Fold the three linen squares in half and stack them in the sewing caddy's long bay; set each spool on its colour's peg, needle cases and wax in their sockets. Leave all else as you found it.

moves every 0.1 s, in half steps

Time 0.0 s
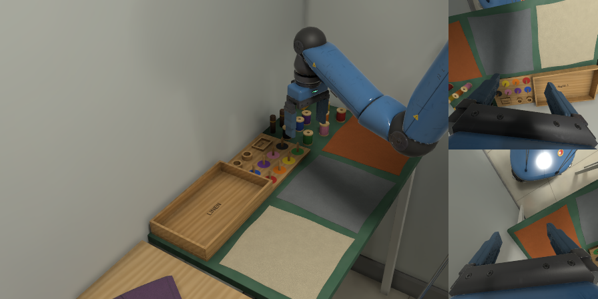C535 R654692564500600500418500442094e695648497 L545678521500600500418500443094e590643459

hold
B502501505
B508505518
B515510535
B521514549
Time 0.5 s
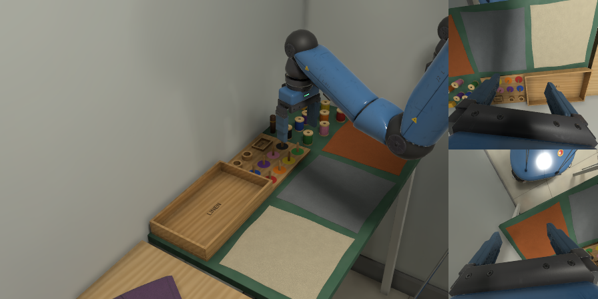C535 R641692565499600500423500436094e689648500 L536677513499600500423499437094e585643456

B525517559
B528519564
B527519564
B524516558
B519513548
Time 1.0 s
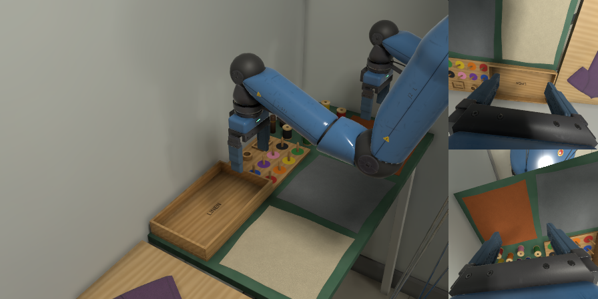C535 R597693562500600500440500420094e660648510 L506679488500600500439500421094e569643443

B514509535
B507505518
hold
hold
hold
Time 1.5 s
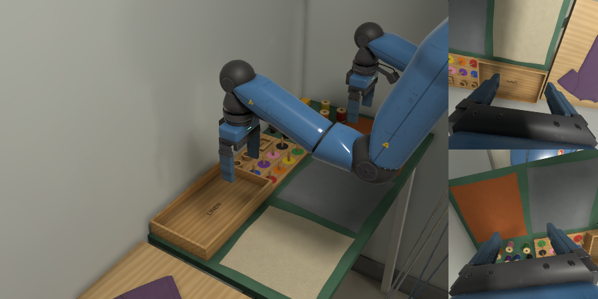C535 R590692560500600500443500418094e651648511 L503678481500600500443500418094e566643439

hold
hold
hold
hold
hold
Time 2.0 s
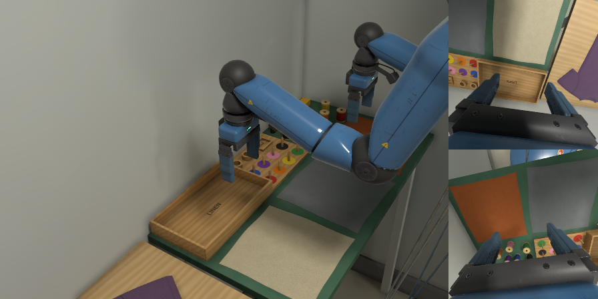C535 R589692559500600500443500418094e652648511 L502678481500600500443500418094e566643439

hold
R499500494500504500500 L503500498500504500500
R492498486500508500496 L503502494500508500496
R482498473500516500500 L505504488500516500500
R475498461500522500493 L506506483500522500493
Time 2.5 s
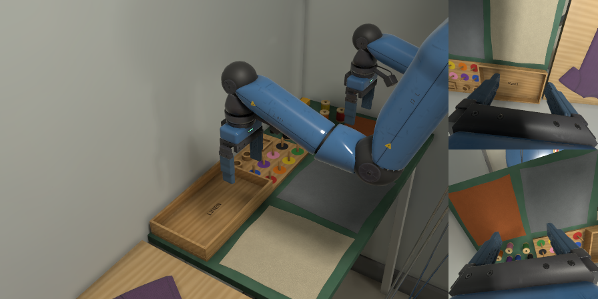C535 R587692555500600500436500423094e652648511 L503679480500600500436500423094e567643438

R470498453500528500500 L508508479500528500500
R467498448500532500489 L512508477500532500491
R468498445498534501500 L514508476500534500500
R468498445498534501496 L512508477500534500497
R466498446498532501500 L512508477500532500500
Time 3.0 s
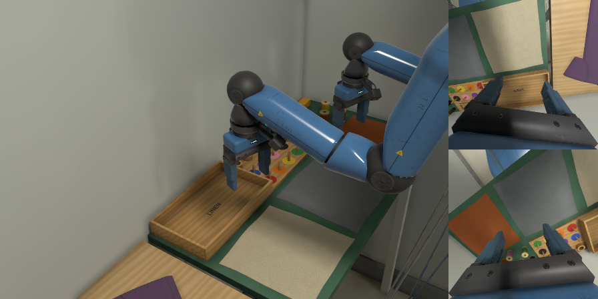C535 R577692541500600500416500446079e651648511 L506681473500600500415500447080e571645434

R464498447500532500497 L512508477500532500496
R464498447500534500500 L512508477500534500500
R466498446498534501496 L512510477500534500496
R466498446498534501500 L512508477500532500500
R466496446498534501496 L512508477500532500497
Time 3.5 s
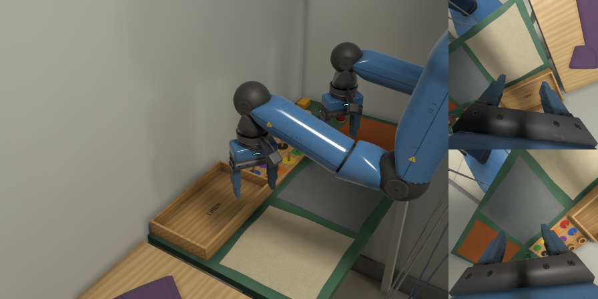C535 R567692526500600501403500476068e645648512 L509684467500600500403500476069e576647430

R466498446498534501500 L512508477500534500500
R466498446500534500497 L511510475498532501496
R466498446500532500500 L511510475498532501500
R465496444498532501496 L512508477500534500496
R466496446498534501500 L512508477500534500500
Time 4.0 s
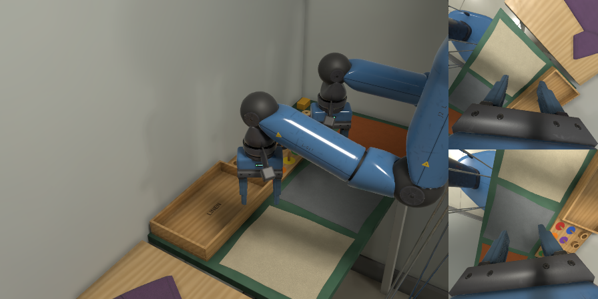C535 R558691511500600500400500508061e637647511 L512686460500600500400500509061e582647427

R466498446500534500496 L512508477500532500497
R466498446500534500500 L512508477500532500500
R466498446498534501497 L512508477500534500496
R464498447498534501500 L511510475500534500500
R464496447498532501497 L512508477500532500497
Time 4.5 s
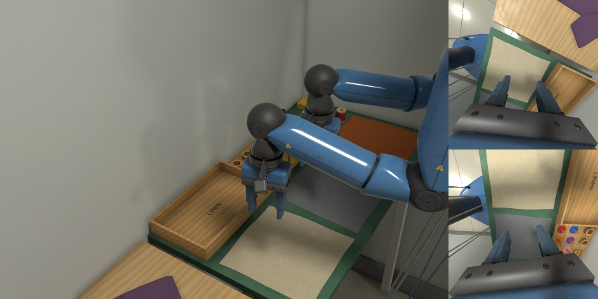C535 R548691496500600500408500540051e627644508 L516689453500600500408500540051e587648424

R469496451500528500500 L511508480500528500500
R475498457500526500500 L508506482500524500500
R483498471498518501500 L506504487498518501500
R490498483498510501500 L505502492498512501500
R496500493
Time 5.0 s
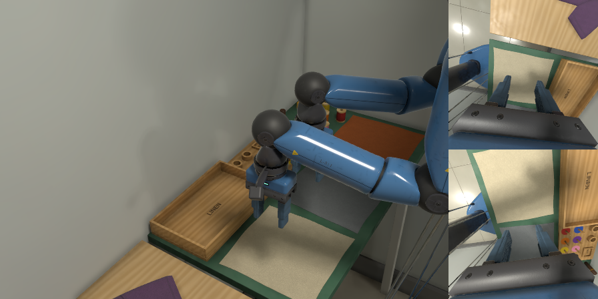C535 R542690487500600500417500555051e620642504 L517690450500600500417500556051e591648422

R499500498501502502500
L500500500
R500498500500500500500
R500500500
R500506500e500508500 L500506500e498508501
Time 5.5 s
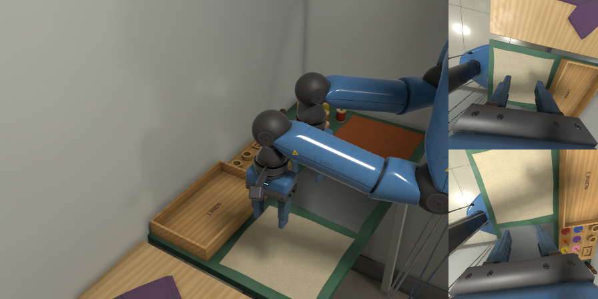C535 R542691487500600500417500556051e620642504 L517690450500600500417500555051e591648422

R500518500e500520500 L500520500e498520501
R501532502e500532500 L500532500e498534501
R500542500e500540500 L500542500e500540500
R500552500e500542500 L500552500e502542499
R500550500e500542500 L500550500e502540499
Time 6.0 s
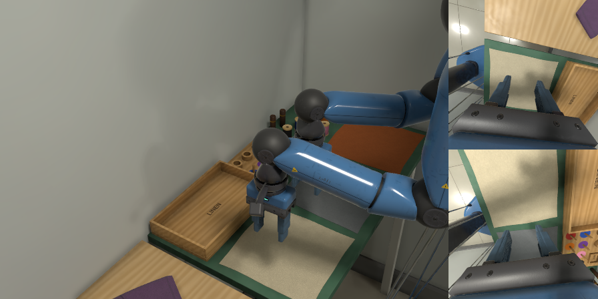C535 R542702487500600500417500556051e620651504 L517702450500600500417500555051e591657422

R500544500e500540500 L500542500e500540500
R500540500e500540500 L502538499e500540500
R500538500e500540500 L503538501e500540500
R500538500e500540500 L501538502e498540501
R500536500e500540500 L500538500e498540501
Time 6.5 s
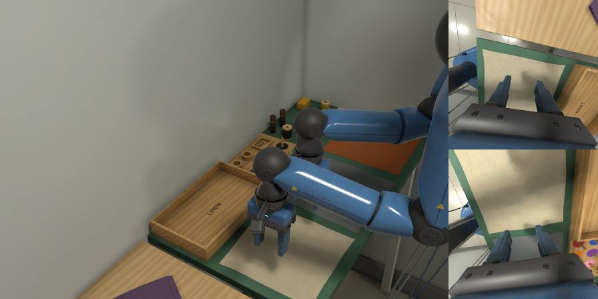C535 R542713487500600500417500556051e620662504 L517713450500600500417500555051e591668422

R500538500e500540500 L500538500e498540501
R500540500e500540500 L500540500e498540501
R502538499e500540500 L500538500e498540501
R502534499e500540500 L500534500e498540501
R500528500e498540501 L500526500e497540502
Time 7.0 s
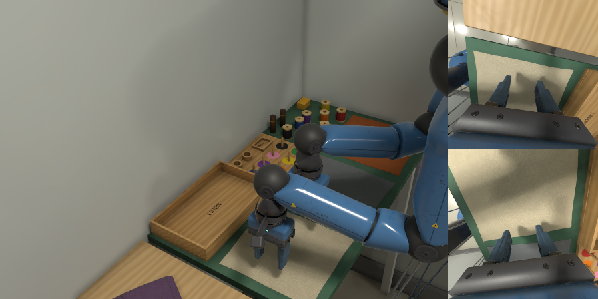C535 R542724487500600500417500556051e620673504 L517723450500600500417500555051e591679422

R500516500e497526499 L500516500e497528502
hold
hold
hold
hold
hold
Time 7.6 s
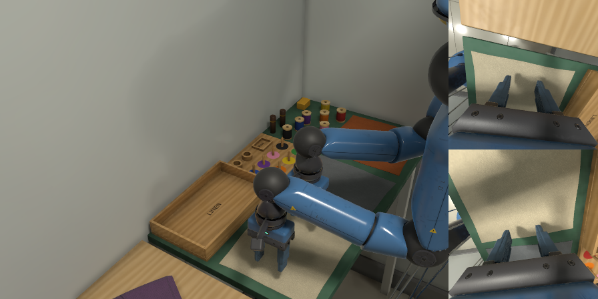C535 R542725487500600500417500556051e620676504 L517725450500600500417500555051e591683422

R500508500 L500508500
R500516500 L501516497
R500528500 L501528497
R499536498 L499536498
R499532498 L499534498
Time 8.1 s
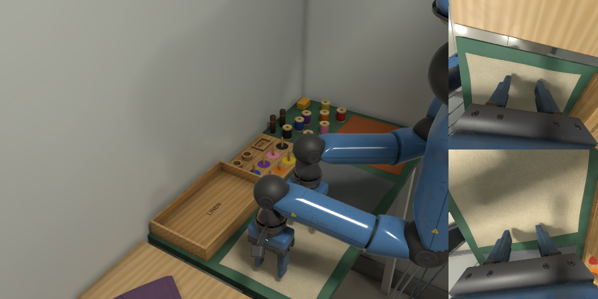C535 R542730487500600500417500556051e620676504 L517730449500600500417500555051e592683422

R500526500 L500526500
R500520500 L500518500
R500514500 L500514500501500497500
R500508500 L500510500
R500508500500500500497 L500508500500500500500
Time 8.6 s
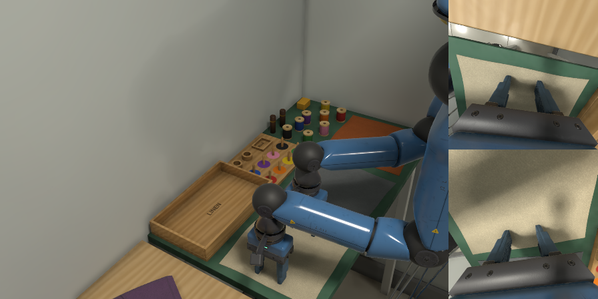C535 R542735487500600500417500556051e620676504 L517735449501600500417500555050e591682422

R500508500499500498496
R500508500499500498509 L500510500
hold
hold
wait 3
R500506500500500500494 L500508500500500500492
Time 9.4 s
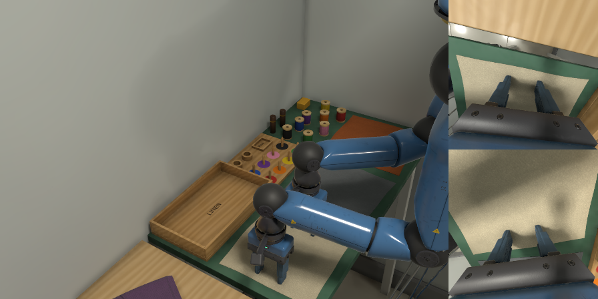C535 R542735487500600500417500556049e620676504 L517735449500600500417500555050e591683422

R500504500500500500490 L500506500500500500490
hold
hold
L500506500501500497497
hold
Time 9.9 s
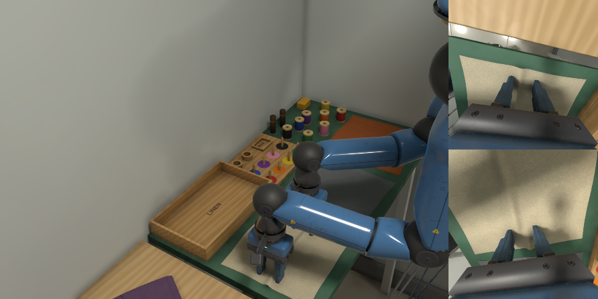C535 R542735487500600500417500556040e620676504 L517735449500600500417500555039e591683422

L500506500500500500500
hold
hold
R498500501 L498500501
hold
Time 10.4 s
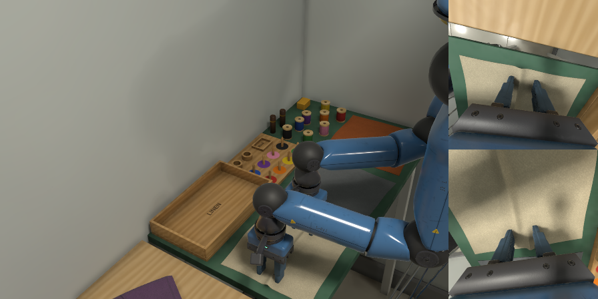C535 R542735487500600500417500556039e620676504 L517735449500600500417500555038e591683422

hold
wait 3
R500502500500500500493 L500502500500500500494
R500504500500500500490 L500504500500500500490
hold
hold
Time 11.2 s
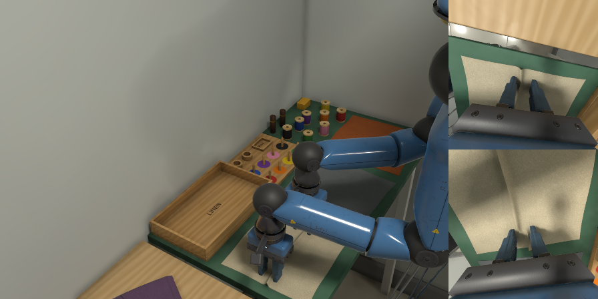C535 R542735487500600500417500556030e620676504 L517735450500600500417500555029e591682422

R500504500
R500504500500500500492 L500504500500500500493
hold
hold
R500504500500500500496 L500504500500500500495
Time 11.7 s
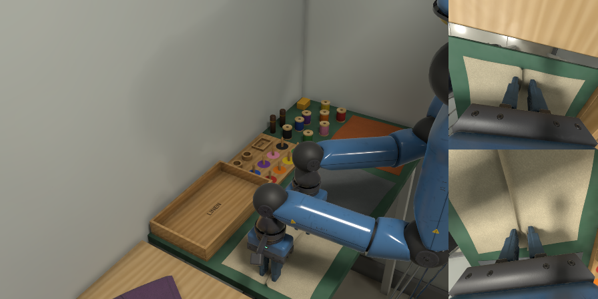C535 R542735487500600500417500556019e620676504 L517735450500600500417500555018e592683422

hold
hold
R498504501500500500493 L500504500500500500494
hold
hold
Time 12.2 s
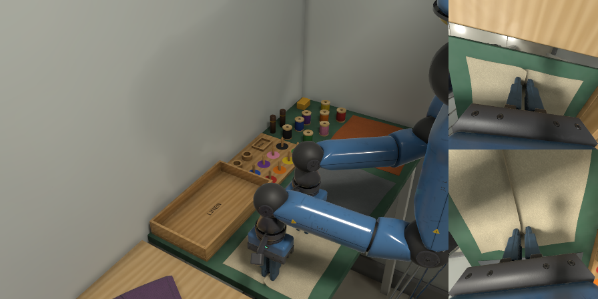C535 R542735487500600500417500556013e620676504 L517735450499600500417500555013e592683422

R498504501500500500495 L499504498500500500496
hold
hold
L498504501500500500495
hold
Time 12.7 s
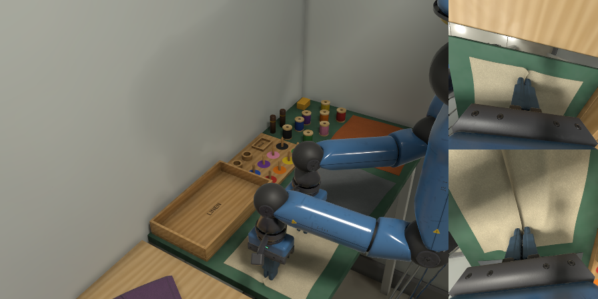C535 R542735487500600500417500556008e620676504 L517735449500600500417500555002e592683422

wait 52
R501502502 L497502499
R501498502 L497498499
R501490502503500501500 L498490501501500502500
R500482500504500502500 L498482501
R500474500502500503495 L500474500502500503500
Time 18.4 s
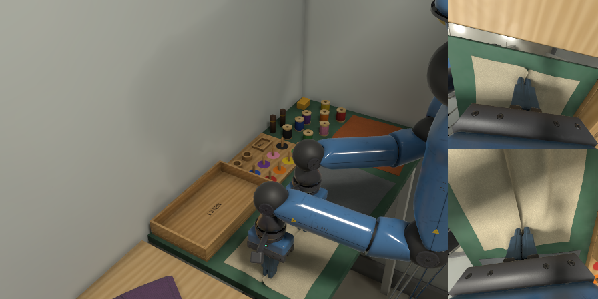C535 R542733487499600501417499556006e620677504 L517733450499600500417499555002e592683422

R500468500503500505500 L502468499503500505500
R501462502504500507500 L500462500504500507500
R501458502504500507500 L498458501507500508500
R498456501507500508500 L498456501507500508500
R497454502508500509500 L497454502505500509500
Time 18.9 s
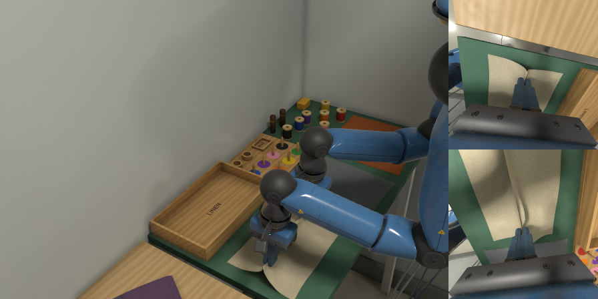C535 R542722487492600505417491555003e622677503 L517722450492600506417491555002e594682421

R494452506507500512500 L492452507507500512500
R490450511510502513500 L488448512508502514500
R485448514510502513500 L486448515508502514500
R481448518511500515500 L481448518511500515500
R477452520511500515500 L477452520511500515500
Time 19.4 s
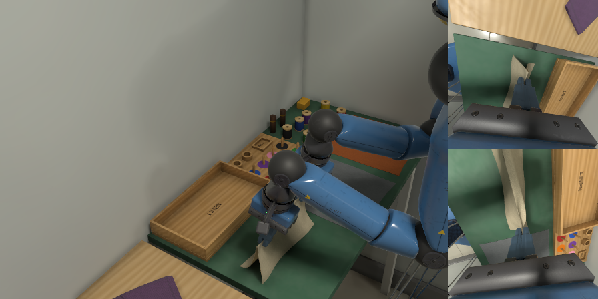C535 R538708490480597514420476554003e623677503 L513708453480597514420476554002e594682421

R475454521509502516500 L474456522511502515500
R471456526510502517500 L468456528510502517500
R465460532512500516500 L464458533510500517500
R460462538511500515500 L458462539511500515500
R453464542511502515500 L451464543511502515500
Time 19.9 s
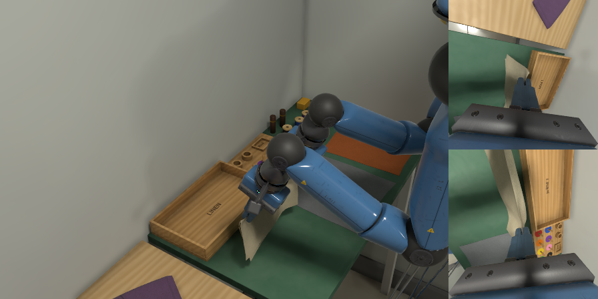C535 R530696498467591523425460552003e619676503 L504696462466591523425459552002e588682423

R448472542508500514500 L448472542507500512500
R450480541506500510500 L449480539506500510500
R452488540504500507500 L451490538
R452496537503500505500 L452496537503500505500
R451500536 L452498537503500505500
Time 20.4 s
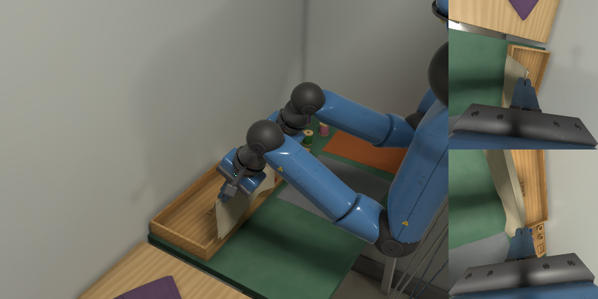C535 R516692510459587528429451550003e612673505 L490692473460587528428451550002e577681428

R451500536502500503500 L451500536
R451500536502500503500 L450498537502500503500
R450498537502500503500 L450498537502500503500
R451498538502500503500 L450500537502500503500
R450500537 L450500537
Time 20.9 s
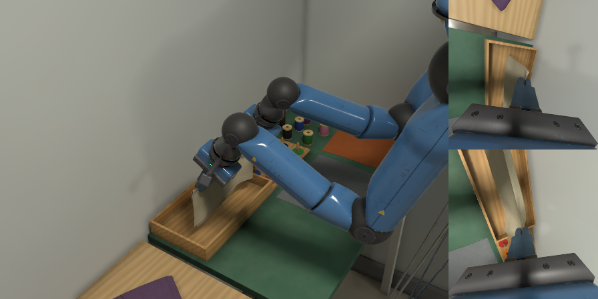C535 R502692520458586529430448549003e602668508 L476692483457586529430448549002e565678435

R448502538501500502500 L448500538
R448502538 L448502538501500502500
R451502536501500502500 L450502534
R455500531 L455500531501500502500
R464500526501500502500 L464500526
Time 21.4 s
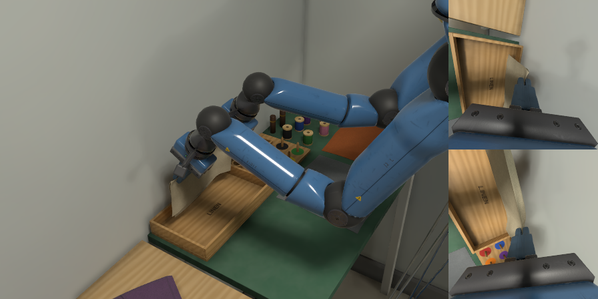C535 R488693530457585530430448549003e591659512 L462693493457585530430448549002e553672442

R472500519 L472500519501500502500
R480500514 L482500513
R491500508 L491500508
R497500502 L495498503
hold
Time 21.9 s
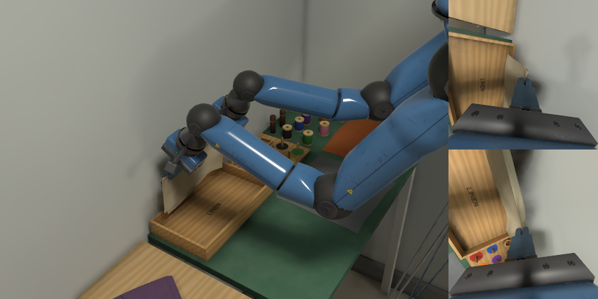C535 R483693534457585530430447548003e587656513 L457693497456585530430447549002e550670444

hold
hold
hold
L500500500
hold
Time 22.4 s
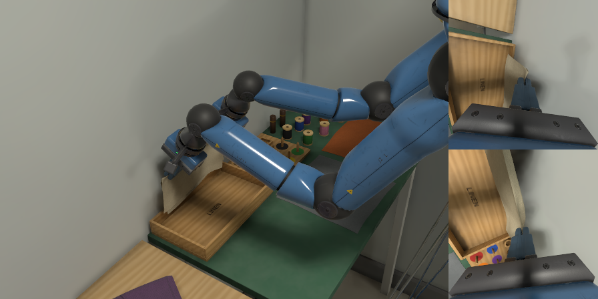C535 R483693534457585530430447548003e588656513 L457693497456585530430447549002e550670444

hold
R499502503 L498502501
R496508505 L497508502
R493516504 L493516504
R491522505 L491522505
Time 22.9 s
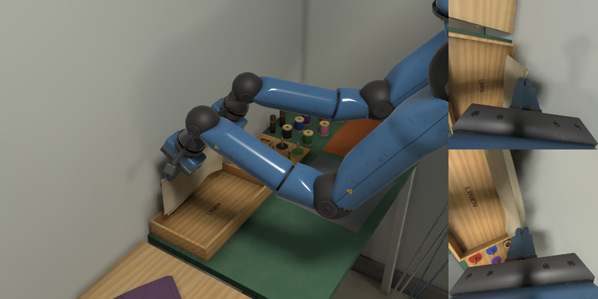C535 R482695534457585530430447549003e587655514 L456695497456585530430447549002e549670444

R492526507 L493526504
R494526506 L496528505
R498526501 L498528501
R503526498 L503526498
R509524495 L509524495
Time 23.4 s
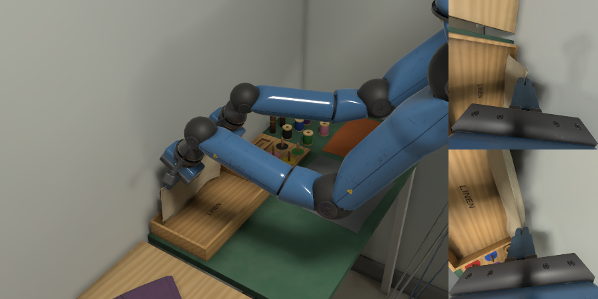C535 R481703535457585530430447549003e586655514 L455703498457585530430447549002e550670444

R511520491 L511520491
R516514488 L516514488
R520512486 L520512486
R521512485 L521510485
R522512487 L521512485
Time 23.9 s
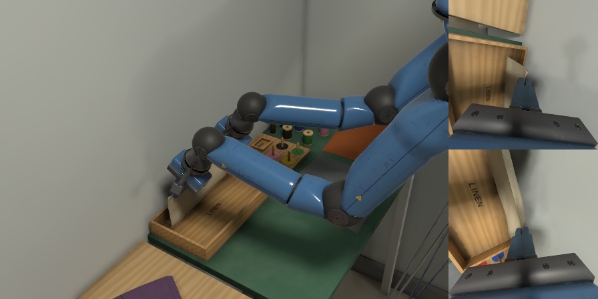C535 R485707532456585530430447548003e591659512 L460707495456585530430447549002e555673441

R522512487 L521512485
R523514484499500498500 L521514485499500498500
R521512485 L521512485
R521514485499500498500 L522514487499500498500
R520516486 L521516488499500498500
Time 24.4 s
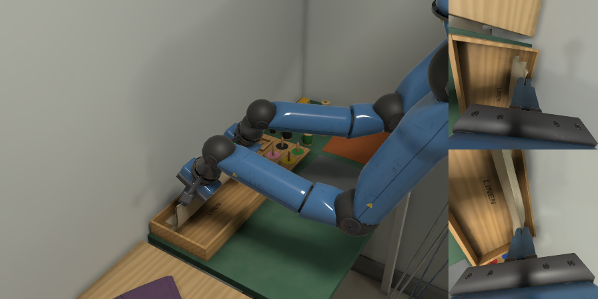C535 R491711528457585529430448549003e596664511 L466711491457585530430448549002e561676438

R521518488499500498500 L520518486499500498500
R519518489498500497500 L518518487499500498500
R518522487 L518520487498500497500
R516522488499500498500 L516522488
R516520488498500497500 L517522490498500497500
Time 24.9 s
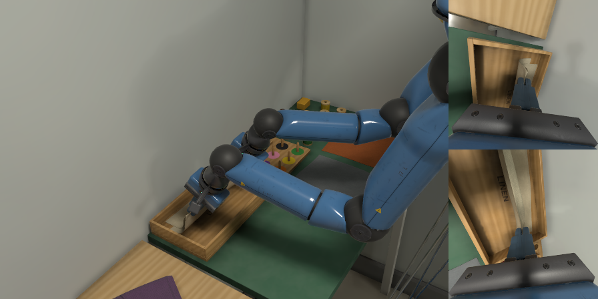C535 R496717524459587528429450549003e600666510 L471717487459587529429450549002e565678435

R517520490498500497500 L517522490496500498500
R517522490498500497500 L515520489496500498500
R516522491495500496500 L515522489497500495500
R514522492495500496500 L515522489497500495500
R514522492497500495500 L514522492498500497500
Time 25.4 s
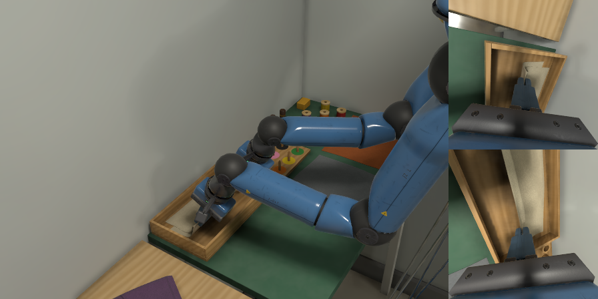C535 R501723522462589525427455551003e603668509 L475723485463589526427455551002e568679434

R513522490 L512520493498500497500
R511520491499500498500 L511520491498500497500
R510518494499500498500 L511518491
R509516495499500498500 L509516495499500498500
R507514496 L507516496
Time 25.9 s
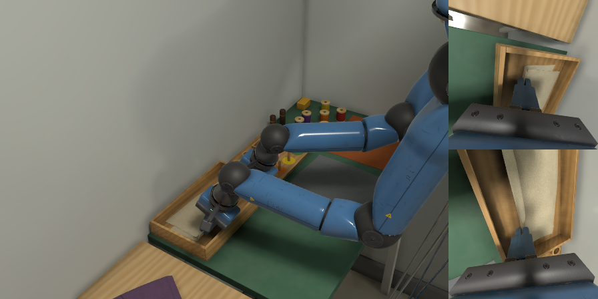C535 R504728519465590524426457552003e604669509 L478728483465590525426457552002e570680433

R505510497 L505510497
R503506498 L503506498
hold
hold
hold
L498498501500500500510
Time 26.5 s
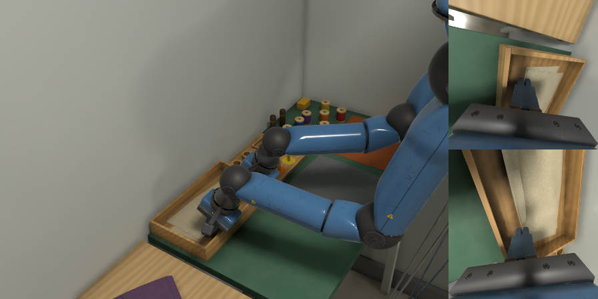C535 R504730519465590524426457551003e604669509 L479730482465590524426457552002e571680432

L498498501500500500514
L498498501
L498498501
hold
hold
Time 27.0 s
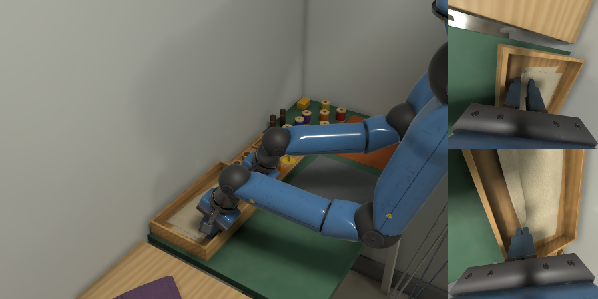C535 R504730519465590524426457551003e604669509 L478730482465590524426457552016e570680432

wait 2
L505496497
L509492495
R500500500 L509484492
L509478492
L507478496
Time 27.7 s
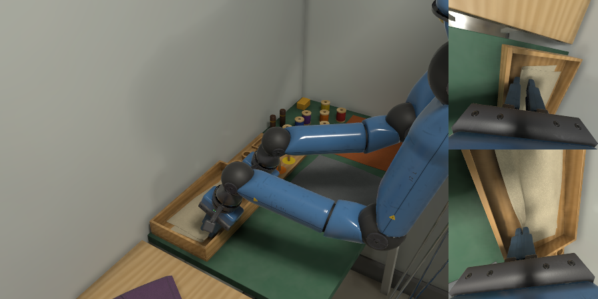C535 R504730519465590524426457551003e604669509 L480727481465590525426457552016e572680431

L503480498
L500486500498500497500
L497490502494500494500
L492496507489500485500
L485498511484500477495
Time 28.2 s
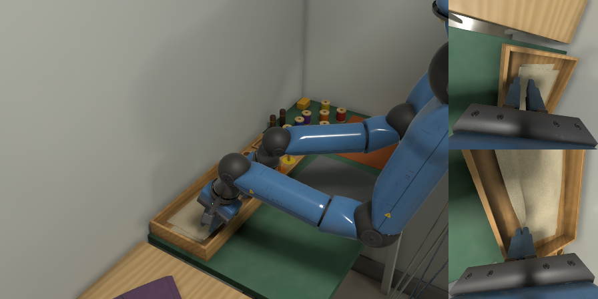C535 R504730519465590524426457551003e604669509 L480723481470593520423464553016e568679434

L484498512482500473500
R500500500499500498500 L485500511482500473493
L486502508484500477500
L490506506487500482500
L491514505489500485500
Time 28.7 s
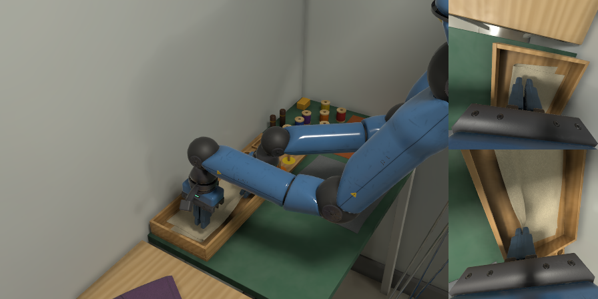C535 R504730519465591524425458552003e604669509 L476724484492600505418490557009e551671443

L493516504492500486500
L496512505494500490500
L498508504497500495503
L498504501499500498503
L500502500500500500503
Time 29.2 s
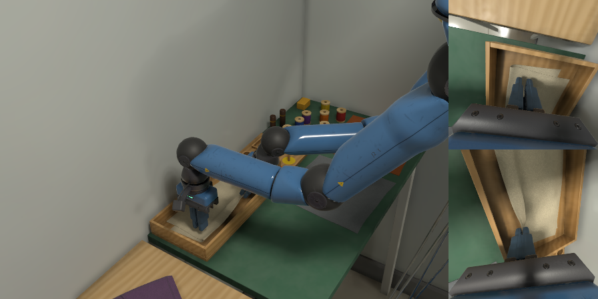C535 R504730519465591524425458552003e604669509 L474727485500600500418500557009e545666447

L502500499500500500503
L502500499500500500496
hold
hold
L500498500
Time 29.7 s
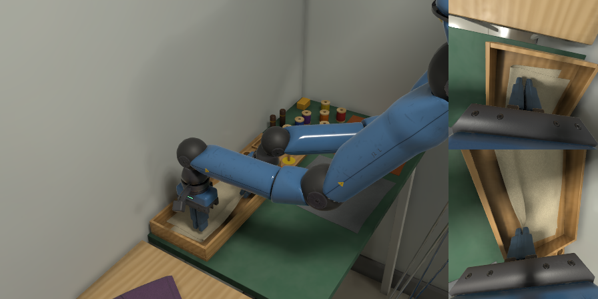C535 R504730519465591524425458552003e604669509 L474728485500600500418500557005e545666447

hold
hold
hold
L500502500
L500506500
L498510501
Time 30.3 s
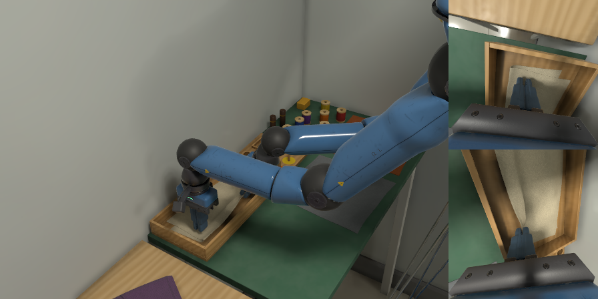C535 R504730519465591524425458552003e604669509 L474729485500600500418500557005e545666447

L498512501
L498512501
L498510501
L500508500
L500506500
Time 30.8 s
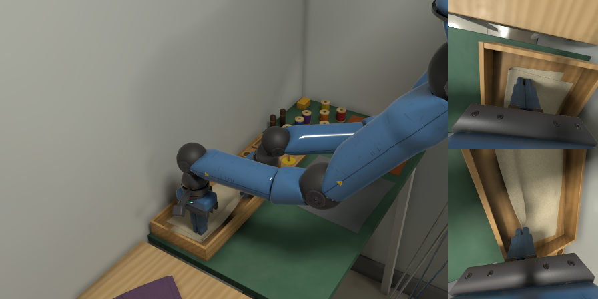C535 R504730519465591524425458552003e604669509 L474732485500600500418500557005e544666447

L500504500
hold
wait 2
L502504499
L503504498
L505504497
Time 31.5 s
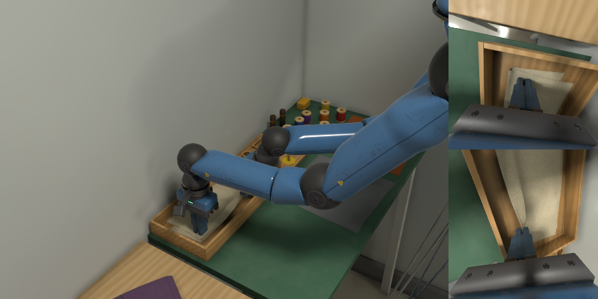C535 R504730519465591524425458552003e604669509 L474732485500600500418500557005e544666447

L507504496
L509504495
L509504492
L509504492
L509504492
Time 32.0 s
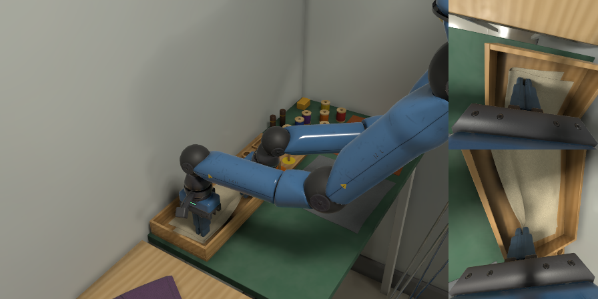C535 R504730519465591524425458552003e604669509 L476732484499600500418499557005e546667446

L509504492
L509504492
L510504489
L508504490
L508504493
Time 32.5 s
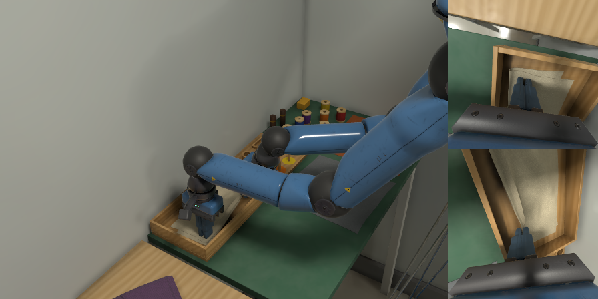C535 R504730519465591524425458552003e604669509 L478732482499600500418499557005e548669445

hold
hold
hold
L500504500
L498504501
L497504502
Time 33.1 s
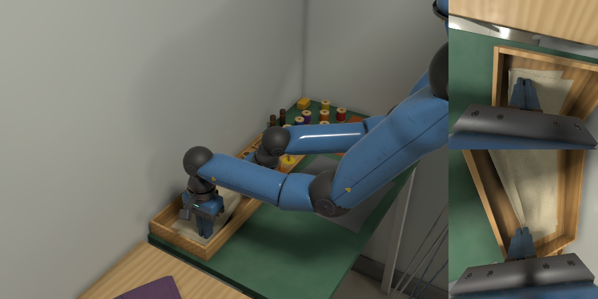C535 R504730519465591524425458552003e604669509 L478732482500600500418500557005e548669445

L494504506
L492504507
L491504508
L492504507
L494502506
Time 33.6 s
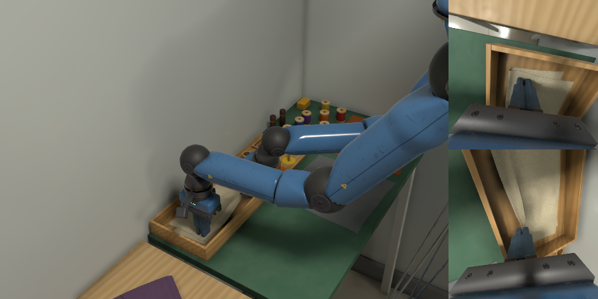C535 R504730519465591524425458552003e604669509 L476732484500600500418500557005e546667446

L494502506
hold
L497504502
hold
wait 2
L500500500
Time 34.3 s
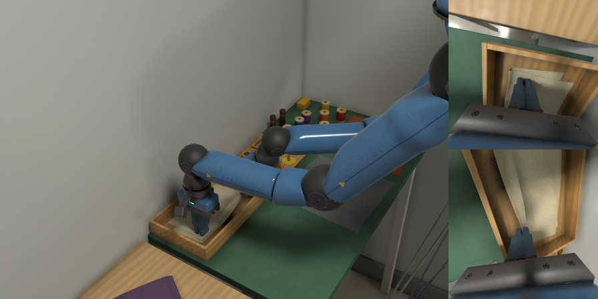C535 R504730519465591524425458552003e604669509 L475732484500600500418500557005e545666447

L500496500
L500490500
L500484500500500500503
L497486499
L496494500500498500509
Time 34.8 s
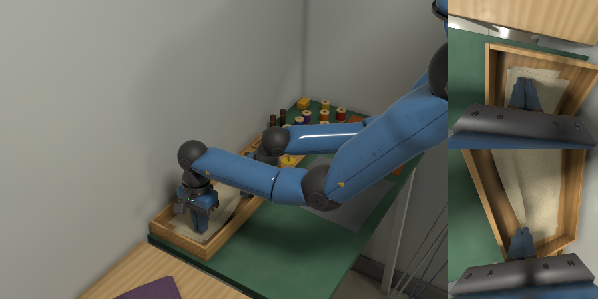C535 R504730519465591524425458552003e604669509 L474729484500600500418500557013e545666447

L490498499500494500500
L485498497500490500514
L479498496499486498500
R500500500 L474498495499482498516
L471498494499478498500
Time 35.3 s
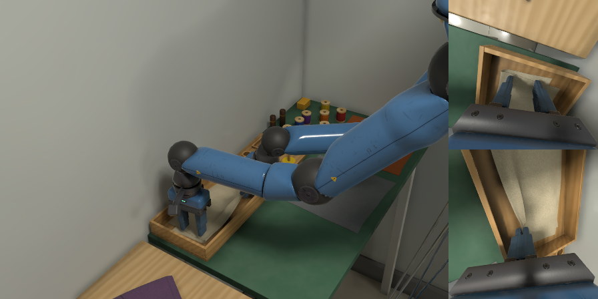C535 R504730519465591524425458552003e604669509 L469729483501600499411501546044e540663448

L471498494499478498508
L476498495499484498500
L485500497500490500500
L493500500
L499498498500498500500
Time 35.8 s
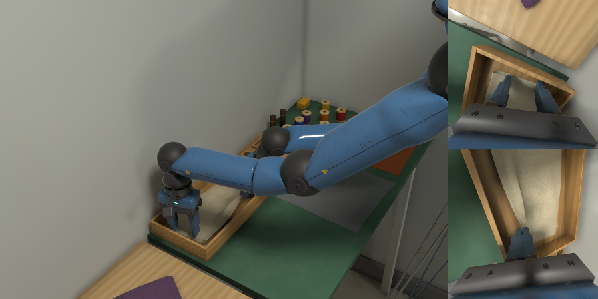C535 R504730519465591524425458552003e604669509 L464729483502600499407502536050e534658449

hold
hold
L500502500
L500506500
L500508500
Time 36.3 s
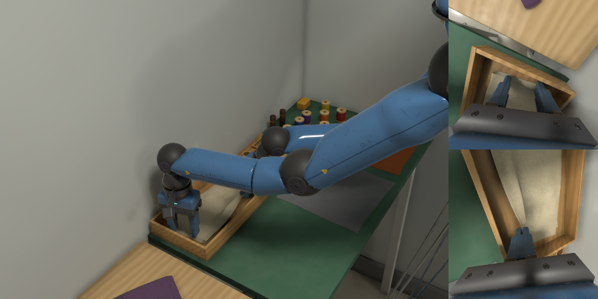C535 R504730519465591524425458552003e604669509 L464730482502600499406503535050e534658449

L500510500
L499510498
L499510498
L499510498
L500506500
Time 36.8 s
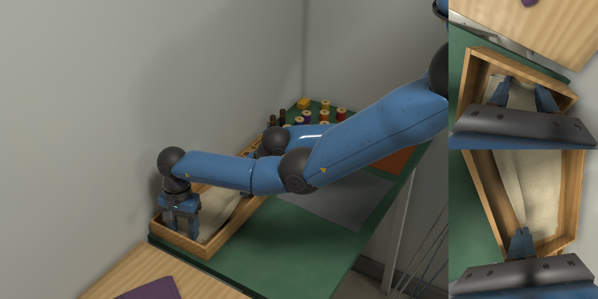C535 R504730519465591524425458552003e604669509 L464732482502600499406502535050e533657449

L502508499
hold
hold
L502508499499500498505
hold
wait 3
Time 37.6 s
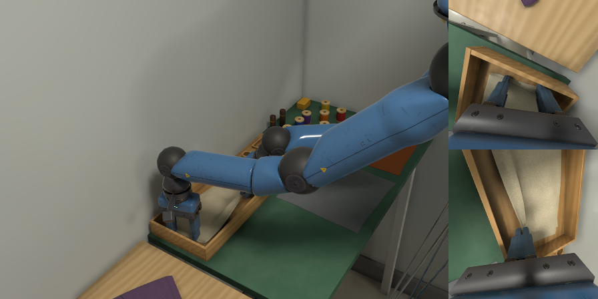C535 R504730519465591524425458552003e604669509 L464732482502600499406502535055e533657449

hold
L502508499499500498505
L505508497
L507508496500500500506
L507508496
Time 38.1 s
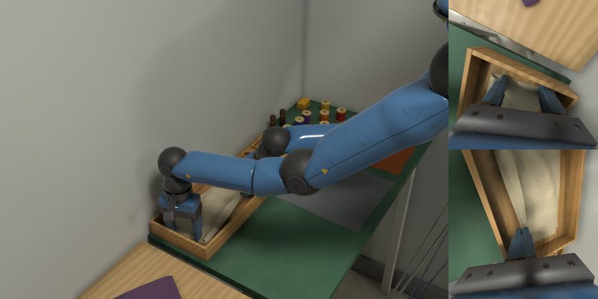C535 R504730519465591524425458552003e604669509 L464732482501600500406501535065e534658449

L507508496499500498505
L509506495
L509508495497500499506
L509508495
L507508496499500498500
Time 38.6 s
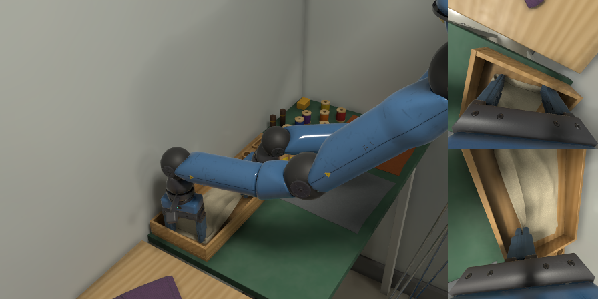C535 R504730519465591524425458552003e604669509 L465732481501600499406501535075e536660448

L509508495
hold
hold
hold
R498500501500500500510 L505506497
R498500501500500500513 L505502497
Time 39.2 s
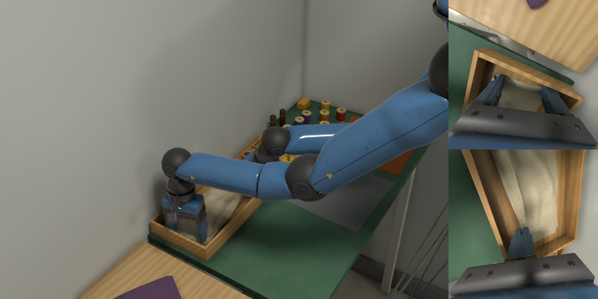C535 R504730519465591524425458552003e604669509 L466732481501600500406501535075e537660448

R498498501 L503500498
R498498501 L502496499
L502490499
L502486499
R500496500 L500490500
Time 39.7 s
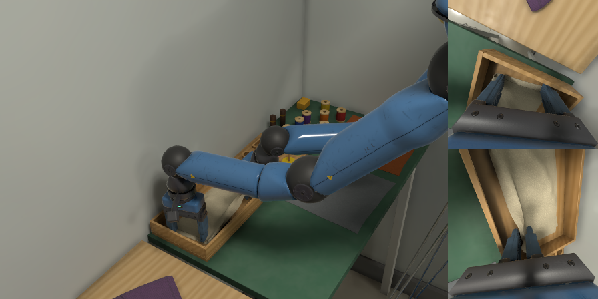C535 R504730519465591524425458552016e604669509 L467730481502600499406502535075e537661447

R502492499 L500492500500500500497
R503488498 L501488502
R507484496500500500503 L501484502500500500496
R508478493 L501482502
R511476491 L504478502500500500495
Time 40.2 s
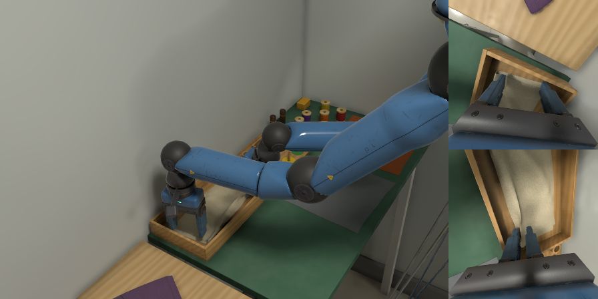C535 R505726518465591524426458552016e605669509 L467726481502600499406502535071e538661447

R516474491 L508476502500502500500
R520472491499500498504 L514474504501504502495
R527470491496500493500 L527470503504506507500
R536470490493500488505 L541468503506510510494
R542470489489500485500 L555468503508516514500
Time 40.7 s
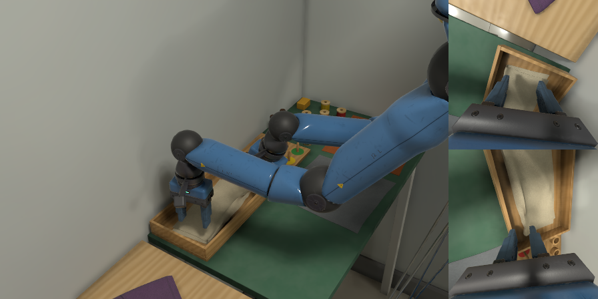C535 R511718516469593521424463553028e609672508 L473719482497600502408497540057e545667445

R544470488489500485500 L559466502508516514500
R534476491493500488500 L549474501506514510500
R522486494495500491500 L532484502504510507500
R511494498497500495500 L514494501502504503500
R503498501498500497503 L503500501501500502497
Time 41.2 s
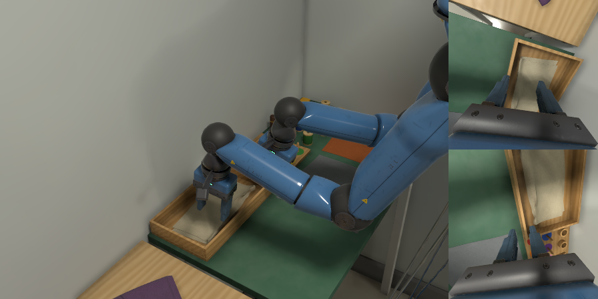C535 R519713514478596515421473555028e610672509 L483713482488599508414486549057e558675440

R500500500 L500500500500500500500
hold
hold
hold
L500500500
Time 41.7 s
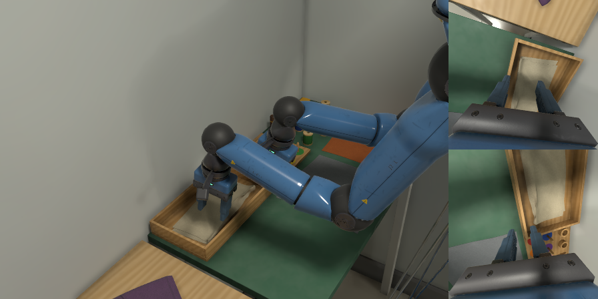C535 R519713514479597514421474555031e610672509 L483713482488599508414486549054e558675440

hold
hold
hold
R509500504499502498500 L514500504
R523500512498502497503 L529500511499502498497
R545502522496502493500 L554500517497506495500
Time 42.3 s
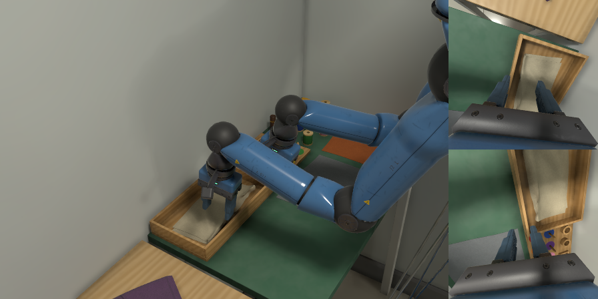C535 R523713515481597513421477556031e611673509 L488713484489599507414487550054e560675440

R562502531492502491506 L574500524496508493500
R575504537491502489500 L592504530494508494500
R582504540493504488503 L601504533494508494496
R583506539493504488500 L600506532496506493500
R581508538493502488500 L594508530496506493500
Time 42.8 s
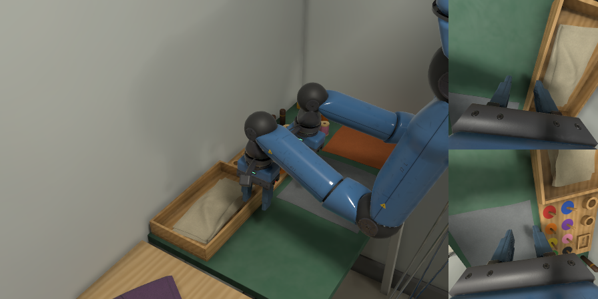C535 R544714526491599506420489560040e624678513 L514714492495600503418494556047e572679439

R577510536493502488500 L587510530496506493500
R574512535494502490504 L584512529496506493500
R571514535495502491500 L580512530497506495500
R569514534496502493500 L577514529498504497497
R567514530 L575514528
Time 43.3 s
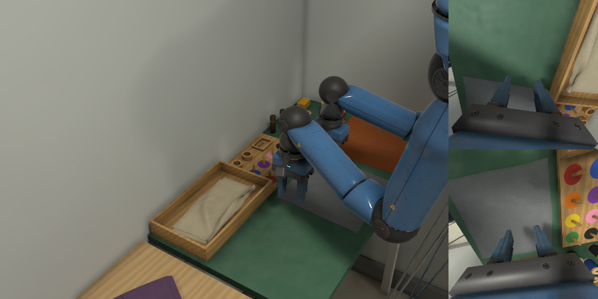C535 R564718535499600501421498561044e638681514 L536718500499600500420499561047e580681437

R563518528498500497500 L571516526501502497500
R563524528 L567522528
R563530528 L565532527
R557540527 L558540524
R547546521 L547544521
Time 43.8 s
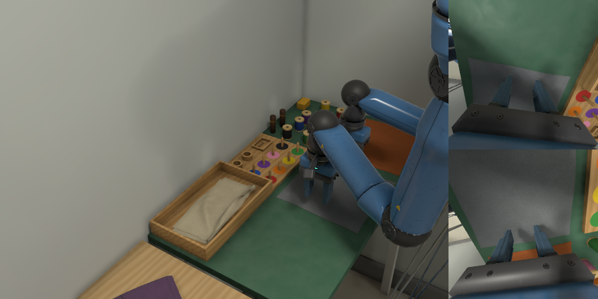C535 R581726542500600500421500561044e652683511 L554726507499600500421500561044e585682434

R528542512 L526542513
R509534504 L508536505
R500528500 L500528500
R497524499 L499522498
R500518500 L499518498
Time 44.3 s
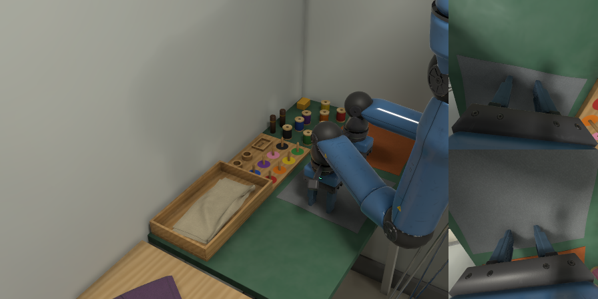C535 R583735543500600500421500561044e655682509 L556735508500600500421500561044e586682434

R500510500 L500512500
R500510500 L500510500
hold
R500510500500500500495 L500510500499500498494
hold
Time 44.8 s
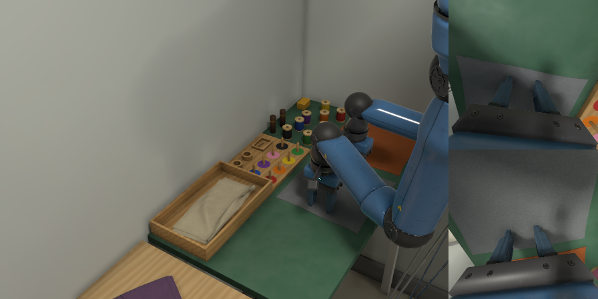C535 R583735543500600500421500561044e655682509 L556735508500600500421500561044e586682434

hold
L502510499500500500500
hold
hold
R499510503500500500495 L500510500499500498497
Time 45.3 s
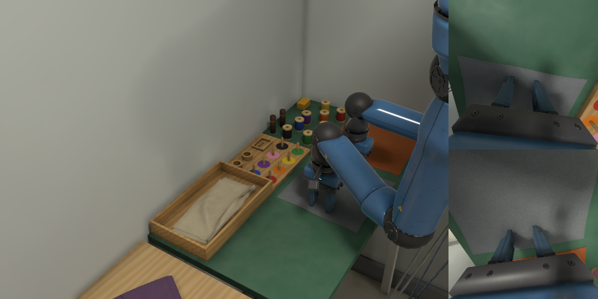C535 R584735543500600500421500561036e655682509 L556735507500600500421500561037e586682434

hold
hold
L500510500500500500500
R498510501500500500494 L500510500500500500493
hold
hold
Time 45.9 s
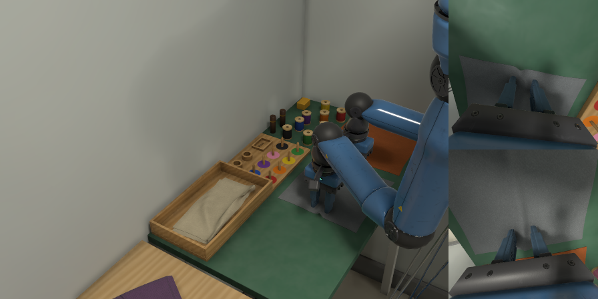C535 R584735543500600500421500561032e655682509 L556735507500600500421500561031e586682434

hold
R499510503500500500495 L498510501500500500496
hold
hold
hold
R498510501500500500494 L497510502500500500493
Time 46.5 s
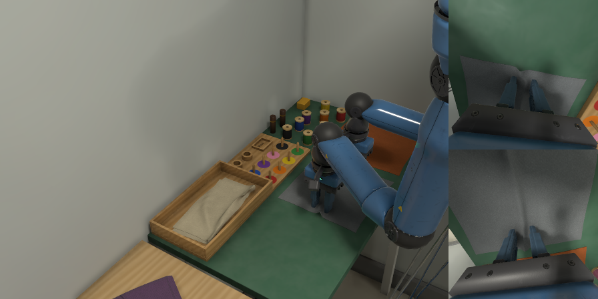C535 R584735543500600500421500561028e655682509 L556735507500600500421500561029e586682434

hold
L498510501
hold
R499510503500500500495 L498510501500500500496
hold
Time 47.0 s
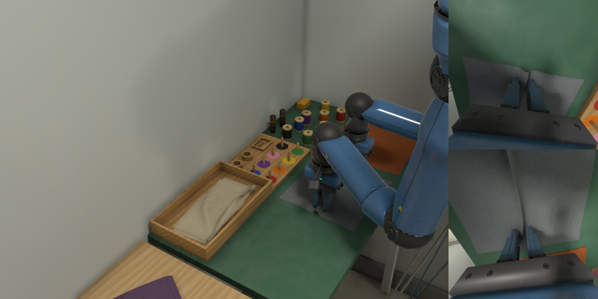C535 R584735543500600500421500561020e655682509 L556735507500600500421500561020e586682434

hold
hold
R499508503500500500494 L498510501500500500494
hold
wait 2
R497508502500500500496 L498510501500500500495
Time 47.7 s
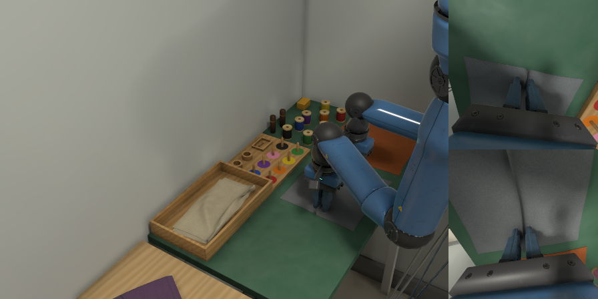C535 R584735543500600500421500561013e656682509 L556735507500600500421500561012e586682434

hold
hold
hold
R499508503500500500495 L498510501499500498495
hold
hold
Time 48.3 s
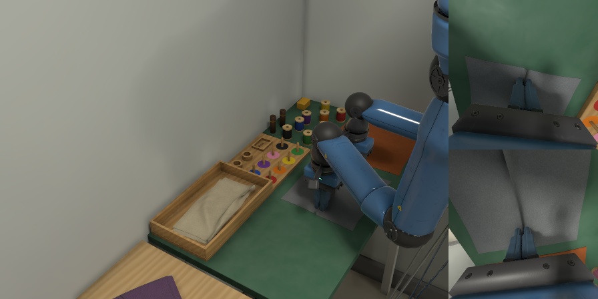C535 R584735543500600500421500561006e655682509 L556735508500600500421500561006e586682434

L500508500500500500503
hold
hold
R498500501500500500506 L498500501
hold
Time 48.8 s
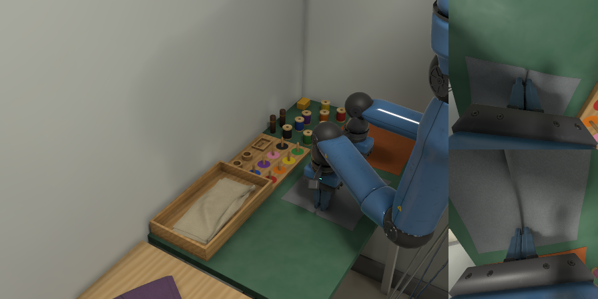C535 R584735543500600500421500561005e656683509 L556735508500600500421500561007e586682434

R498502501500500500504
hold
hold
L500502500500500500497
R500502500500500500495
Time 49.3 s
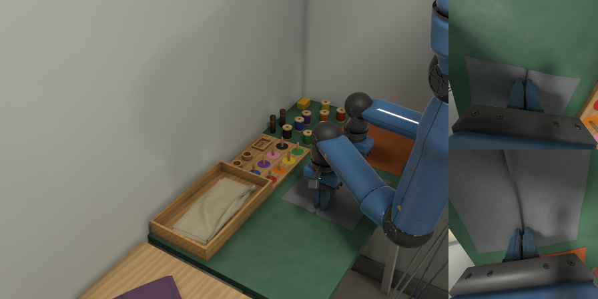C535 R583735543500600500421500561003e655682509 L556735508500600500421500561007e586682434

R500506500 L500504500
R500506500500500500495 L500506500
L500506500
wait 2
R500504500 L500504500500500500500
R500500500 L500500500
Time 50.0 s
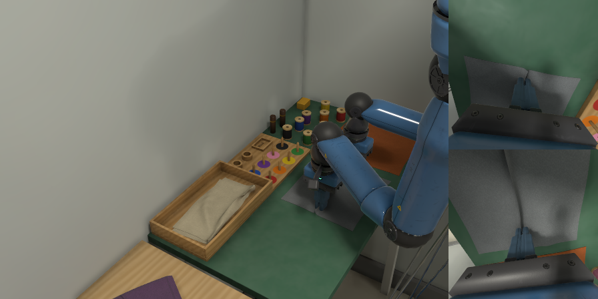C535 R583735543500600500421500561002e655682509 L556735508500600500421500561002e586682434

R500492500501500502500 L500492500501500502500
R498482501502500503500 L500482500502500503500
R498472501503500505500 L500472500503500505500
R500466500503500505500 L498466501506500506500
R500460500504500507500 L498460501507500508500
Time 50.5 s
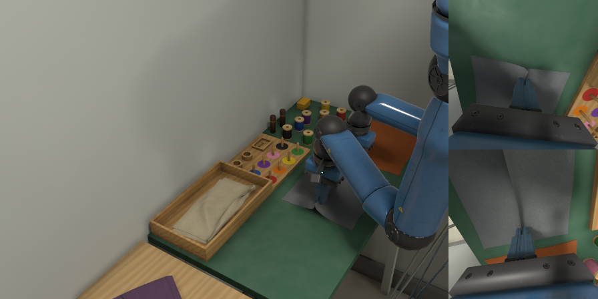C535 R583728543496600503421495561002e657682509 L556728508495600503421494561002e587682433

R496456500506500510500 L498456501505500509500
R493454500508500509500 L496454500506500510500
R493452500509500511500 L493452500509500511500
R485448495510498513500 L485450495510500513500
R475446489512498516500 L477446488510500517500
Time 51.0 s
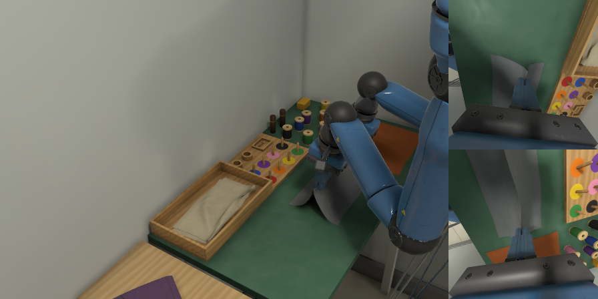C535 R580714543485598511422481559002e659682508 L553715507484598511422481560002e588682430

R466446485511498519500 L468444484511498519500
R459446482510498517500 L460446479512498516500
R455450478511500515500 L456452477511498515500
R450456474511500515500 L453456475509498516500
R441458470510498513500 L444458468508498514500
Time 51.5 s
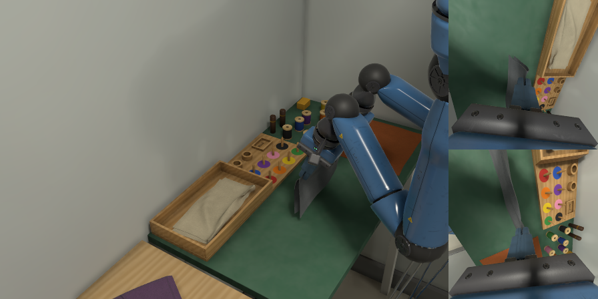C535 R568701537470593521425463556002e656682510 L541701501470593521425463556002e589682425

R433458465507498512500 L436458461509498511500
R427462462507498512500 L427462459509498511500
R421468461506498510500 L424468461506500510500
R421476465505498509500 L423476464505500509500
R423484471504498507500 L423484471504498507500
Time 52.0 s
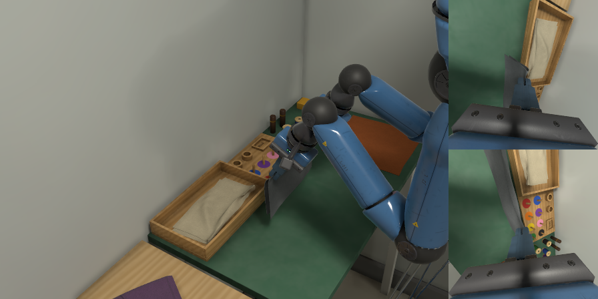C535 R547692527462589526428453552002e639682511 L521692491462588527429453552002e589682424

R421490477503500505500 L421492477503498505500
R417492481504500502500 L418494479503498505500
R412494484502498503500 L414494481
R410496488502498503500 L413494486502498503500
R410496493502498503500 L413496493
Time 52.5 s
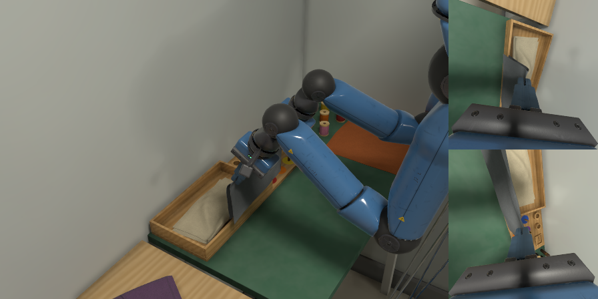C535 R523691523460587529429450550002e620677509 L497690486459586529429450550002e579681430

R415496497502498503500 L415496497502498503500
R421496504 L420496503
R427498510502500503500 L429498509
R432500514 L432500514501500502500
R435504520 L436502517
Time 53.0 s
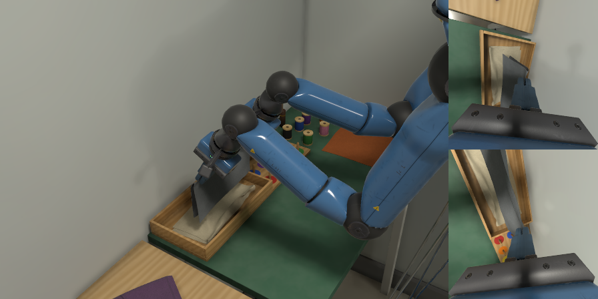C535 R501690525458586530430448549002e603668509 L476690489458586530430448549002e564677437

R436506521499498503500 L437506519502500503500
R439510522 L440510521
R444510524501500502500 L445510521
R451510524 L450510522
R462510522501500502500 L461508521
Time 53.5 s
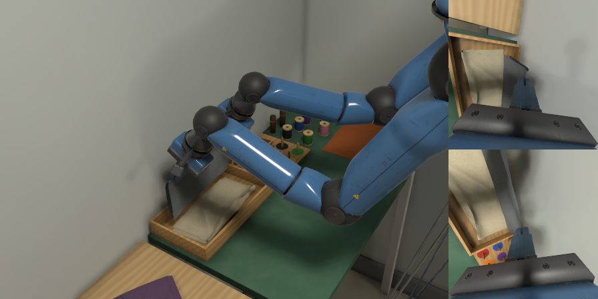C535 R486693531457585530430448549002e590658512 L460693495457585530430447549002e553672442

R472508519 L472506516
R482506513 L484504512
R491502508 L491502508
hold
hold
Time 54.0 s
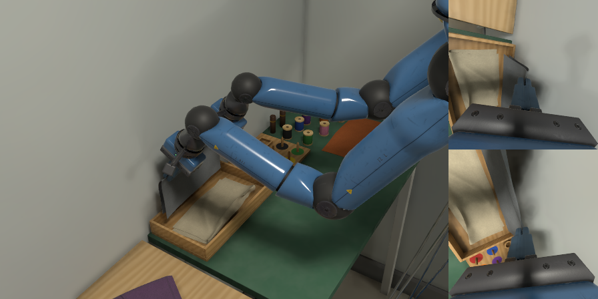C535 R482694533457585530430447549002e587655513 L457694497457585530430447549002e549670444

hold
R500500500 L500500500
hold
hold
hold
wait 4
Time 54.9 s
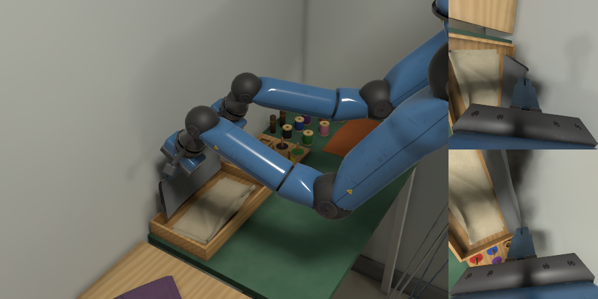C535 R482694533457585530430447549002e587655513 L457694497457585530430447549002e549670444

R498504501 L500502500
R498508501 L498508501
R498514504 L497516502
R496520505 L495520503
R498524501 L498524501
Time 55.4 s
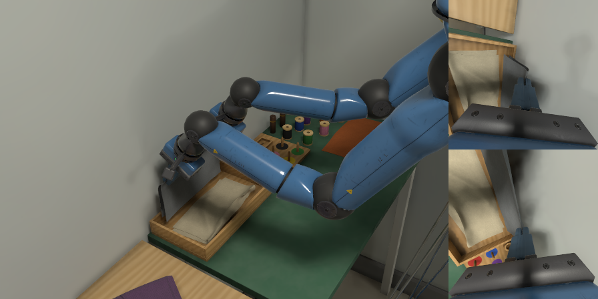C535 R481698534457585530430447549002e586654513 L456698497457585530430447549002e549670444

R502524499 L502524499
R509522495 L509522495
R513518490 L512518493
R518516487 L516516488
R520512486 L521512485
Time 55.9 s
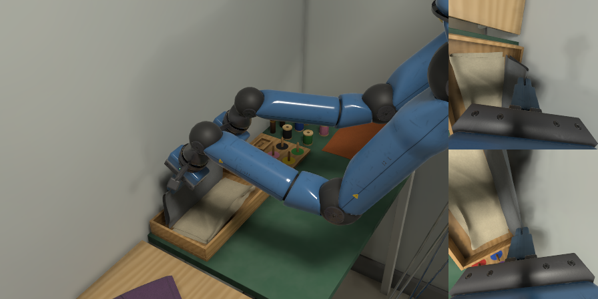C535 R484704532457585530430447549002e589657513 L459704495457585530430447549002e553672442

R521512485 L521510485
R521512485 L522512487
R521512485 L522514487
R521512485499500498500 L521514485
R522514487 L521512485499500498500
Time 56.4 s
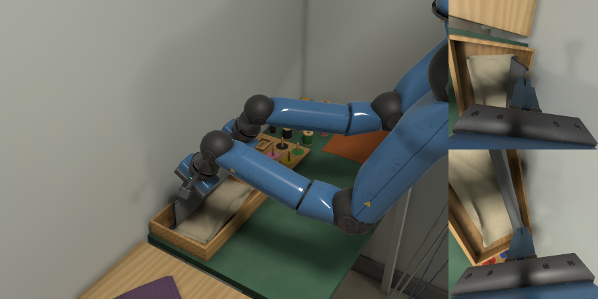C535 R490707528457585530430448549002e594662511 L465708491457585530430447549002e559675438

R521514488499500498500 L520512486
R518516487499500498500 L518516487498500497500
R518518487499500498500 L519518489
R518518487499500498500 L519518489499500498500
R518520487498500497500 L518520487498500497500
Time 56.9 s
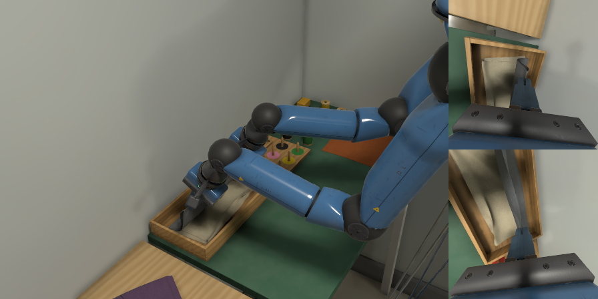C535 R495712524459586529429450549002e599665510 L470712488459586529429450549002e564677436

R516520488 L516520488
R516520491498500497500 L516522488498500497500
R517522490 L516522488
R517522490498500497500 L515520489497500499500
R515522489 L516522491496500498500
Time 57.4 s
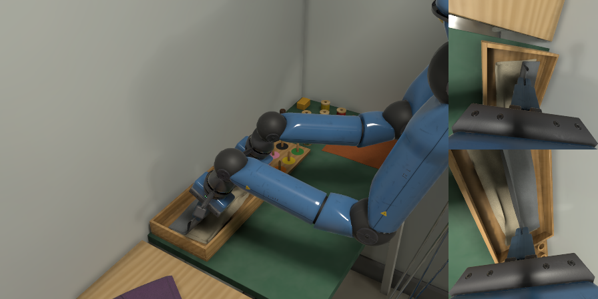C535 R499718521462588527428453550002e602667509 L474718485461588527428452550002e567679434

R515522489496500498500 L516522491498500497500
R516522491 L515522489498500497500
R514520492499500498500 L513520490
R511520491499500498500 L512520493499500498500
R509518492499500498500 L510520494
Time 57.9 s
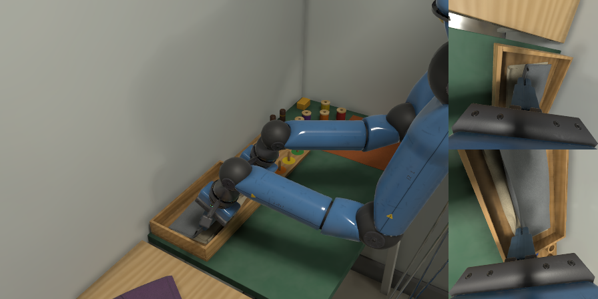C535 R503724519463589526427455551002e604669508 L478724482463589526427455551002e570680432

R509516495499500498500 L509516495499500498500
R507514496 L507512496
R503510498 L503510498
R502506499 L502506499
hold
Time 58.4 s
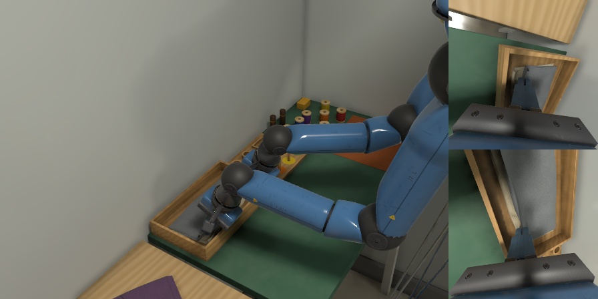C535 R504727518464590525426456551002e605669508 L479727482464590525427456551002e572680432

hold
hold
R500498500500500500510 L500500500500500500507
R500498500500500500507
L500498500
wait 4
L500500500
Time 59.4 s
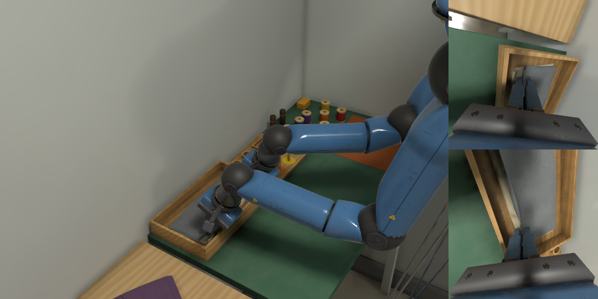C535 R504727518464590525426456551008e605669508 L479727482464590525427456551009e572680432

R498500501500500500508 L500500500500500500507
L498498501
hold
R500498500
R500496500
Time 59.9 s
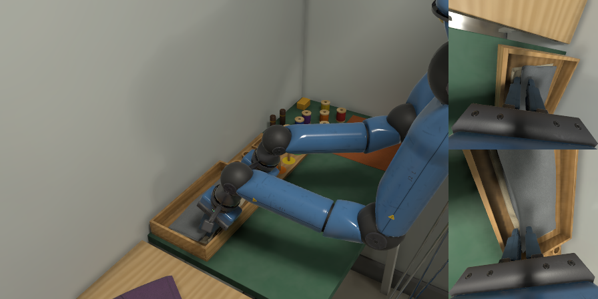C535 R504727518464590525426456551016e605669508 L478727482464590525427456551016e571680432

R500496500 L500496500
R502494499 L502492499
R503488498 L503488498
R505484497 L505484497
R509480495 L509480495
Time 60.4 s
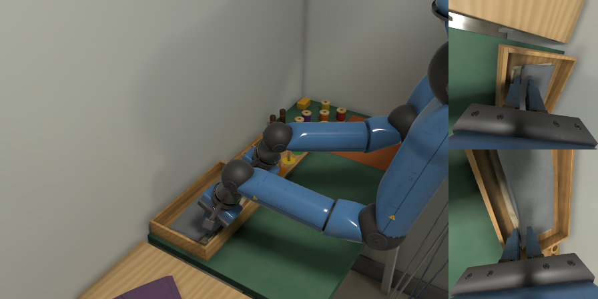C535 R504725518464590525427456551016e605670508 L479725481464590525427456551016e572680431

R512478493499500498503 L512478493500500500503
R514476492 L511476491
R518476492499498498505 L517476490499500498506
R526476489498498497500 L527476491497498495500
R538476489496498493511 L539476491495498491512
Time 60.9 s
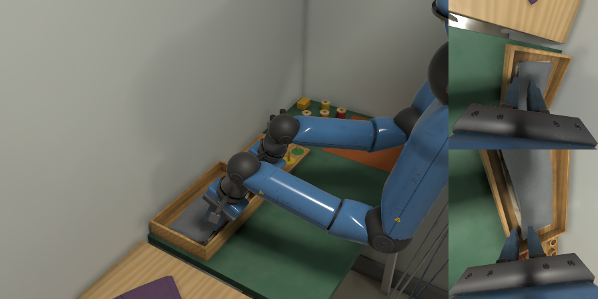C535 R509718515465591524425458551021e609672508 L484718479465590524426457551022e575681430

R549474489493498488500 L552476490493498488500
R558476489492498486506 L558476489492498486505
R557478490492498486500 L558478492492498486500
R549484492495498487500 L549484492493496488500
R532490495497498490500 L532488495495498491500
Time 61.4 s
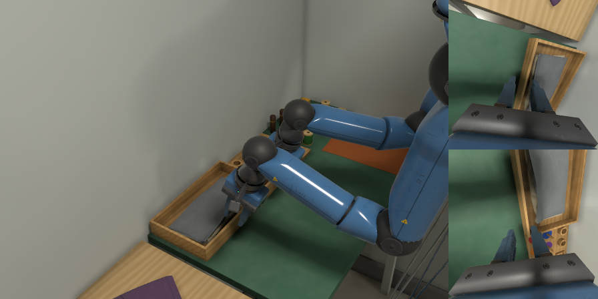C535 R523712513475595517420470552033e616675508 L498712476475595517420469552033e579682429

R517496497497498495500 L517494497497500495500
R506498499
L500500500499500498503
hold
hold
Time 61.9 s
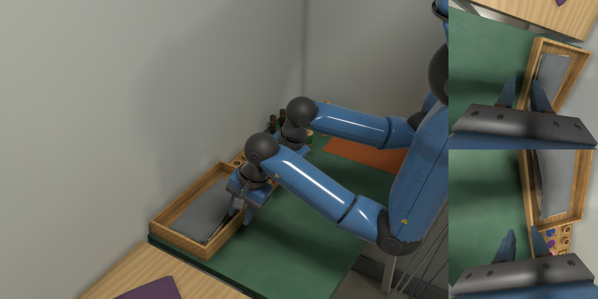C535 R526712512477596516419472552033e616675508 L500712476477596516419472552033e579682429

hold
hold
hold
B502497495
B506488482
B510478468
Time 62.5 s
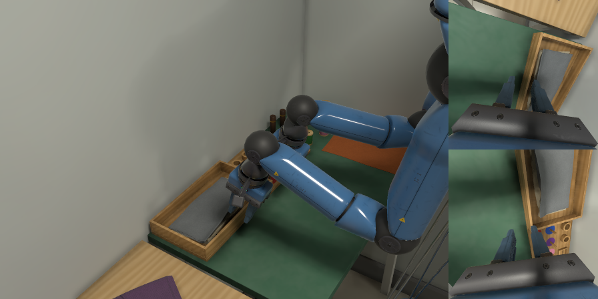C535 R527711516477596517420472553033e618675511 L501712480478596517421472554036e579682433

B512474463
B510479471
R502500503 B504490486
hold
hold
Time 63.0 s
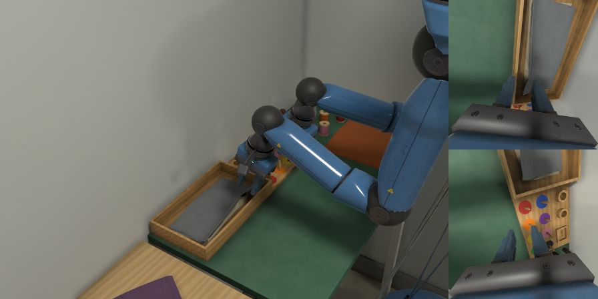C535 R535712537479596517425473560033e625675522 L506712503479596517425473561036e579682447

hold
hold
hold
hold
hold
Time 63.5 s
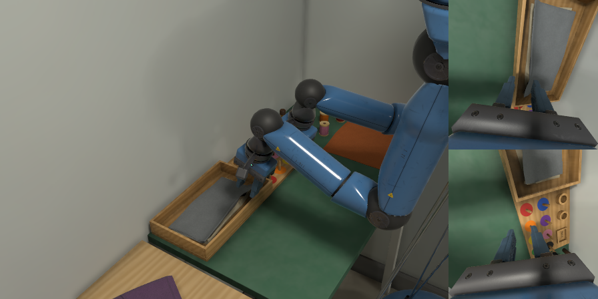C535 R535712536479596518425472560033e624675521 L506712502479596518425473561036e579682446

hold
hold
R510500506500500500503 L510500506
R525500518499500498500 L526500517499500498500
R546500531496498498500 L549500529496498498500
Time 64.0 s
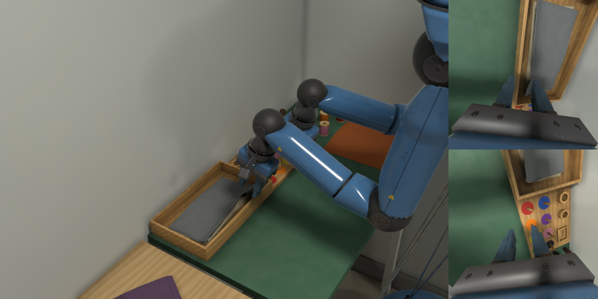C535 R537712536479596518425473560033e626676522 L508712502480596518425473560036e580682446

R563500540495498496505 L568500537495496496503
R577502548497498495500 L584500544497496495500
R584502553497496495500 L591500548497498495504
R585504554496496493500 L590502551496498493500
R582504556496498493503 L590504551496496493500
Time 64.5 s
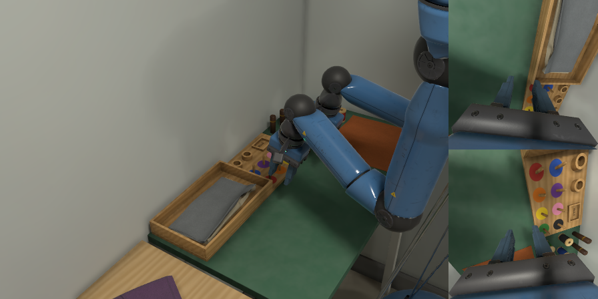C535 R558712549483598513422478559038e642681524 L530712515483598513422479559040e584682446

R579504556496498493500 L586506552496496493500
R578504554496498493500 L583506551496498493500
R576506550497498495500 L581504550498498492500
R574506551497498495500 L578504549498498492503
R572506551496498493500 L575506549497498495500
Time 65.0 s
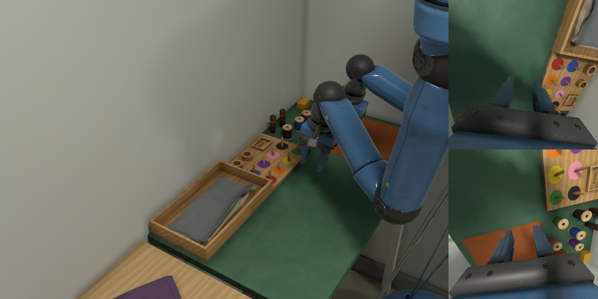C535 R580713564487599509420485558041e654682524 L553713528488599509419485557040e585681452

R567506551497498495503 L572506548497498495504
R564508550499498494500 L568508548496500493500
R563508549499500494500 L566508549496500493500
R559508549497500495500 L563508549499500494500
R558508547497500495500 L560508546499500494500
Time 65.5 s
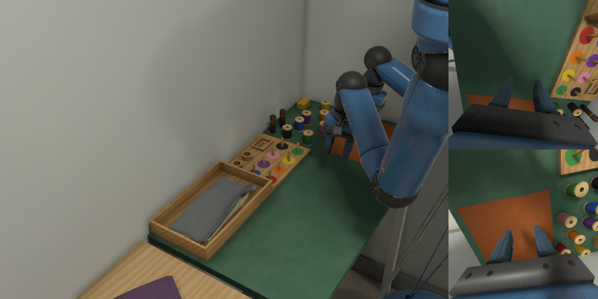C535 R598716577492600505418491557044e658682523 L573716542492600505418491557044e587679462

R555510546499500494500 L555510546497500495500
R552514546499500494500 L552512546497500495500
R551522547497500495500 L551520544499500494500
R548526546497500495500 L549526543500500496500
R544532544499500494500 L546532543498500497500
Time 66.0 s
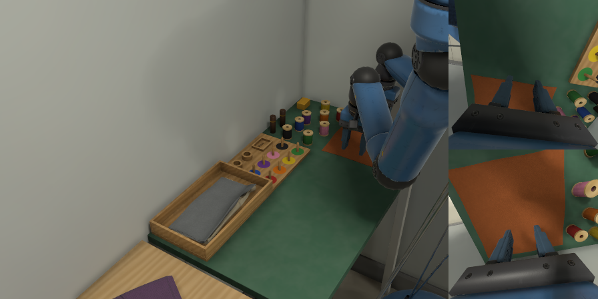C535 R612721590496600502418496557044e657682525 L587721554497600502418496557044e590675474

R542534540500500496500 L545534541497500495500
R539534535498500497500 L537532536
R532530530 L529528529500500496500
R519520521501500497500 L519520521
R512510512 L512512512
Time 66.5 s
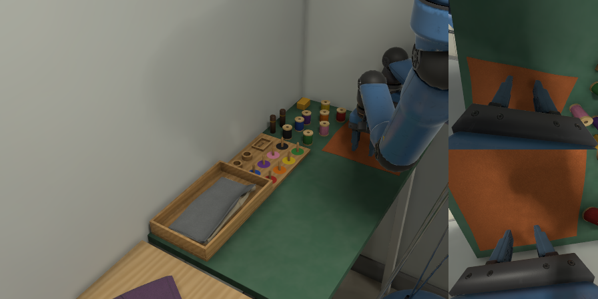C535 R622729599499600500418499557044e656682528 L597729563500600500418500557044e592671483

R505504504 L505504504500500500500
hold
hold
L500500500
hold
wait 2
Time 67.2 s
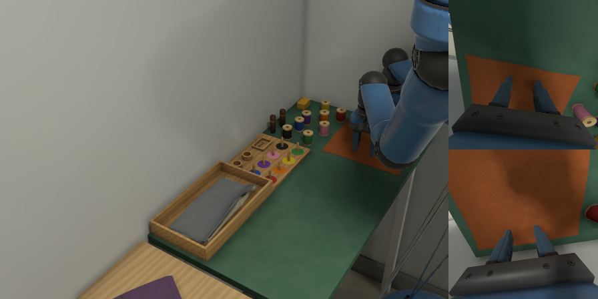C535 R622730600500600500418500557044e656682528 L597730564500600500418500557044e592670484

L499498503
R501500502
L500500500
hold
hold
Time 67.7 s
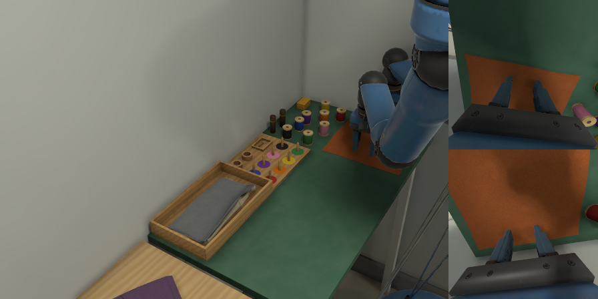C535 R623730600500600500418500557044e656682528 L597730564500600500418500557044e592670484

R500502500 L500502500
R500506500 L500508500
R500514500499500498500 L500514500
R500518500 L501518502
R500518500 L501518502
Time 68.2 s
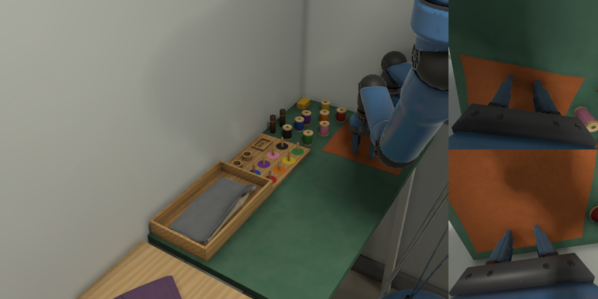C535 R622733600500600500418500557044e656682528 L597733564500600500418500557044e592670484

R500516500 L500514500
R500512500 L500512500
R500508500 L500510500
R500506500500500500497 L502508499
hold
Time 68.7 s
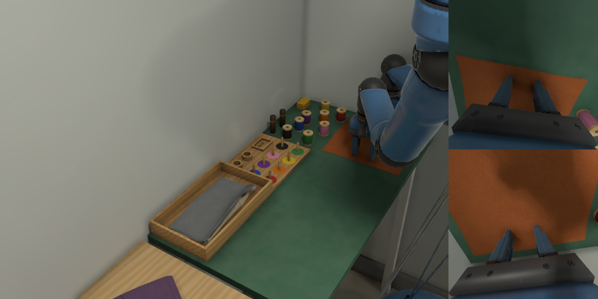C535 R622735600500600500418500557044e656682528 L597735564500600500418500557044e593670485

R500508500
R500508500498500501497 L500508500500500500495
hold
hold
hold
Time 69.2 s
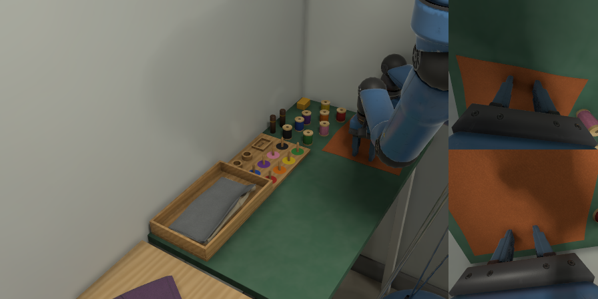C535 R622735600500600500418500557040e656682528 L597735564500600500418500557040e593670485

hold
hold
R500508500500500500494 L500508500500500500495
hold
hold
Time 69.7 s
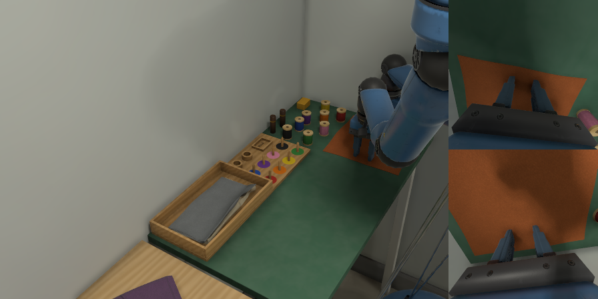C535 R622735600500600500418500557040e656682528 L598735564500600500418500557036e593670485

hold
hold
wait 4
R499502503 L499500503
hold
hold
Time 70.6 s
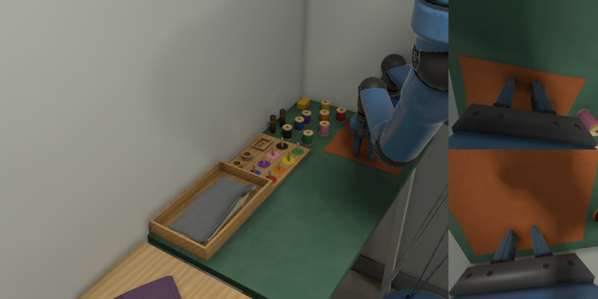C535 R622735600500600500418500557034e656682528 L598735564500600500418500557035e593670485

R500502500500500500503 L500502500
hold
R501502502500500500494 L500502500500500500493
R500506500 L500506500
R500508500500500500490 L500508500500500500490
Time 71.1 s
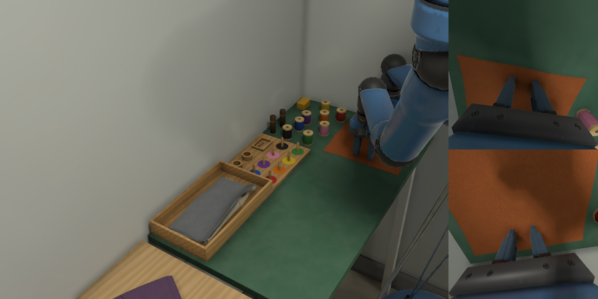C535 R622735600500600500418500557028e656682528 L598735564500600500418500557034e593670485

R500508500500500500494
hold
hold
R498508501500500500496 L498508501500500500495
hold
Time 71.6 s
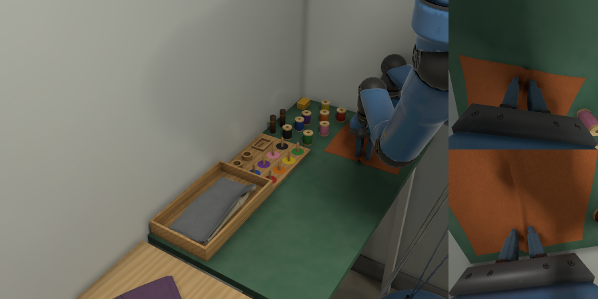C535 R622735600500600500418500557022e656682528 L598735564500600500418500557022e593670485

R500508500500500500494 L498508501500500500495
hold
R499508503500500500496 L498508501500500500495
hold
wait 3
R499502503 L499502503
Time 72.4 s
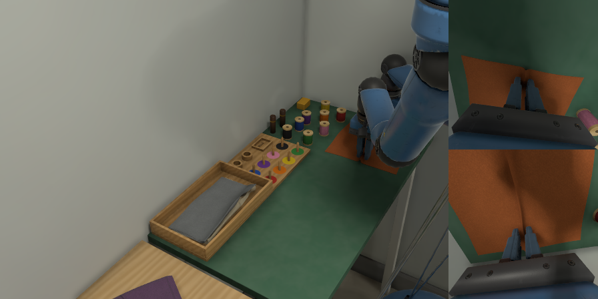C535 R622735600500600500418500557014e656682528 L598735564500600500418500557014e593670485

hold
hold
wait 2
R499502503500500500487 L498502501500500500487
R499504503 L500504500
R500508500 L500506500
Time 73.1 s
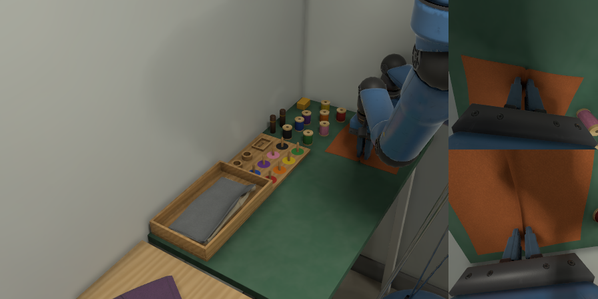C535 R622735600500600500418500557013e656682528 L598735564500600500418500557008e593670485

hold
L500508500
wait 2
R501504502 L500504500
R501500502 L500500500
R500492500 L498492501
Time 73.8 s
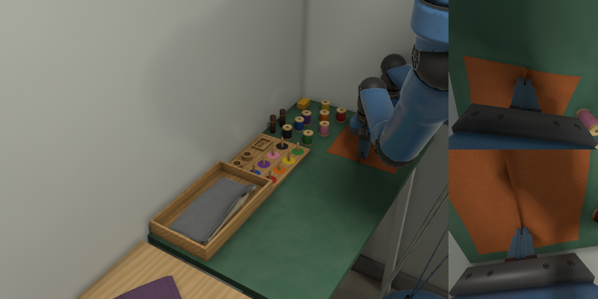C535 R622735600500600500418500557002e656682528 L598735565500600500418500557002e593670485

R498484501501500502500 L498482501501500502500
R497472502502500503500 L498472501
R496466500502500503500 L496466500502500503500
R494460501502500503500 L492462502503500505500
R491458501503500505500 L492460502503500505500
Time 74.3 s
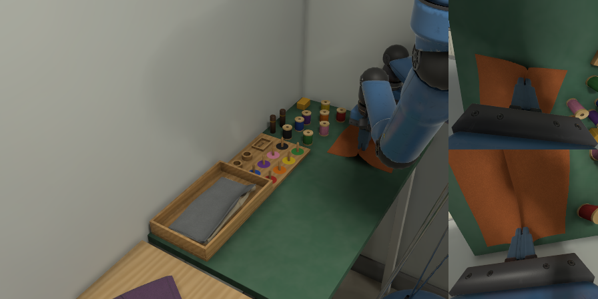C535 R621726601497600502418496557002e656682529 L596726565497600502418496557002e593670484

R489458502504500507500 L490456503503500505500
R487456501504500507500 L487456501504500507500
R480452498505500509500 L478454499505500509500
R472452496506500510500 L472452496506500510500
R464450491509500511500 L464450491507500512500
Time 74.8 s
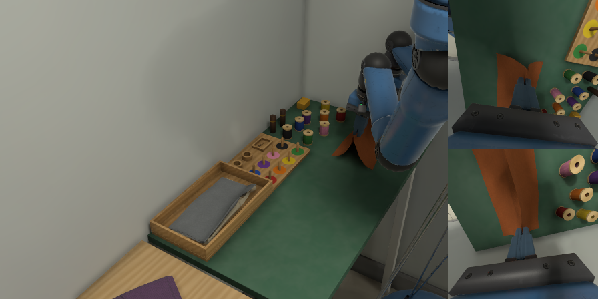C535 R615713601489599508419487557002e656682529 L591713565489599508419487557002e592671483

R457450486509500511500 L459452485507500512500
R454454481507500512500 L454454481507500512500
R453458479507500512500 L452458477507500512500
R452464473507500512500 L451464471507500512500
R450468462506500510500 L451468464506500510500
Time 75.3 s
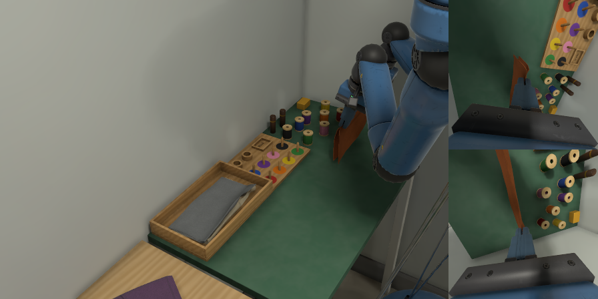C535 R602701594479597515421474555002e655682528 L577701559479597515421474555002e590674477

R446470451505500509500 L447470453506500510500
R439470443505500509500 L438470441506500510500
R434472435506500510500 L434474435505500509500
R431474429506500510500 L432476431505500509500
R431480429505500509500 L431480429505500509500
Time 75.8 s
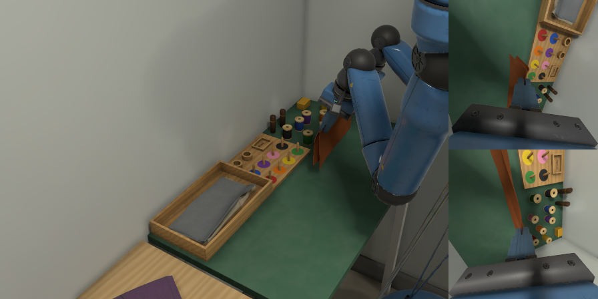C535 R584694577471593521423464554002e655682524 L560694542472594521423465554002e587679463

R432484431502500508500 L432484431504500507500
R433488433502498508500 L433488433502498508500
R432490436503498505500 L432492436502498508500
R433492437503500505500 L433494437503500505500
R432494436501500506500 L432494436503500505500
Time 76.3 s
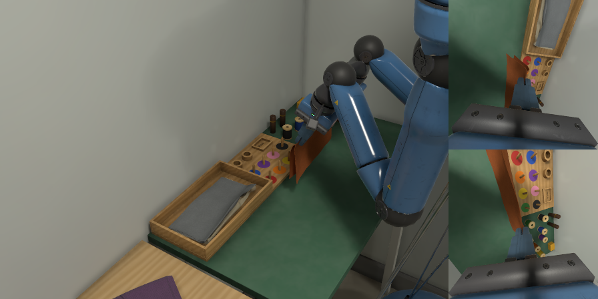C535 R565691559466591524425459552002e649682524 L540691524467591524425459552002e586682449

R429496435503500505500 L431494434503500505500
R429494435503500505500 L429494435503500505500
R429494435503498505500 L428494436501498506500
R430496437 L430496437501498506500
R431496441500500504500 L431496441503500505500
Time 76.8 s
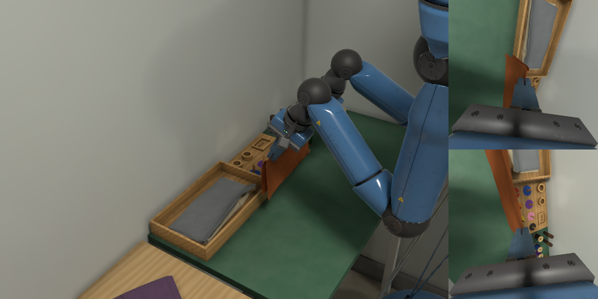C535 R545690541463589526427455551002e637679522 L521690506463589527427454551002e587682442

R431496446501500506500 L431498446503500505500
R432496447 L431498450
R433498453502500503500 L431498454500500504500
R431500462502500503500 L430498460
R427500466 L427500466502498503500
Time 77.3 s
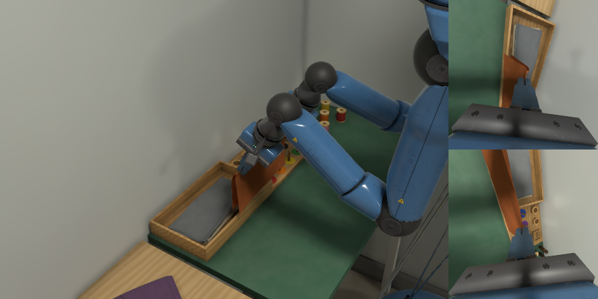C535 R526690529461587528428451550002e622674518 L501689493460587528428451550002e583682443

R423498471502500503500 L423500471502498503500
R419500476 L419500476
R418500483500498504500 L418500483501500502500
R421500491 L422502490502500503500
R427502501 L428502500
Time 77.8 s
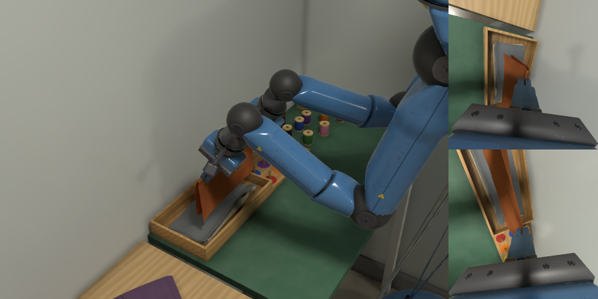C535 R504690524459586529429450549002e606664515 L479690489459586529429449549002e569680447

R434502511502500503500 L436502510
R441504518 L442504516502500503500
R446506522 L444506519
R450506525 L449506520
R456506524501500502500 L457506521
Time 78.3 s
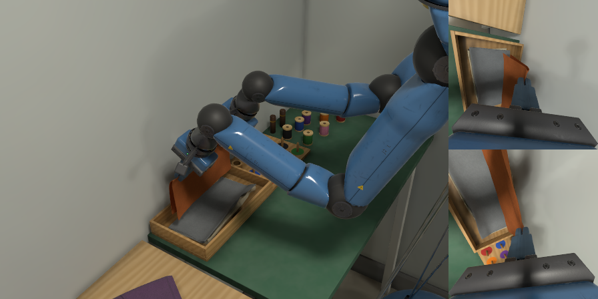C535 R488692529458586530430448549002e593653516 L463692494458585530430448549002e557676450

R464506521 L465508519
R473506518501500502500 L472506516501500502500
R482504513 L484502512
R491500508 L492500507
R498500504
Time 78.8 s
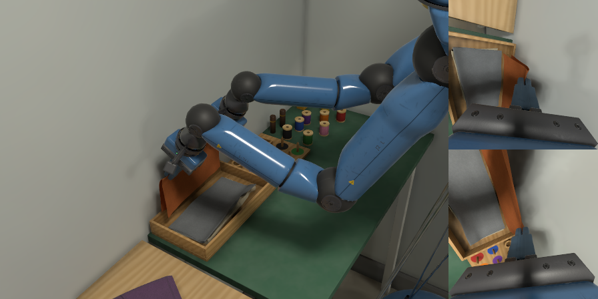C535 R482693533457585530430447549002e587646518 L457693497457585530430448549002e552673453

R500500500
L500498500
hold
L500500500
hold
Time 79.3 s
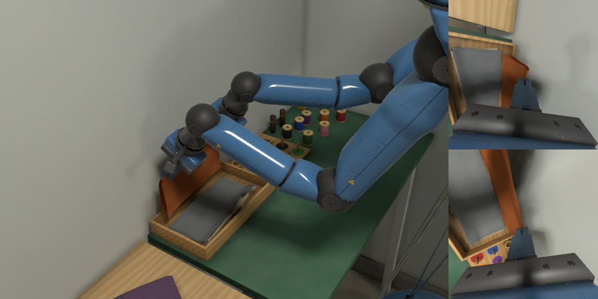C535 R482693533457585530430447549002e587646518 L457693497457585530430447549002e552673453

hold
L501500497
hold
hold
hold
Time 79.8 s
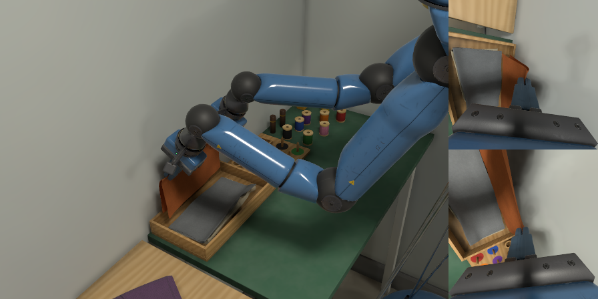C535 R482693533457585530430447549002e587646518 L457693497457585531430447549002e552673453

R500498500501500502500
hold
R502500499
hold
hold
hold
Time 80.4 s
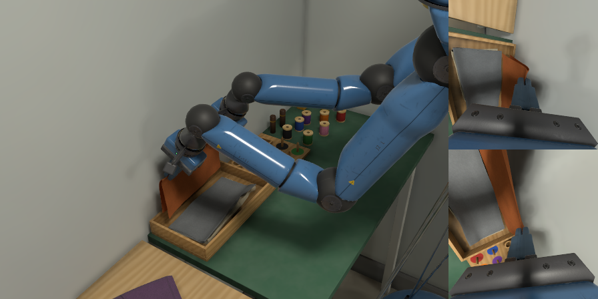C535 R482693532456585531430447548002e588646518 L457693497457585530430447549002e552673453

hold
R498502501 L498502501
R497506502 L498506504
R494514506 L494514506
R492520507 L493520504
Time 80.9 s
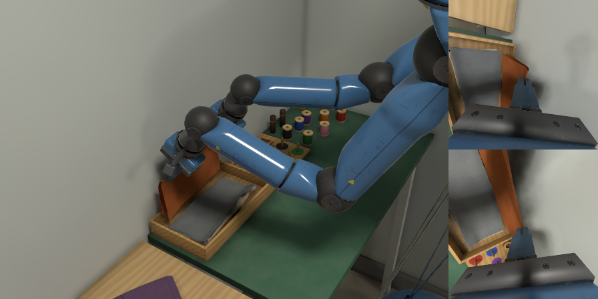C535 R481696533457585531430447548002e587645518 L456696498457585530430448549002e552673453

R495522503 L495522503501500502500
R500524500 L500524500
R507522496 L507522496
R512520493 L512520493
R516516488 L516516488
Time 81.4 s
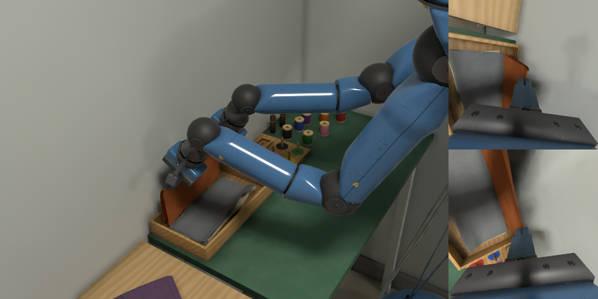C535 R482702533457585531430447548002e587646518 L457702497457585531431447548002e554674452

R520512486 L520512486
R523512484 L521512485
R521512485 L521510485
R521512488499500498500 L521512485499500498500
R522512487 L521512485
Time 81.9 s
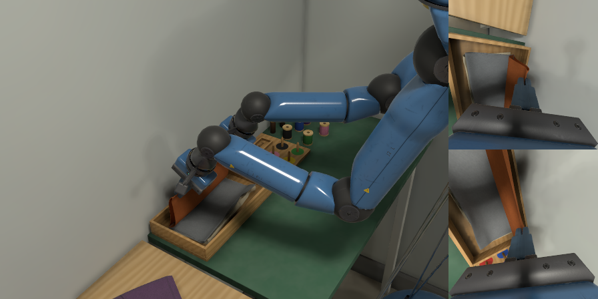C535 R488705528457585530430448549002e593652516 L463705493457585531430447549002e560677449

R520512486499500498500 L521514485497500499500
R520514486499500498500 L520514486497500499500
R520514486499500498500 L519514489499500498500
R520516486499500498500 L518516487499500498500
R516518488499500498500 L518518487498500497500
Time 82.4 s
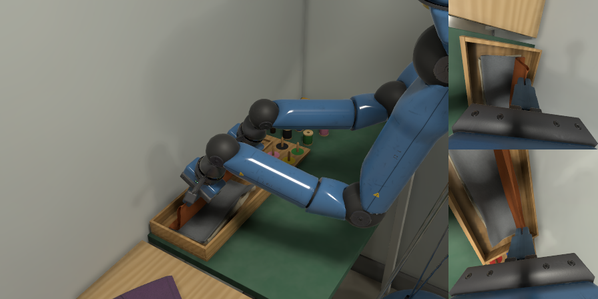C535 R493710525458586529429449549002e597657515 L469710489458586529429449550002e566679447

R517520490498500497500 L519518489
R517520490 L517518490499500498500
R516520488497500499500 L516520488498500497500
R516520488496500498500 L516520488
R516522488498500497500 L515522489498500497500
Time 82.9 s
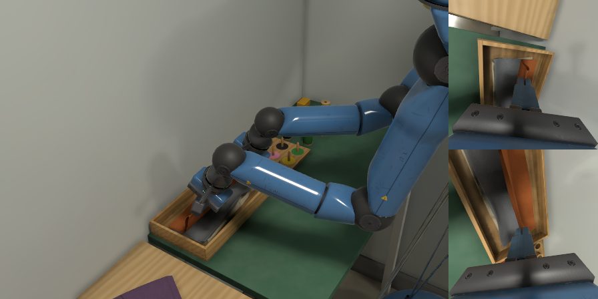C535 R498715522461588527428452550002e600660514 L473715486461588528428452550002e570680445

R516522488498500497500 L515522489
R516522491498500497500 L516522491498500497500
R514520492 L516520491
R514520492499500498500 L514520492497500499500
R512520493499500498500 L511520491497500499500
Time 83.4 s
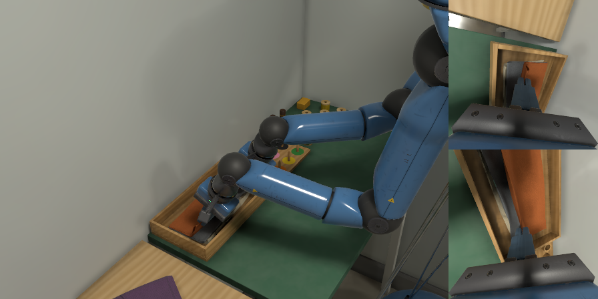C535 R502721519463589526427455551002e602662513 L477721483463589526427455551002e574681444

R510518494499500498500 L510518494499500498500
R508516493499500498500 L509516495
R506514494499500498500 L506514494499500498500
R503508498 L505510497
R502504499 L502506499
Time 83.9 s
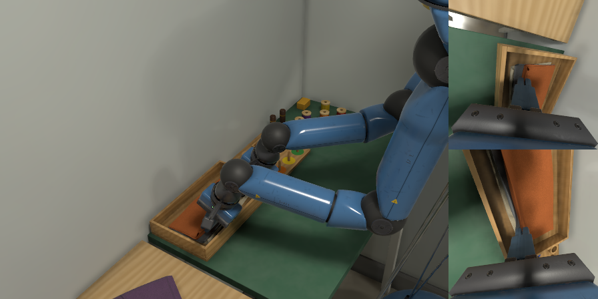C535 R503725518464590525426456551002e603662513 L479725482464590525426456552002e575681443

L502502499
hold
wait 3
R500500500500500500510 L500500500500500500510
R500500500500500500507 L498498501500500500507
hold
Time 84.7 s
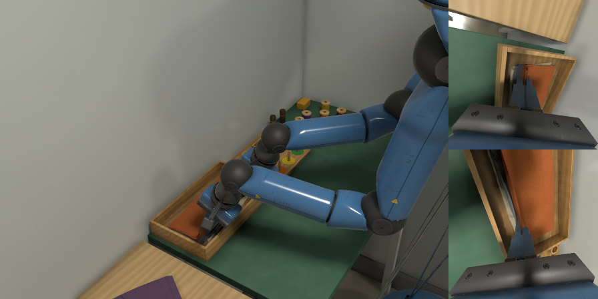C535 R503725518464590525426456551002e603662513 L478725482464590525427456552011e575681443

R500498500
hold
hold
R500500500500500500508 L500500500500500500508
R498498501
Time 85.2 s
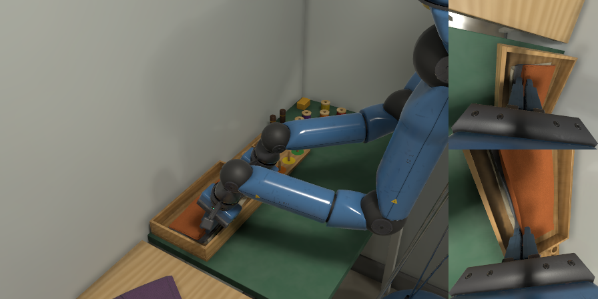C535 R503725518464590525426456551008e603662513 L478725482464590525426456552011e575681443

L498498501
hold
hold
L503498501
R502498499 L502496499
R505492497 L502492499
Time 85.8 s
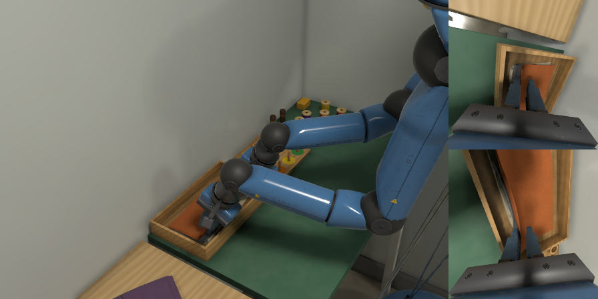C535 R503725518464590525426456551016e603662513 L478725482464590525426456552016e575681443

R507488496 L503486498
R509482495 L507482496
R510478494500500500503 L510478494500500500503
R510476494 L512474493
R511470496499500498508 L515474489499500498507
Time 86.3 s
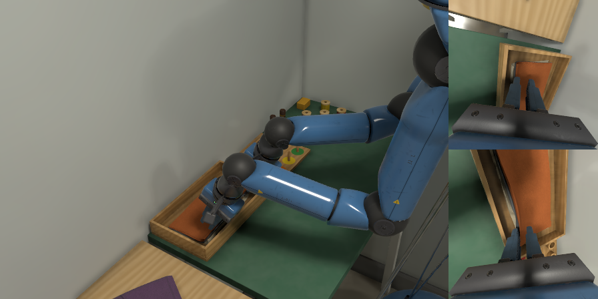C535 R505720516464590525426456551016e606664513 L480720481464590525427456552016e577682443

R518458503496500493500 L525470483498500497500
R527452514493500488514 L533466478497500495507
R534456526490500487500 L539466472496500493500
R537464536489500485503 L541468471495500491504
R536480546491500484500 L539472475496500493500
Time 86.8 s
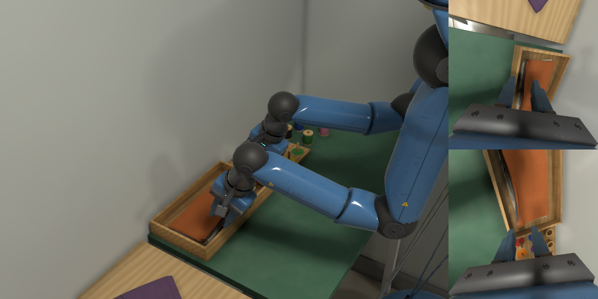C535 R513709521473594518423467554033e608666516 L489711474469592522424461553034e581682441

R532494555492500486504 L535478477495500496503
R531500568493500488500 L531480477495500496500
R530502580493500488503 L529482478497500495504
R531502588493500488500 L529482478
R531500596494500490503 L529484478498500497500
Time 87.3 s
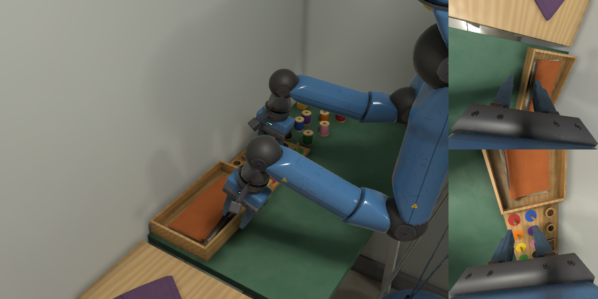C535 R522708541484598511419481556040e609667526 L498705468472594520423466554041e586682439

R530500598494500490500 L528486481498500497500
R528500599494500490500 L526486480498500497506
R527500598495502491500 L526486480
R526500596496502493503 L527490482499500498503
R527500586496500493500 L525492483499500498500
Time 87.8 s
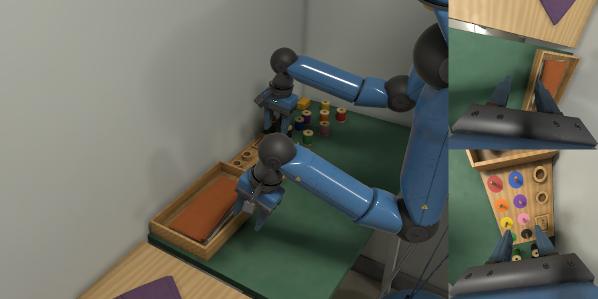C535 R530708568492600505418491557046e609664538 L506702462474595518422468554050e591683438

R528502579496500493500 L522490482499500498503
R525504571496500493500 L523492484
R525508562497500495500 L521494485500500500504
R524512556498500497500 L520496486
R521518552498500497500 L520496486
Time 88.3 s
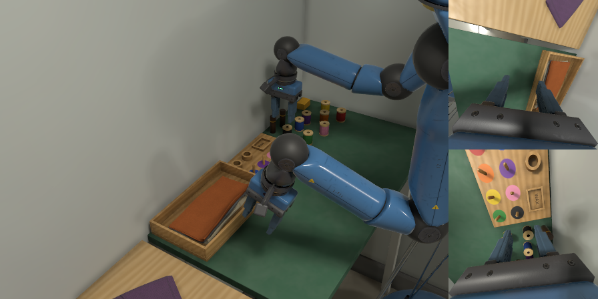C535 R537710587498600501418497557046e609661548 L512700458475595518422469554057e596682438

R519520544498500497500 L518496487
R516518535 L516498491499500498503
R511512523501500497500 L510498494
R506508515 L504498495
R503504505500500500500
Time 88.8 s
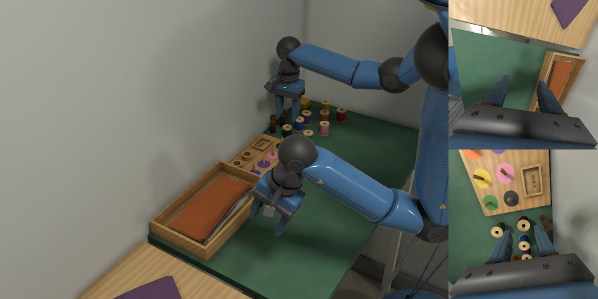C535 R541715595500600500418500557046e609659553 L515699456475595518422469555060e599682437

hold
hold
hold
R500504500 L500504500
R500516500e500516500 L500516500e504516500
R500526500e500530500 L500528500e502530499
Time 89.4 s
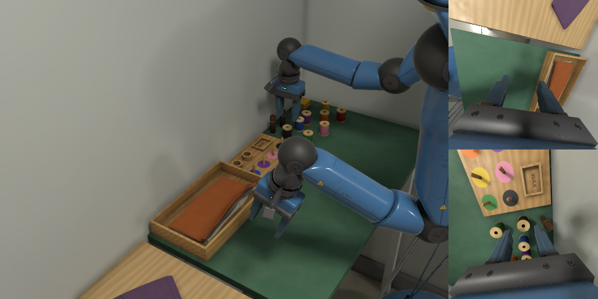C535 R541717595500600500418500557046e609660553 L515701456475595518422469555060e599683437

R500526500e500532500 L500528500e500532500
R498514501e498518501 L500514500e500518500
R500504500
hold
hold
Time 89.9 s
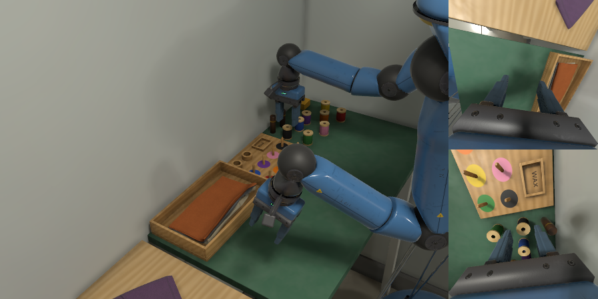C535 R541720595500600500418500557046e609665553 L515705456475595518422469555060e599688437

hold
R500506500
R500514500
R499524498
R499530498
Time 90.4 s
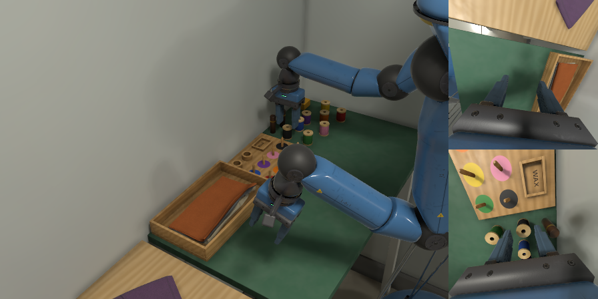C535 R541724595500600500418500557046e609665553 L515705456475595518422470555060e599687437

R500530500
R500528500
R500526500
R500522500
R500514500
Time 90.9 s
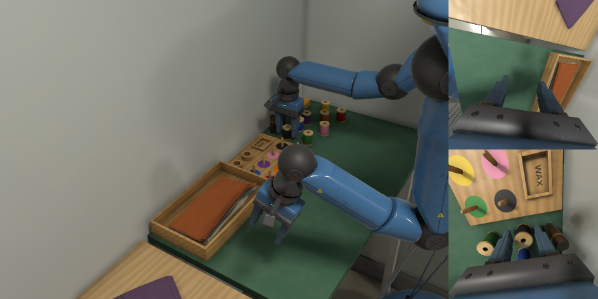C535 R541731595500600500418500557046e608664553 L515705456475595518422469555060e599687437

R500508500
hold
hold
R502500499500500500494
R502500499
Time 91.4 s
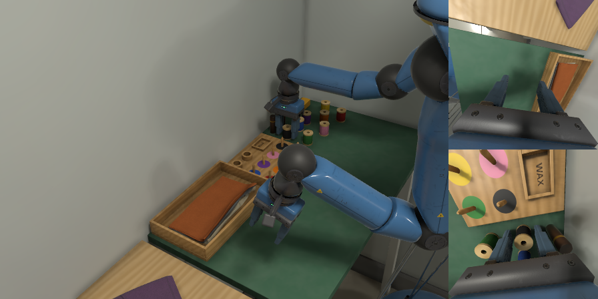C535 R541732595500600500418500557046e608664553 L515705456475595518422469555060e599687437

hold
hold
R500498500500500500494
hold
R500500500500500500494
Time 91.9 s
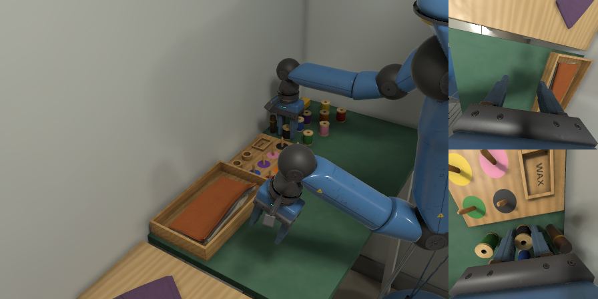C535 R541732595500600500418500557032e608664553 L515705456475595518422469555060e599687437

hold
R500500500500500500494
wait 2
R500496500
R500490500
R500478500
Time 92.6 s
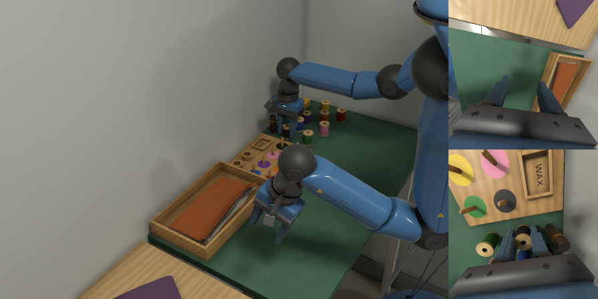C535 R541731595500600500418500557031e608664553 L515705456475595518422470555060e599687437

R500468500
R502462499
R501456497
R497450490
R494450478
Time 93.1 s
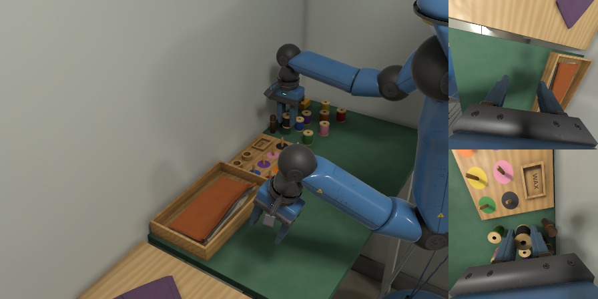C535 R541719594500600500418500557031e609665552 L515705456475595518422469555060e599687437

R487462459
R482476441
R482490441
R483500452
R489510469
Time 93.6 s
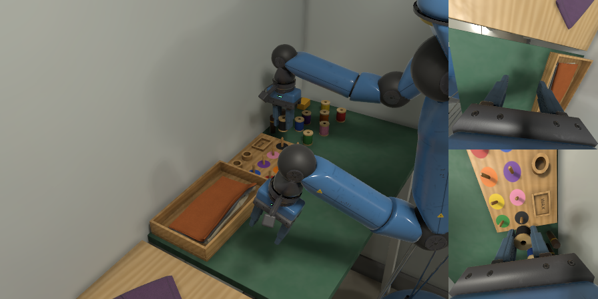C535 R536715580500600500418500557031e607666546 L515705455475595518422469555060e599687437

R494516482
R499514491
R500508496
hold
R500500500
hold
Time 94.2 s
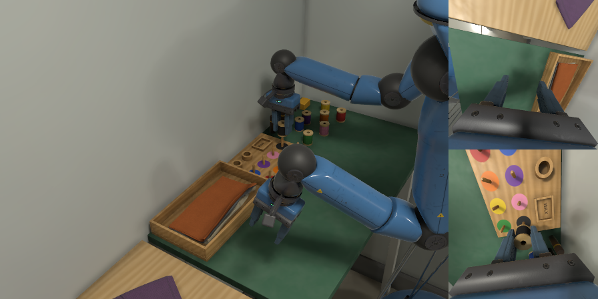C535 R536718578500600500418500557031e608667545 L515705456475595518422469555060e599687437

hold
R500502500
hold
R500506500
R499508503
R501510502
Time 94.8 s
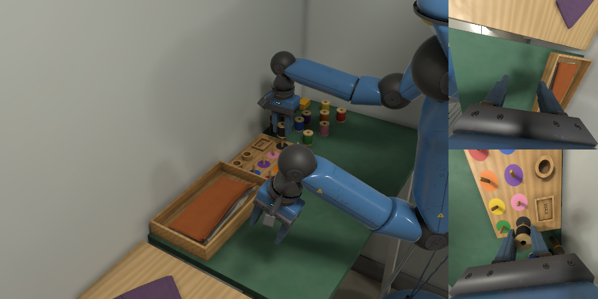C535 R536719579500600500418500557031e608667545 L515705456475595518422469555060e599687437

R500512500
R500512500
R500512500
R500514500
R500516500
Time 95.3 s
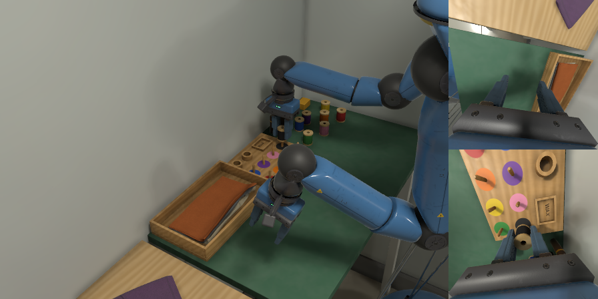C535 R536723579500600500418500557031e608667545 L515705456475595518422469555060e599687437

R500516500
R502518499
R502520499
R500518500
R500514500
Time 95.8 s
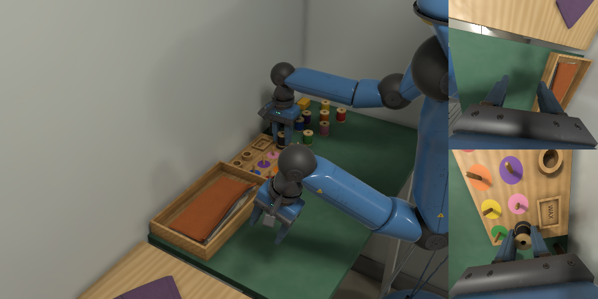C535 R536728579500600500418500557031e608667545 L515705456475595518422469555060e599687437

R500510500
R500504500
hold
hold
R500500500500500500511
hold
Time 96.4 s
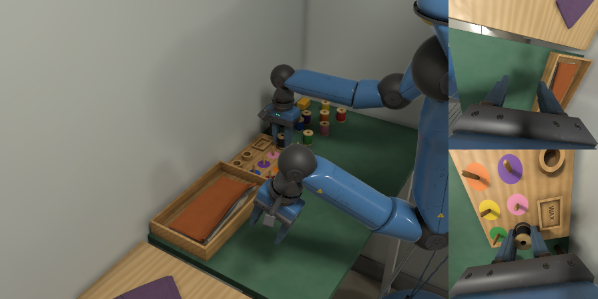C535 R536729579500600500418500557031e608667545 L515705456475595518422469555060e599687437

hold
hold
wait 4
R500494500
R500486500
R500476500
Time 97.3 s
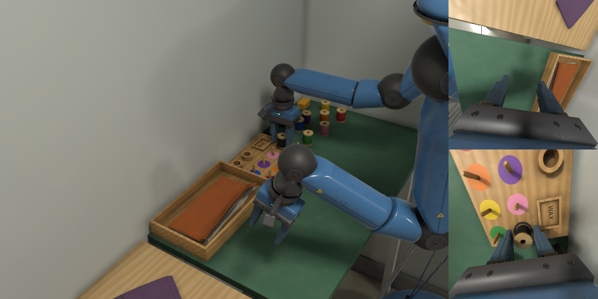C535 R536728579500600500418500557042e608667545 L515705456475595518422469555060e599687437

R502466499
R505460501
R514460504500500500504
R532466511
R551476519
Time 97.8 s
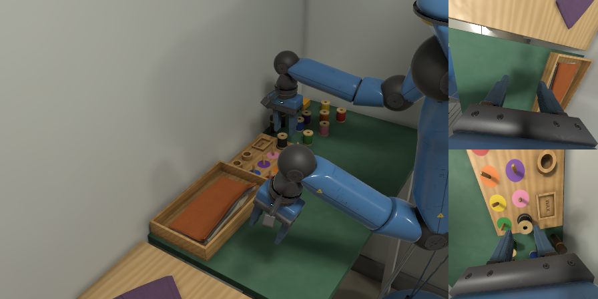C535 R539718580500600500418500557047e610669545 L515705455475595518422470555060e599687437

R567492523
R572508525
R563522521
R546532515
R524536509
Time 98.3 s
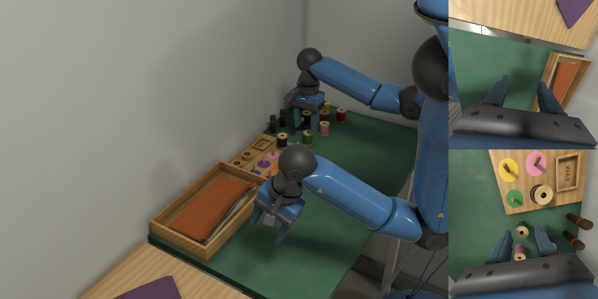C535 R556721586500600500418500557046e623676544 L515705456475595518422469555060e599687437

R509534504
R503532501
R500528500
R500526500
R502522499
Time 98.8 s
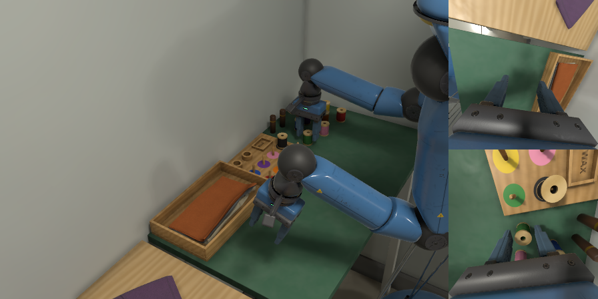C535 R557730586500600500418500557046e624677543 L515705456475595518422469555060e599687437

R502516499
R500510500
hold
hold
R500500500500500500494
R500500500
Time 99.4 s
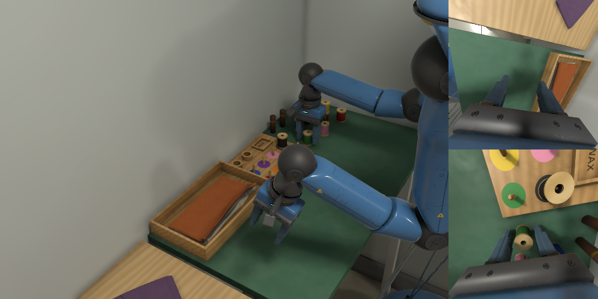C535 R557732586500600500418500557046e624677543 L515705456475595518422469555060e599687437

hold
hold
R500498500500500500494
hold
R500500500500500500494
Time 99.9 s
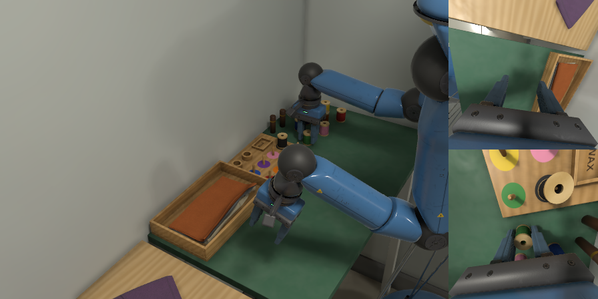C535 R557732586500600500418500557034e624677543 L515705456475595518422469555060e599687437

hold
R500500500500500500494
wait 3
R500496500
R500490500
R500482500
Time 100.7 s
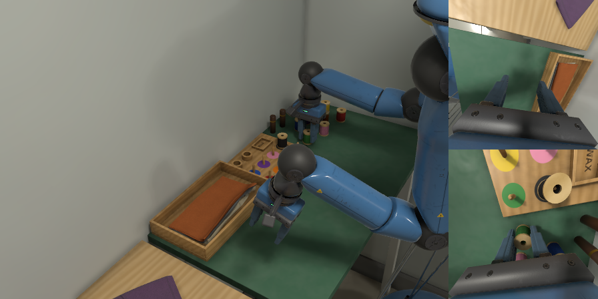C535 R557731586500600500418500557031e624677543 L515705456475595518422470555060e599687437

R502472499
R502466499
R500462500
R499460498
R496458493
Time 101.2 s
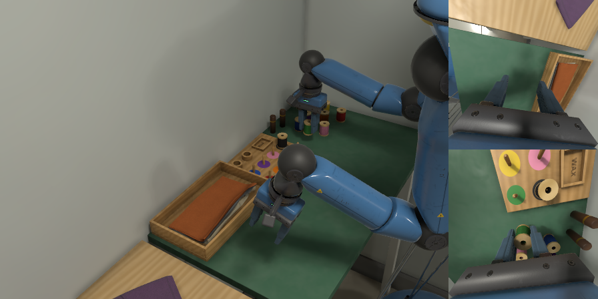C535 R557721586500600500418500557031e624677544 L515705456475595518422469555060e599687437

R488460484
R481464472
R471476454
R464488442
R469498451
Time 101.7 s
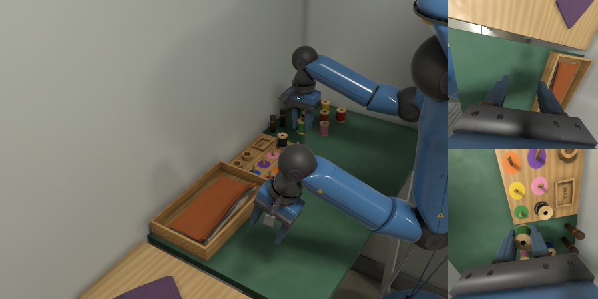C535 R550714575500600500418500557031e619676541 L515705456475595518422469555060e599687437

R479506468
R488512479
R493514488
R497512495
R499506498
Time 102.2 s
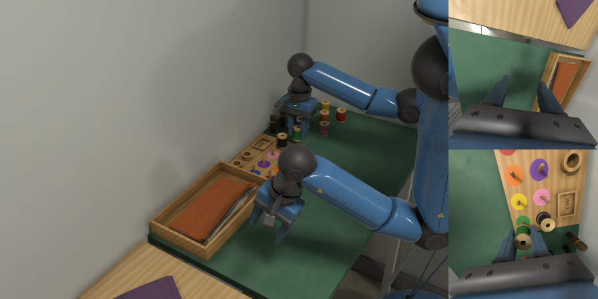C535 R547717571500600500418500557031e618675539 L515705456475595518422469555060e599687437

hold
R500500500
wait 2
R500502500
R500504500
R500506500
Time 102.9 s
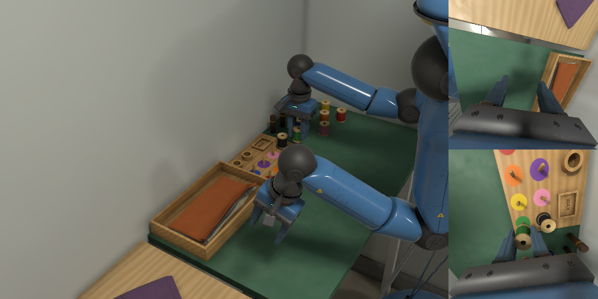C535 R547718571500600500418500557031e618676539 L515705456475595518422469555060e599687437

R502508499
R502510499
R500512500
R500512500
R500512500
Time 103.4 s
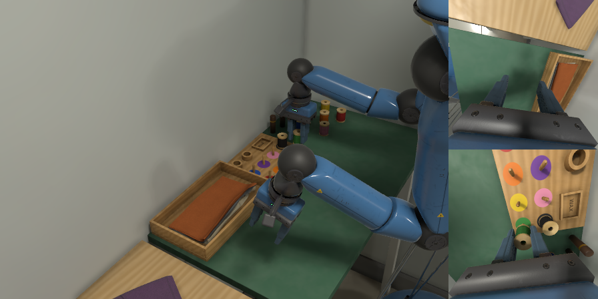C535 R547722571500600500418500557031e619676539 L515705456475595518422469555060e599687437

R500514500
R500516500
R500516500
R500518500
R502520499
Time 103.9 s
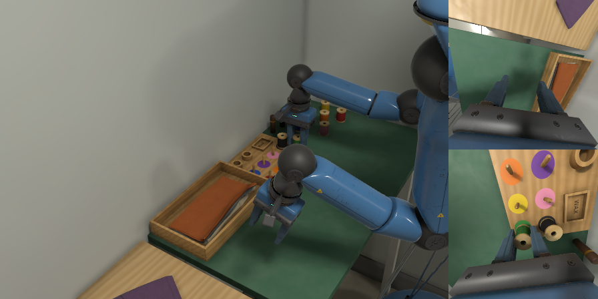C535 R547726571500600500418500557031e619676538 L515705456475595518422469555060e599687437

R502518499
R500514500
R500510500
hold
hold
R500500500500500500511
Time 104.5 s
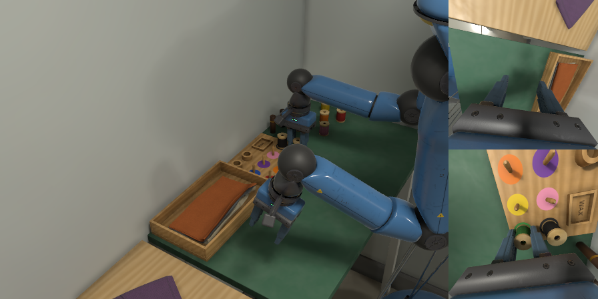C535 R547729571500600500418500557031e620676538 L515705456475595518422469555060e599687437

hold
hold
hold
hold
hold
R500494500
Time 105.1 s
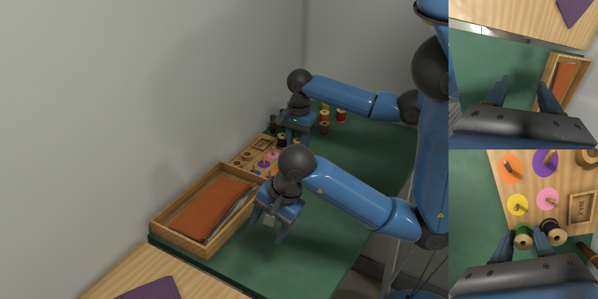C535 R547729571500600500418500557042e620676538 L515705456475595518422469555060e599687437

R500486500
R500474500
R501464502500500500503
R502458508
R503458517500500500504
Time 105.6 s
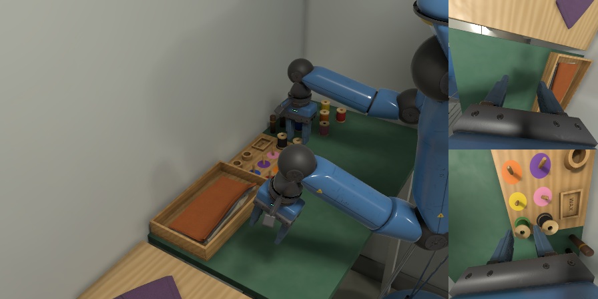C535 R547721572500600500418500557046e619676539 L515705455475595518422469555060e599687437

R505466536
R508476558
R513490581
R514500599
R514504599
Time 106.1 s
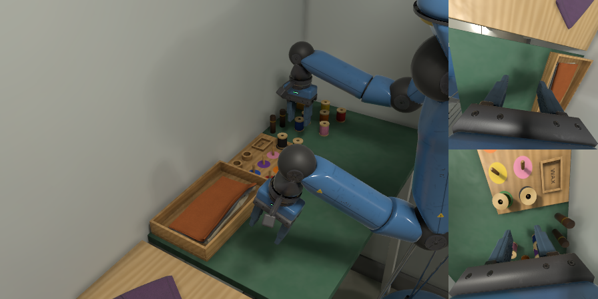C535 R550717592500600500418500557046e616672548 L515705456475595518422469555060e599687437

R514506587
R511516566
R507528547
R504534530
R502534515
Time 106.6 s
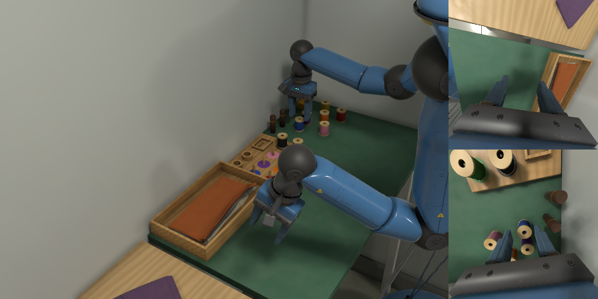C535 R553724607500600500418500557046e615667557 L515705456475595518422469555060e599687437

R501532506
R501530502
R500528500
R501524497
R499516498
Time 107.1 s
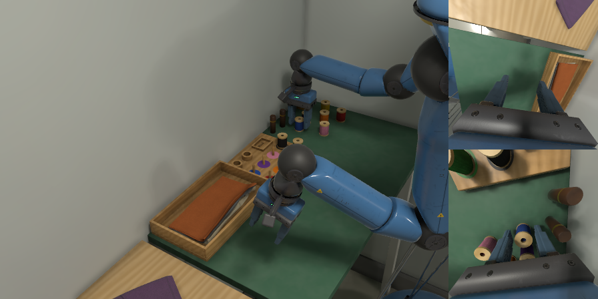C535 R553731607500600500418500557046e615667557 L515705456475595518422469555060e599687437

R500510500
R500504500
hold
R500500500500500500494
hold
hold
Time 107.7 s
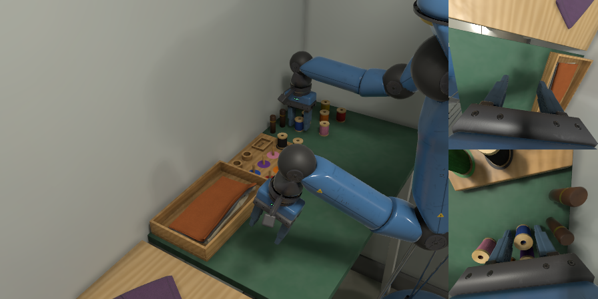C535 R553732607500600500418500557046e615666557 L515705456475595518422469555060e599687437

hold
R500498500500500500494
hold
R500500500500500500494
hold
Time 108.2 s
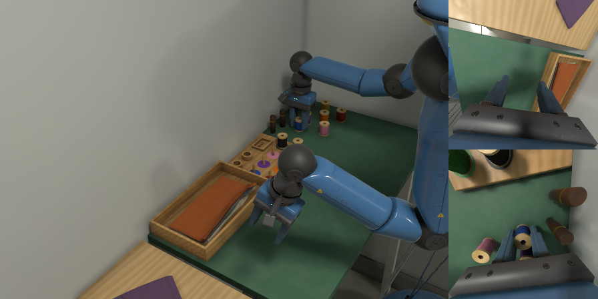C535 R553732607500600500418500557031e614666557 L515705456475595518422469555060e599687437

R502500499500500500494
hold
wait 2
R500496500
R500490500
R500480500
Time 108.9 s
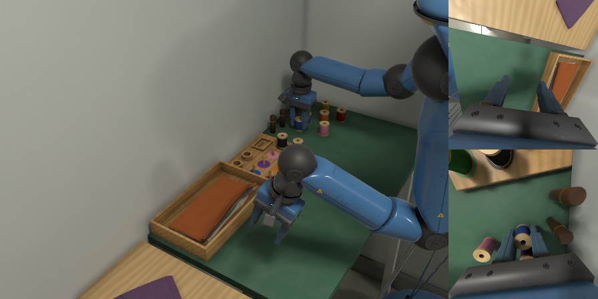C535 R553731607500600500418500557031e615667557 L515705456475595518422469555060e599687437

R500474500
R500468500
R499462498
R498458497
R496458493
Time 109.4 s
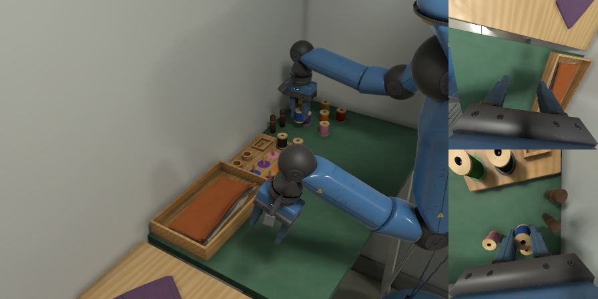C535 R552722607500600500418500557031e615667557 L515705456475595518422469555060e599687437

R490458483
R484462472
R476478463
R471492454
R465496444
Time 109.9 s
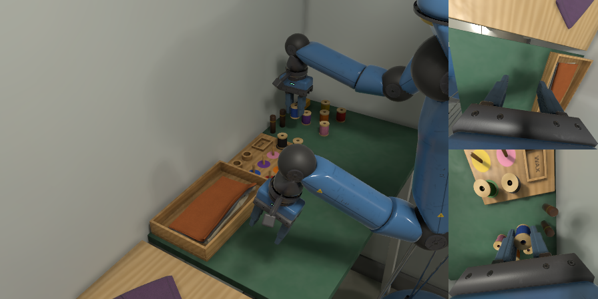C535 R547715599500600500418500557031e612667554 L515705456475595518422469555060e599687437

R456498433
R450498423
R446498416
R443498411
R442498409
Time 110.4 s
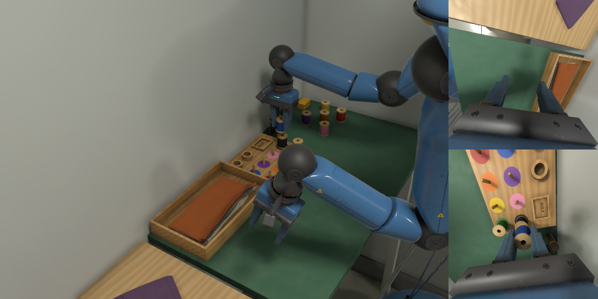C535 R533714577500600500418500557031e605665545 L515705456475595518422470555060e599687437

R443498411
R445500414
R449498421
R455498431
R462498443
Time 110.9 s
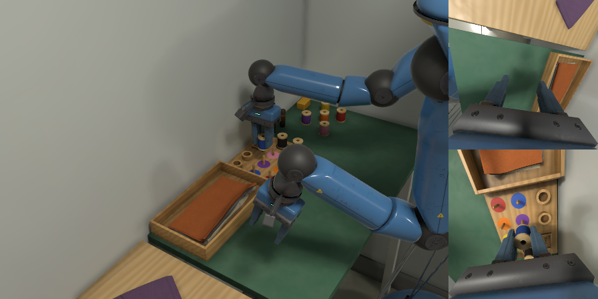C535 R518714555501600500418500557031e595659536 L515705456475595518422469555060e599687437

R471500454
R480504466
R485508474
R487512482
R490512487
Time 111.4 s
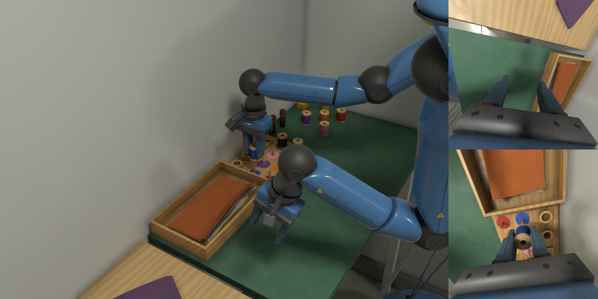C535 R512716546500600500418500557031e591654532 L515705456475595518422469555060e599687437

R496510493
R498506497
hold
hold
hold
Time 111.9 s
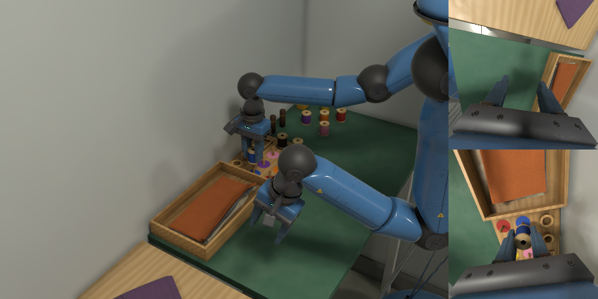C535 R511718544500600500418500557031e590654532 L515705456475595518422469555060e599687437

R503500501
R503504501
R501506502
R501508502
R500510500
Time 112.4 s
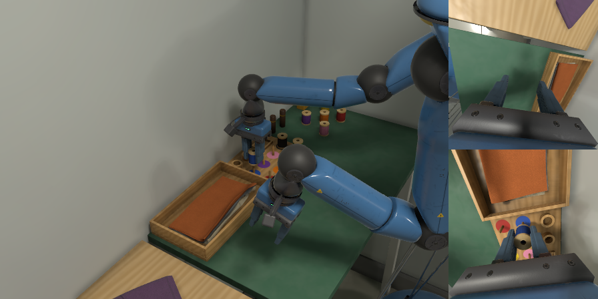C535 R512719545500600500418500557031e590654532 L515705456475595518422469555060e599687437

R500512500
R500512500
R502512499
R500512500
R500516500
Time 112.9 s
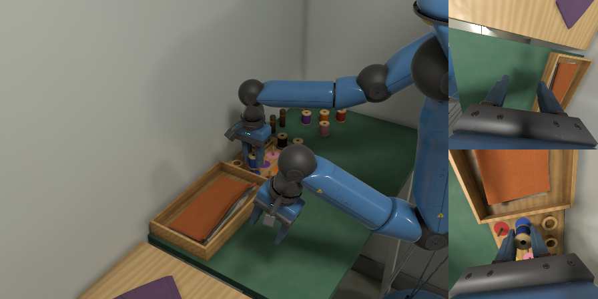C535 R512723545500600500418500557031e590653532 L515705456475595518422469555060e599687437

R500516500
R500518500
R500520500
R500520500
R502514499
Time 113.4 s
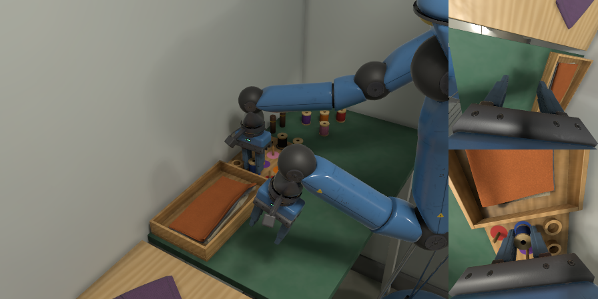C535 R512729545500600500418500557031e588652532 L515705456475595518422469555060e599687437

R500508500
R500504500
hold
hold
R500500500500500500511
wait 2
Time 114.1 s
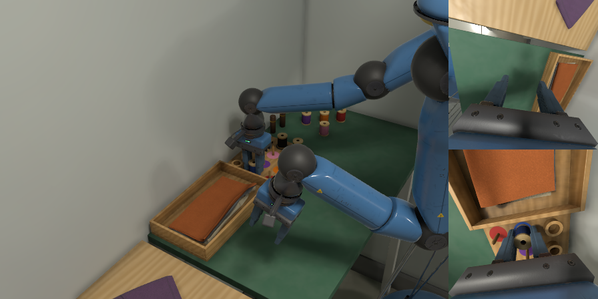C535 R512729545500600500418500557031e588651532 L515705456475595518422469555060e599687437

hold
hold
hold
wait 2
R500494500
R500486500
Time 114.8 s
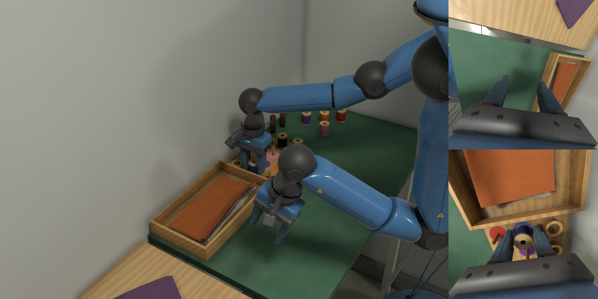C535 R511729545500600500418500557042e588651532 L515705456475595518422469555060e599687437

R503476501
R503468501
R506462503
R510460508500500500504
R521466520
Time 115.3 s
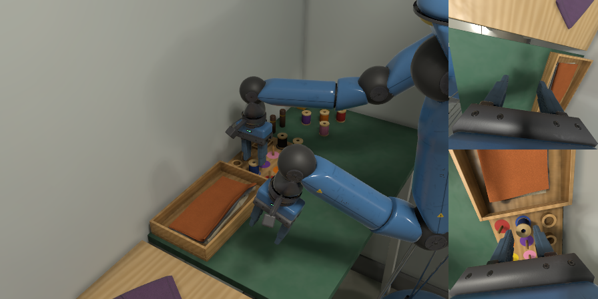C535 R513720546500600500418500557042e591655532 L515705455475595518422469555060e599687437

R534474531
R547486540
R553496547
R560500555
R569502562
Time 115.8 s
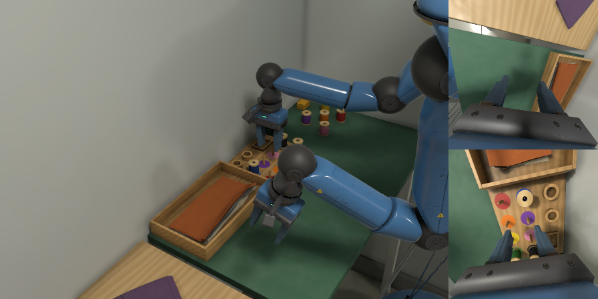C535 R526716557499600500418500557046e603666536 L515705456475595518422469555060e599687437

R575502568
R579502572
R580500573
R582502572
R579502572
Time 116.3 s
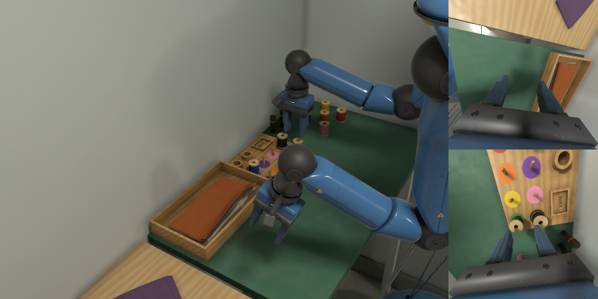C535 R548717577499600500418500557046e618675542 L515705456475595518422469555060e599687437

R576502569
R569502562
R560502555
R551504547
R543506537
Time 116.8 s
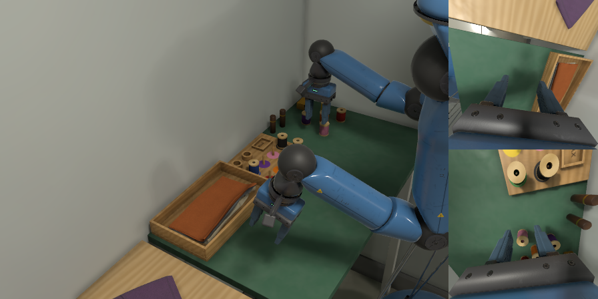C535 R566717593500600500418500557046e627678546 L515705456475595518422469555060e599687437

R534520531
R527532526
R518534515
R509532507
R504532502
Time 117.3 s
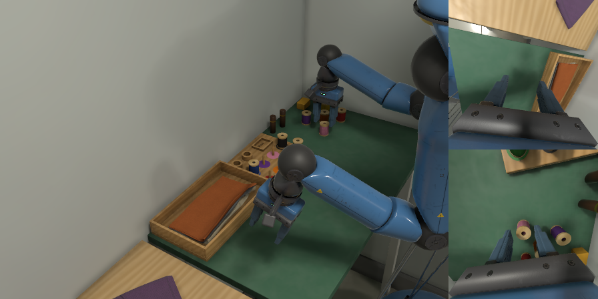C535 R572725598500600500418500557046e631679546 L515705456475595518422469555060e599687437

R500528500
R500524500
R500522500
R500516500
R500510500
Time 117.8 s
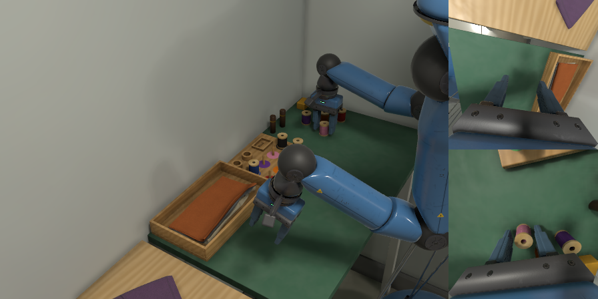C535 R572732599500600500418500557046e632680546 L515705456475595518422469555060e599687437

hold
hold
R500498500500500500494
hold
hold
hold
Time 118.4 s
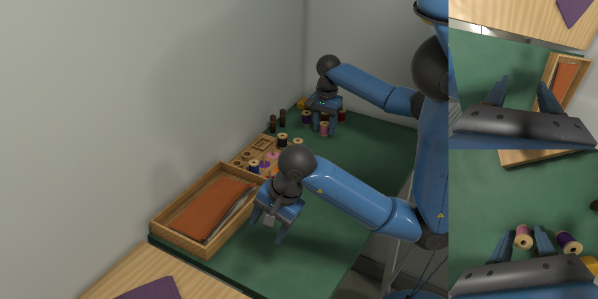C535 R572732599500600500418500557041e632680546 L515705456475595518422469555060e599687437

hold
R500500500500500500494
hold
R500500500500500500494
hold
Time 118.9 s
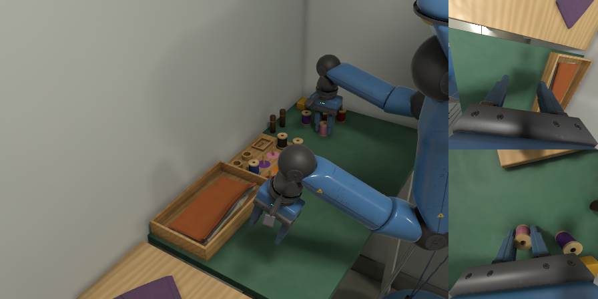C535 R572732599500600500418500557031e632679546 L515705456475595518422469555060e599687437

R500500500500500500494
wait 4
R500496500
R500490500
R500480500
R500472500
R500466500
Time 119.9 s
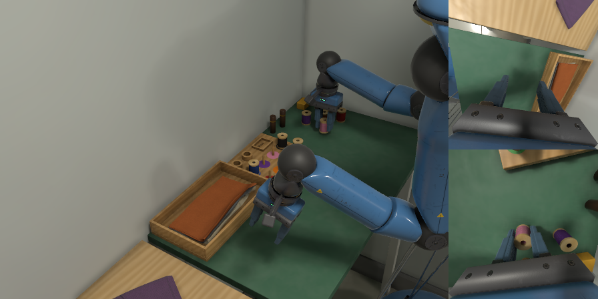C535 R572728599500600500418500557031e631679546 L515705456475595518422469555060e599687437

R501464497
R498460497
R495458496
R485460490
R475464482
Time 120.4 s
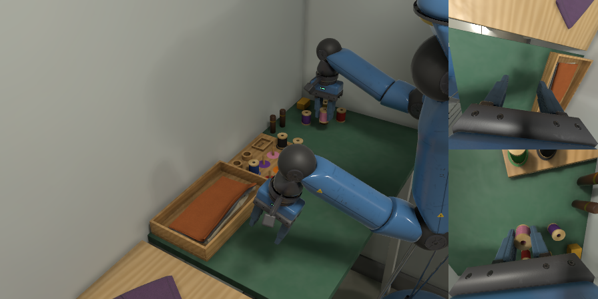C535 R571718597500600500418500557031e629678547 L515705456475595518422469555060e599687437

R463474473
R455488466
R441498458
R428498449
R420498443
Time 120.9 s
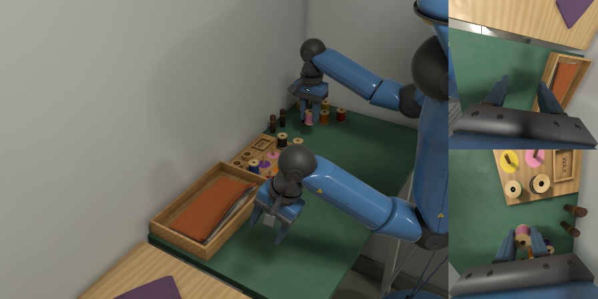C535 R556714587501600500418501557031e621675545 L515705456475595518422469555060e599687437

R416498440
R419498441
R424498445
R436498454
R452498466
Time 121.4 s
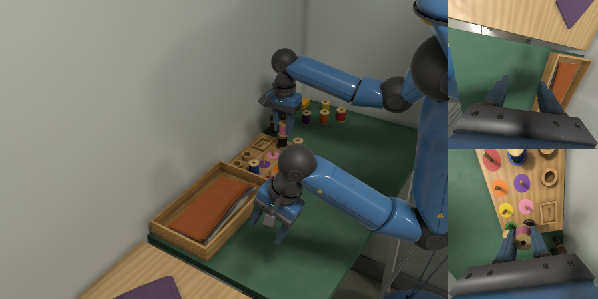C535 R535714572501600500418501557031e607668542 L515705455475595518422469555060e599687437

R466504474
R475508482
R481512488
R488512491
R495510496
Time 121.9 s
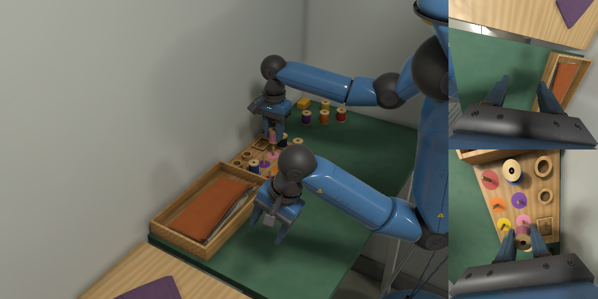C535 R528717567500600500418500557031e603664541 L515705456475595518422469555060e599687437

R499506498
hold
hold
hold
R500502500
hold
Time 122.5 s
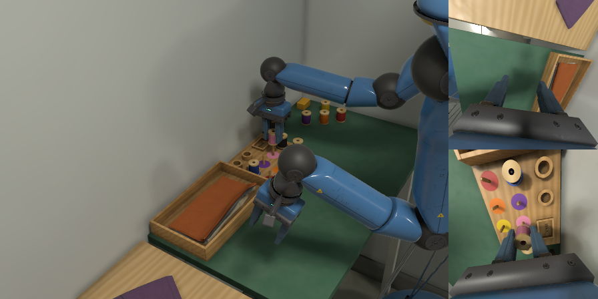C535 R528718567500600500418500557031e603664541 L515705456475595518422469555060e599687437

R500506500
R500508500
R500510500
R500512500
R500512500
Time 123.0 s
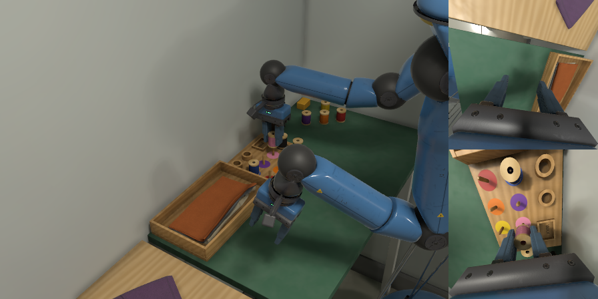C535 R527720567500600500418500557031e603664541 L515705456475595518422469555060e599687437

R500512500
R500514500
R500514500
R500516500
R502518499
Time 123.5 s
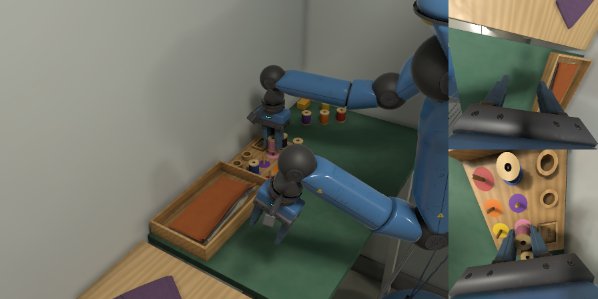C535 R527725567500600500418500557031e603664541 L515705456475595518422469555060e599687437

R500520500
R500520500
R500514500
R500508500
R500504500
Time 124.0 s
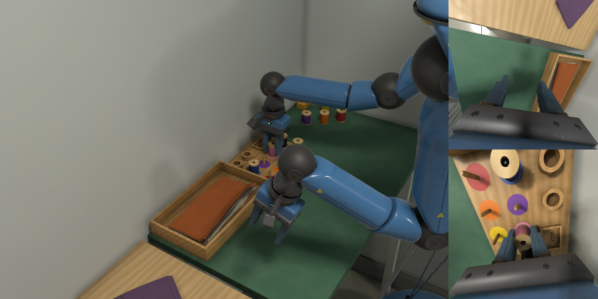C535 R527729567500600500418500557031e602664541 L515705456475595518422469555060e599687437

hold
hold
R500500500500500500511
hold
hold
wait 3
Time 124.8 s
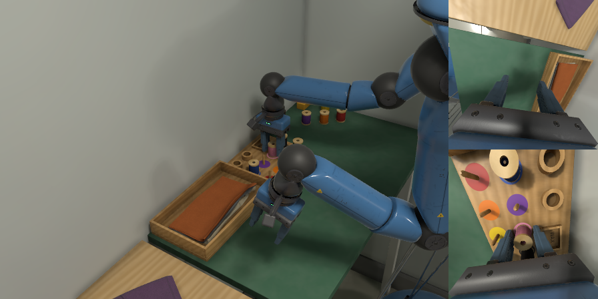C535 R527730567500600500418500557042e602664541 L515705456475595518422469555060e599687437

R502492499
R502486499
R500476500
R501468502
R502462503
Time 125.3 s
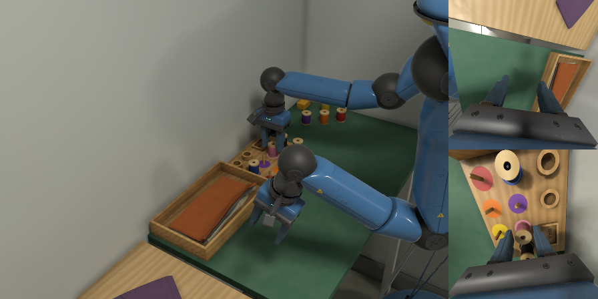C535 R527724567500600500418500557042e603665541 L515705456475595518422469555060e599687437

R508462509500500500504
R516466523
R525472539
R533484552
R541496562
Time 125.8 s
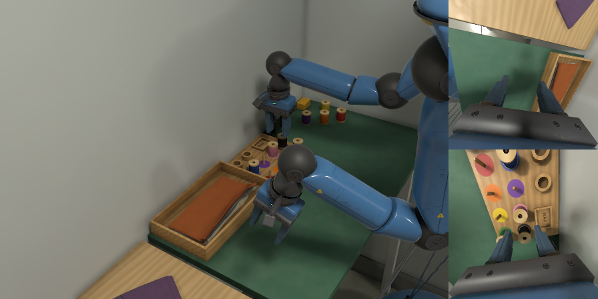C535 R533716576500600500418500557046e606666544 L515705455475595518422469555060e599687437

R548500574
R553500582
R556502588
R556502588
R553502582
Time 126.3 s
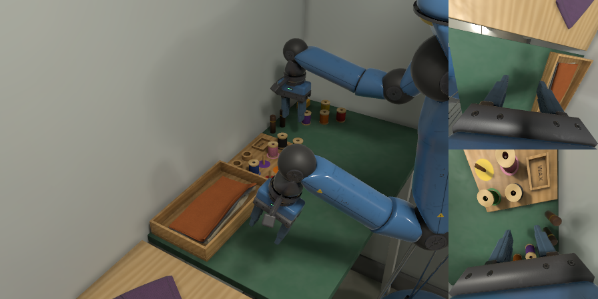C535 R548717598500600499418500557046e613667553 L515705456475595518422469555060e599687437

R549502576
R541504562
R532508551
R525520539
R520532530
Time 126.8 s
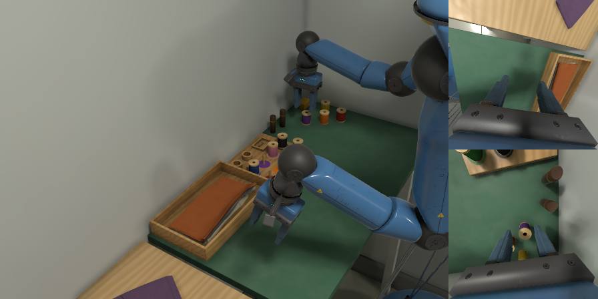C535 R558720614500600499418500557046e617666560 L515705456475595518422469555060e599687437

R511534519
R505532509
R501528502
R500526500
R500524500
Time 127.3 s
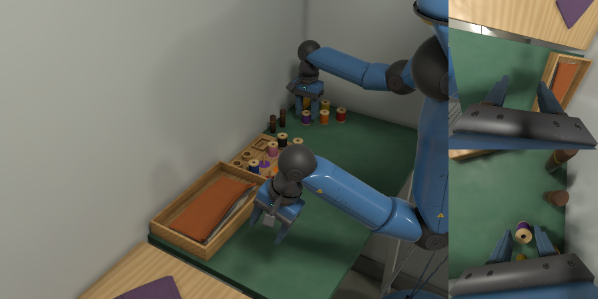C535 R560728617500600500418500557046e617666562 L515705456475595518422469555060e599687437

R500522500
R500516500
R500510500
hold
hold
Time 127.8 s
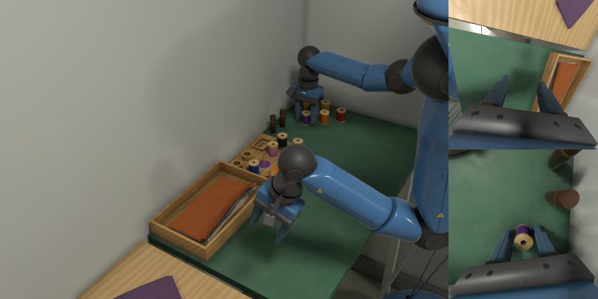C535 R560732617500600500418500557046e617665562 L515705456475595518422469555060e599687437

R500500500500500500494
hold
hold
R502498499500500500494
hold
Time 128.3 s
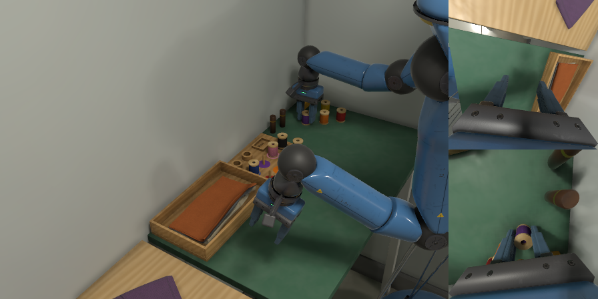C535 R560732617500600500418500557034e617665562 L515705456475595518422469555060e599687437

R499500498500500500494
hold
R500500500500500500494
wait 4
R500496500
R500490500
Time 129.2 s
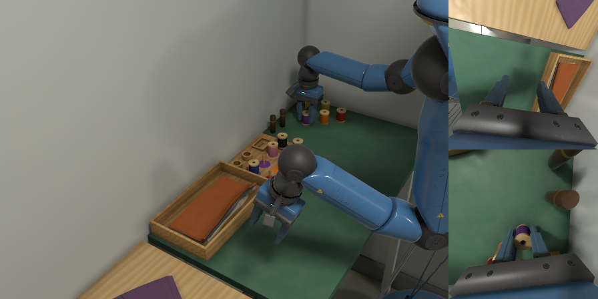C535 R560732617500600500418500557031e617665562 L515705456475595518422469555060e599687437

R500480500
R500472500
R500468500
R500464500
R498460497
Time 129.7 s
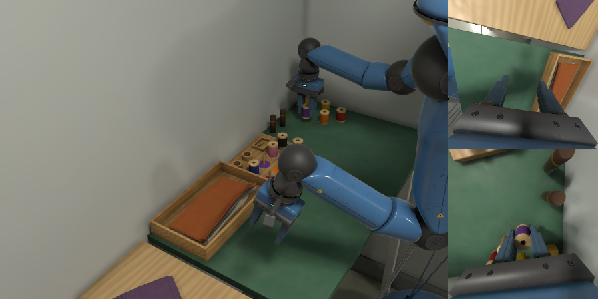C535 R560725617500600500418500557031e617666561 L515705456475595518422469555060e599687437

R496458493
R491458484
R485462474
R479476464
R472490456
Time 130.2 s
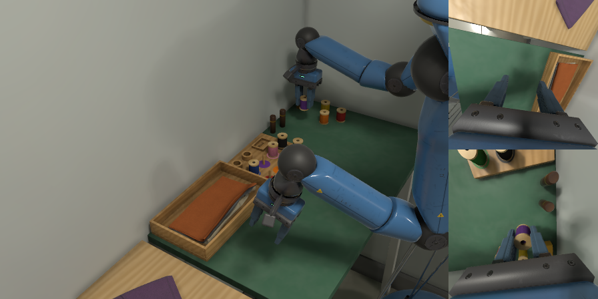C535 R556715611500600500418500557031e616666559 L515705456475595518422469555060e599687437

R466498446
R457498435
R451498424
R447498418
R444500412
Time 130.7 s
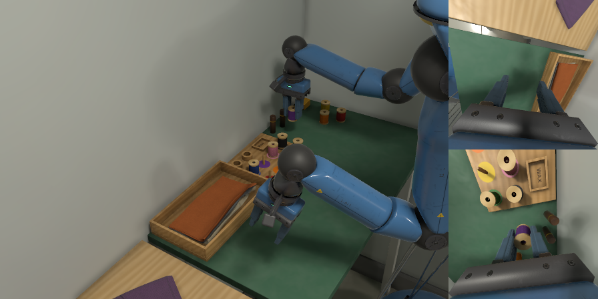C535 R544714593500600500418500557031e611667551 L515705456475595518422470555060e599687437

R443500411
R444498412
R444498417
R450498423
R457498430
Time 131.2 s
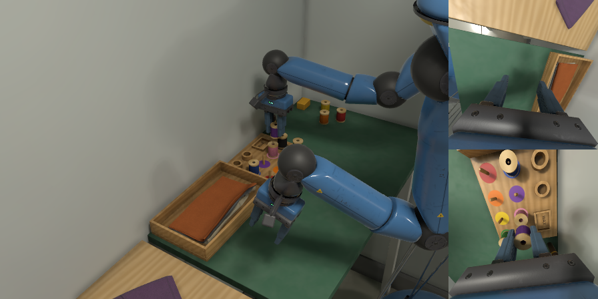C535 R528714569501600500418500557031e603664542 L515705456475595518422470555060e599687437

R465498444
R470500457
R478506467
R483508475
R489510481
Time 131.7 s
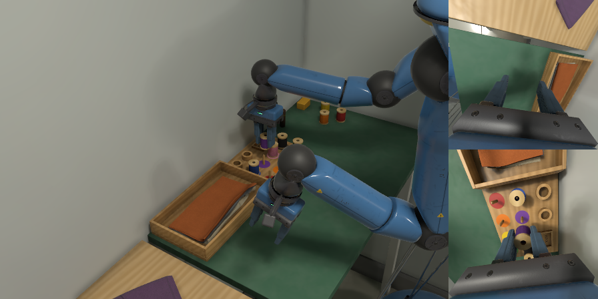C535 R521715558500600500418500557031e598661537 L515705456475595518422469555060e599687437

R493512488
R496510493
R498506497
hold
R500500500
hold
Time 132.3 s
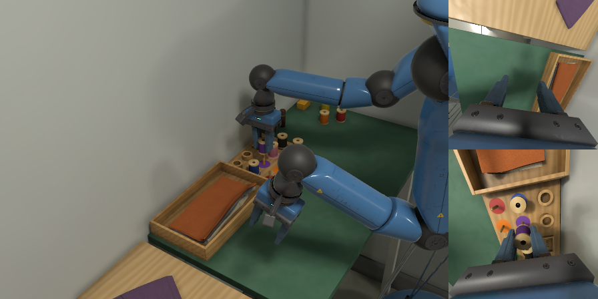C535 R519718556500600500418500557031e597660536 L515705456475595518422469555060e599687437

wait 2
R501502502
R503506501
R502510499
R500512500
R500512500
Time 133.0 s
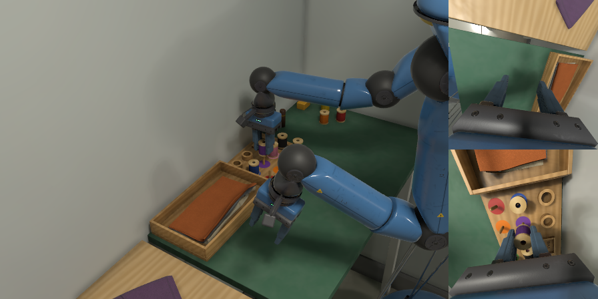C535 R520720556500600500418500557031e597660536 L515705456475595518422469555060e599687437

R500510500
R500512500
R500514500
R502516499
R500516500
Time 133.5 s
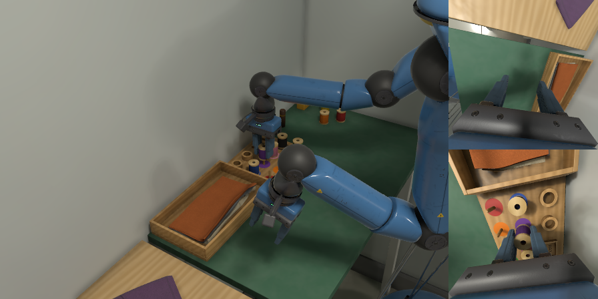C535 R520724556500600500418500557031e597660536 L515705456475595518422469555060e599687437

R500518500
R500518500
R500518500
R500514500
R500510500
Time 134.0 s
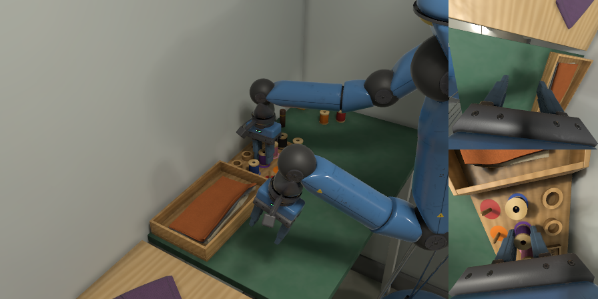C535 R520729556500600500418500557031e596660537 L515705456475595518422469555060e599687437

hold
hold
hold
R500500500500500500511
hold
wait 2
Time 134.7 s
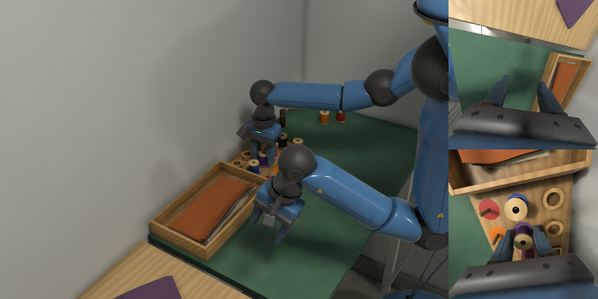C535 R520729556500600500418500557042e596660537 L515705456475595518422469555060e599687437

hold
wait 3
R502494499
R502486499
R500478500
R500470500
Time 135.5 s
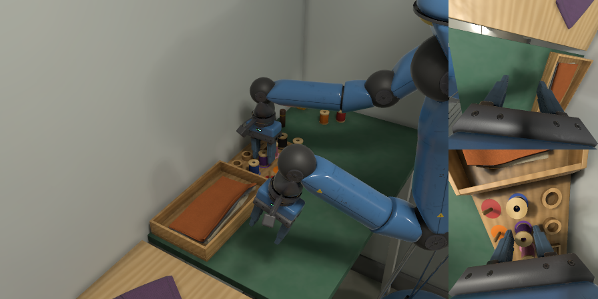C535 R520727556500600500418500557042e597660536 L515705456475595518422469555060e599687437

R502464503
R506462506500500500504
R517464518
R530470531
R536482541
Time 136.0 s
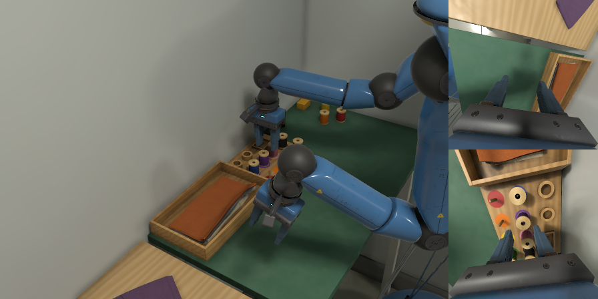C535 R523717560500600500418500557046e600663538 L515705455475595518422469555060e599687437

R541494546
R548500553
R556502560
R560500567
R565500571
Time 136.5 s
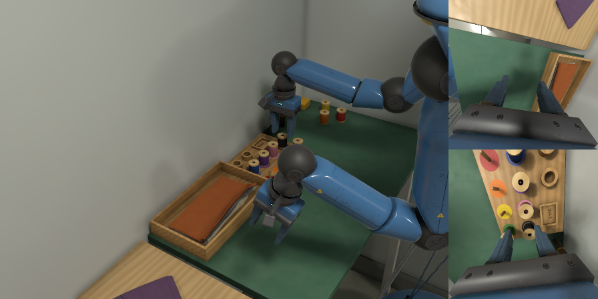C535 R537716575500600500418500557046e610669543 L515705456475595518422469555060e599687437

R567502574
R568502576
R568500576
R567500574
R565502571
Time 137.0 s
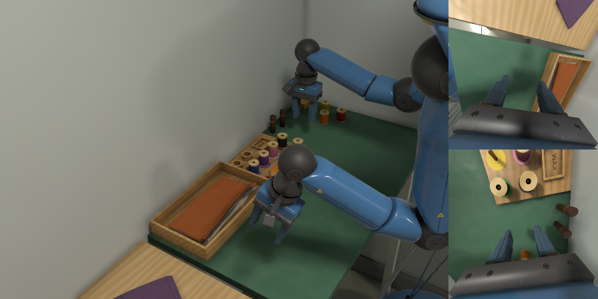C535 R556717596500600500418500557046e620673550 L515705456475595518422469555060e599687437

R559502565
R553502559
R547502552
R539506542
R533512536
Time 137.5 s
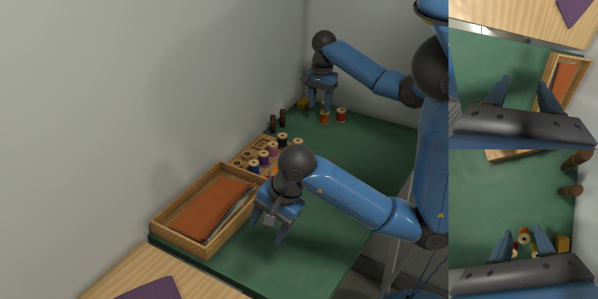C535 R570718611500600500418500557046e626673556 L515705456475595518422469555060e599687437

R526522529
R520532523
R513534513
R505530504
R500526500
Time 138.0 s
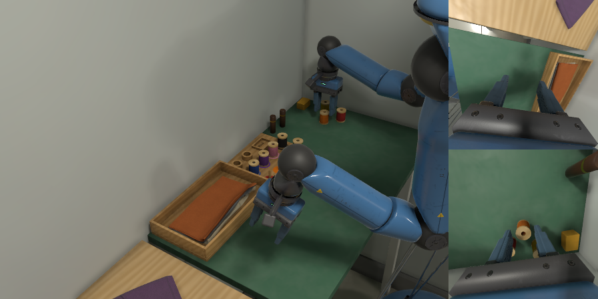C535 R575726617500600500418500557046e628674557 L515705456475595518422469555060e599687437

R502526499
R500524500
R500522500
R500514500
R500508500
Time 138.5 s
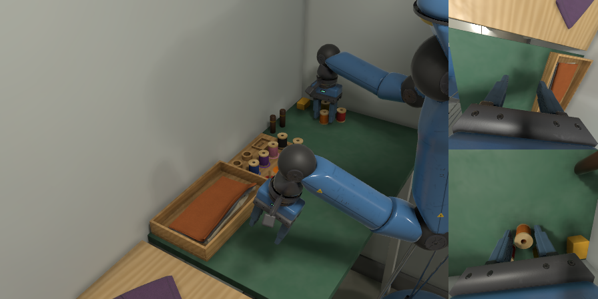C535 R575732616500600500418500557046e628674557 L515705456475595518422469555060e599687437

hold
hold
R500500500500500500494
hold
hold
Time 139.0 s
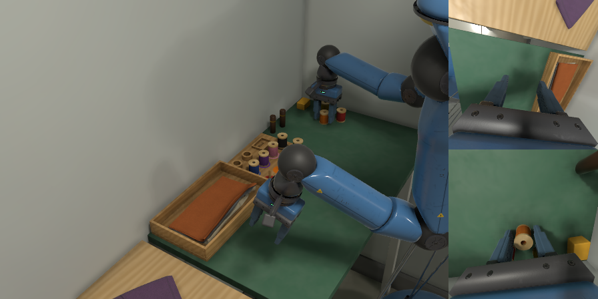C535 R575733617500600500418500557040e628674557 L515705456475595518422469555060e599687437

hold
R500498500500500500494
hold
R500498500500500500494
hold
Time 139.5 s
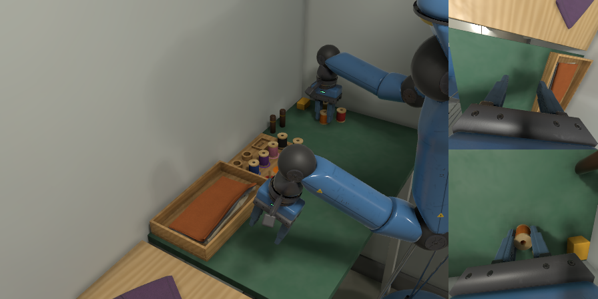C535 R575732617500600500418500557032e628674557 L515705456475595518422469555060e599687437

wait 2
R500496500500500500494
R499490498
R500482500
R502474499
R502468499
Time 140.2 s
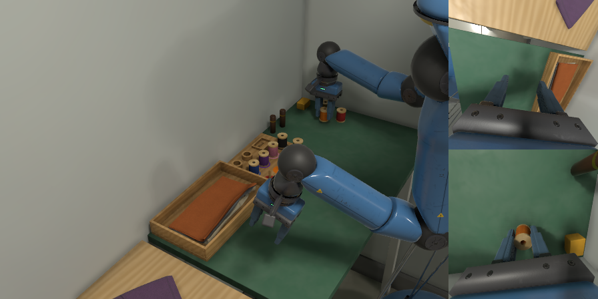C535 R575729617500600500418500557031e628674557 L515705456475595518422469555060e599687437

R500464500
R499460498
R496458493
R490460483
R485462474
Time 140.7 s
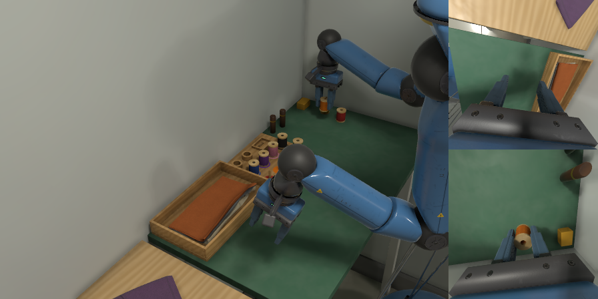C535 R574718615500600500418500557031e627673557 L515705456475595518422469555060e599687437

R480476466
R474490460
R467498448
R461498437
R456498429
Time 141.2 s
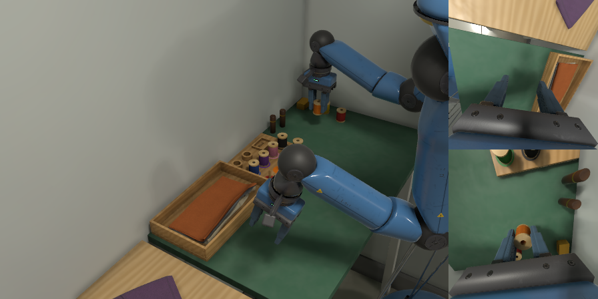C535 R566715602500600500418500557031e624675551 L515705456475595518422470555060e599687437

R450498423
R446498416
R446500411
R445500410
R446498411
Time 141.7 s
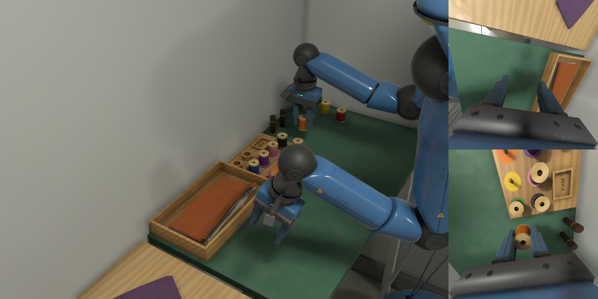C535 R551714579501600500418500557031e619675542 L515705456475595518422470555060e599687437

R446498416
R448500419
R452498426
R460498435
R467500448
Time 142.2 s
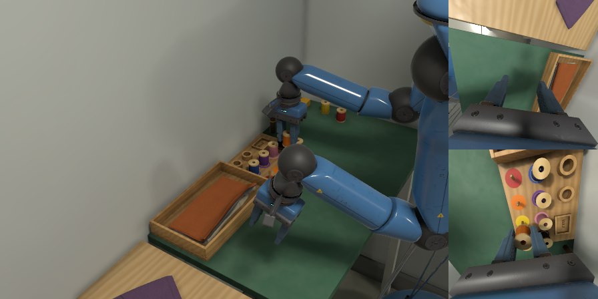C535 R537714557501600500418500557031e611672535 L515705456475595518422470555060e599687437

R473500458
R481504467
R486508476
R490512483
R493512488
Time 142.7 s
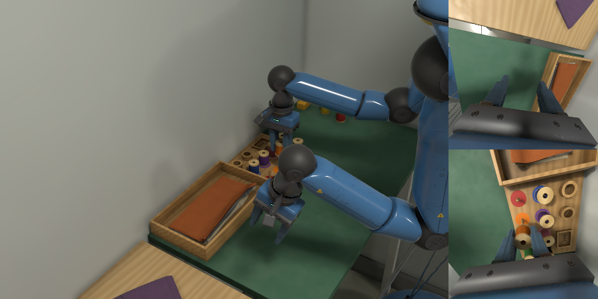C535 R532716549500600500418500557031e608671532 L515705456475595518422469555060e599687437

R496510493
R498504497
R499502498
hold
hold
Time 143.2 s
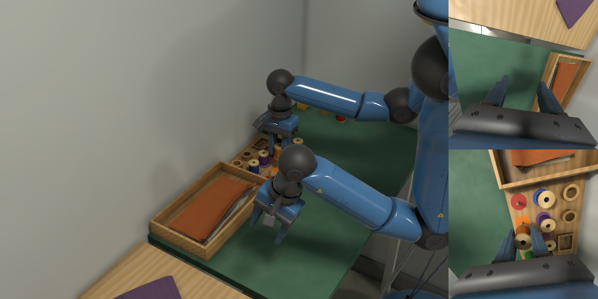C535 R531718548500600500418500557031e608671531 L515705456475595518422469555060e599687437

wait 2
R501502502
R503506501
R502510499
R500512500
R500510500
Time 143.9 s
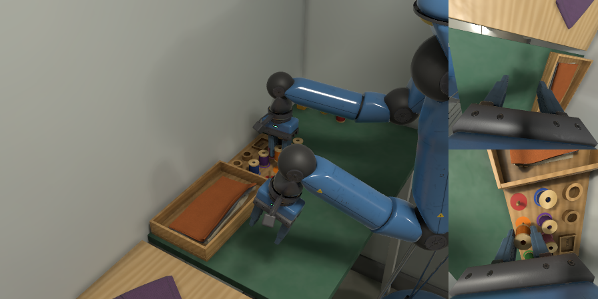C535 R531720548500600500418500557031e608671531 L515705456475595518422469555060e599687437

R500510500
R500512500
R500514500
R500516500
R500518500
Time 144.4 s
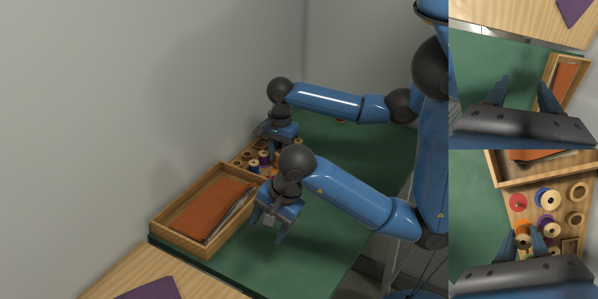C535 R531724548500600500418500557031e609671531 L515705456475595518422469555060e599687437

R500518500
R502518499
R502518499
R500516500
R500510500
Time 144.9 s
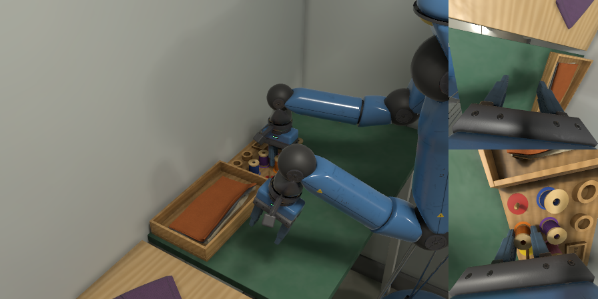C535 R531729548500600500418500557031e609671531 L515705456475595518422469555060e599687437

hold
R500500500
hold
hold
R500500500500500500511
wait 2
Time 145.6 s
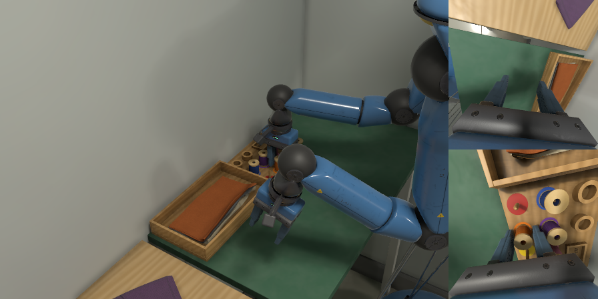C535 R531729548500600500418500557042e609671531 L515705456475595518422469555060e599687437

hold
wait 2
R500494500
R500486500
R500476500
R502468499
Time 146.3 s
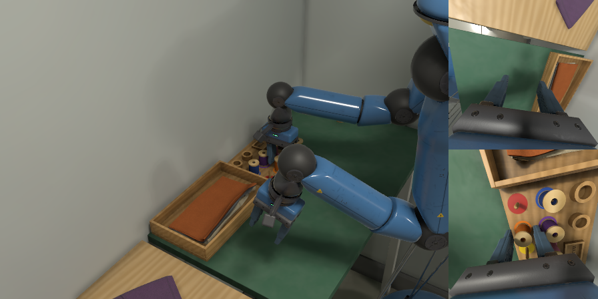C535 R531727548500600500418500557042e609671531 L515705456475595518422469555060e599687437

R504464502
R507464508500500500504
R516464519
R525470531
R534482542
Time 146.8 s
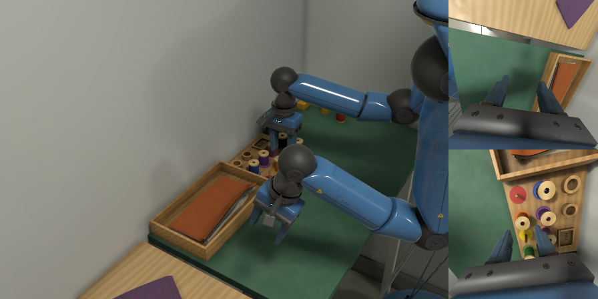C535 R534717552500600500418500557046e611672533 L515705455475595518422469555060e599687437

R539494547
R544500555
R550502561
R556500567
R560500571
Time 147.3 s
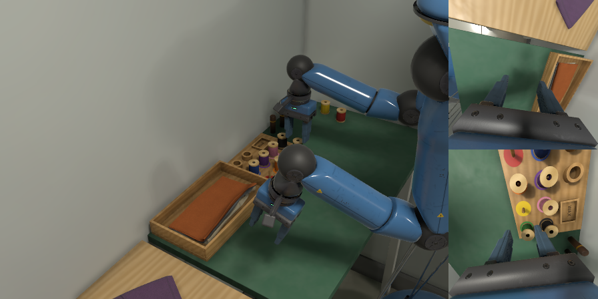C535 R547716568500600500418500557046e619676538 L515705456475595518422469555060e599687437

R562500577
R565500580
R565500580
R565502580
R563502579
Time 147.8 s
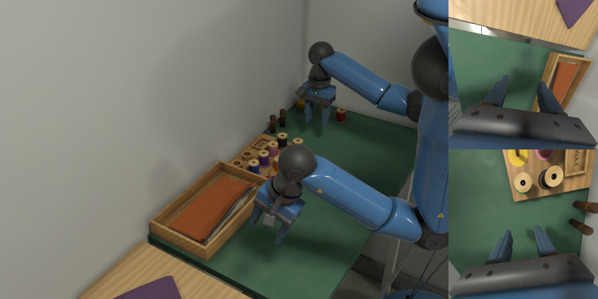C535 R566717589500600499418500557046e628679544 L515705456475595518422469555060e599687437

R561502576
R559500572
R555500565
R549502559
R542502552
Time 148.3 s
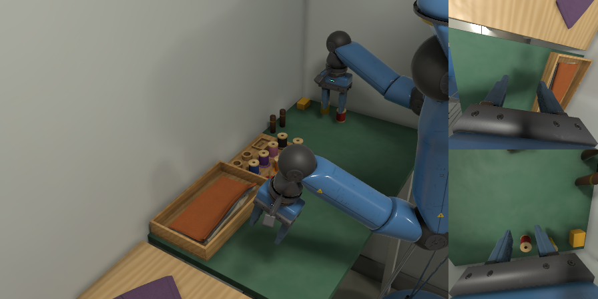C535 R581717608500600499418500557046e633678551 L515705456475595518422469555060e599687437

R535504544
R530510536
R524522530
R521532525
R513534513
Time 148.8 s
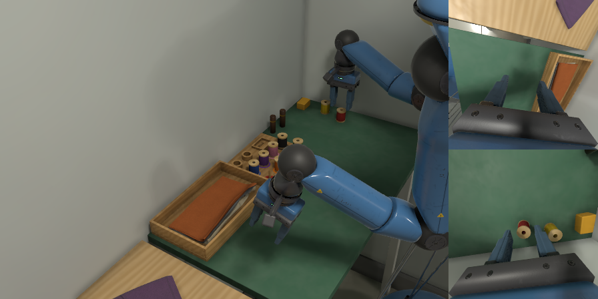C535 R589722618500600499418500557046e635677555 L515705456475595518422469555060e599687437

R505530504
R501528502
R500526500
R499524498
R500522500
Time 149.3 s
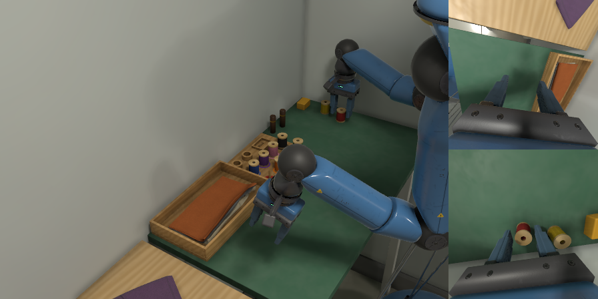C535 R590730619500600500418500557046e636678554 L515705456475595518422469555060e599687437

R502516499
R500508500
hold
hold
R500500500500500500494
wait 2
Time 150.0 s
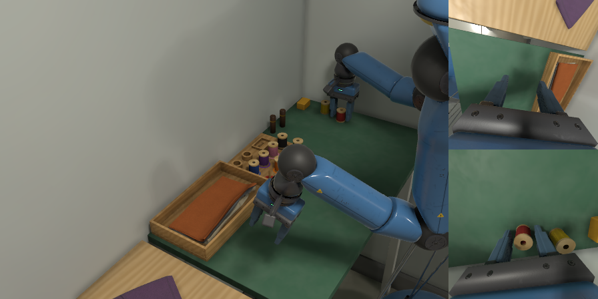C535 R590732619500600500418500557046e636678554 L515705456475595518422469555060e599687437

hold
R500498500500500500494
hold
R500500500500500500494
hold
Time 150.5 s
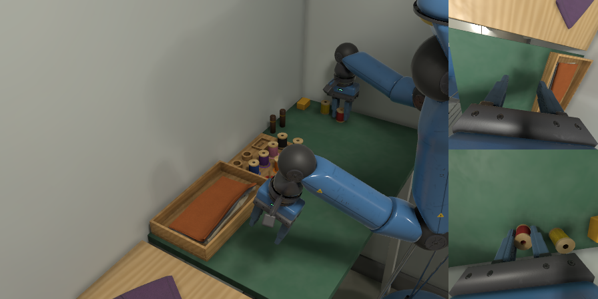C535 R590732619500600500418500557032e636678554 L515705456475595518422469555060e599687437

R502500499500500500494
hold
hold
hold
R500496500
R500490500
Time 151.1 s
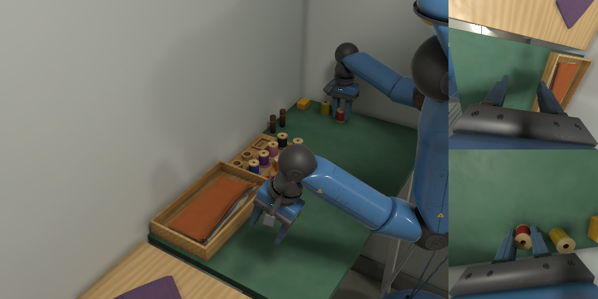C535 R590732619500600500418500557031e636678554 L515705456475595518422469555060e599687437

R500482500
R500474500
R500466500
R499464498
R499462498
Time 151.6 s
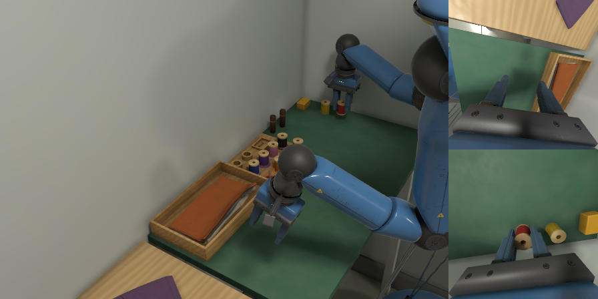C535 R590724619500600500418500557031e636678554 L515705456475595518422469555060e599687437

R495460496
R490458487
R482460478
R477474472
R473488465
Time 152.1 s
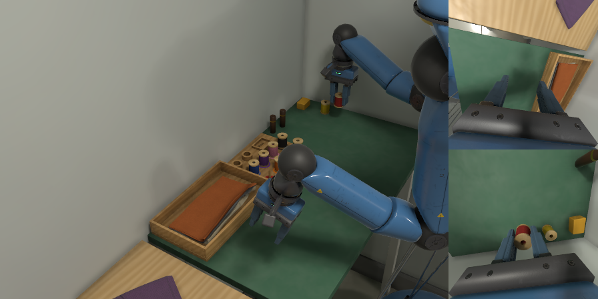C535 R586715613500600500418500557031e634677554 L515705456475595518422469555060e599687437

R468498458
R462500451
R455500443
R449498437
R445498430
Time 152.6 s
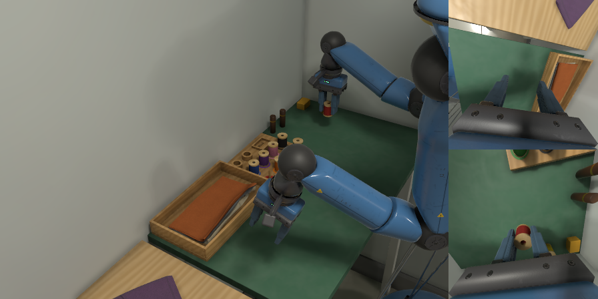C535 R573714598500600500418500557031e630678548 L515705456475595518422469555060e599687437

R441498428
R439498424
R437498421
R436500419
R434500418
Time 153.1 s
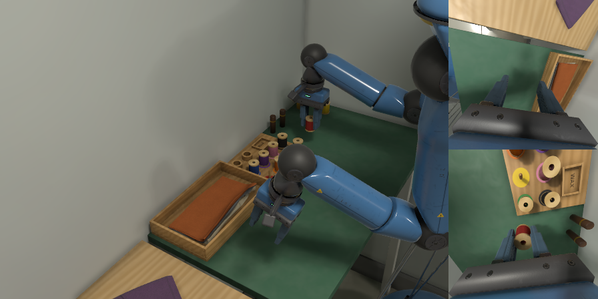C535 R556714577500600500418500557031e624678541 L515705456475595518422470555060e599687437

R435498417
R437498421
R439500424
R440498426
R445498430
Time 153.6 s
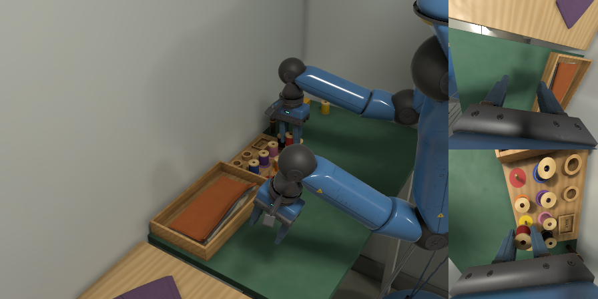C535 R538714555501600500418500557031e614674535 L515705456475595518422470555060e599687437

R448498435
R454500441
R461498449
R467498459
R474500467
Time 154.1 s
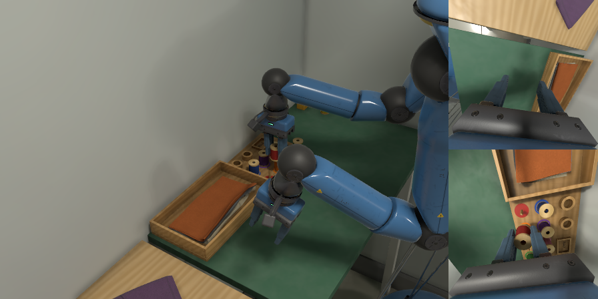C535 R527714541500600500418500557031e605669529 L515705456475595518422469555060e599687437

R480504474
R485510479
R488512484
R491512489
R494510494
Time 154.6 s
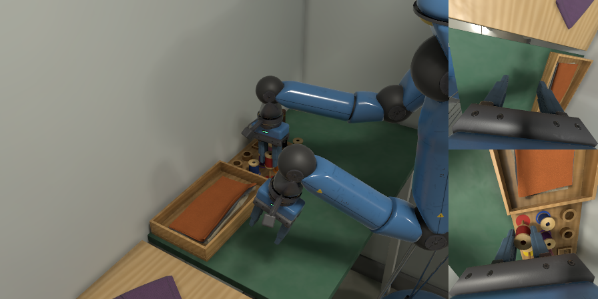C535 R523717537500600500418500557031e602667527 L515705456475595518422469555060e599687437

hold
R500502500
hold
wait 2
R502500499
R502502499
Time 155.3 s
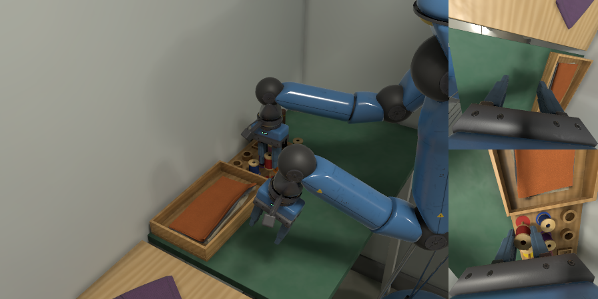C535 R523718537500600500418500557031e602666527 L515705456475595518422469555060e599687437

R501506497
R501510497
R502510499
R500510500
R500512500
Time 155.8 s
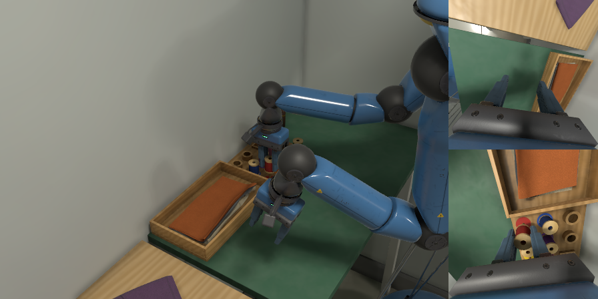C535 R523721536500600500418500557031e602667527 L515705456475595518422469555060e599687437

R500512500
R500514500
R500516500
R500516500
R502518499
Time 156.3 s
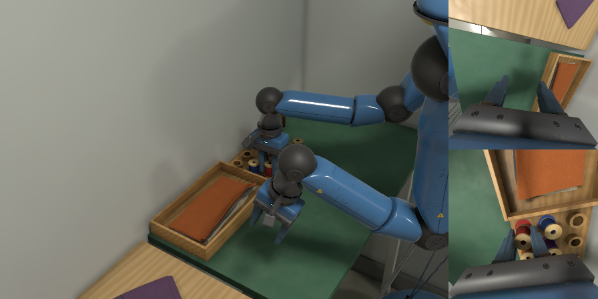C535 R523725536500600500418500557031e602667527 L515705456475595518422469555060e599687437

R500520500
R500520500
R500514500
R500508500
hold
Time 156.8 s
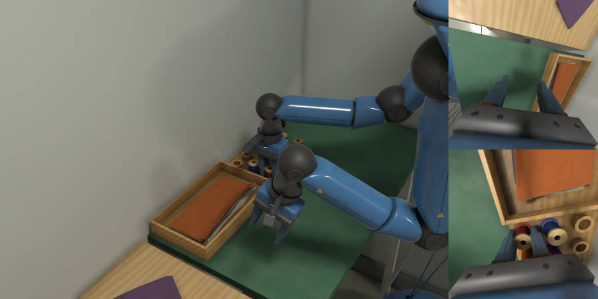C535 R523729536500600500418500557031e602667527 L515705456475595518422469555060e599687437

R500500500
hold
hold
R500500500500500500511
hold
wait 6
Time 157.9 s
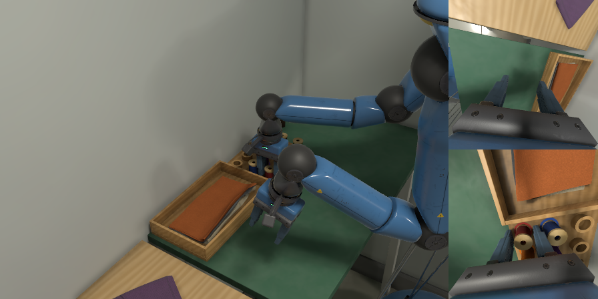C535 R523729536500600500418500557042e602667527 L515705456475595518422469555060e599687437

R500494500
R500486500
R502476499
R503470501
R502464503
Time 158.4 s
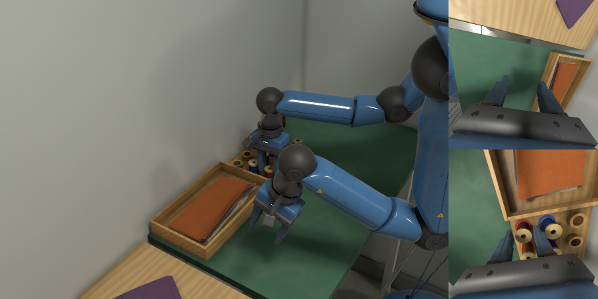C535 R523724536500600500418500557042e602667527 L515705456475595518422469555060e599687437

R505462509500500500504
R512464521
R521470536
R526482548
R528496551
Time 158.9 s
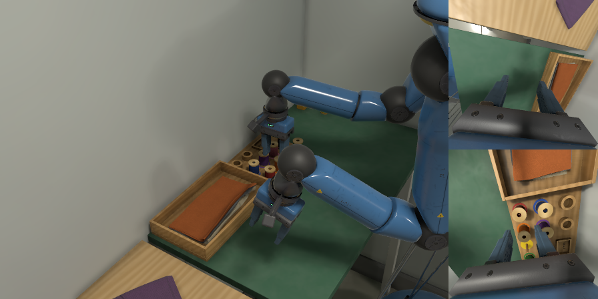C535 R528716545500600500418500557046e605669530 L515705456475595518422469555060e599687437

R532500558
R536500565
R543500572
R546500578
R546500582
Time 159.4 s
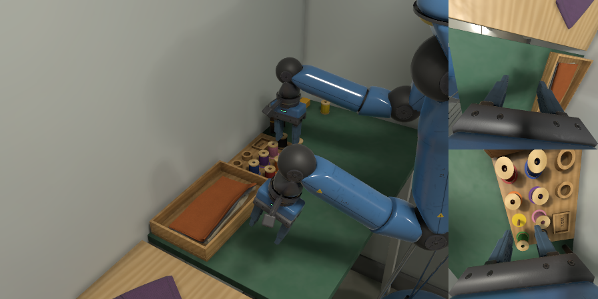C535 R539716564500600499418500557046e612673537 L515705456475595518422469555060e599687437

R548500585
R550500589
R551502591
R551500591
R551500591
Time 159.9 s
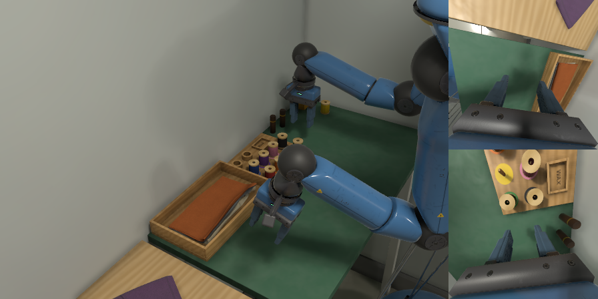C535 R553717589500600499418500557046e619674546 L515705456475595518422469555060e599687437

R550500589
R549500587
R548500585
R546500582
R544500574
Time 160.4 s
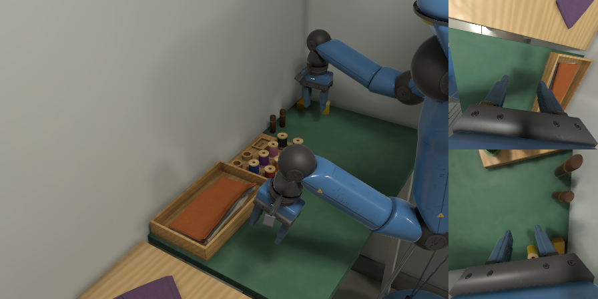C535 R567717613500600499418501557046e622671557 L515705456475595518422469555060e599687437

R541500569
R535500563
R530502554
R525504546
R523510540
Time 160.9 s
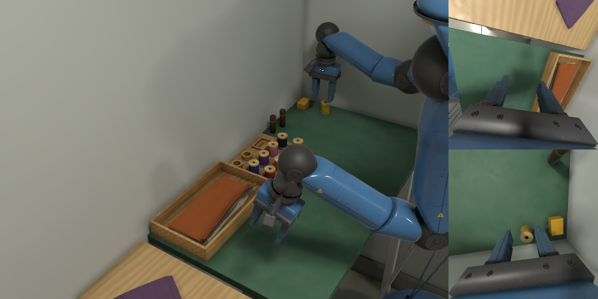C535 R576718628500600499418501557046e624667565 L515705456475595518422469555060e599687437

R520522534
R516532528
R509534516
R503530505
R501528502
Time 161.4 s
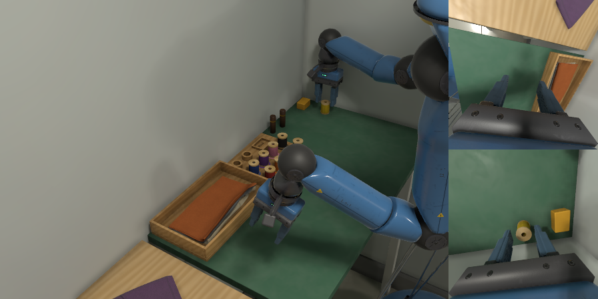C535 R579726633500600499418501557046e625666569 L515705456475595518422469555060e599687437

R500526500
R500522500
R500520500
R500516500
R500510500
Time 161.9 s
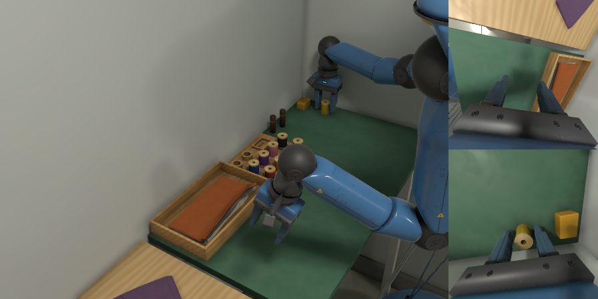C535 R579732633500600500418500557046e625665569 L515705456475595518422469555060e599687437

hold
hold
R500500500500500500494
hold
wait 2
R502498499500500500494
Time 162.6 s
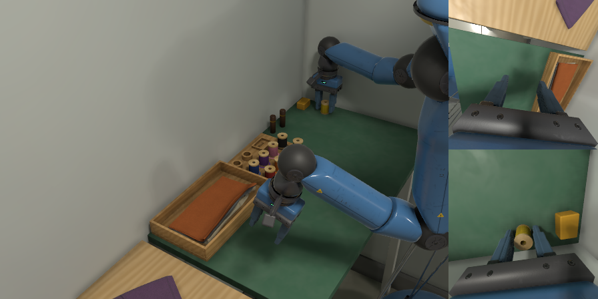C535 R579733633500600500418500557040e625665569 L515705456475595518422469555060e599687437

hold
R500500500500500500494
hold
R500500500500500500494
hold
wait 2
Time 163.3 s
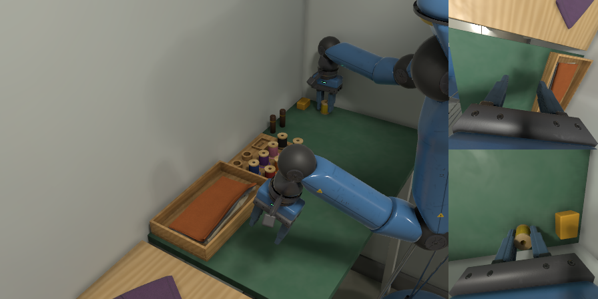C535 R579732633500600500418500557031e625665569 L515705456475595518422469555060e599687437

R500496500
R500490500
R500480500
R500472500
R499466498
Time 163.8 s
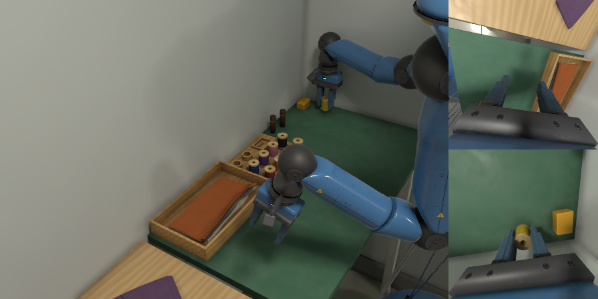C535 R579728633500600500418500557031e625666569 L515705456475595518422469555060e599687437

R499462498
R500460496
R498458492
R492458482
R486462471
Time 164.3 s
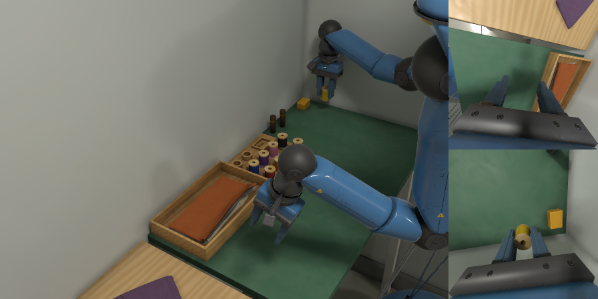C535 R577716630500600500418500557031e625666567 L515705456475595518422470555060e599687437

R480478463
R476492456
R469498444
R465498432
R460500424
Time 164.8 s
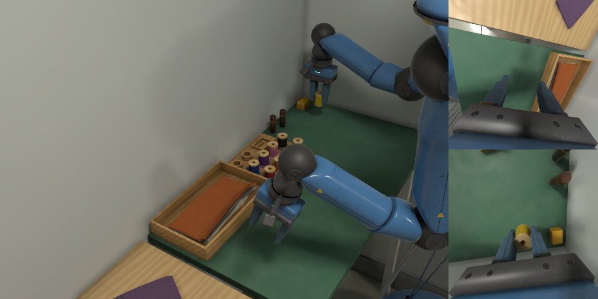C535 R569714615500600500418500557031e623670560 L515705456475595518422470555060e599687437

R457500414
R453498409
R451498406
R449498405
R450500407
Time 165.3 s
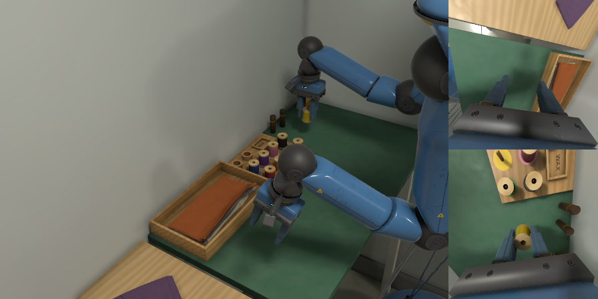C535 R555714590500600500418500557031e620674548 L515705456475595518422470555060e599687437

R453500409
R456500412
R459498422
R464498431
R471500443
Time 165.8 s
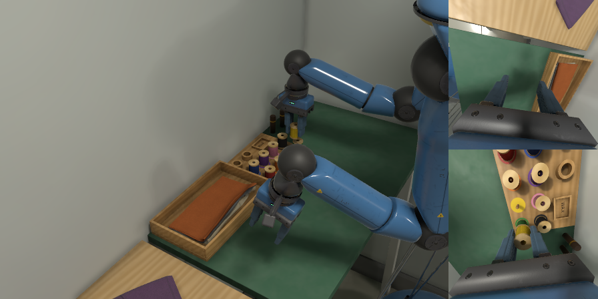C535 R544714568500600500418500557031e616674539 L515705456475595518422469555060e599687437

R475500454
R481504467
R487508473
R491512480
R495514487
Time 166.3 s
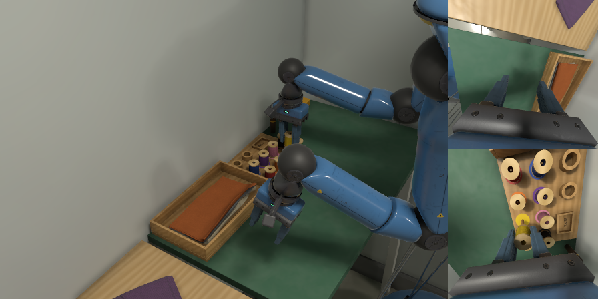C535 R539716560500600500418500557031e614674536 L515705456475595518422469555060e599687437

R496510493
R498506497
hold
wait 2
R502500499
R502502499
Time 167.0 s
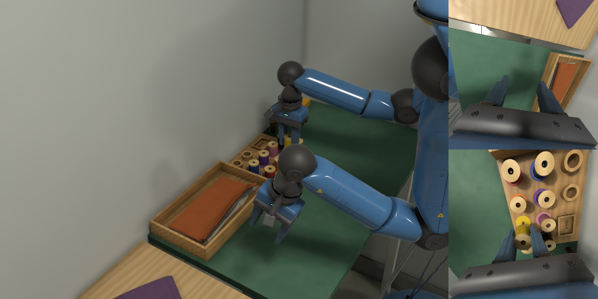C535 R539718559500600500418500557031e614674535 L515705456475595518422469555060e599687437

R500506500
R500510500
R500510500
R500512500
R500512500
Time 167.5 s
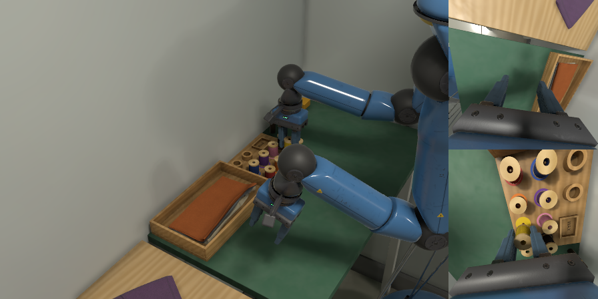C535 R539720559500600500418500557031e614674535 L515705456475595518422469555060e599687437

R502512499
R500514500
R500516500
R500516500
R500518500
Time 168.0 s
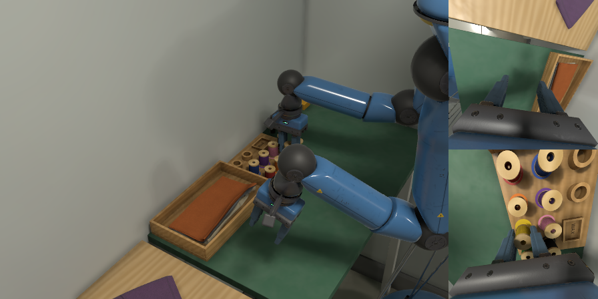C535 R539725559500600500418500557031e615674535 L515705456475595518422469555060e599687437

R500520500
R500518500
R500514500
R500510500
hold
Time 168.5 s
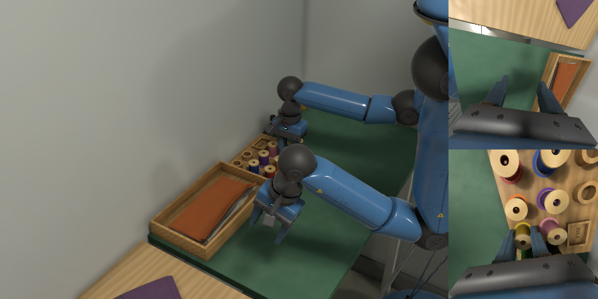C535 R539729559500600500418500557031e615674535 L515705456475595518422469555060e599687437

hold
R500500500500500500511
hold
hold
hold
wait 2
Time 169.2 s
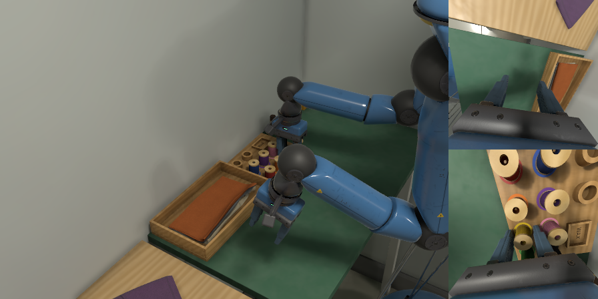C535 R539729559500600500418500557042e615674535 L515705456475595518422469555060e599687437

R502492499
R502484499
R500474500
R500466500
R501462502501498502500
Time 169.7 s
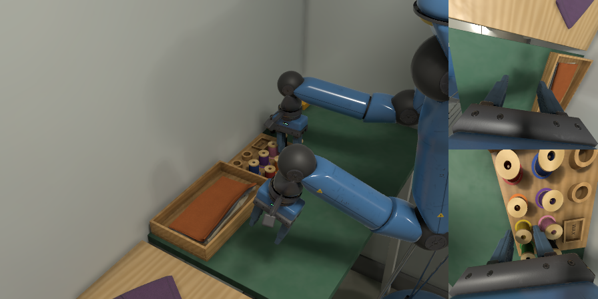C535 R539724559500600500418500557042e615674535 L515705456475595518422469555060e599687437

R500462504501494502500
R499464514504482502500
R499466522505470504500
R499476526505466504500
R499486526506466506500
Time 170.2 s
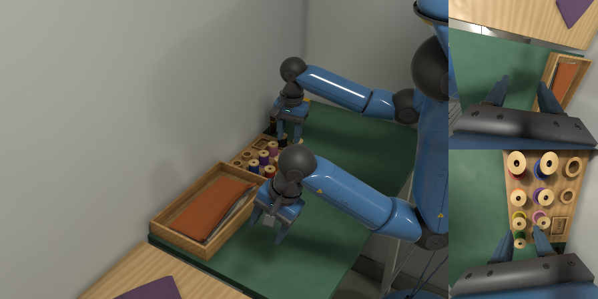C535 R539715564497600503408496540042e615674536 L515705456475595518422469555060e599687437

R499492526506468506500
R499494526506470503500
R500494528508472505500
R500496528508472505500
R500496528508470505500
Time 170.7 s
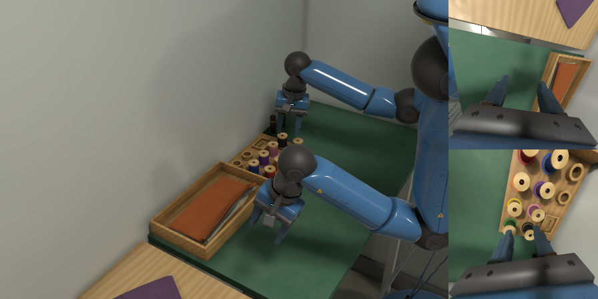C535 R539713571490599507401490511042e616675538 L515705456475595518422469555060e599687437

R500496528509470504500
R500496528508472502500
R498496529509472504500
R499498531509470504500
R499498531511472503497
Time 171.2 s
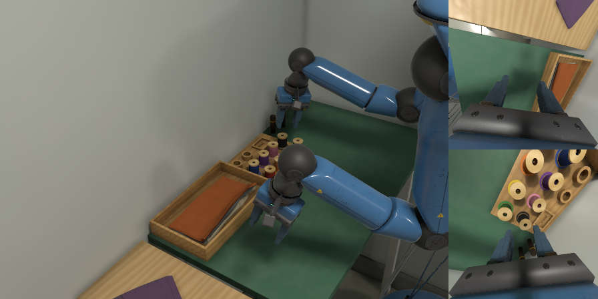C535 R539713579484598512403487481042e618675540 L515705456475595518422469555060e599687437

R499496531511472503500
R499498531511472503500
R498498532511472503500
R497498530511472503500
R497496530511472503500
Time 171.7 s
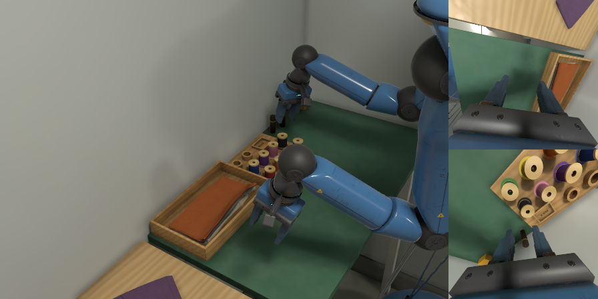C535 R538712588478596516412488454039e619675542 L515705456475595518422469555060e599687437

R494498529511472503500
R494498529511472503500
R494500529513472502500
R491504528513472502500
R488510528514474504497
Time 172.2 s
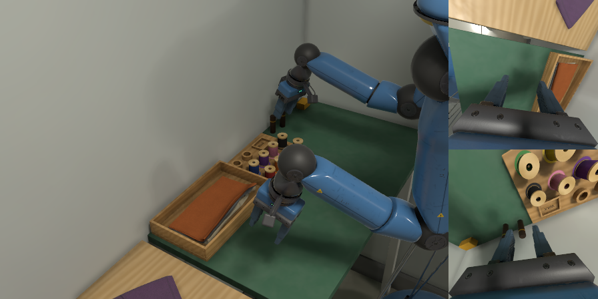C535 R536712596471594520428493431039e620675544 L515705456475595518422469555060e599687437

R488516528514474504500
R490520527514476501500
R490514522512484500500
R494510513507490500500
hold
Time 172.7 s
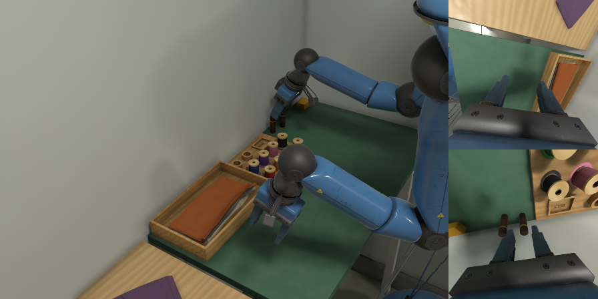C535 R533716602466591524442500418036e620675546 L515705456475595518422469555060e599687437

R500500500501498502500
hold
hold
hold
hold
R498504501
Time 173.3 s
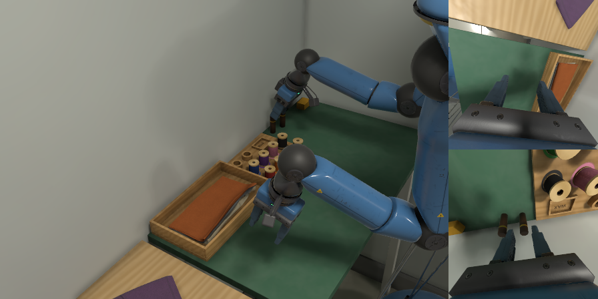C535 R533717602465591524443500418036e621675545 L515705456475595518422469555060e599687437

R497508502
R493514504
R491522505
R490524506
R490524506
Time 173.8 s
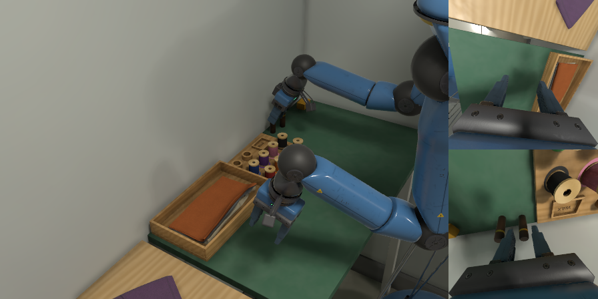C535 R531722604465591524443500418036e619674546 L515705456475595518422469555060e599687437

R490524506
R491524505
R491522505
R493518504
R495512503
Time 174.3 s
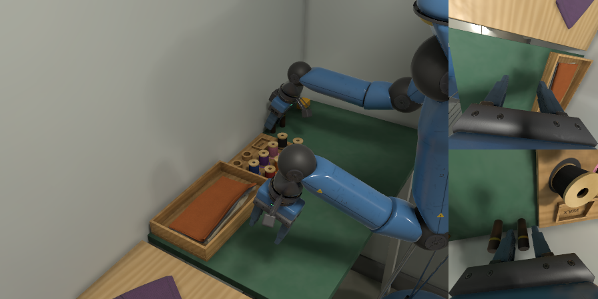C535 R529728605465591524443500418036e617672548 L515705456475595518422469555060e599687437

R497508502
hold
hold
R500500500500500500494
hold
hold
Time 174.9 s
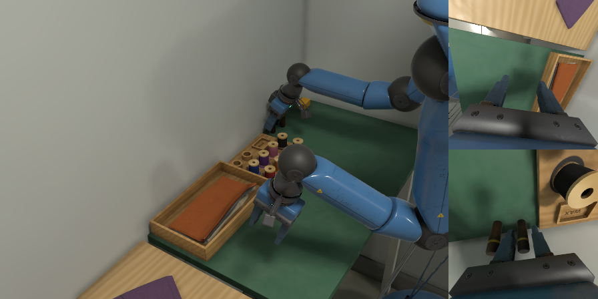C535 R528729605465591524443500418030e616671548 L515705456475595518422469555060e599687437

R500498500500500500494
hold
R500498500500500500494
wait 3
R500500500500500500494
hold
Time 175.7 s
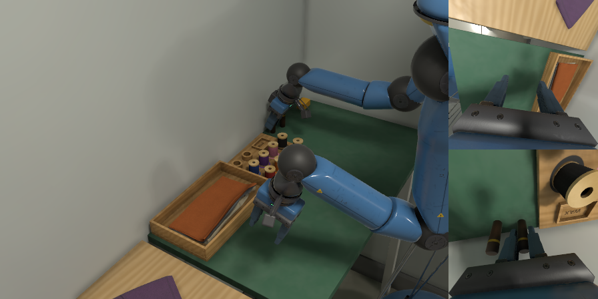C535 R528729605465591524443500418023e616671548 L515705456475595518422469555060e599687437

hold
R502500499500500500510
R502500499500500500507
hold
hold
R500498500
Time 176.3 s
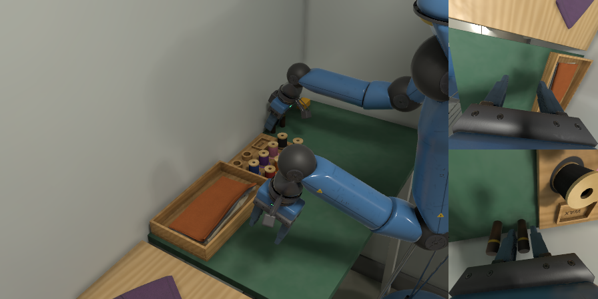C535 R528729605465591524443500418030e616672548 L515705456475595518422469555060e599687437

R500496500
R500492500
R499490503
R499488503
R500488500
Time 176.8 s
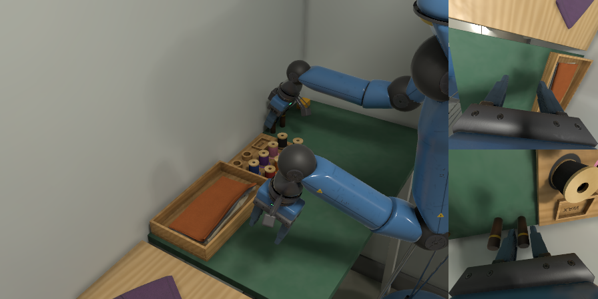C535 R528727606465591524443500418030e616671548 L515705456475595518422469555060e599687437

R500492500
R500496500
R500498500500500500494
hold
hold
hold
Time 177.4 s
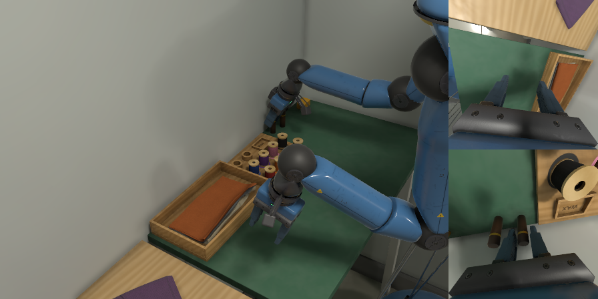C535 R528726606465591524443500418024e616671548 L515705456475595518422469555060e599687437

R500498500500500500494
hold
R500498500500500500494
R500500500
hold
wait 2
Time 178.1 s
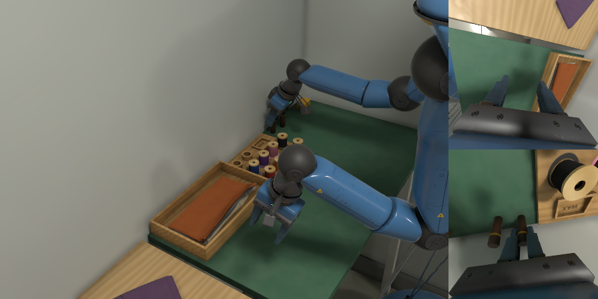C535 R528726606465591524443500418019e616671548 L515705456475595518422469555060e599687437

R500496500
R502490499
R502484499
R502478499
R501468495
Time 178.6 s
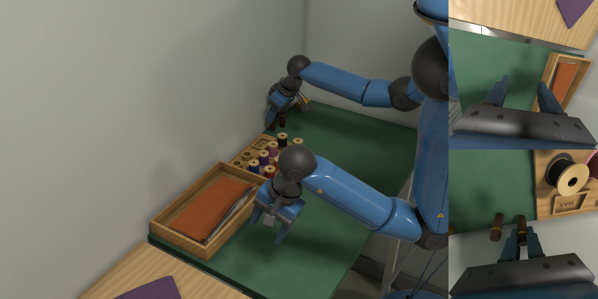C535 R528722605465591524443500418019e616671548 L515705456475595518422469555060e599687437

R498462489
R489464477
R478470462
R471482450
R465494440
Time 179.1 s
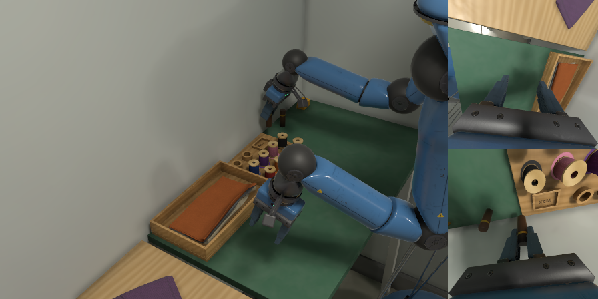C535 R523714596466591524443500418019e614671545 L515705456475595518422469555060e599687437

R457498428
R449498417
R445498410
R445500410
R448500415
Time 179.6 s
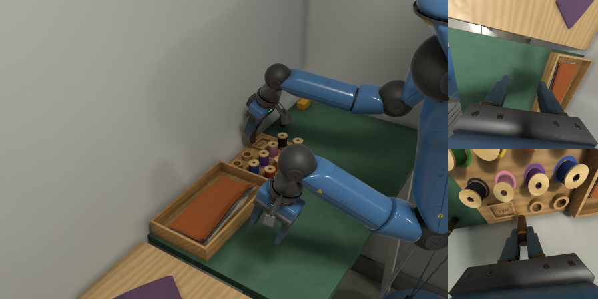C535 R508714572466591524443500418019e606668537 L515705456475595518422469555060e599687437

R452500422
R460498435
R470500448
R478504459
R483508471
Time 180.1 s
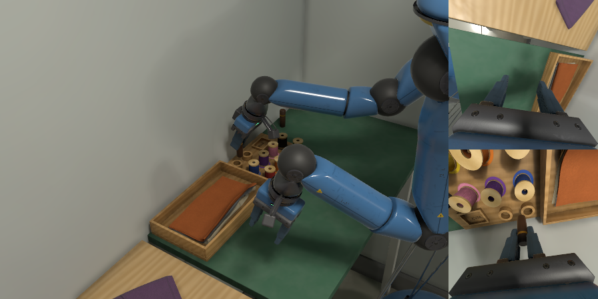C535 R499715557465591524443500418019e599663531 L515705456475595518422469555060e599687437

R487510478
R492512486
R495508491
R498504497
hold
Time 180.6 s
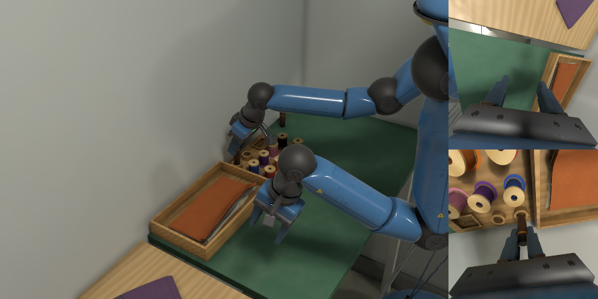C535 R497718555465591524443500418019e597662529 L515705456475595518422469555060e599687437

R500500500
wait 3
R502502499
R502504499
R500506500
R500508500
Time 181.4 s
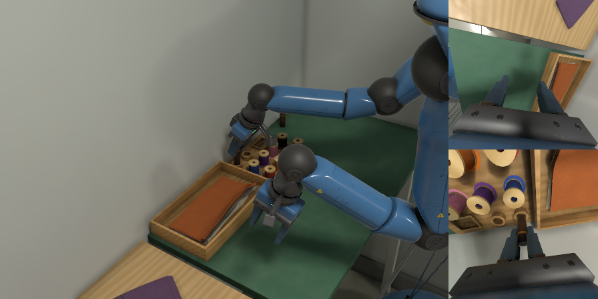C535 R497719554465591524443500418019e597662529 L515705456475595518422469555060e599687437

R500508500
R500510500
R500510500
R500510500
R503510501
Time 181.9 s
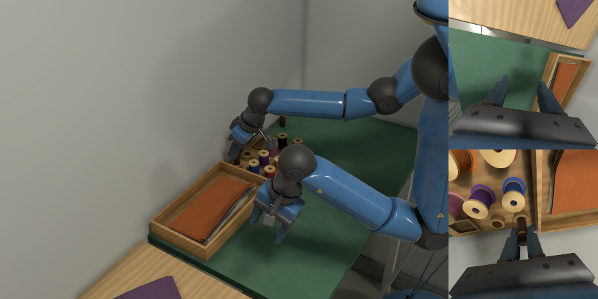C535 R497721554465591524443500418019e596661529 L515705456475595518422469555060e599687437

R503508501
R500506500
hold
hold
hold
R502500499500500500515
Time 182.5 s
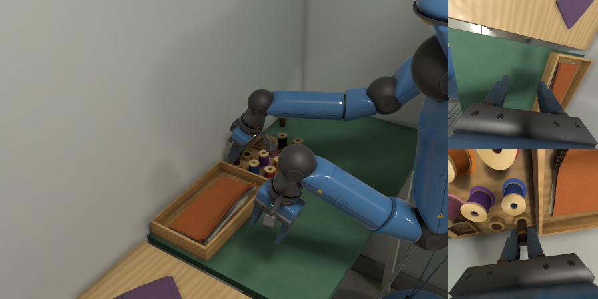C535 R497723554465591524443500418019e596661529 L515705456475595518422469555060e599687437

hold
hold
hold
hold
hold
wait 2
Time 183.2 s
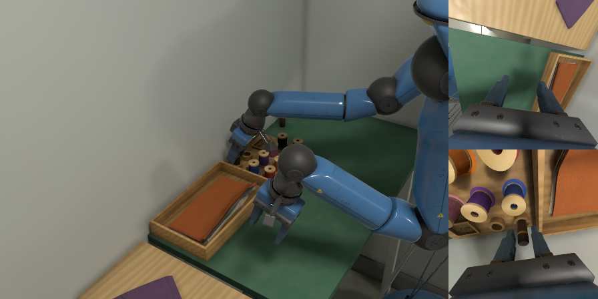C535 R497723554465591524443500418034e597661529 L515705456475595518422469555060e599687437

R502494499
R503488498
R509480495
R512472493
R514468492
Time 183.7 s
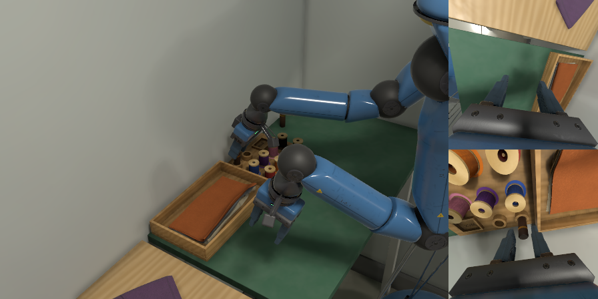C535 R499718553465591524443500418034e599664529 L515705456475595518422470555060e599687437

R514468492
R518468499
R524470509500500500503
R532474527
R540482544
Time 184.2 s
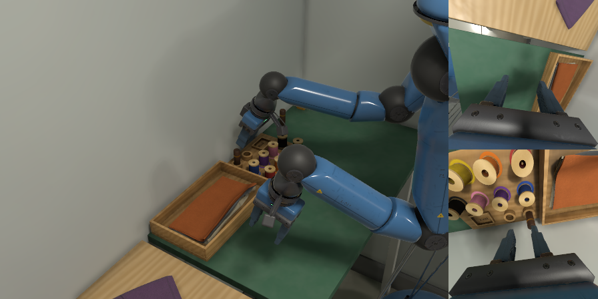C535 R506710556465591524443500418036e604668529 L515705455475595518422469555060e599687437

R544492560
R546500570
R551502579
R554502584
R559504588
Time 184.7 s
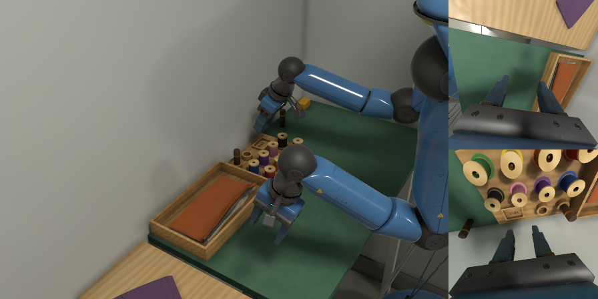C535 R520710577465591524443500418037e613673536 L515705456475595518422469555060e599687437

R558504591
R557506589
R554506584
R546506575
R540506567
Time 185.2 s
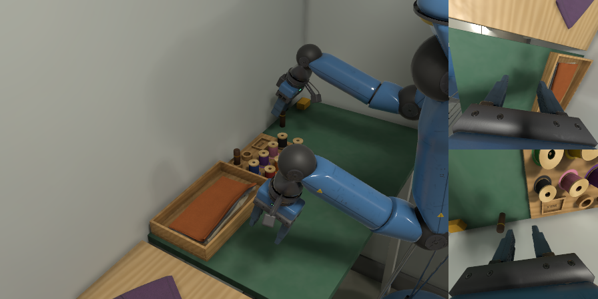C535 R535711600465591524443500418037e621676544 L515705456475595518422469555060e599687437

R532512558
R524516549
R517522541
R509528534
R501530521
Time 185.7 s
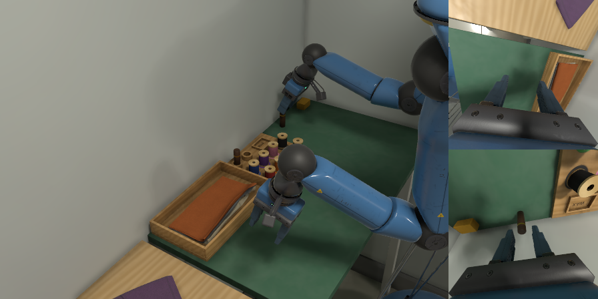C535 R540718612465591524443500418037e623675549 L515705456475595518422469555060e599687437

R493526509
R491524505
R491522505
R491520505
R492518507
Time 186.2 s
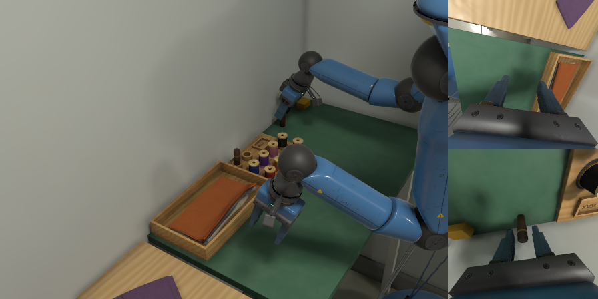C535 R538724614465591524443500418037e621674550 L515705456475595518422469555060e599687437

R496514505
R497508502
hold
R500500500
R502500499500500500494
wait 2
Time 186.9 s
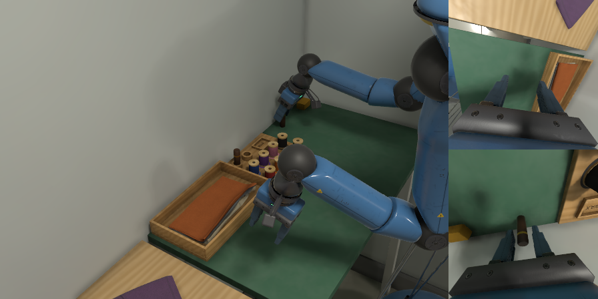C535 R537726614465591524443500418037e621673551 L515705456475595518422469555060e599687437

hold
R500500500500500500494
hold
R500498500500500500494
hold
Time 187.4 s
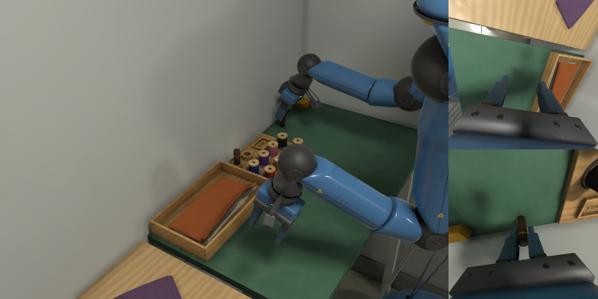C535 R537726614465591524443500418021e621673551 L515705456475595518422469555060e599687437

R500500500500500500494
R500500500
hold
hold
R500496500500500500494
R500490500
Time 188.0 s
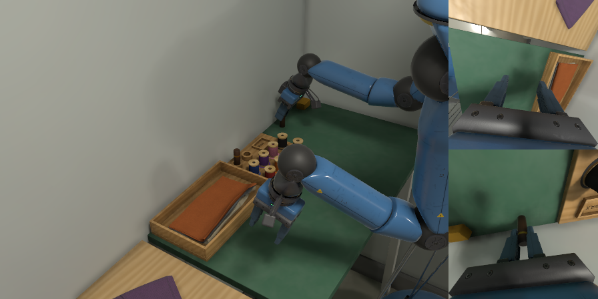C535 R537726614465591524443500418019e621673551 L515705456475595518422469555060e599687437

R502484499
R503478498
R501470495
R497464490
R487464478
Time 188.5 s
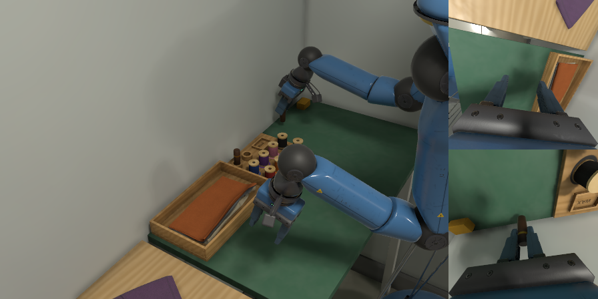C535 R537719613465591524443500418019e621673550 L515705456475595518422469555060e599687437

R479468464
R470480453
R463494445
R456498433
R447498422
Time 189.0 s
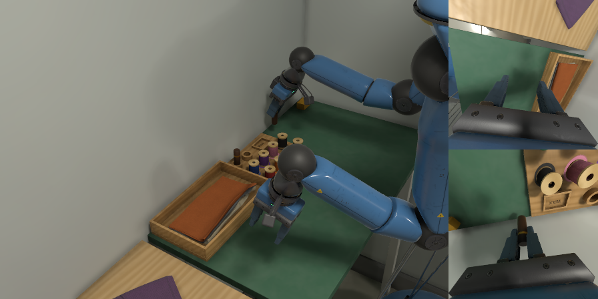C535 R528714599465591524443500418019e617673545 L515705456475595518422470555060e599687437

R443498415
R442500413
R444500417
R451500424
R459498438
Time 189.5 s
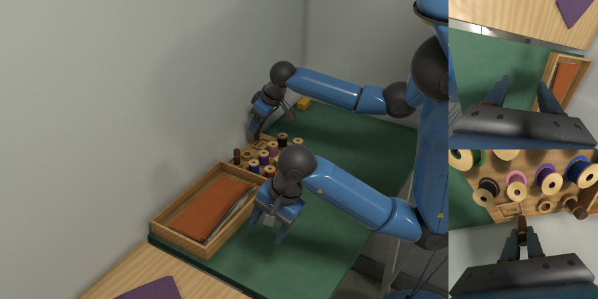C535 R513714577466591524443500418019e608670537 L515705455475595518422470555060e599687437

R469500451
R477504465
R484510472
R486510480
R491510484
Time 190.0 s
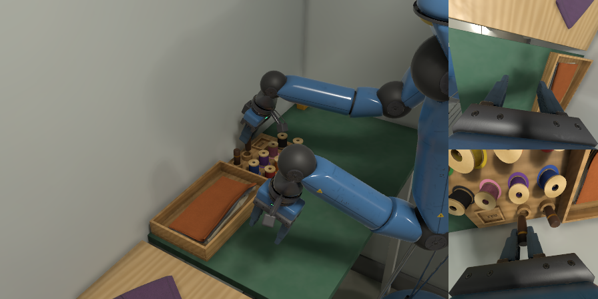C535 R506716567465591524443500418019e604667534 L515705456475595518422469555060e599687437

R495508491
R498506497
hold
hold
hold
R503500501
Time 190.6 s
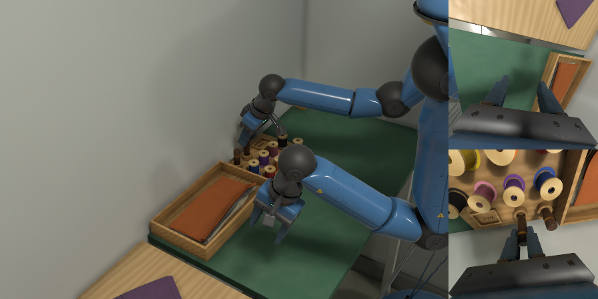C535 R505718566465591524443500418019e603667534 L515705456475595518422469555060e599687437

R503502501
R502504499
R502506499
R502508499
R500508500
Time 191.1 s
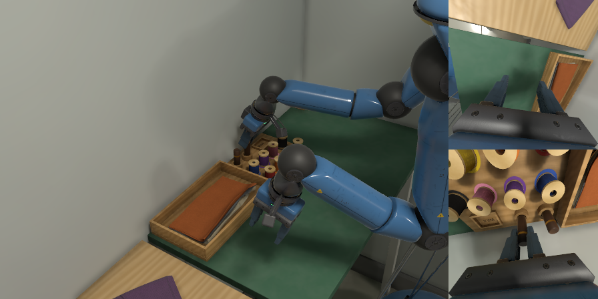C535 R506719566465591524443500418019e604667533 L515705456475595518422469555060e599687437

R500510500
R500510500
R500510500
R500510500
R500508500
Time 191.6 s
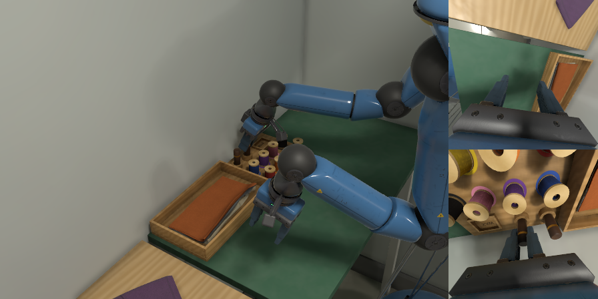C535 R506722566465591524443500418019e604667533 L515705456475595518422469555060e599687437

R500504500
R500502500
hold
hold
R500498500500500500515
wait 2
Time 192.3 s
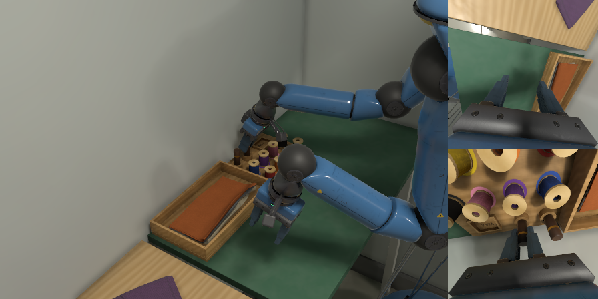C535 R506723566465591524443500418020e604667534 L515705456475595518422469555060e599687437

hold
hold
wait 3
R502496499
R505492497
R509484495
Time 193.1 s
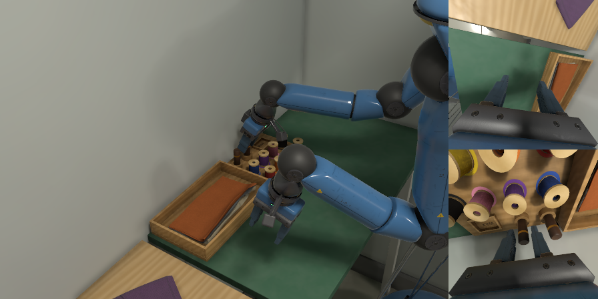C535 R506722566465591524443500418034e604668533 L515705456475595518422469555060e599687437

R510476494
R510472494
R512472493
R512470493
R513472499500500500505
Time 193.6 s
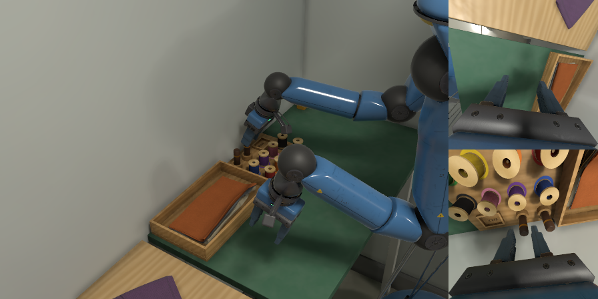C535 R509714564465591524443500418034e607670532 L515705456475595518422469555060e599687437

R525474515499500498500
R538478533498500497509
R542488547498500497500
R541496557498500497503
R543502565498500497500
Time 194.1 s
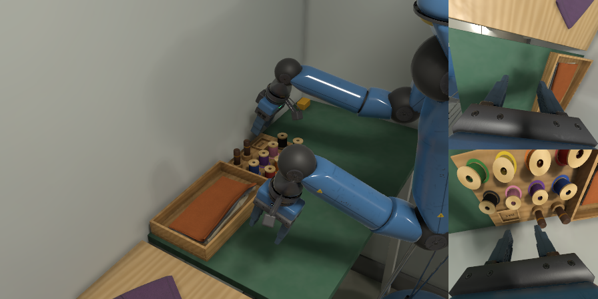C535 R519710573467592522443500418046e612673536 L515705456475595518422469555060e599687437

R546506570497500495504
R549508576497500495500
R552508581497502495504
R554510584497502495500
R556512588497500495503
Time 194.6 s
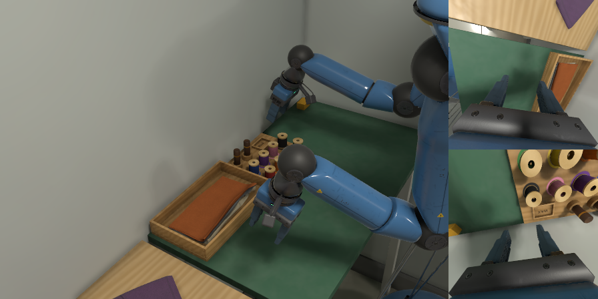C535 R533712595471594520443500418054e617673545 L515705456475595518422469555060e599687437

R556512588497500495500
R553512587497500495500
R552514585497500495500
R550514582499500494504
R547514577
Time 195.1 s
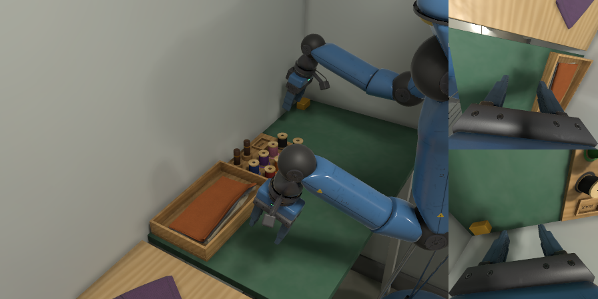C535 R548716618476596516443500418061e621671556 L515705456475595518422469555060e599687437

R543514572498500497500
R538516564498500497500
R530514554498500497500
R526516545
R522514538
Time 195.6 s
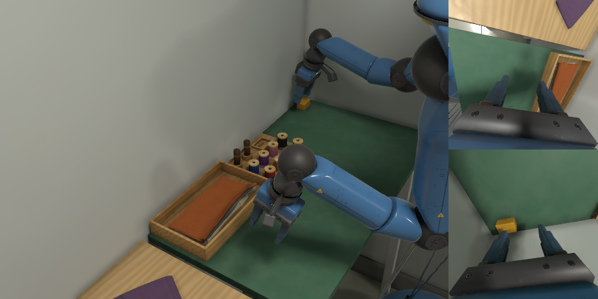C535 R557721635479597514443500418061e622666566 L515705456475595518422469555060e599687437

R520516534501500497500
R516518530
R511518523
R508516518
R505510513500500500500
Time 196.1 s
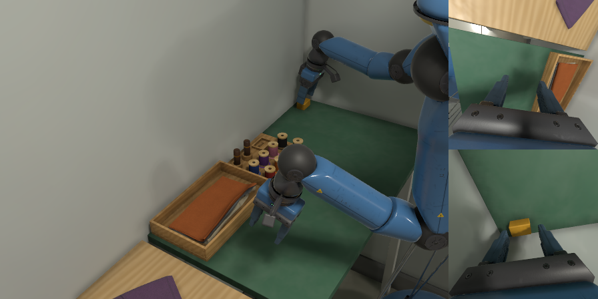C535 R561726643480597514443500418061e622662571 L515705456475595518422469555060e599687437

R502506508
hold
hold
hold
R500502500
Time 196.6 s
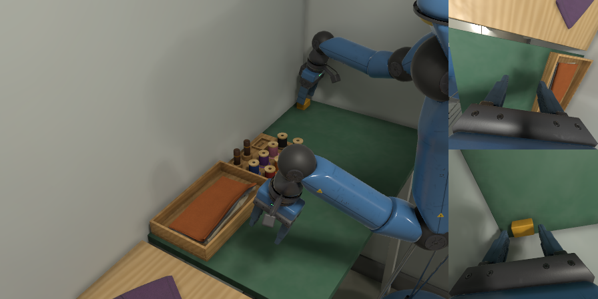C535 R562727644480597514443500418061e621661572 L515705456475595518422469555060e599687437

R500506500
R498512501
R497516502
R497518502
R497516502
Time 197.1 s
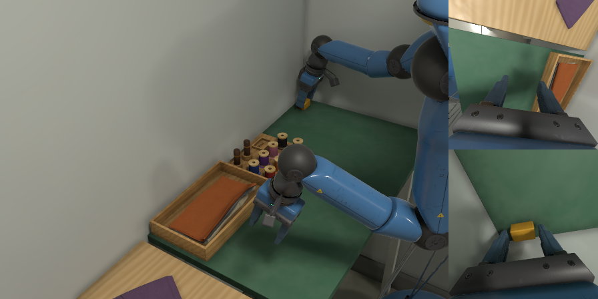C535 R561731644480597514443500418061e621660573 L515705456475595518422469555060e599687437

R497512502
R498508501
R500504500
hold
hold
R500500500500500500495
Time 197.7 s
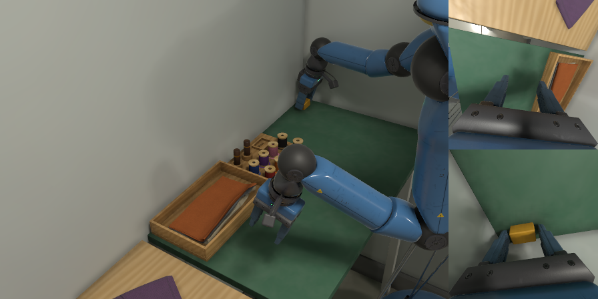C535 R561732644480597514443500418061e620658574 L515705456475595518422469555060e599687437

hold
R500498500
R500498500500500500495
hold
R500500500500500500495
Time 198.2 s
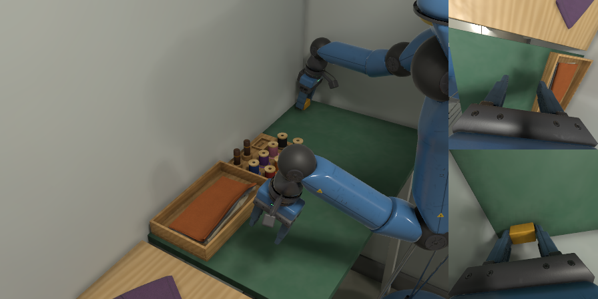C535 R561732644480597514443500418048e620658574 L515705456475595518422469555060e599687437

hold
R500498500500500500495
hold
R500500500
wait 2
R500496500
R500492500
R501486497
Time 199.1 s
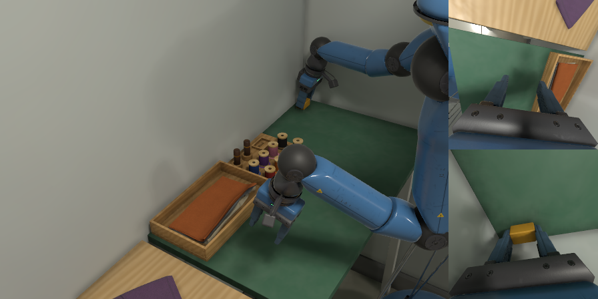C535 R561732645480597514443500418047e620658574 L515705456475595518422469555060e599687437

R501480495
R499474491
R496470486
R489468474
R482472462
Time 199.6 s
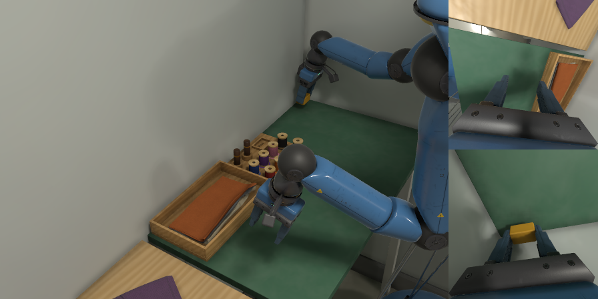C535 R560724641480597514443500418047e621662570 L515705456475595518422470555060e599687437

R473482453
R467494448
R459500438
R454500430
R449498421
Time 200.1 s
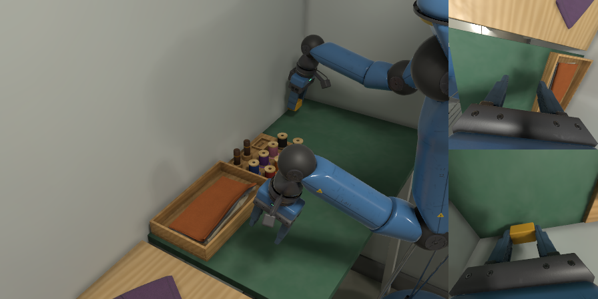C535 R549722625480597514443500418047e618667561 L515705456475595518422470555060e599687437

R446500416498502501500
R443500415
R443498415
R447500418
R447500422
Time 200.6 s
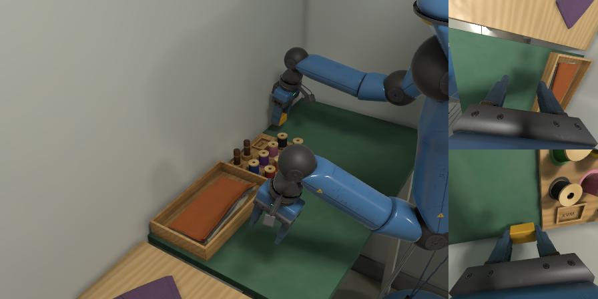C535 R534722602480597514442500418047e613668551 L515705456475595518422470555060e599687437

R451500429
R458498437
R468498449
R473500462
R480506470
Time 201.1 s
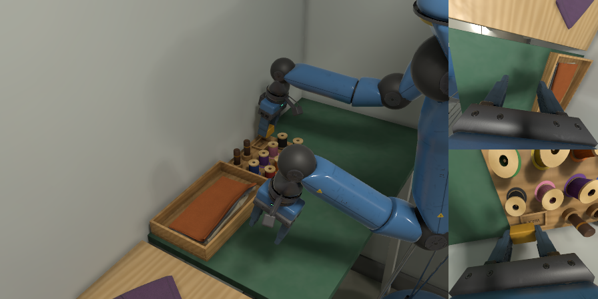C535 R523722586480597514443500418047e607667545 L515705455475595518422469555060e599687437

R483510475
R487512482
R493512488
R495508491
R497504495
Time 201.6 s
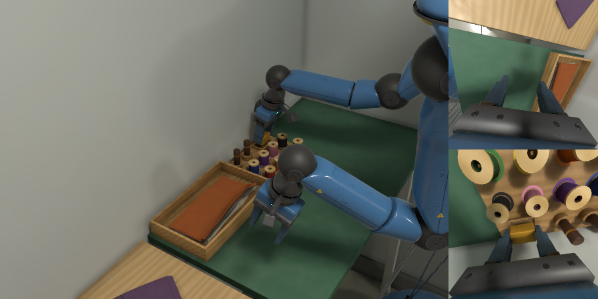C535 R520726582480597514442500418047e605666543 L515705456475595518422469555060e599687437

hold
hold
R501500502
R503502501
R502504499
R502504499
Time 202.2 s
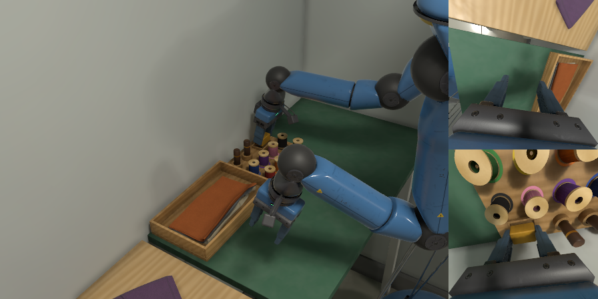C535 R520726582480597514443500418047e606666543 L515705456475595518422469555060e599687437

R500506500
R500508500
R500508500
R500508500
R500506500
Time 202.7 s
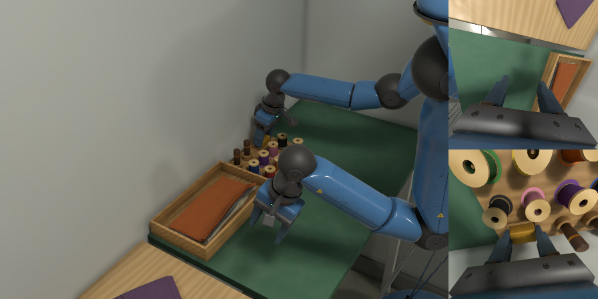C535 R520729582480597514443500418047e605666543 L515705456475595518422469555060e599687437

R500504500
hold
hold
R502500499500502500513
hold
hold
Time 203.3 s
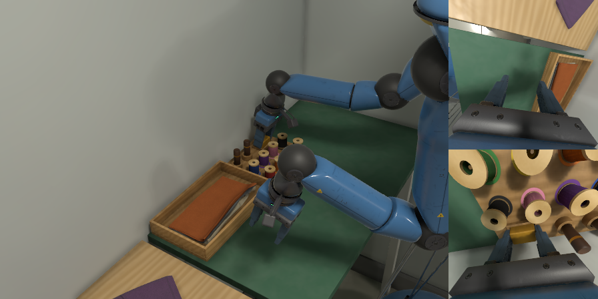C535 R520729582480597514442500419050e605666543 L515705456475595518422469555060e599687437

hold
hold
R501496502
R501492502
R502482499
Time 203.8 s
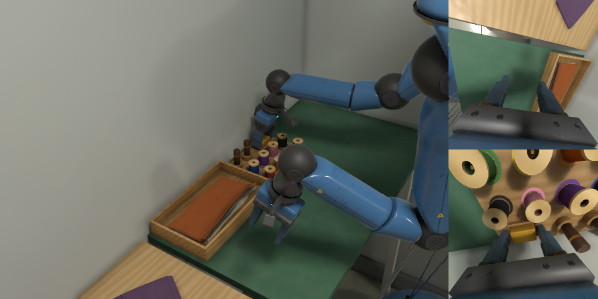C535 R520729582480597514442500419060e605666543 L515705456475595518422469555060e599687437

R502474496
R506468494
R510462494
R514458492
R518454487500498500509
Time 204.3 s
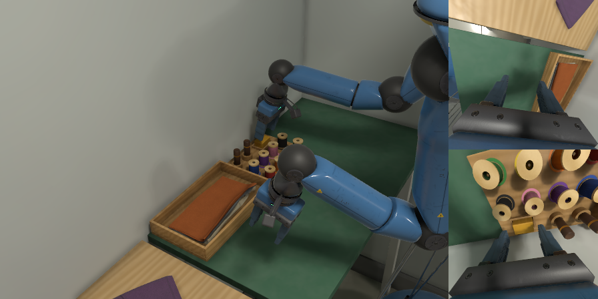C535 R522719580480597514442500419060e608668542 L515705456475595518422469555060e599687437

R528452481501498502500
R539454475505498504515
R547464470
R553476469501500502507
R562482471501500502500
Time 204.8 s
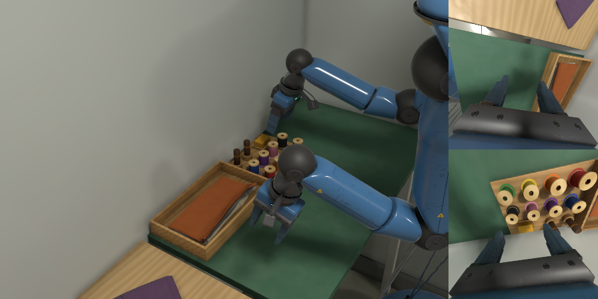C535 R533708573477596516443500418080e618676536 L515705455475595518422469555060e599687437

R570486473501500502505
R577488473501500502500
R585488475501500502505
R595490477
R601494475500500500503
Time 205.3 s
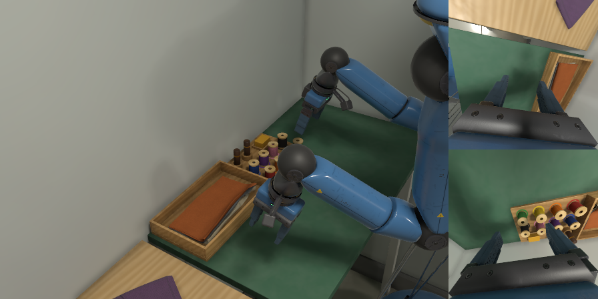C535 R555704566475595517443500418090e637684529 L515705456475595518422470555060e599687437

R596496478
R587498482
R564500486
R539502491
R519502496
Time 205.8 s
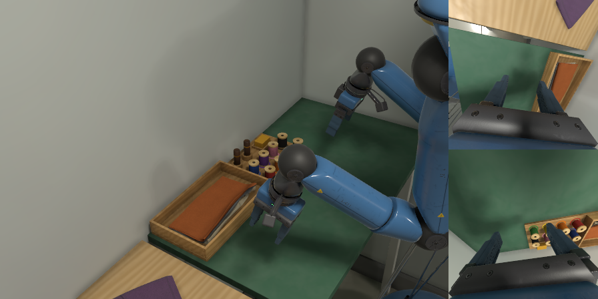C535 R575704561474595517443500418093e654688523 L515705455475595518422469555060e599687437

hold
hold
hold
hold
hold
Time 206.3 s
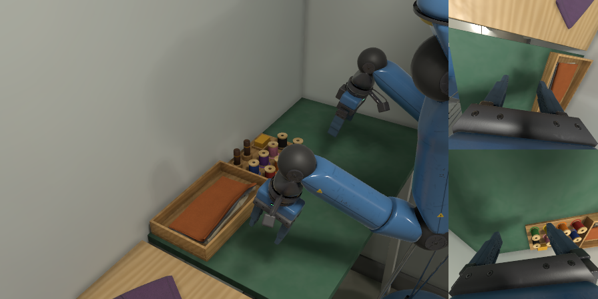C535 R576704561475595517443500418093e654688523 L515705456475595518422469555060e599687437

hold
hold
hold
hold
hold
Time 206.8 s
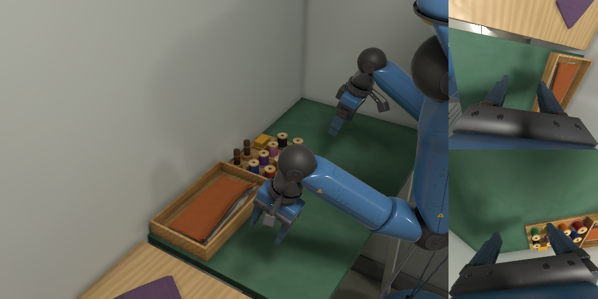C535 R576704561475595517443500418093e654688523 L515705456475595518422469555060e599687437

done
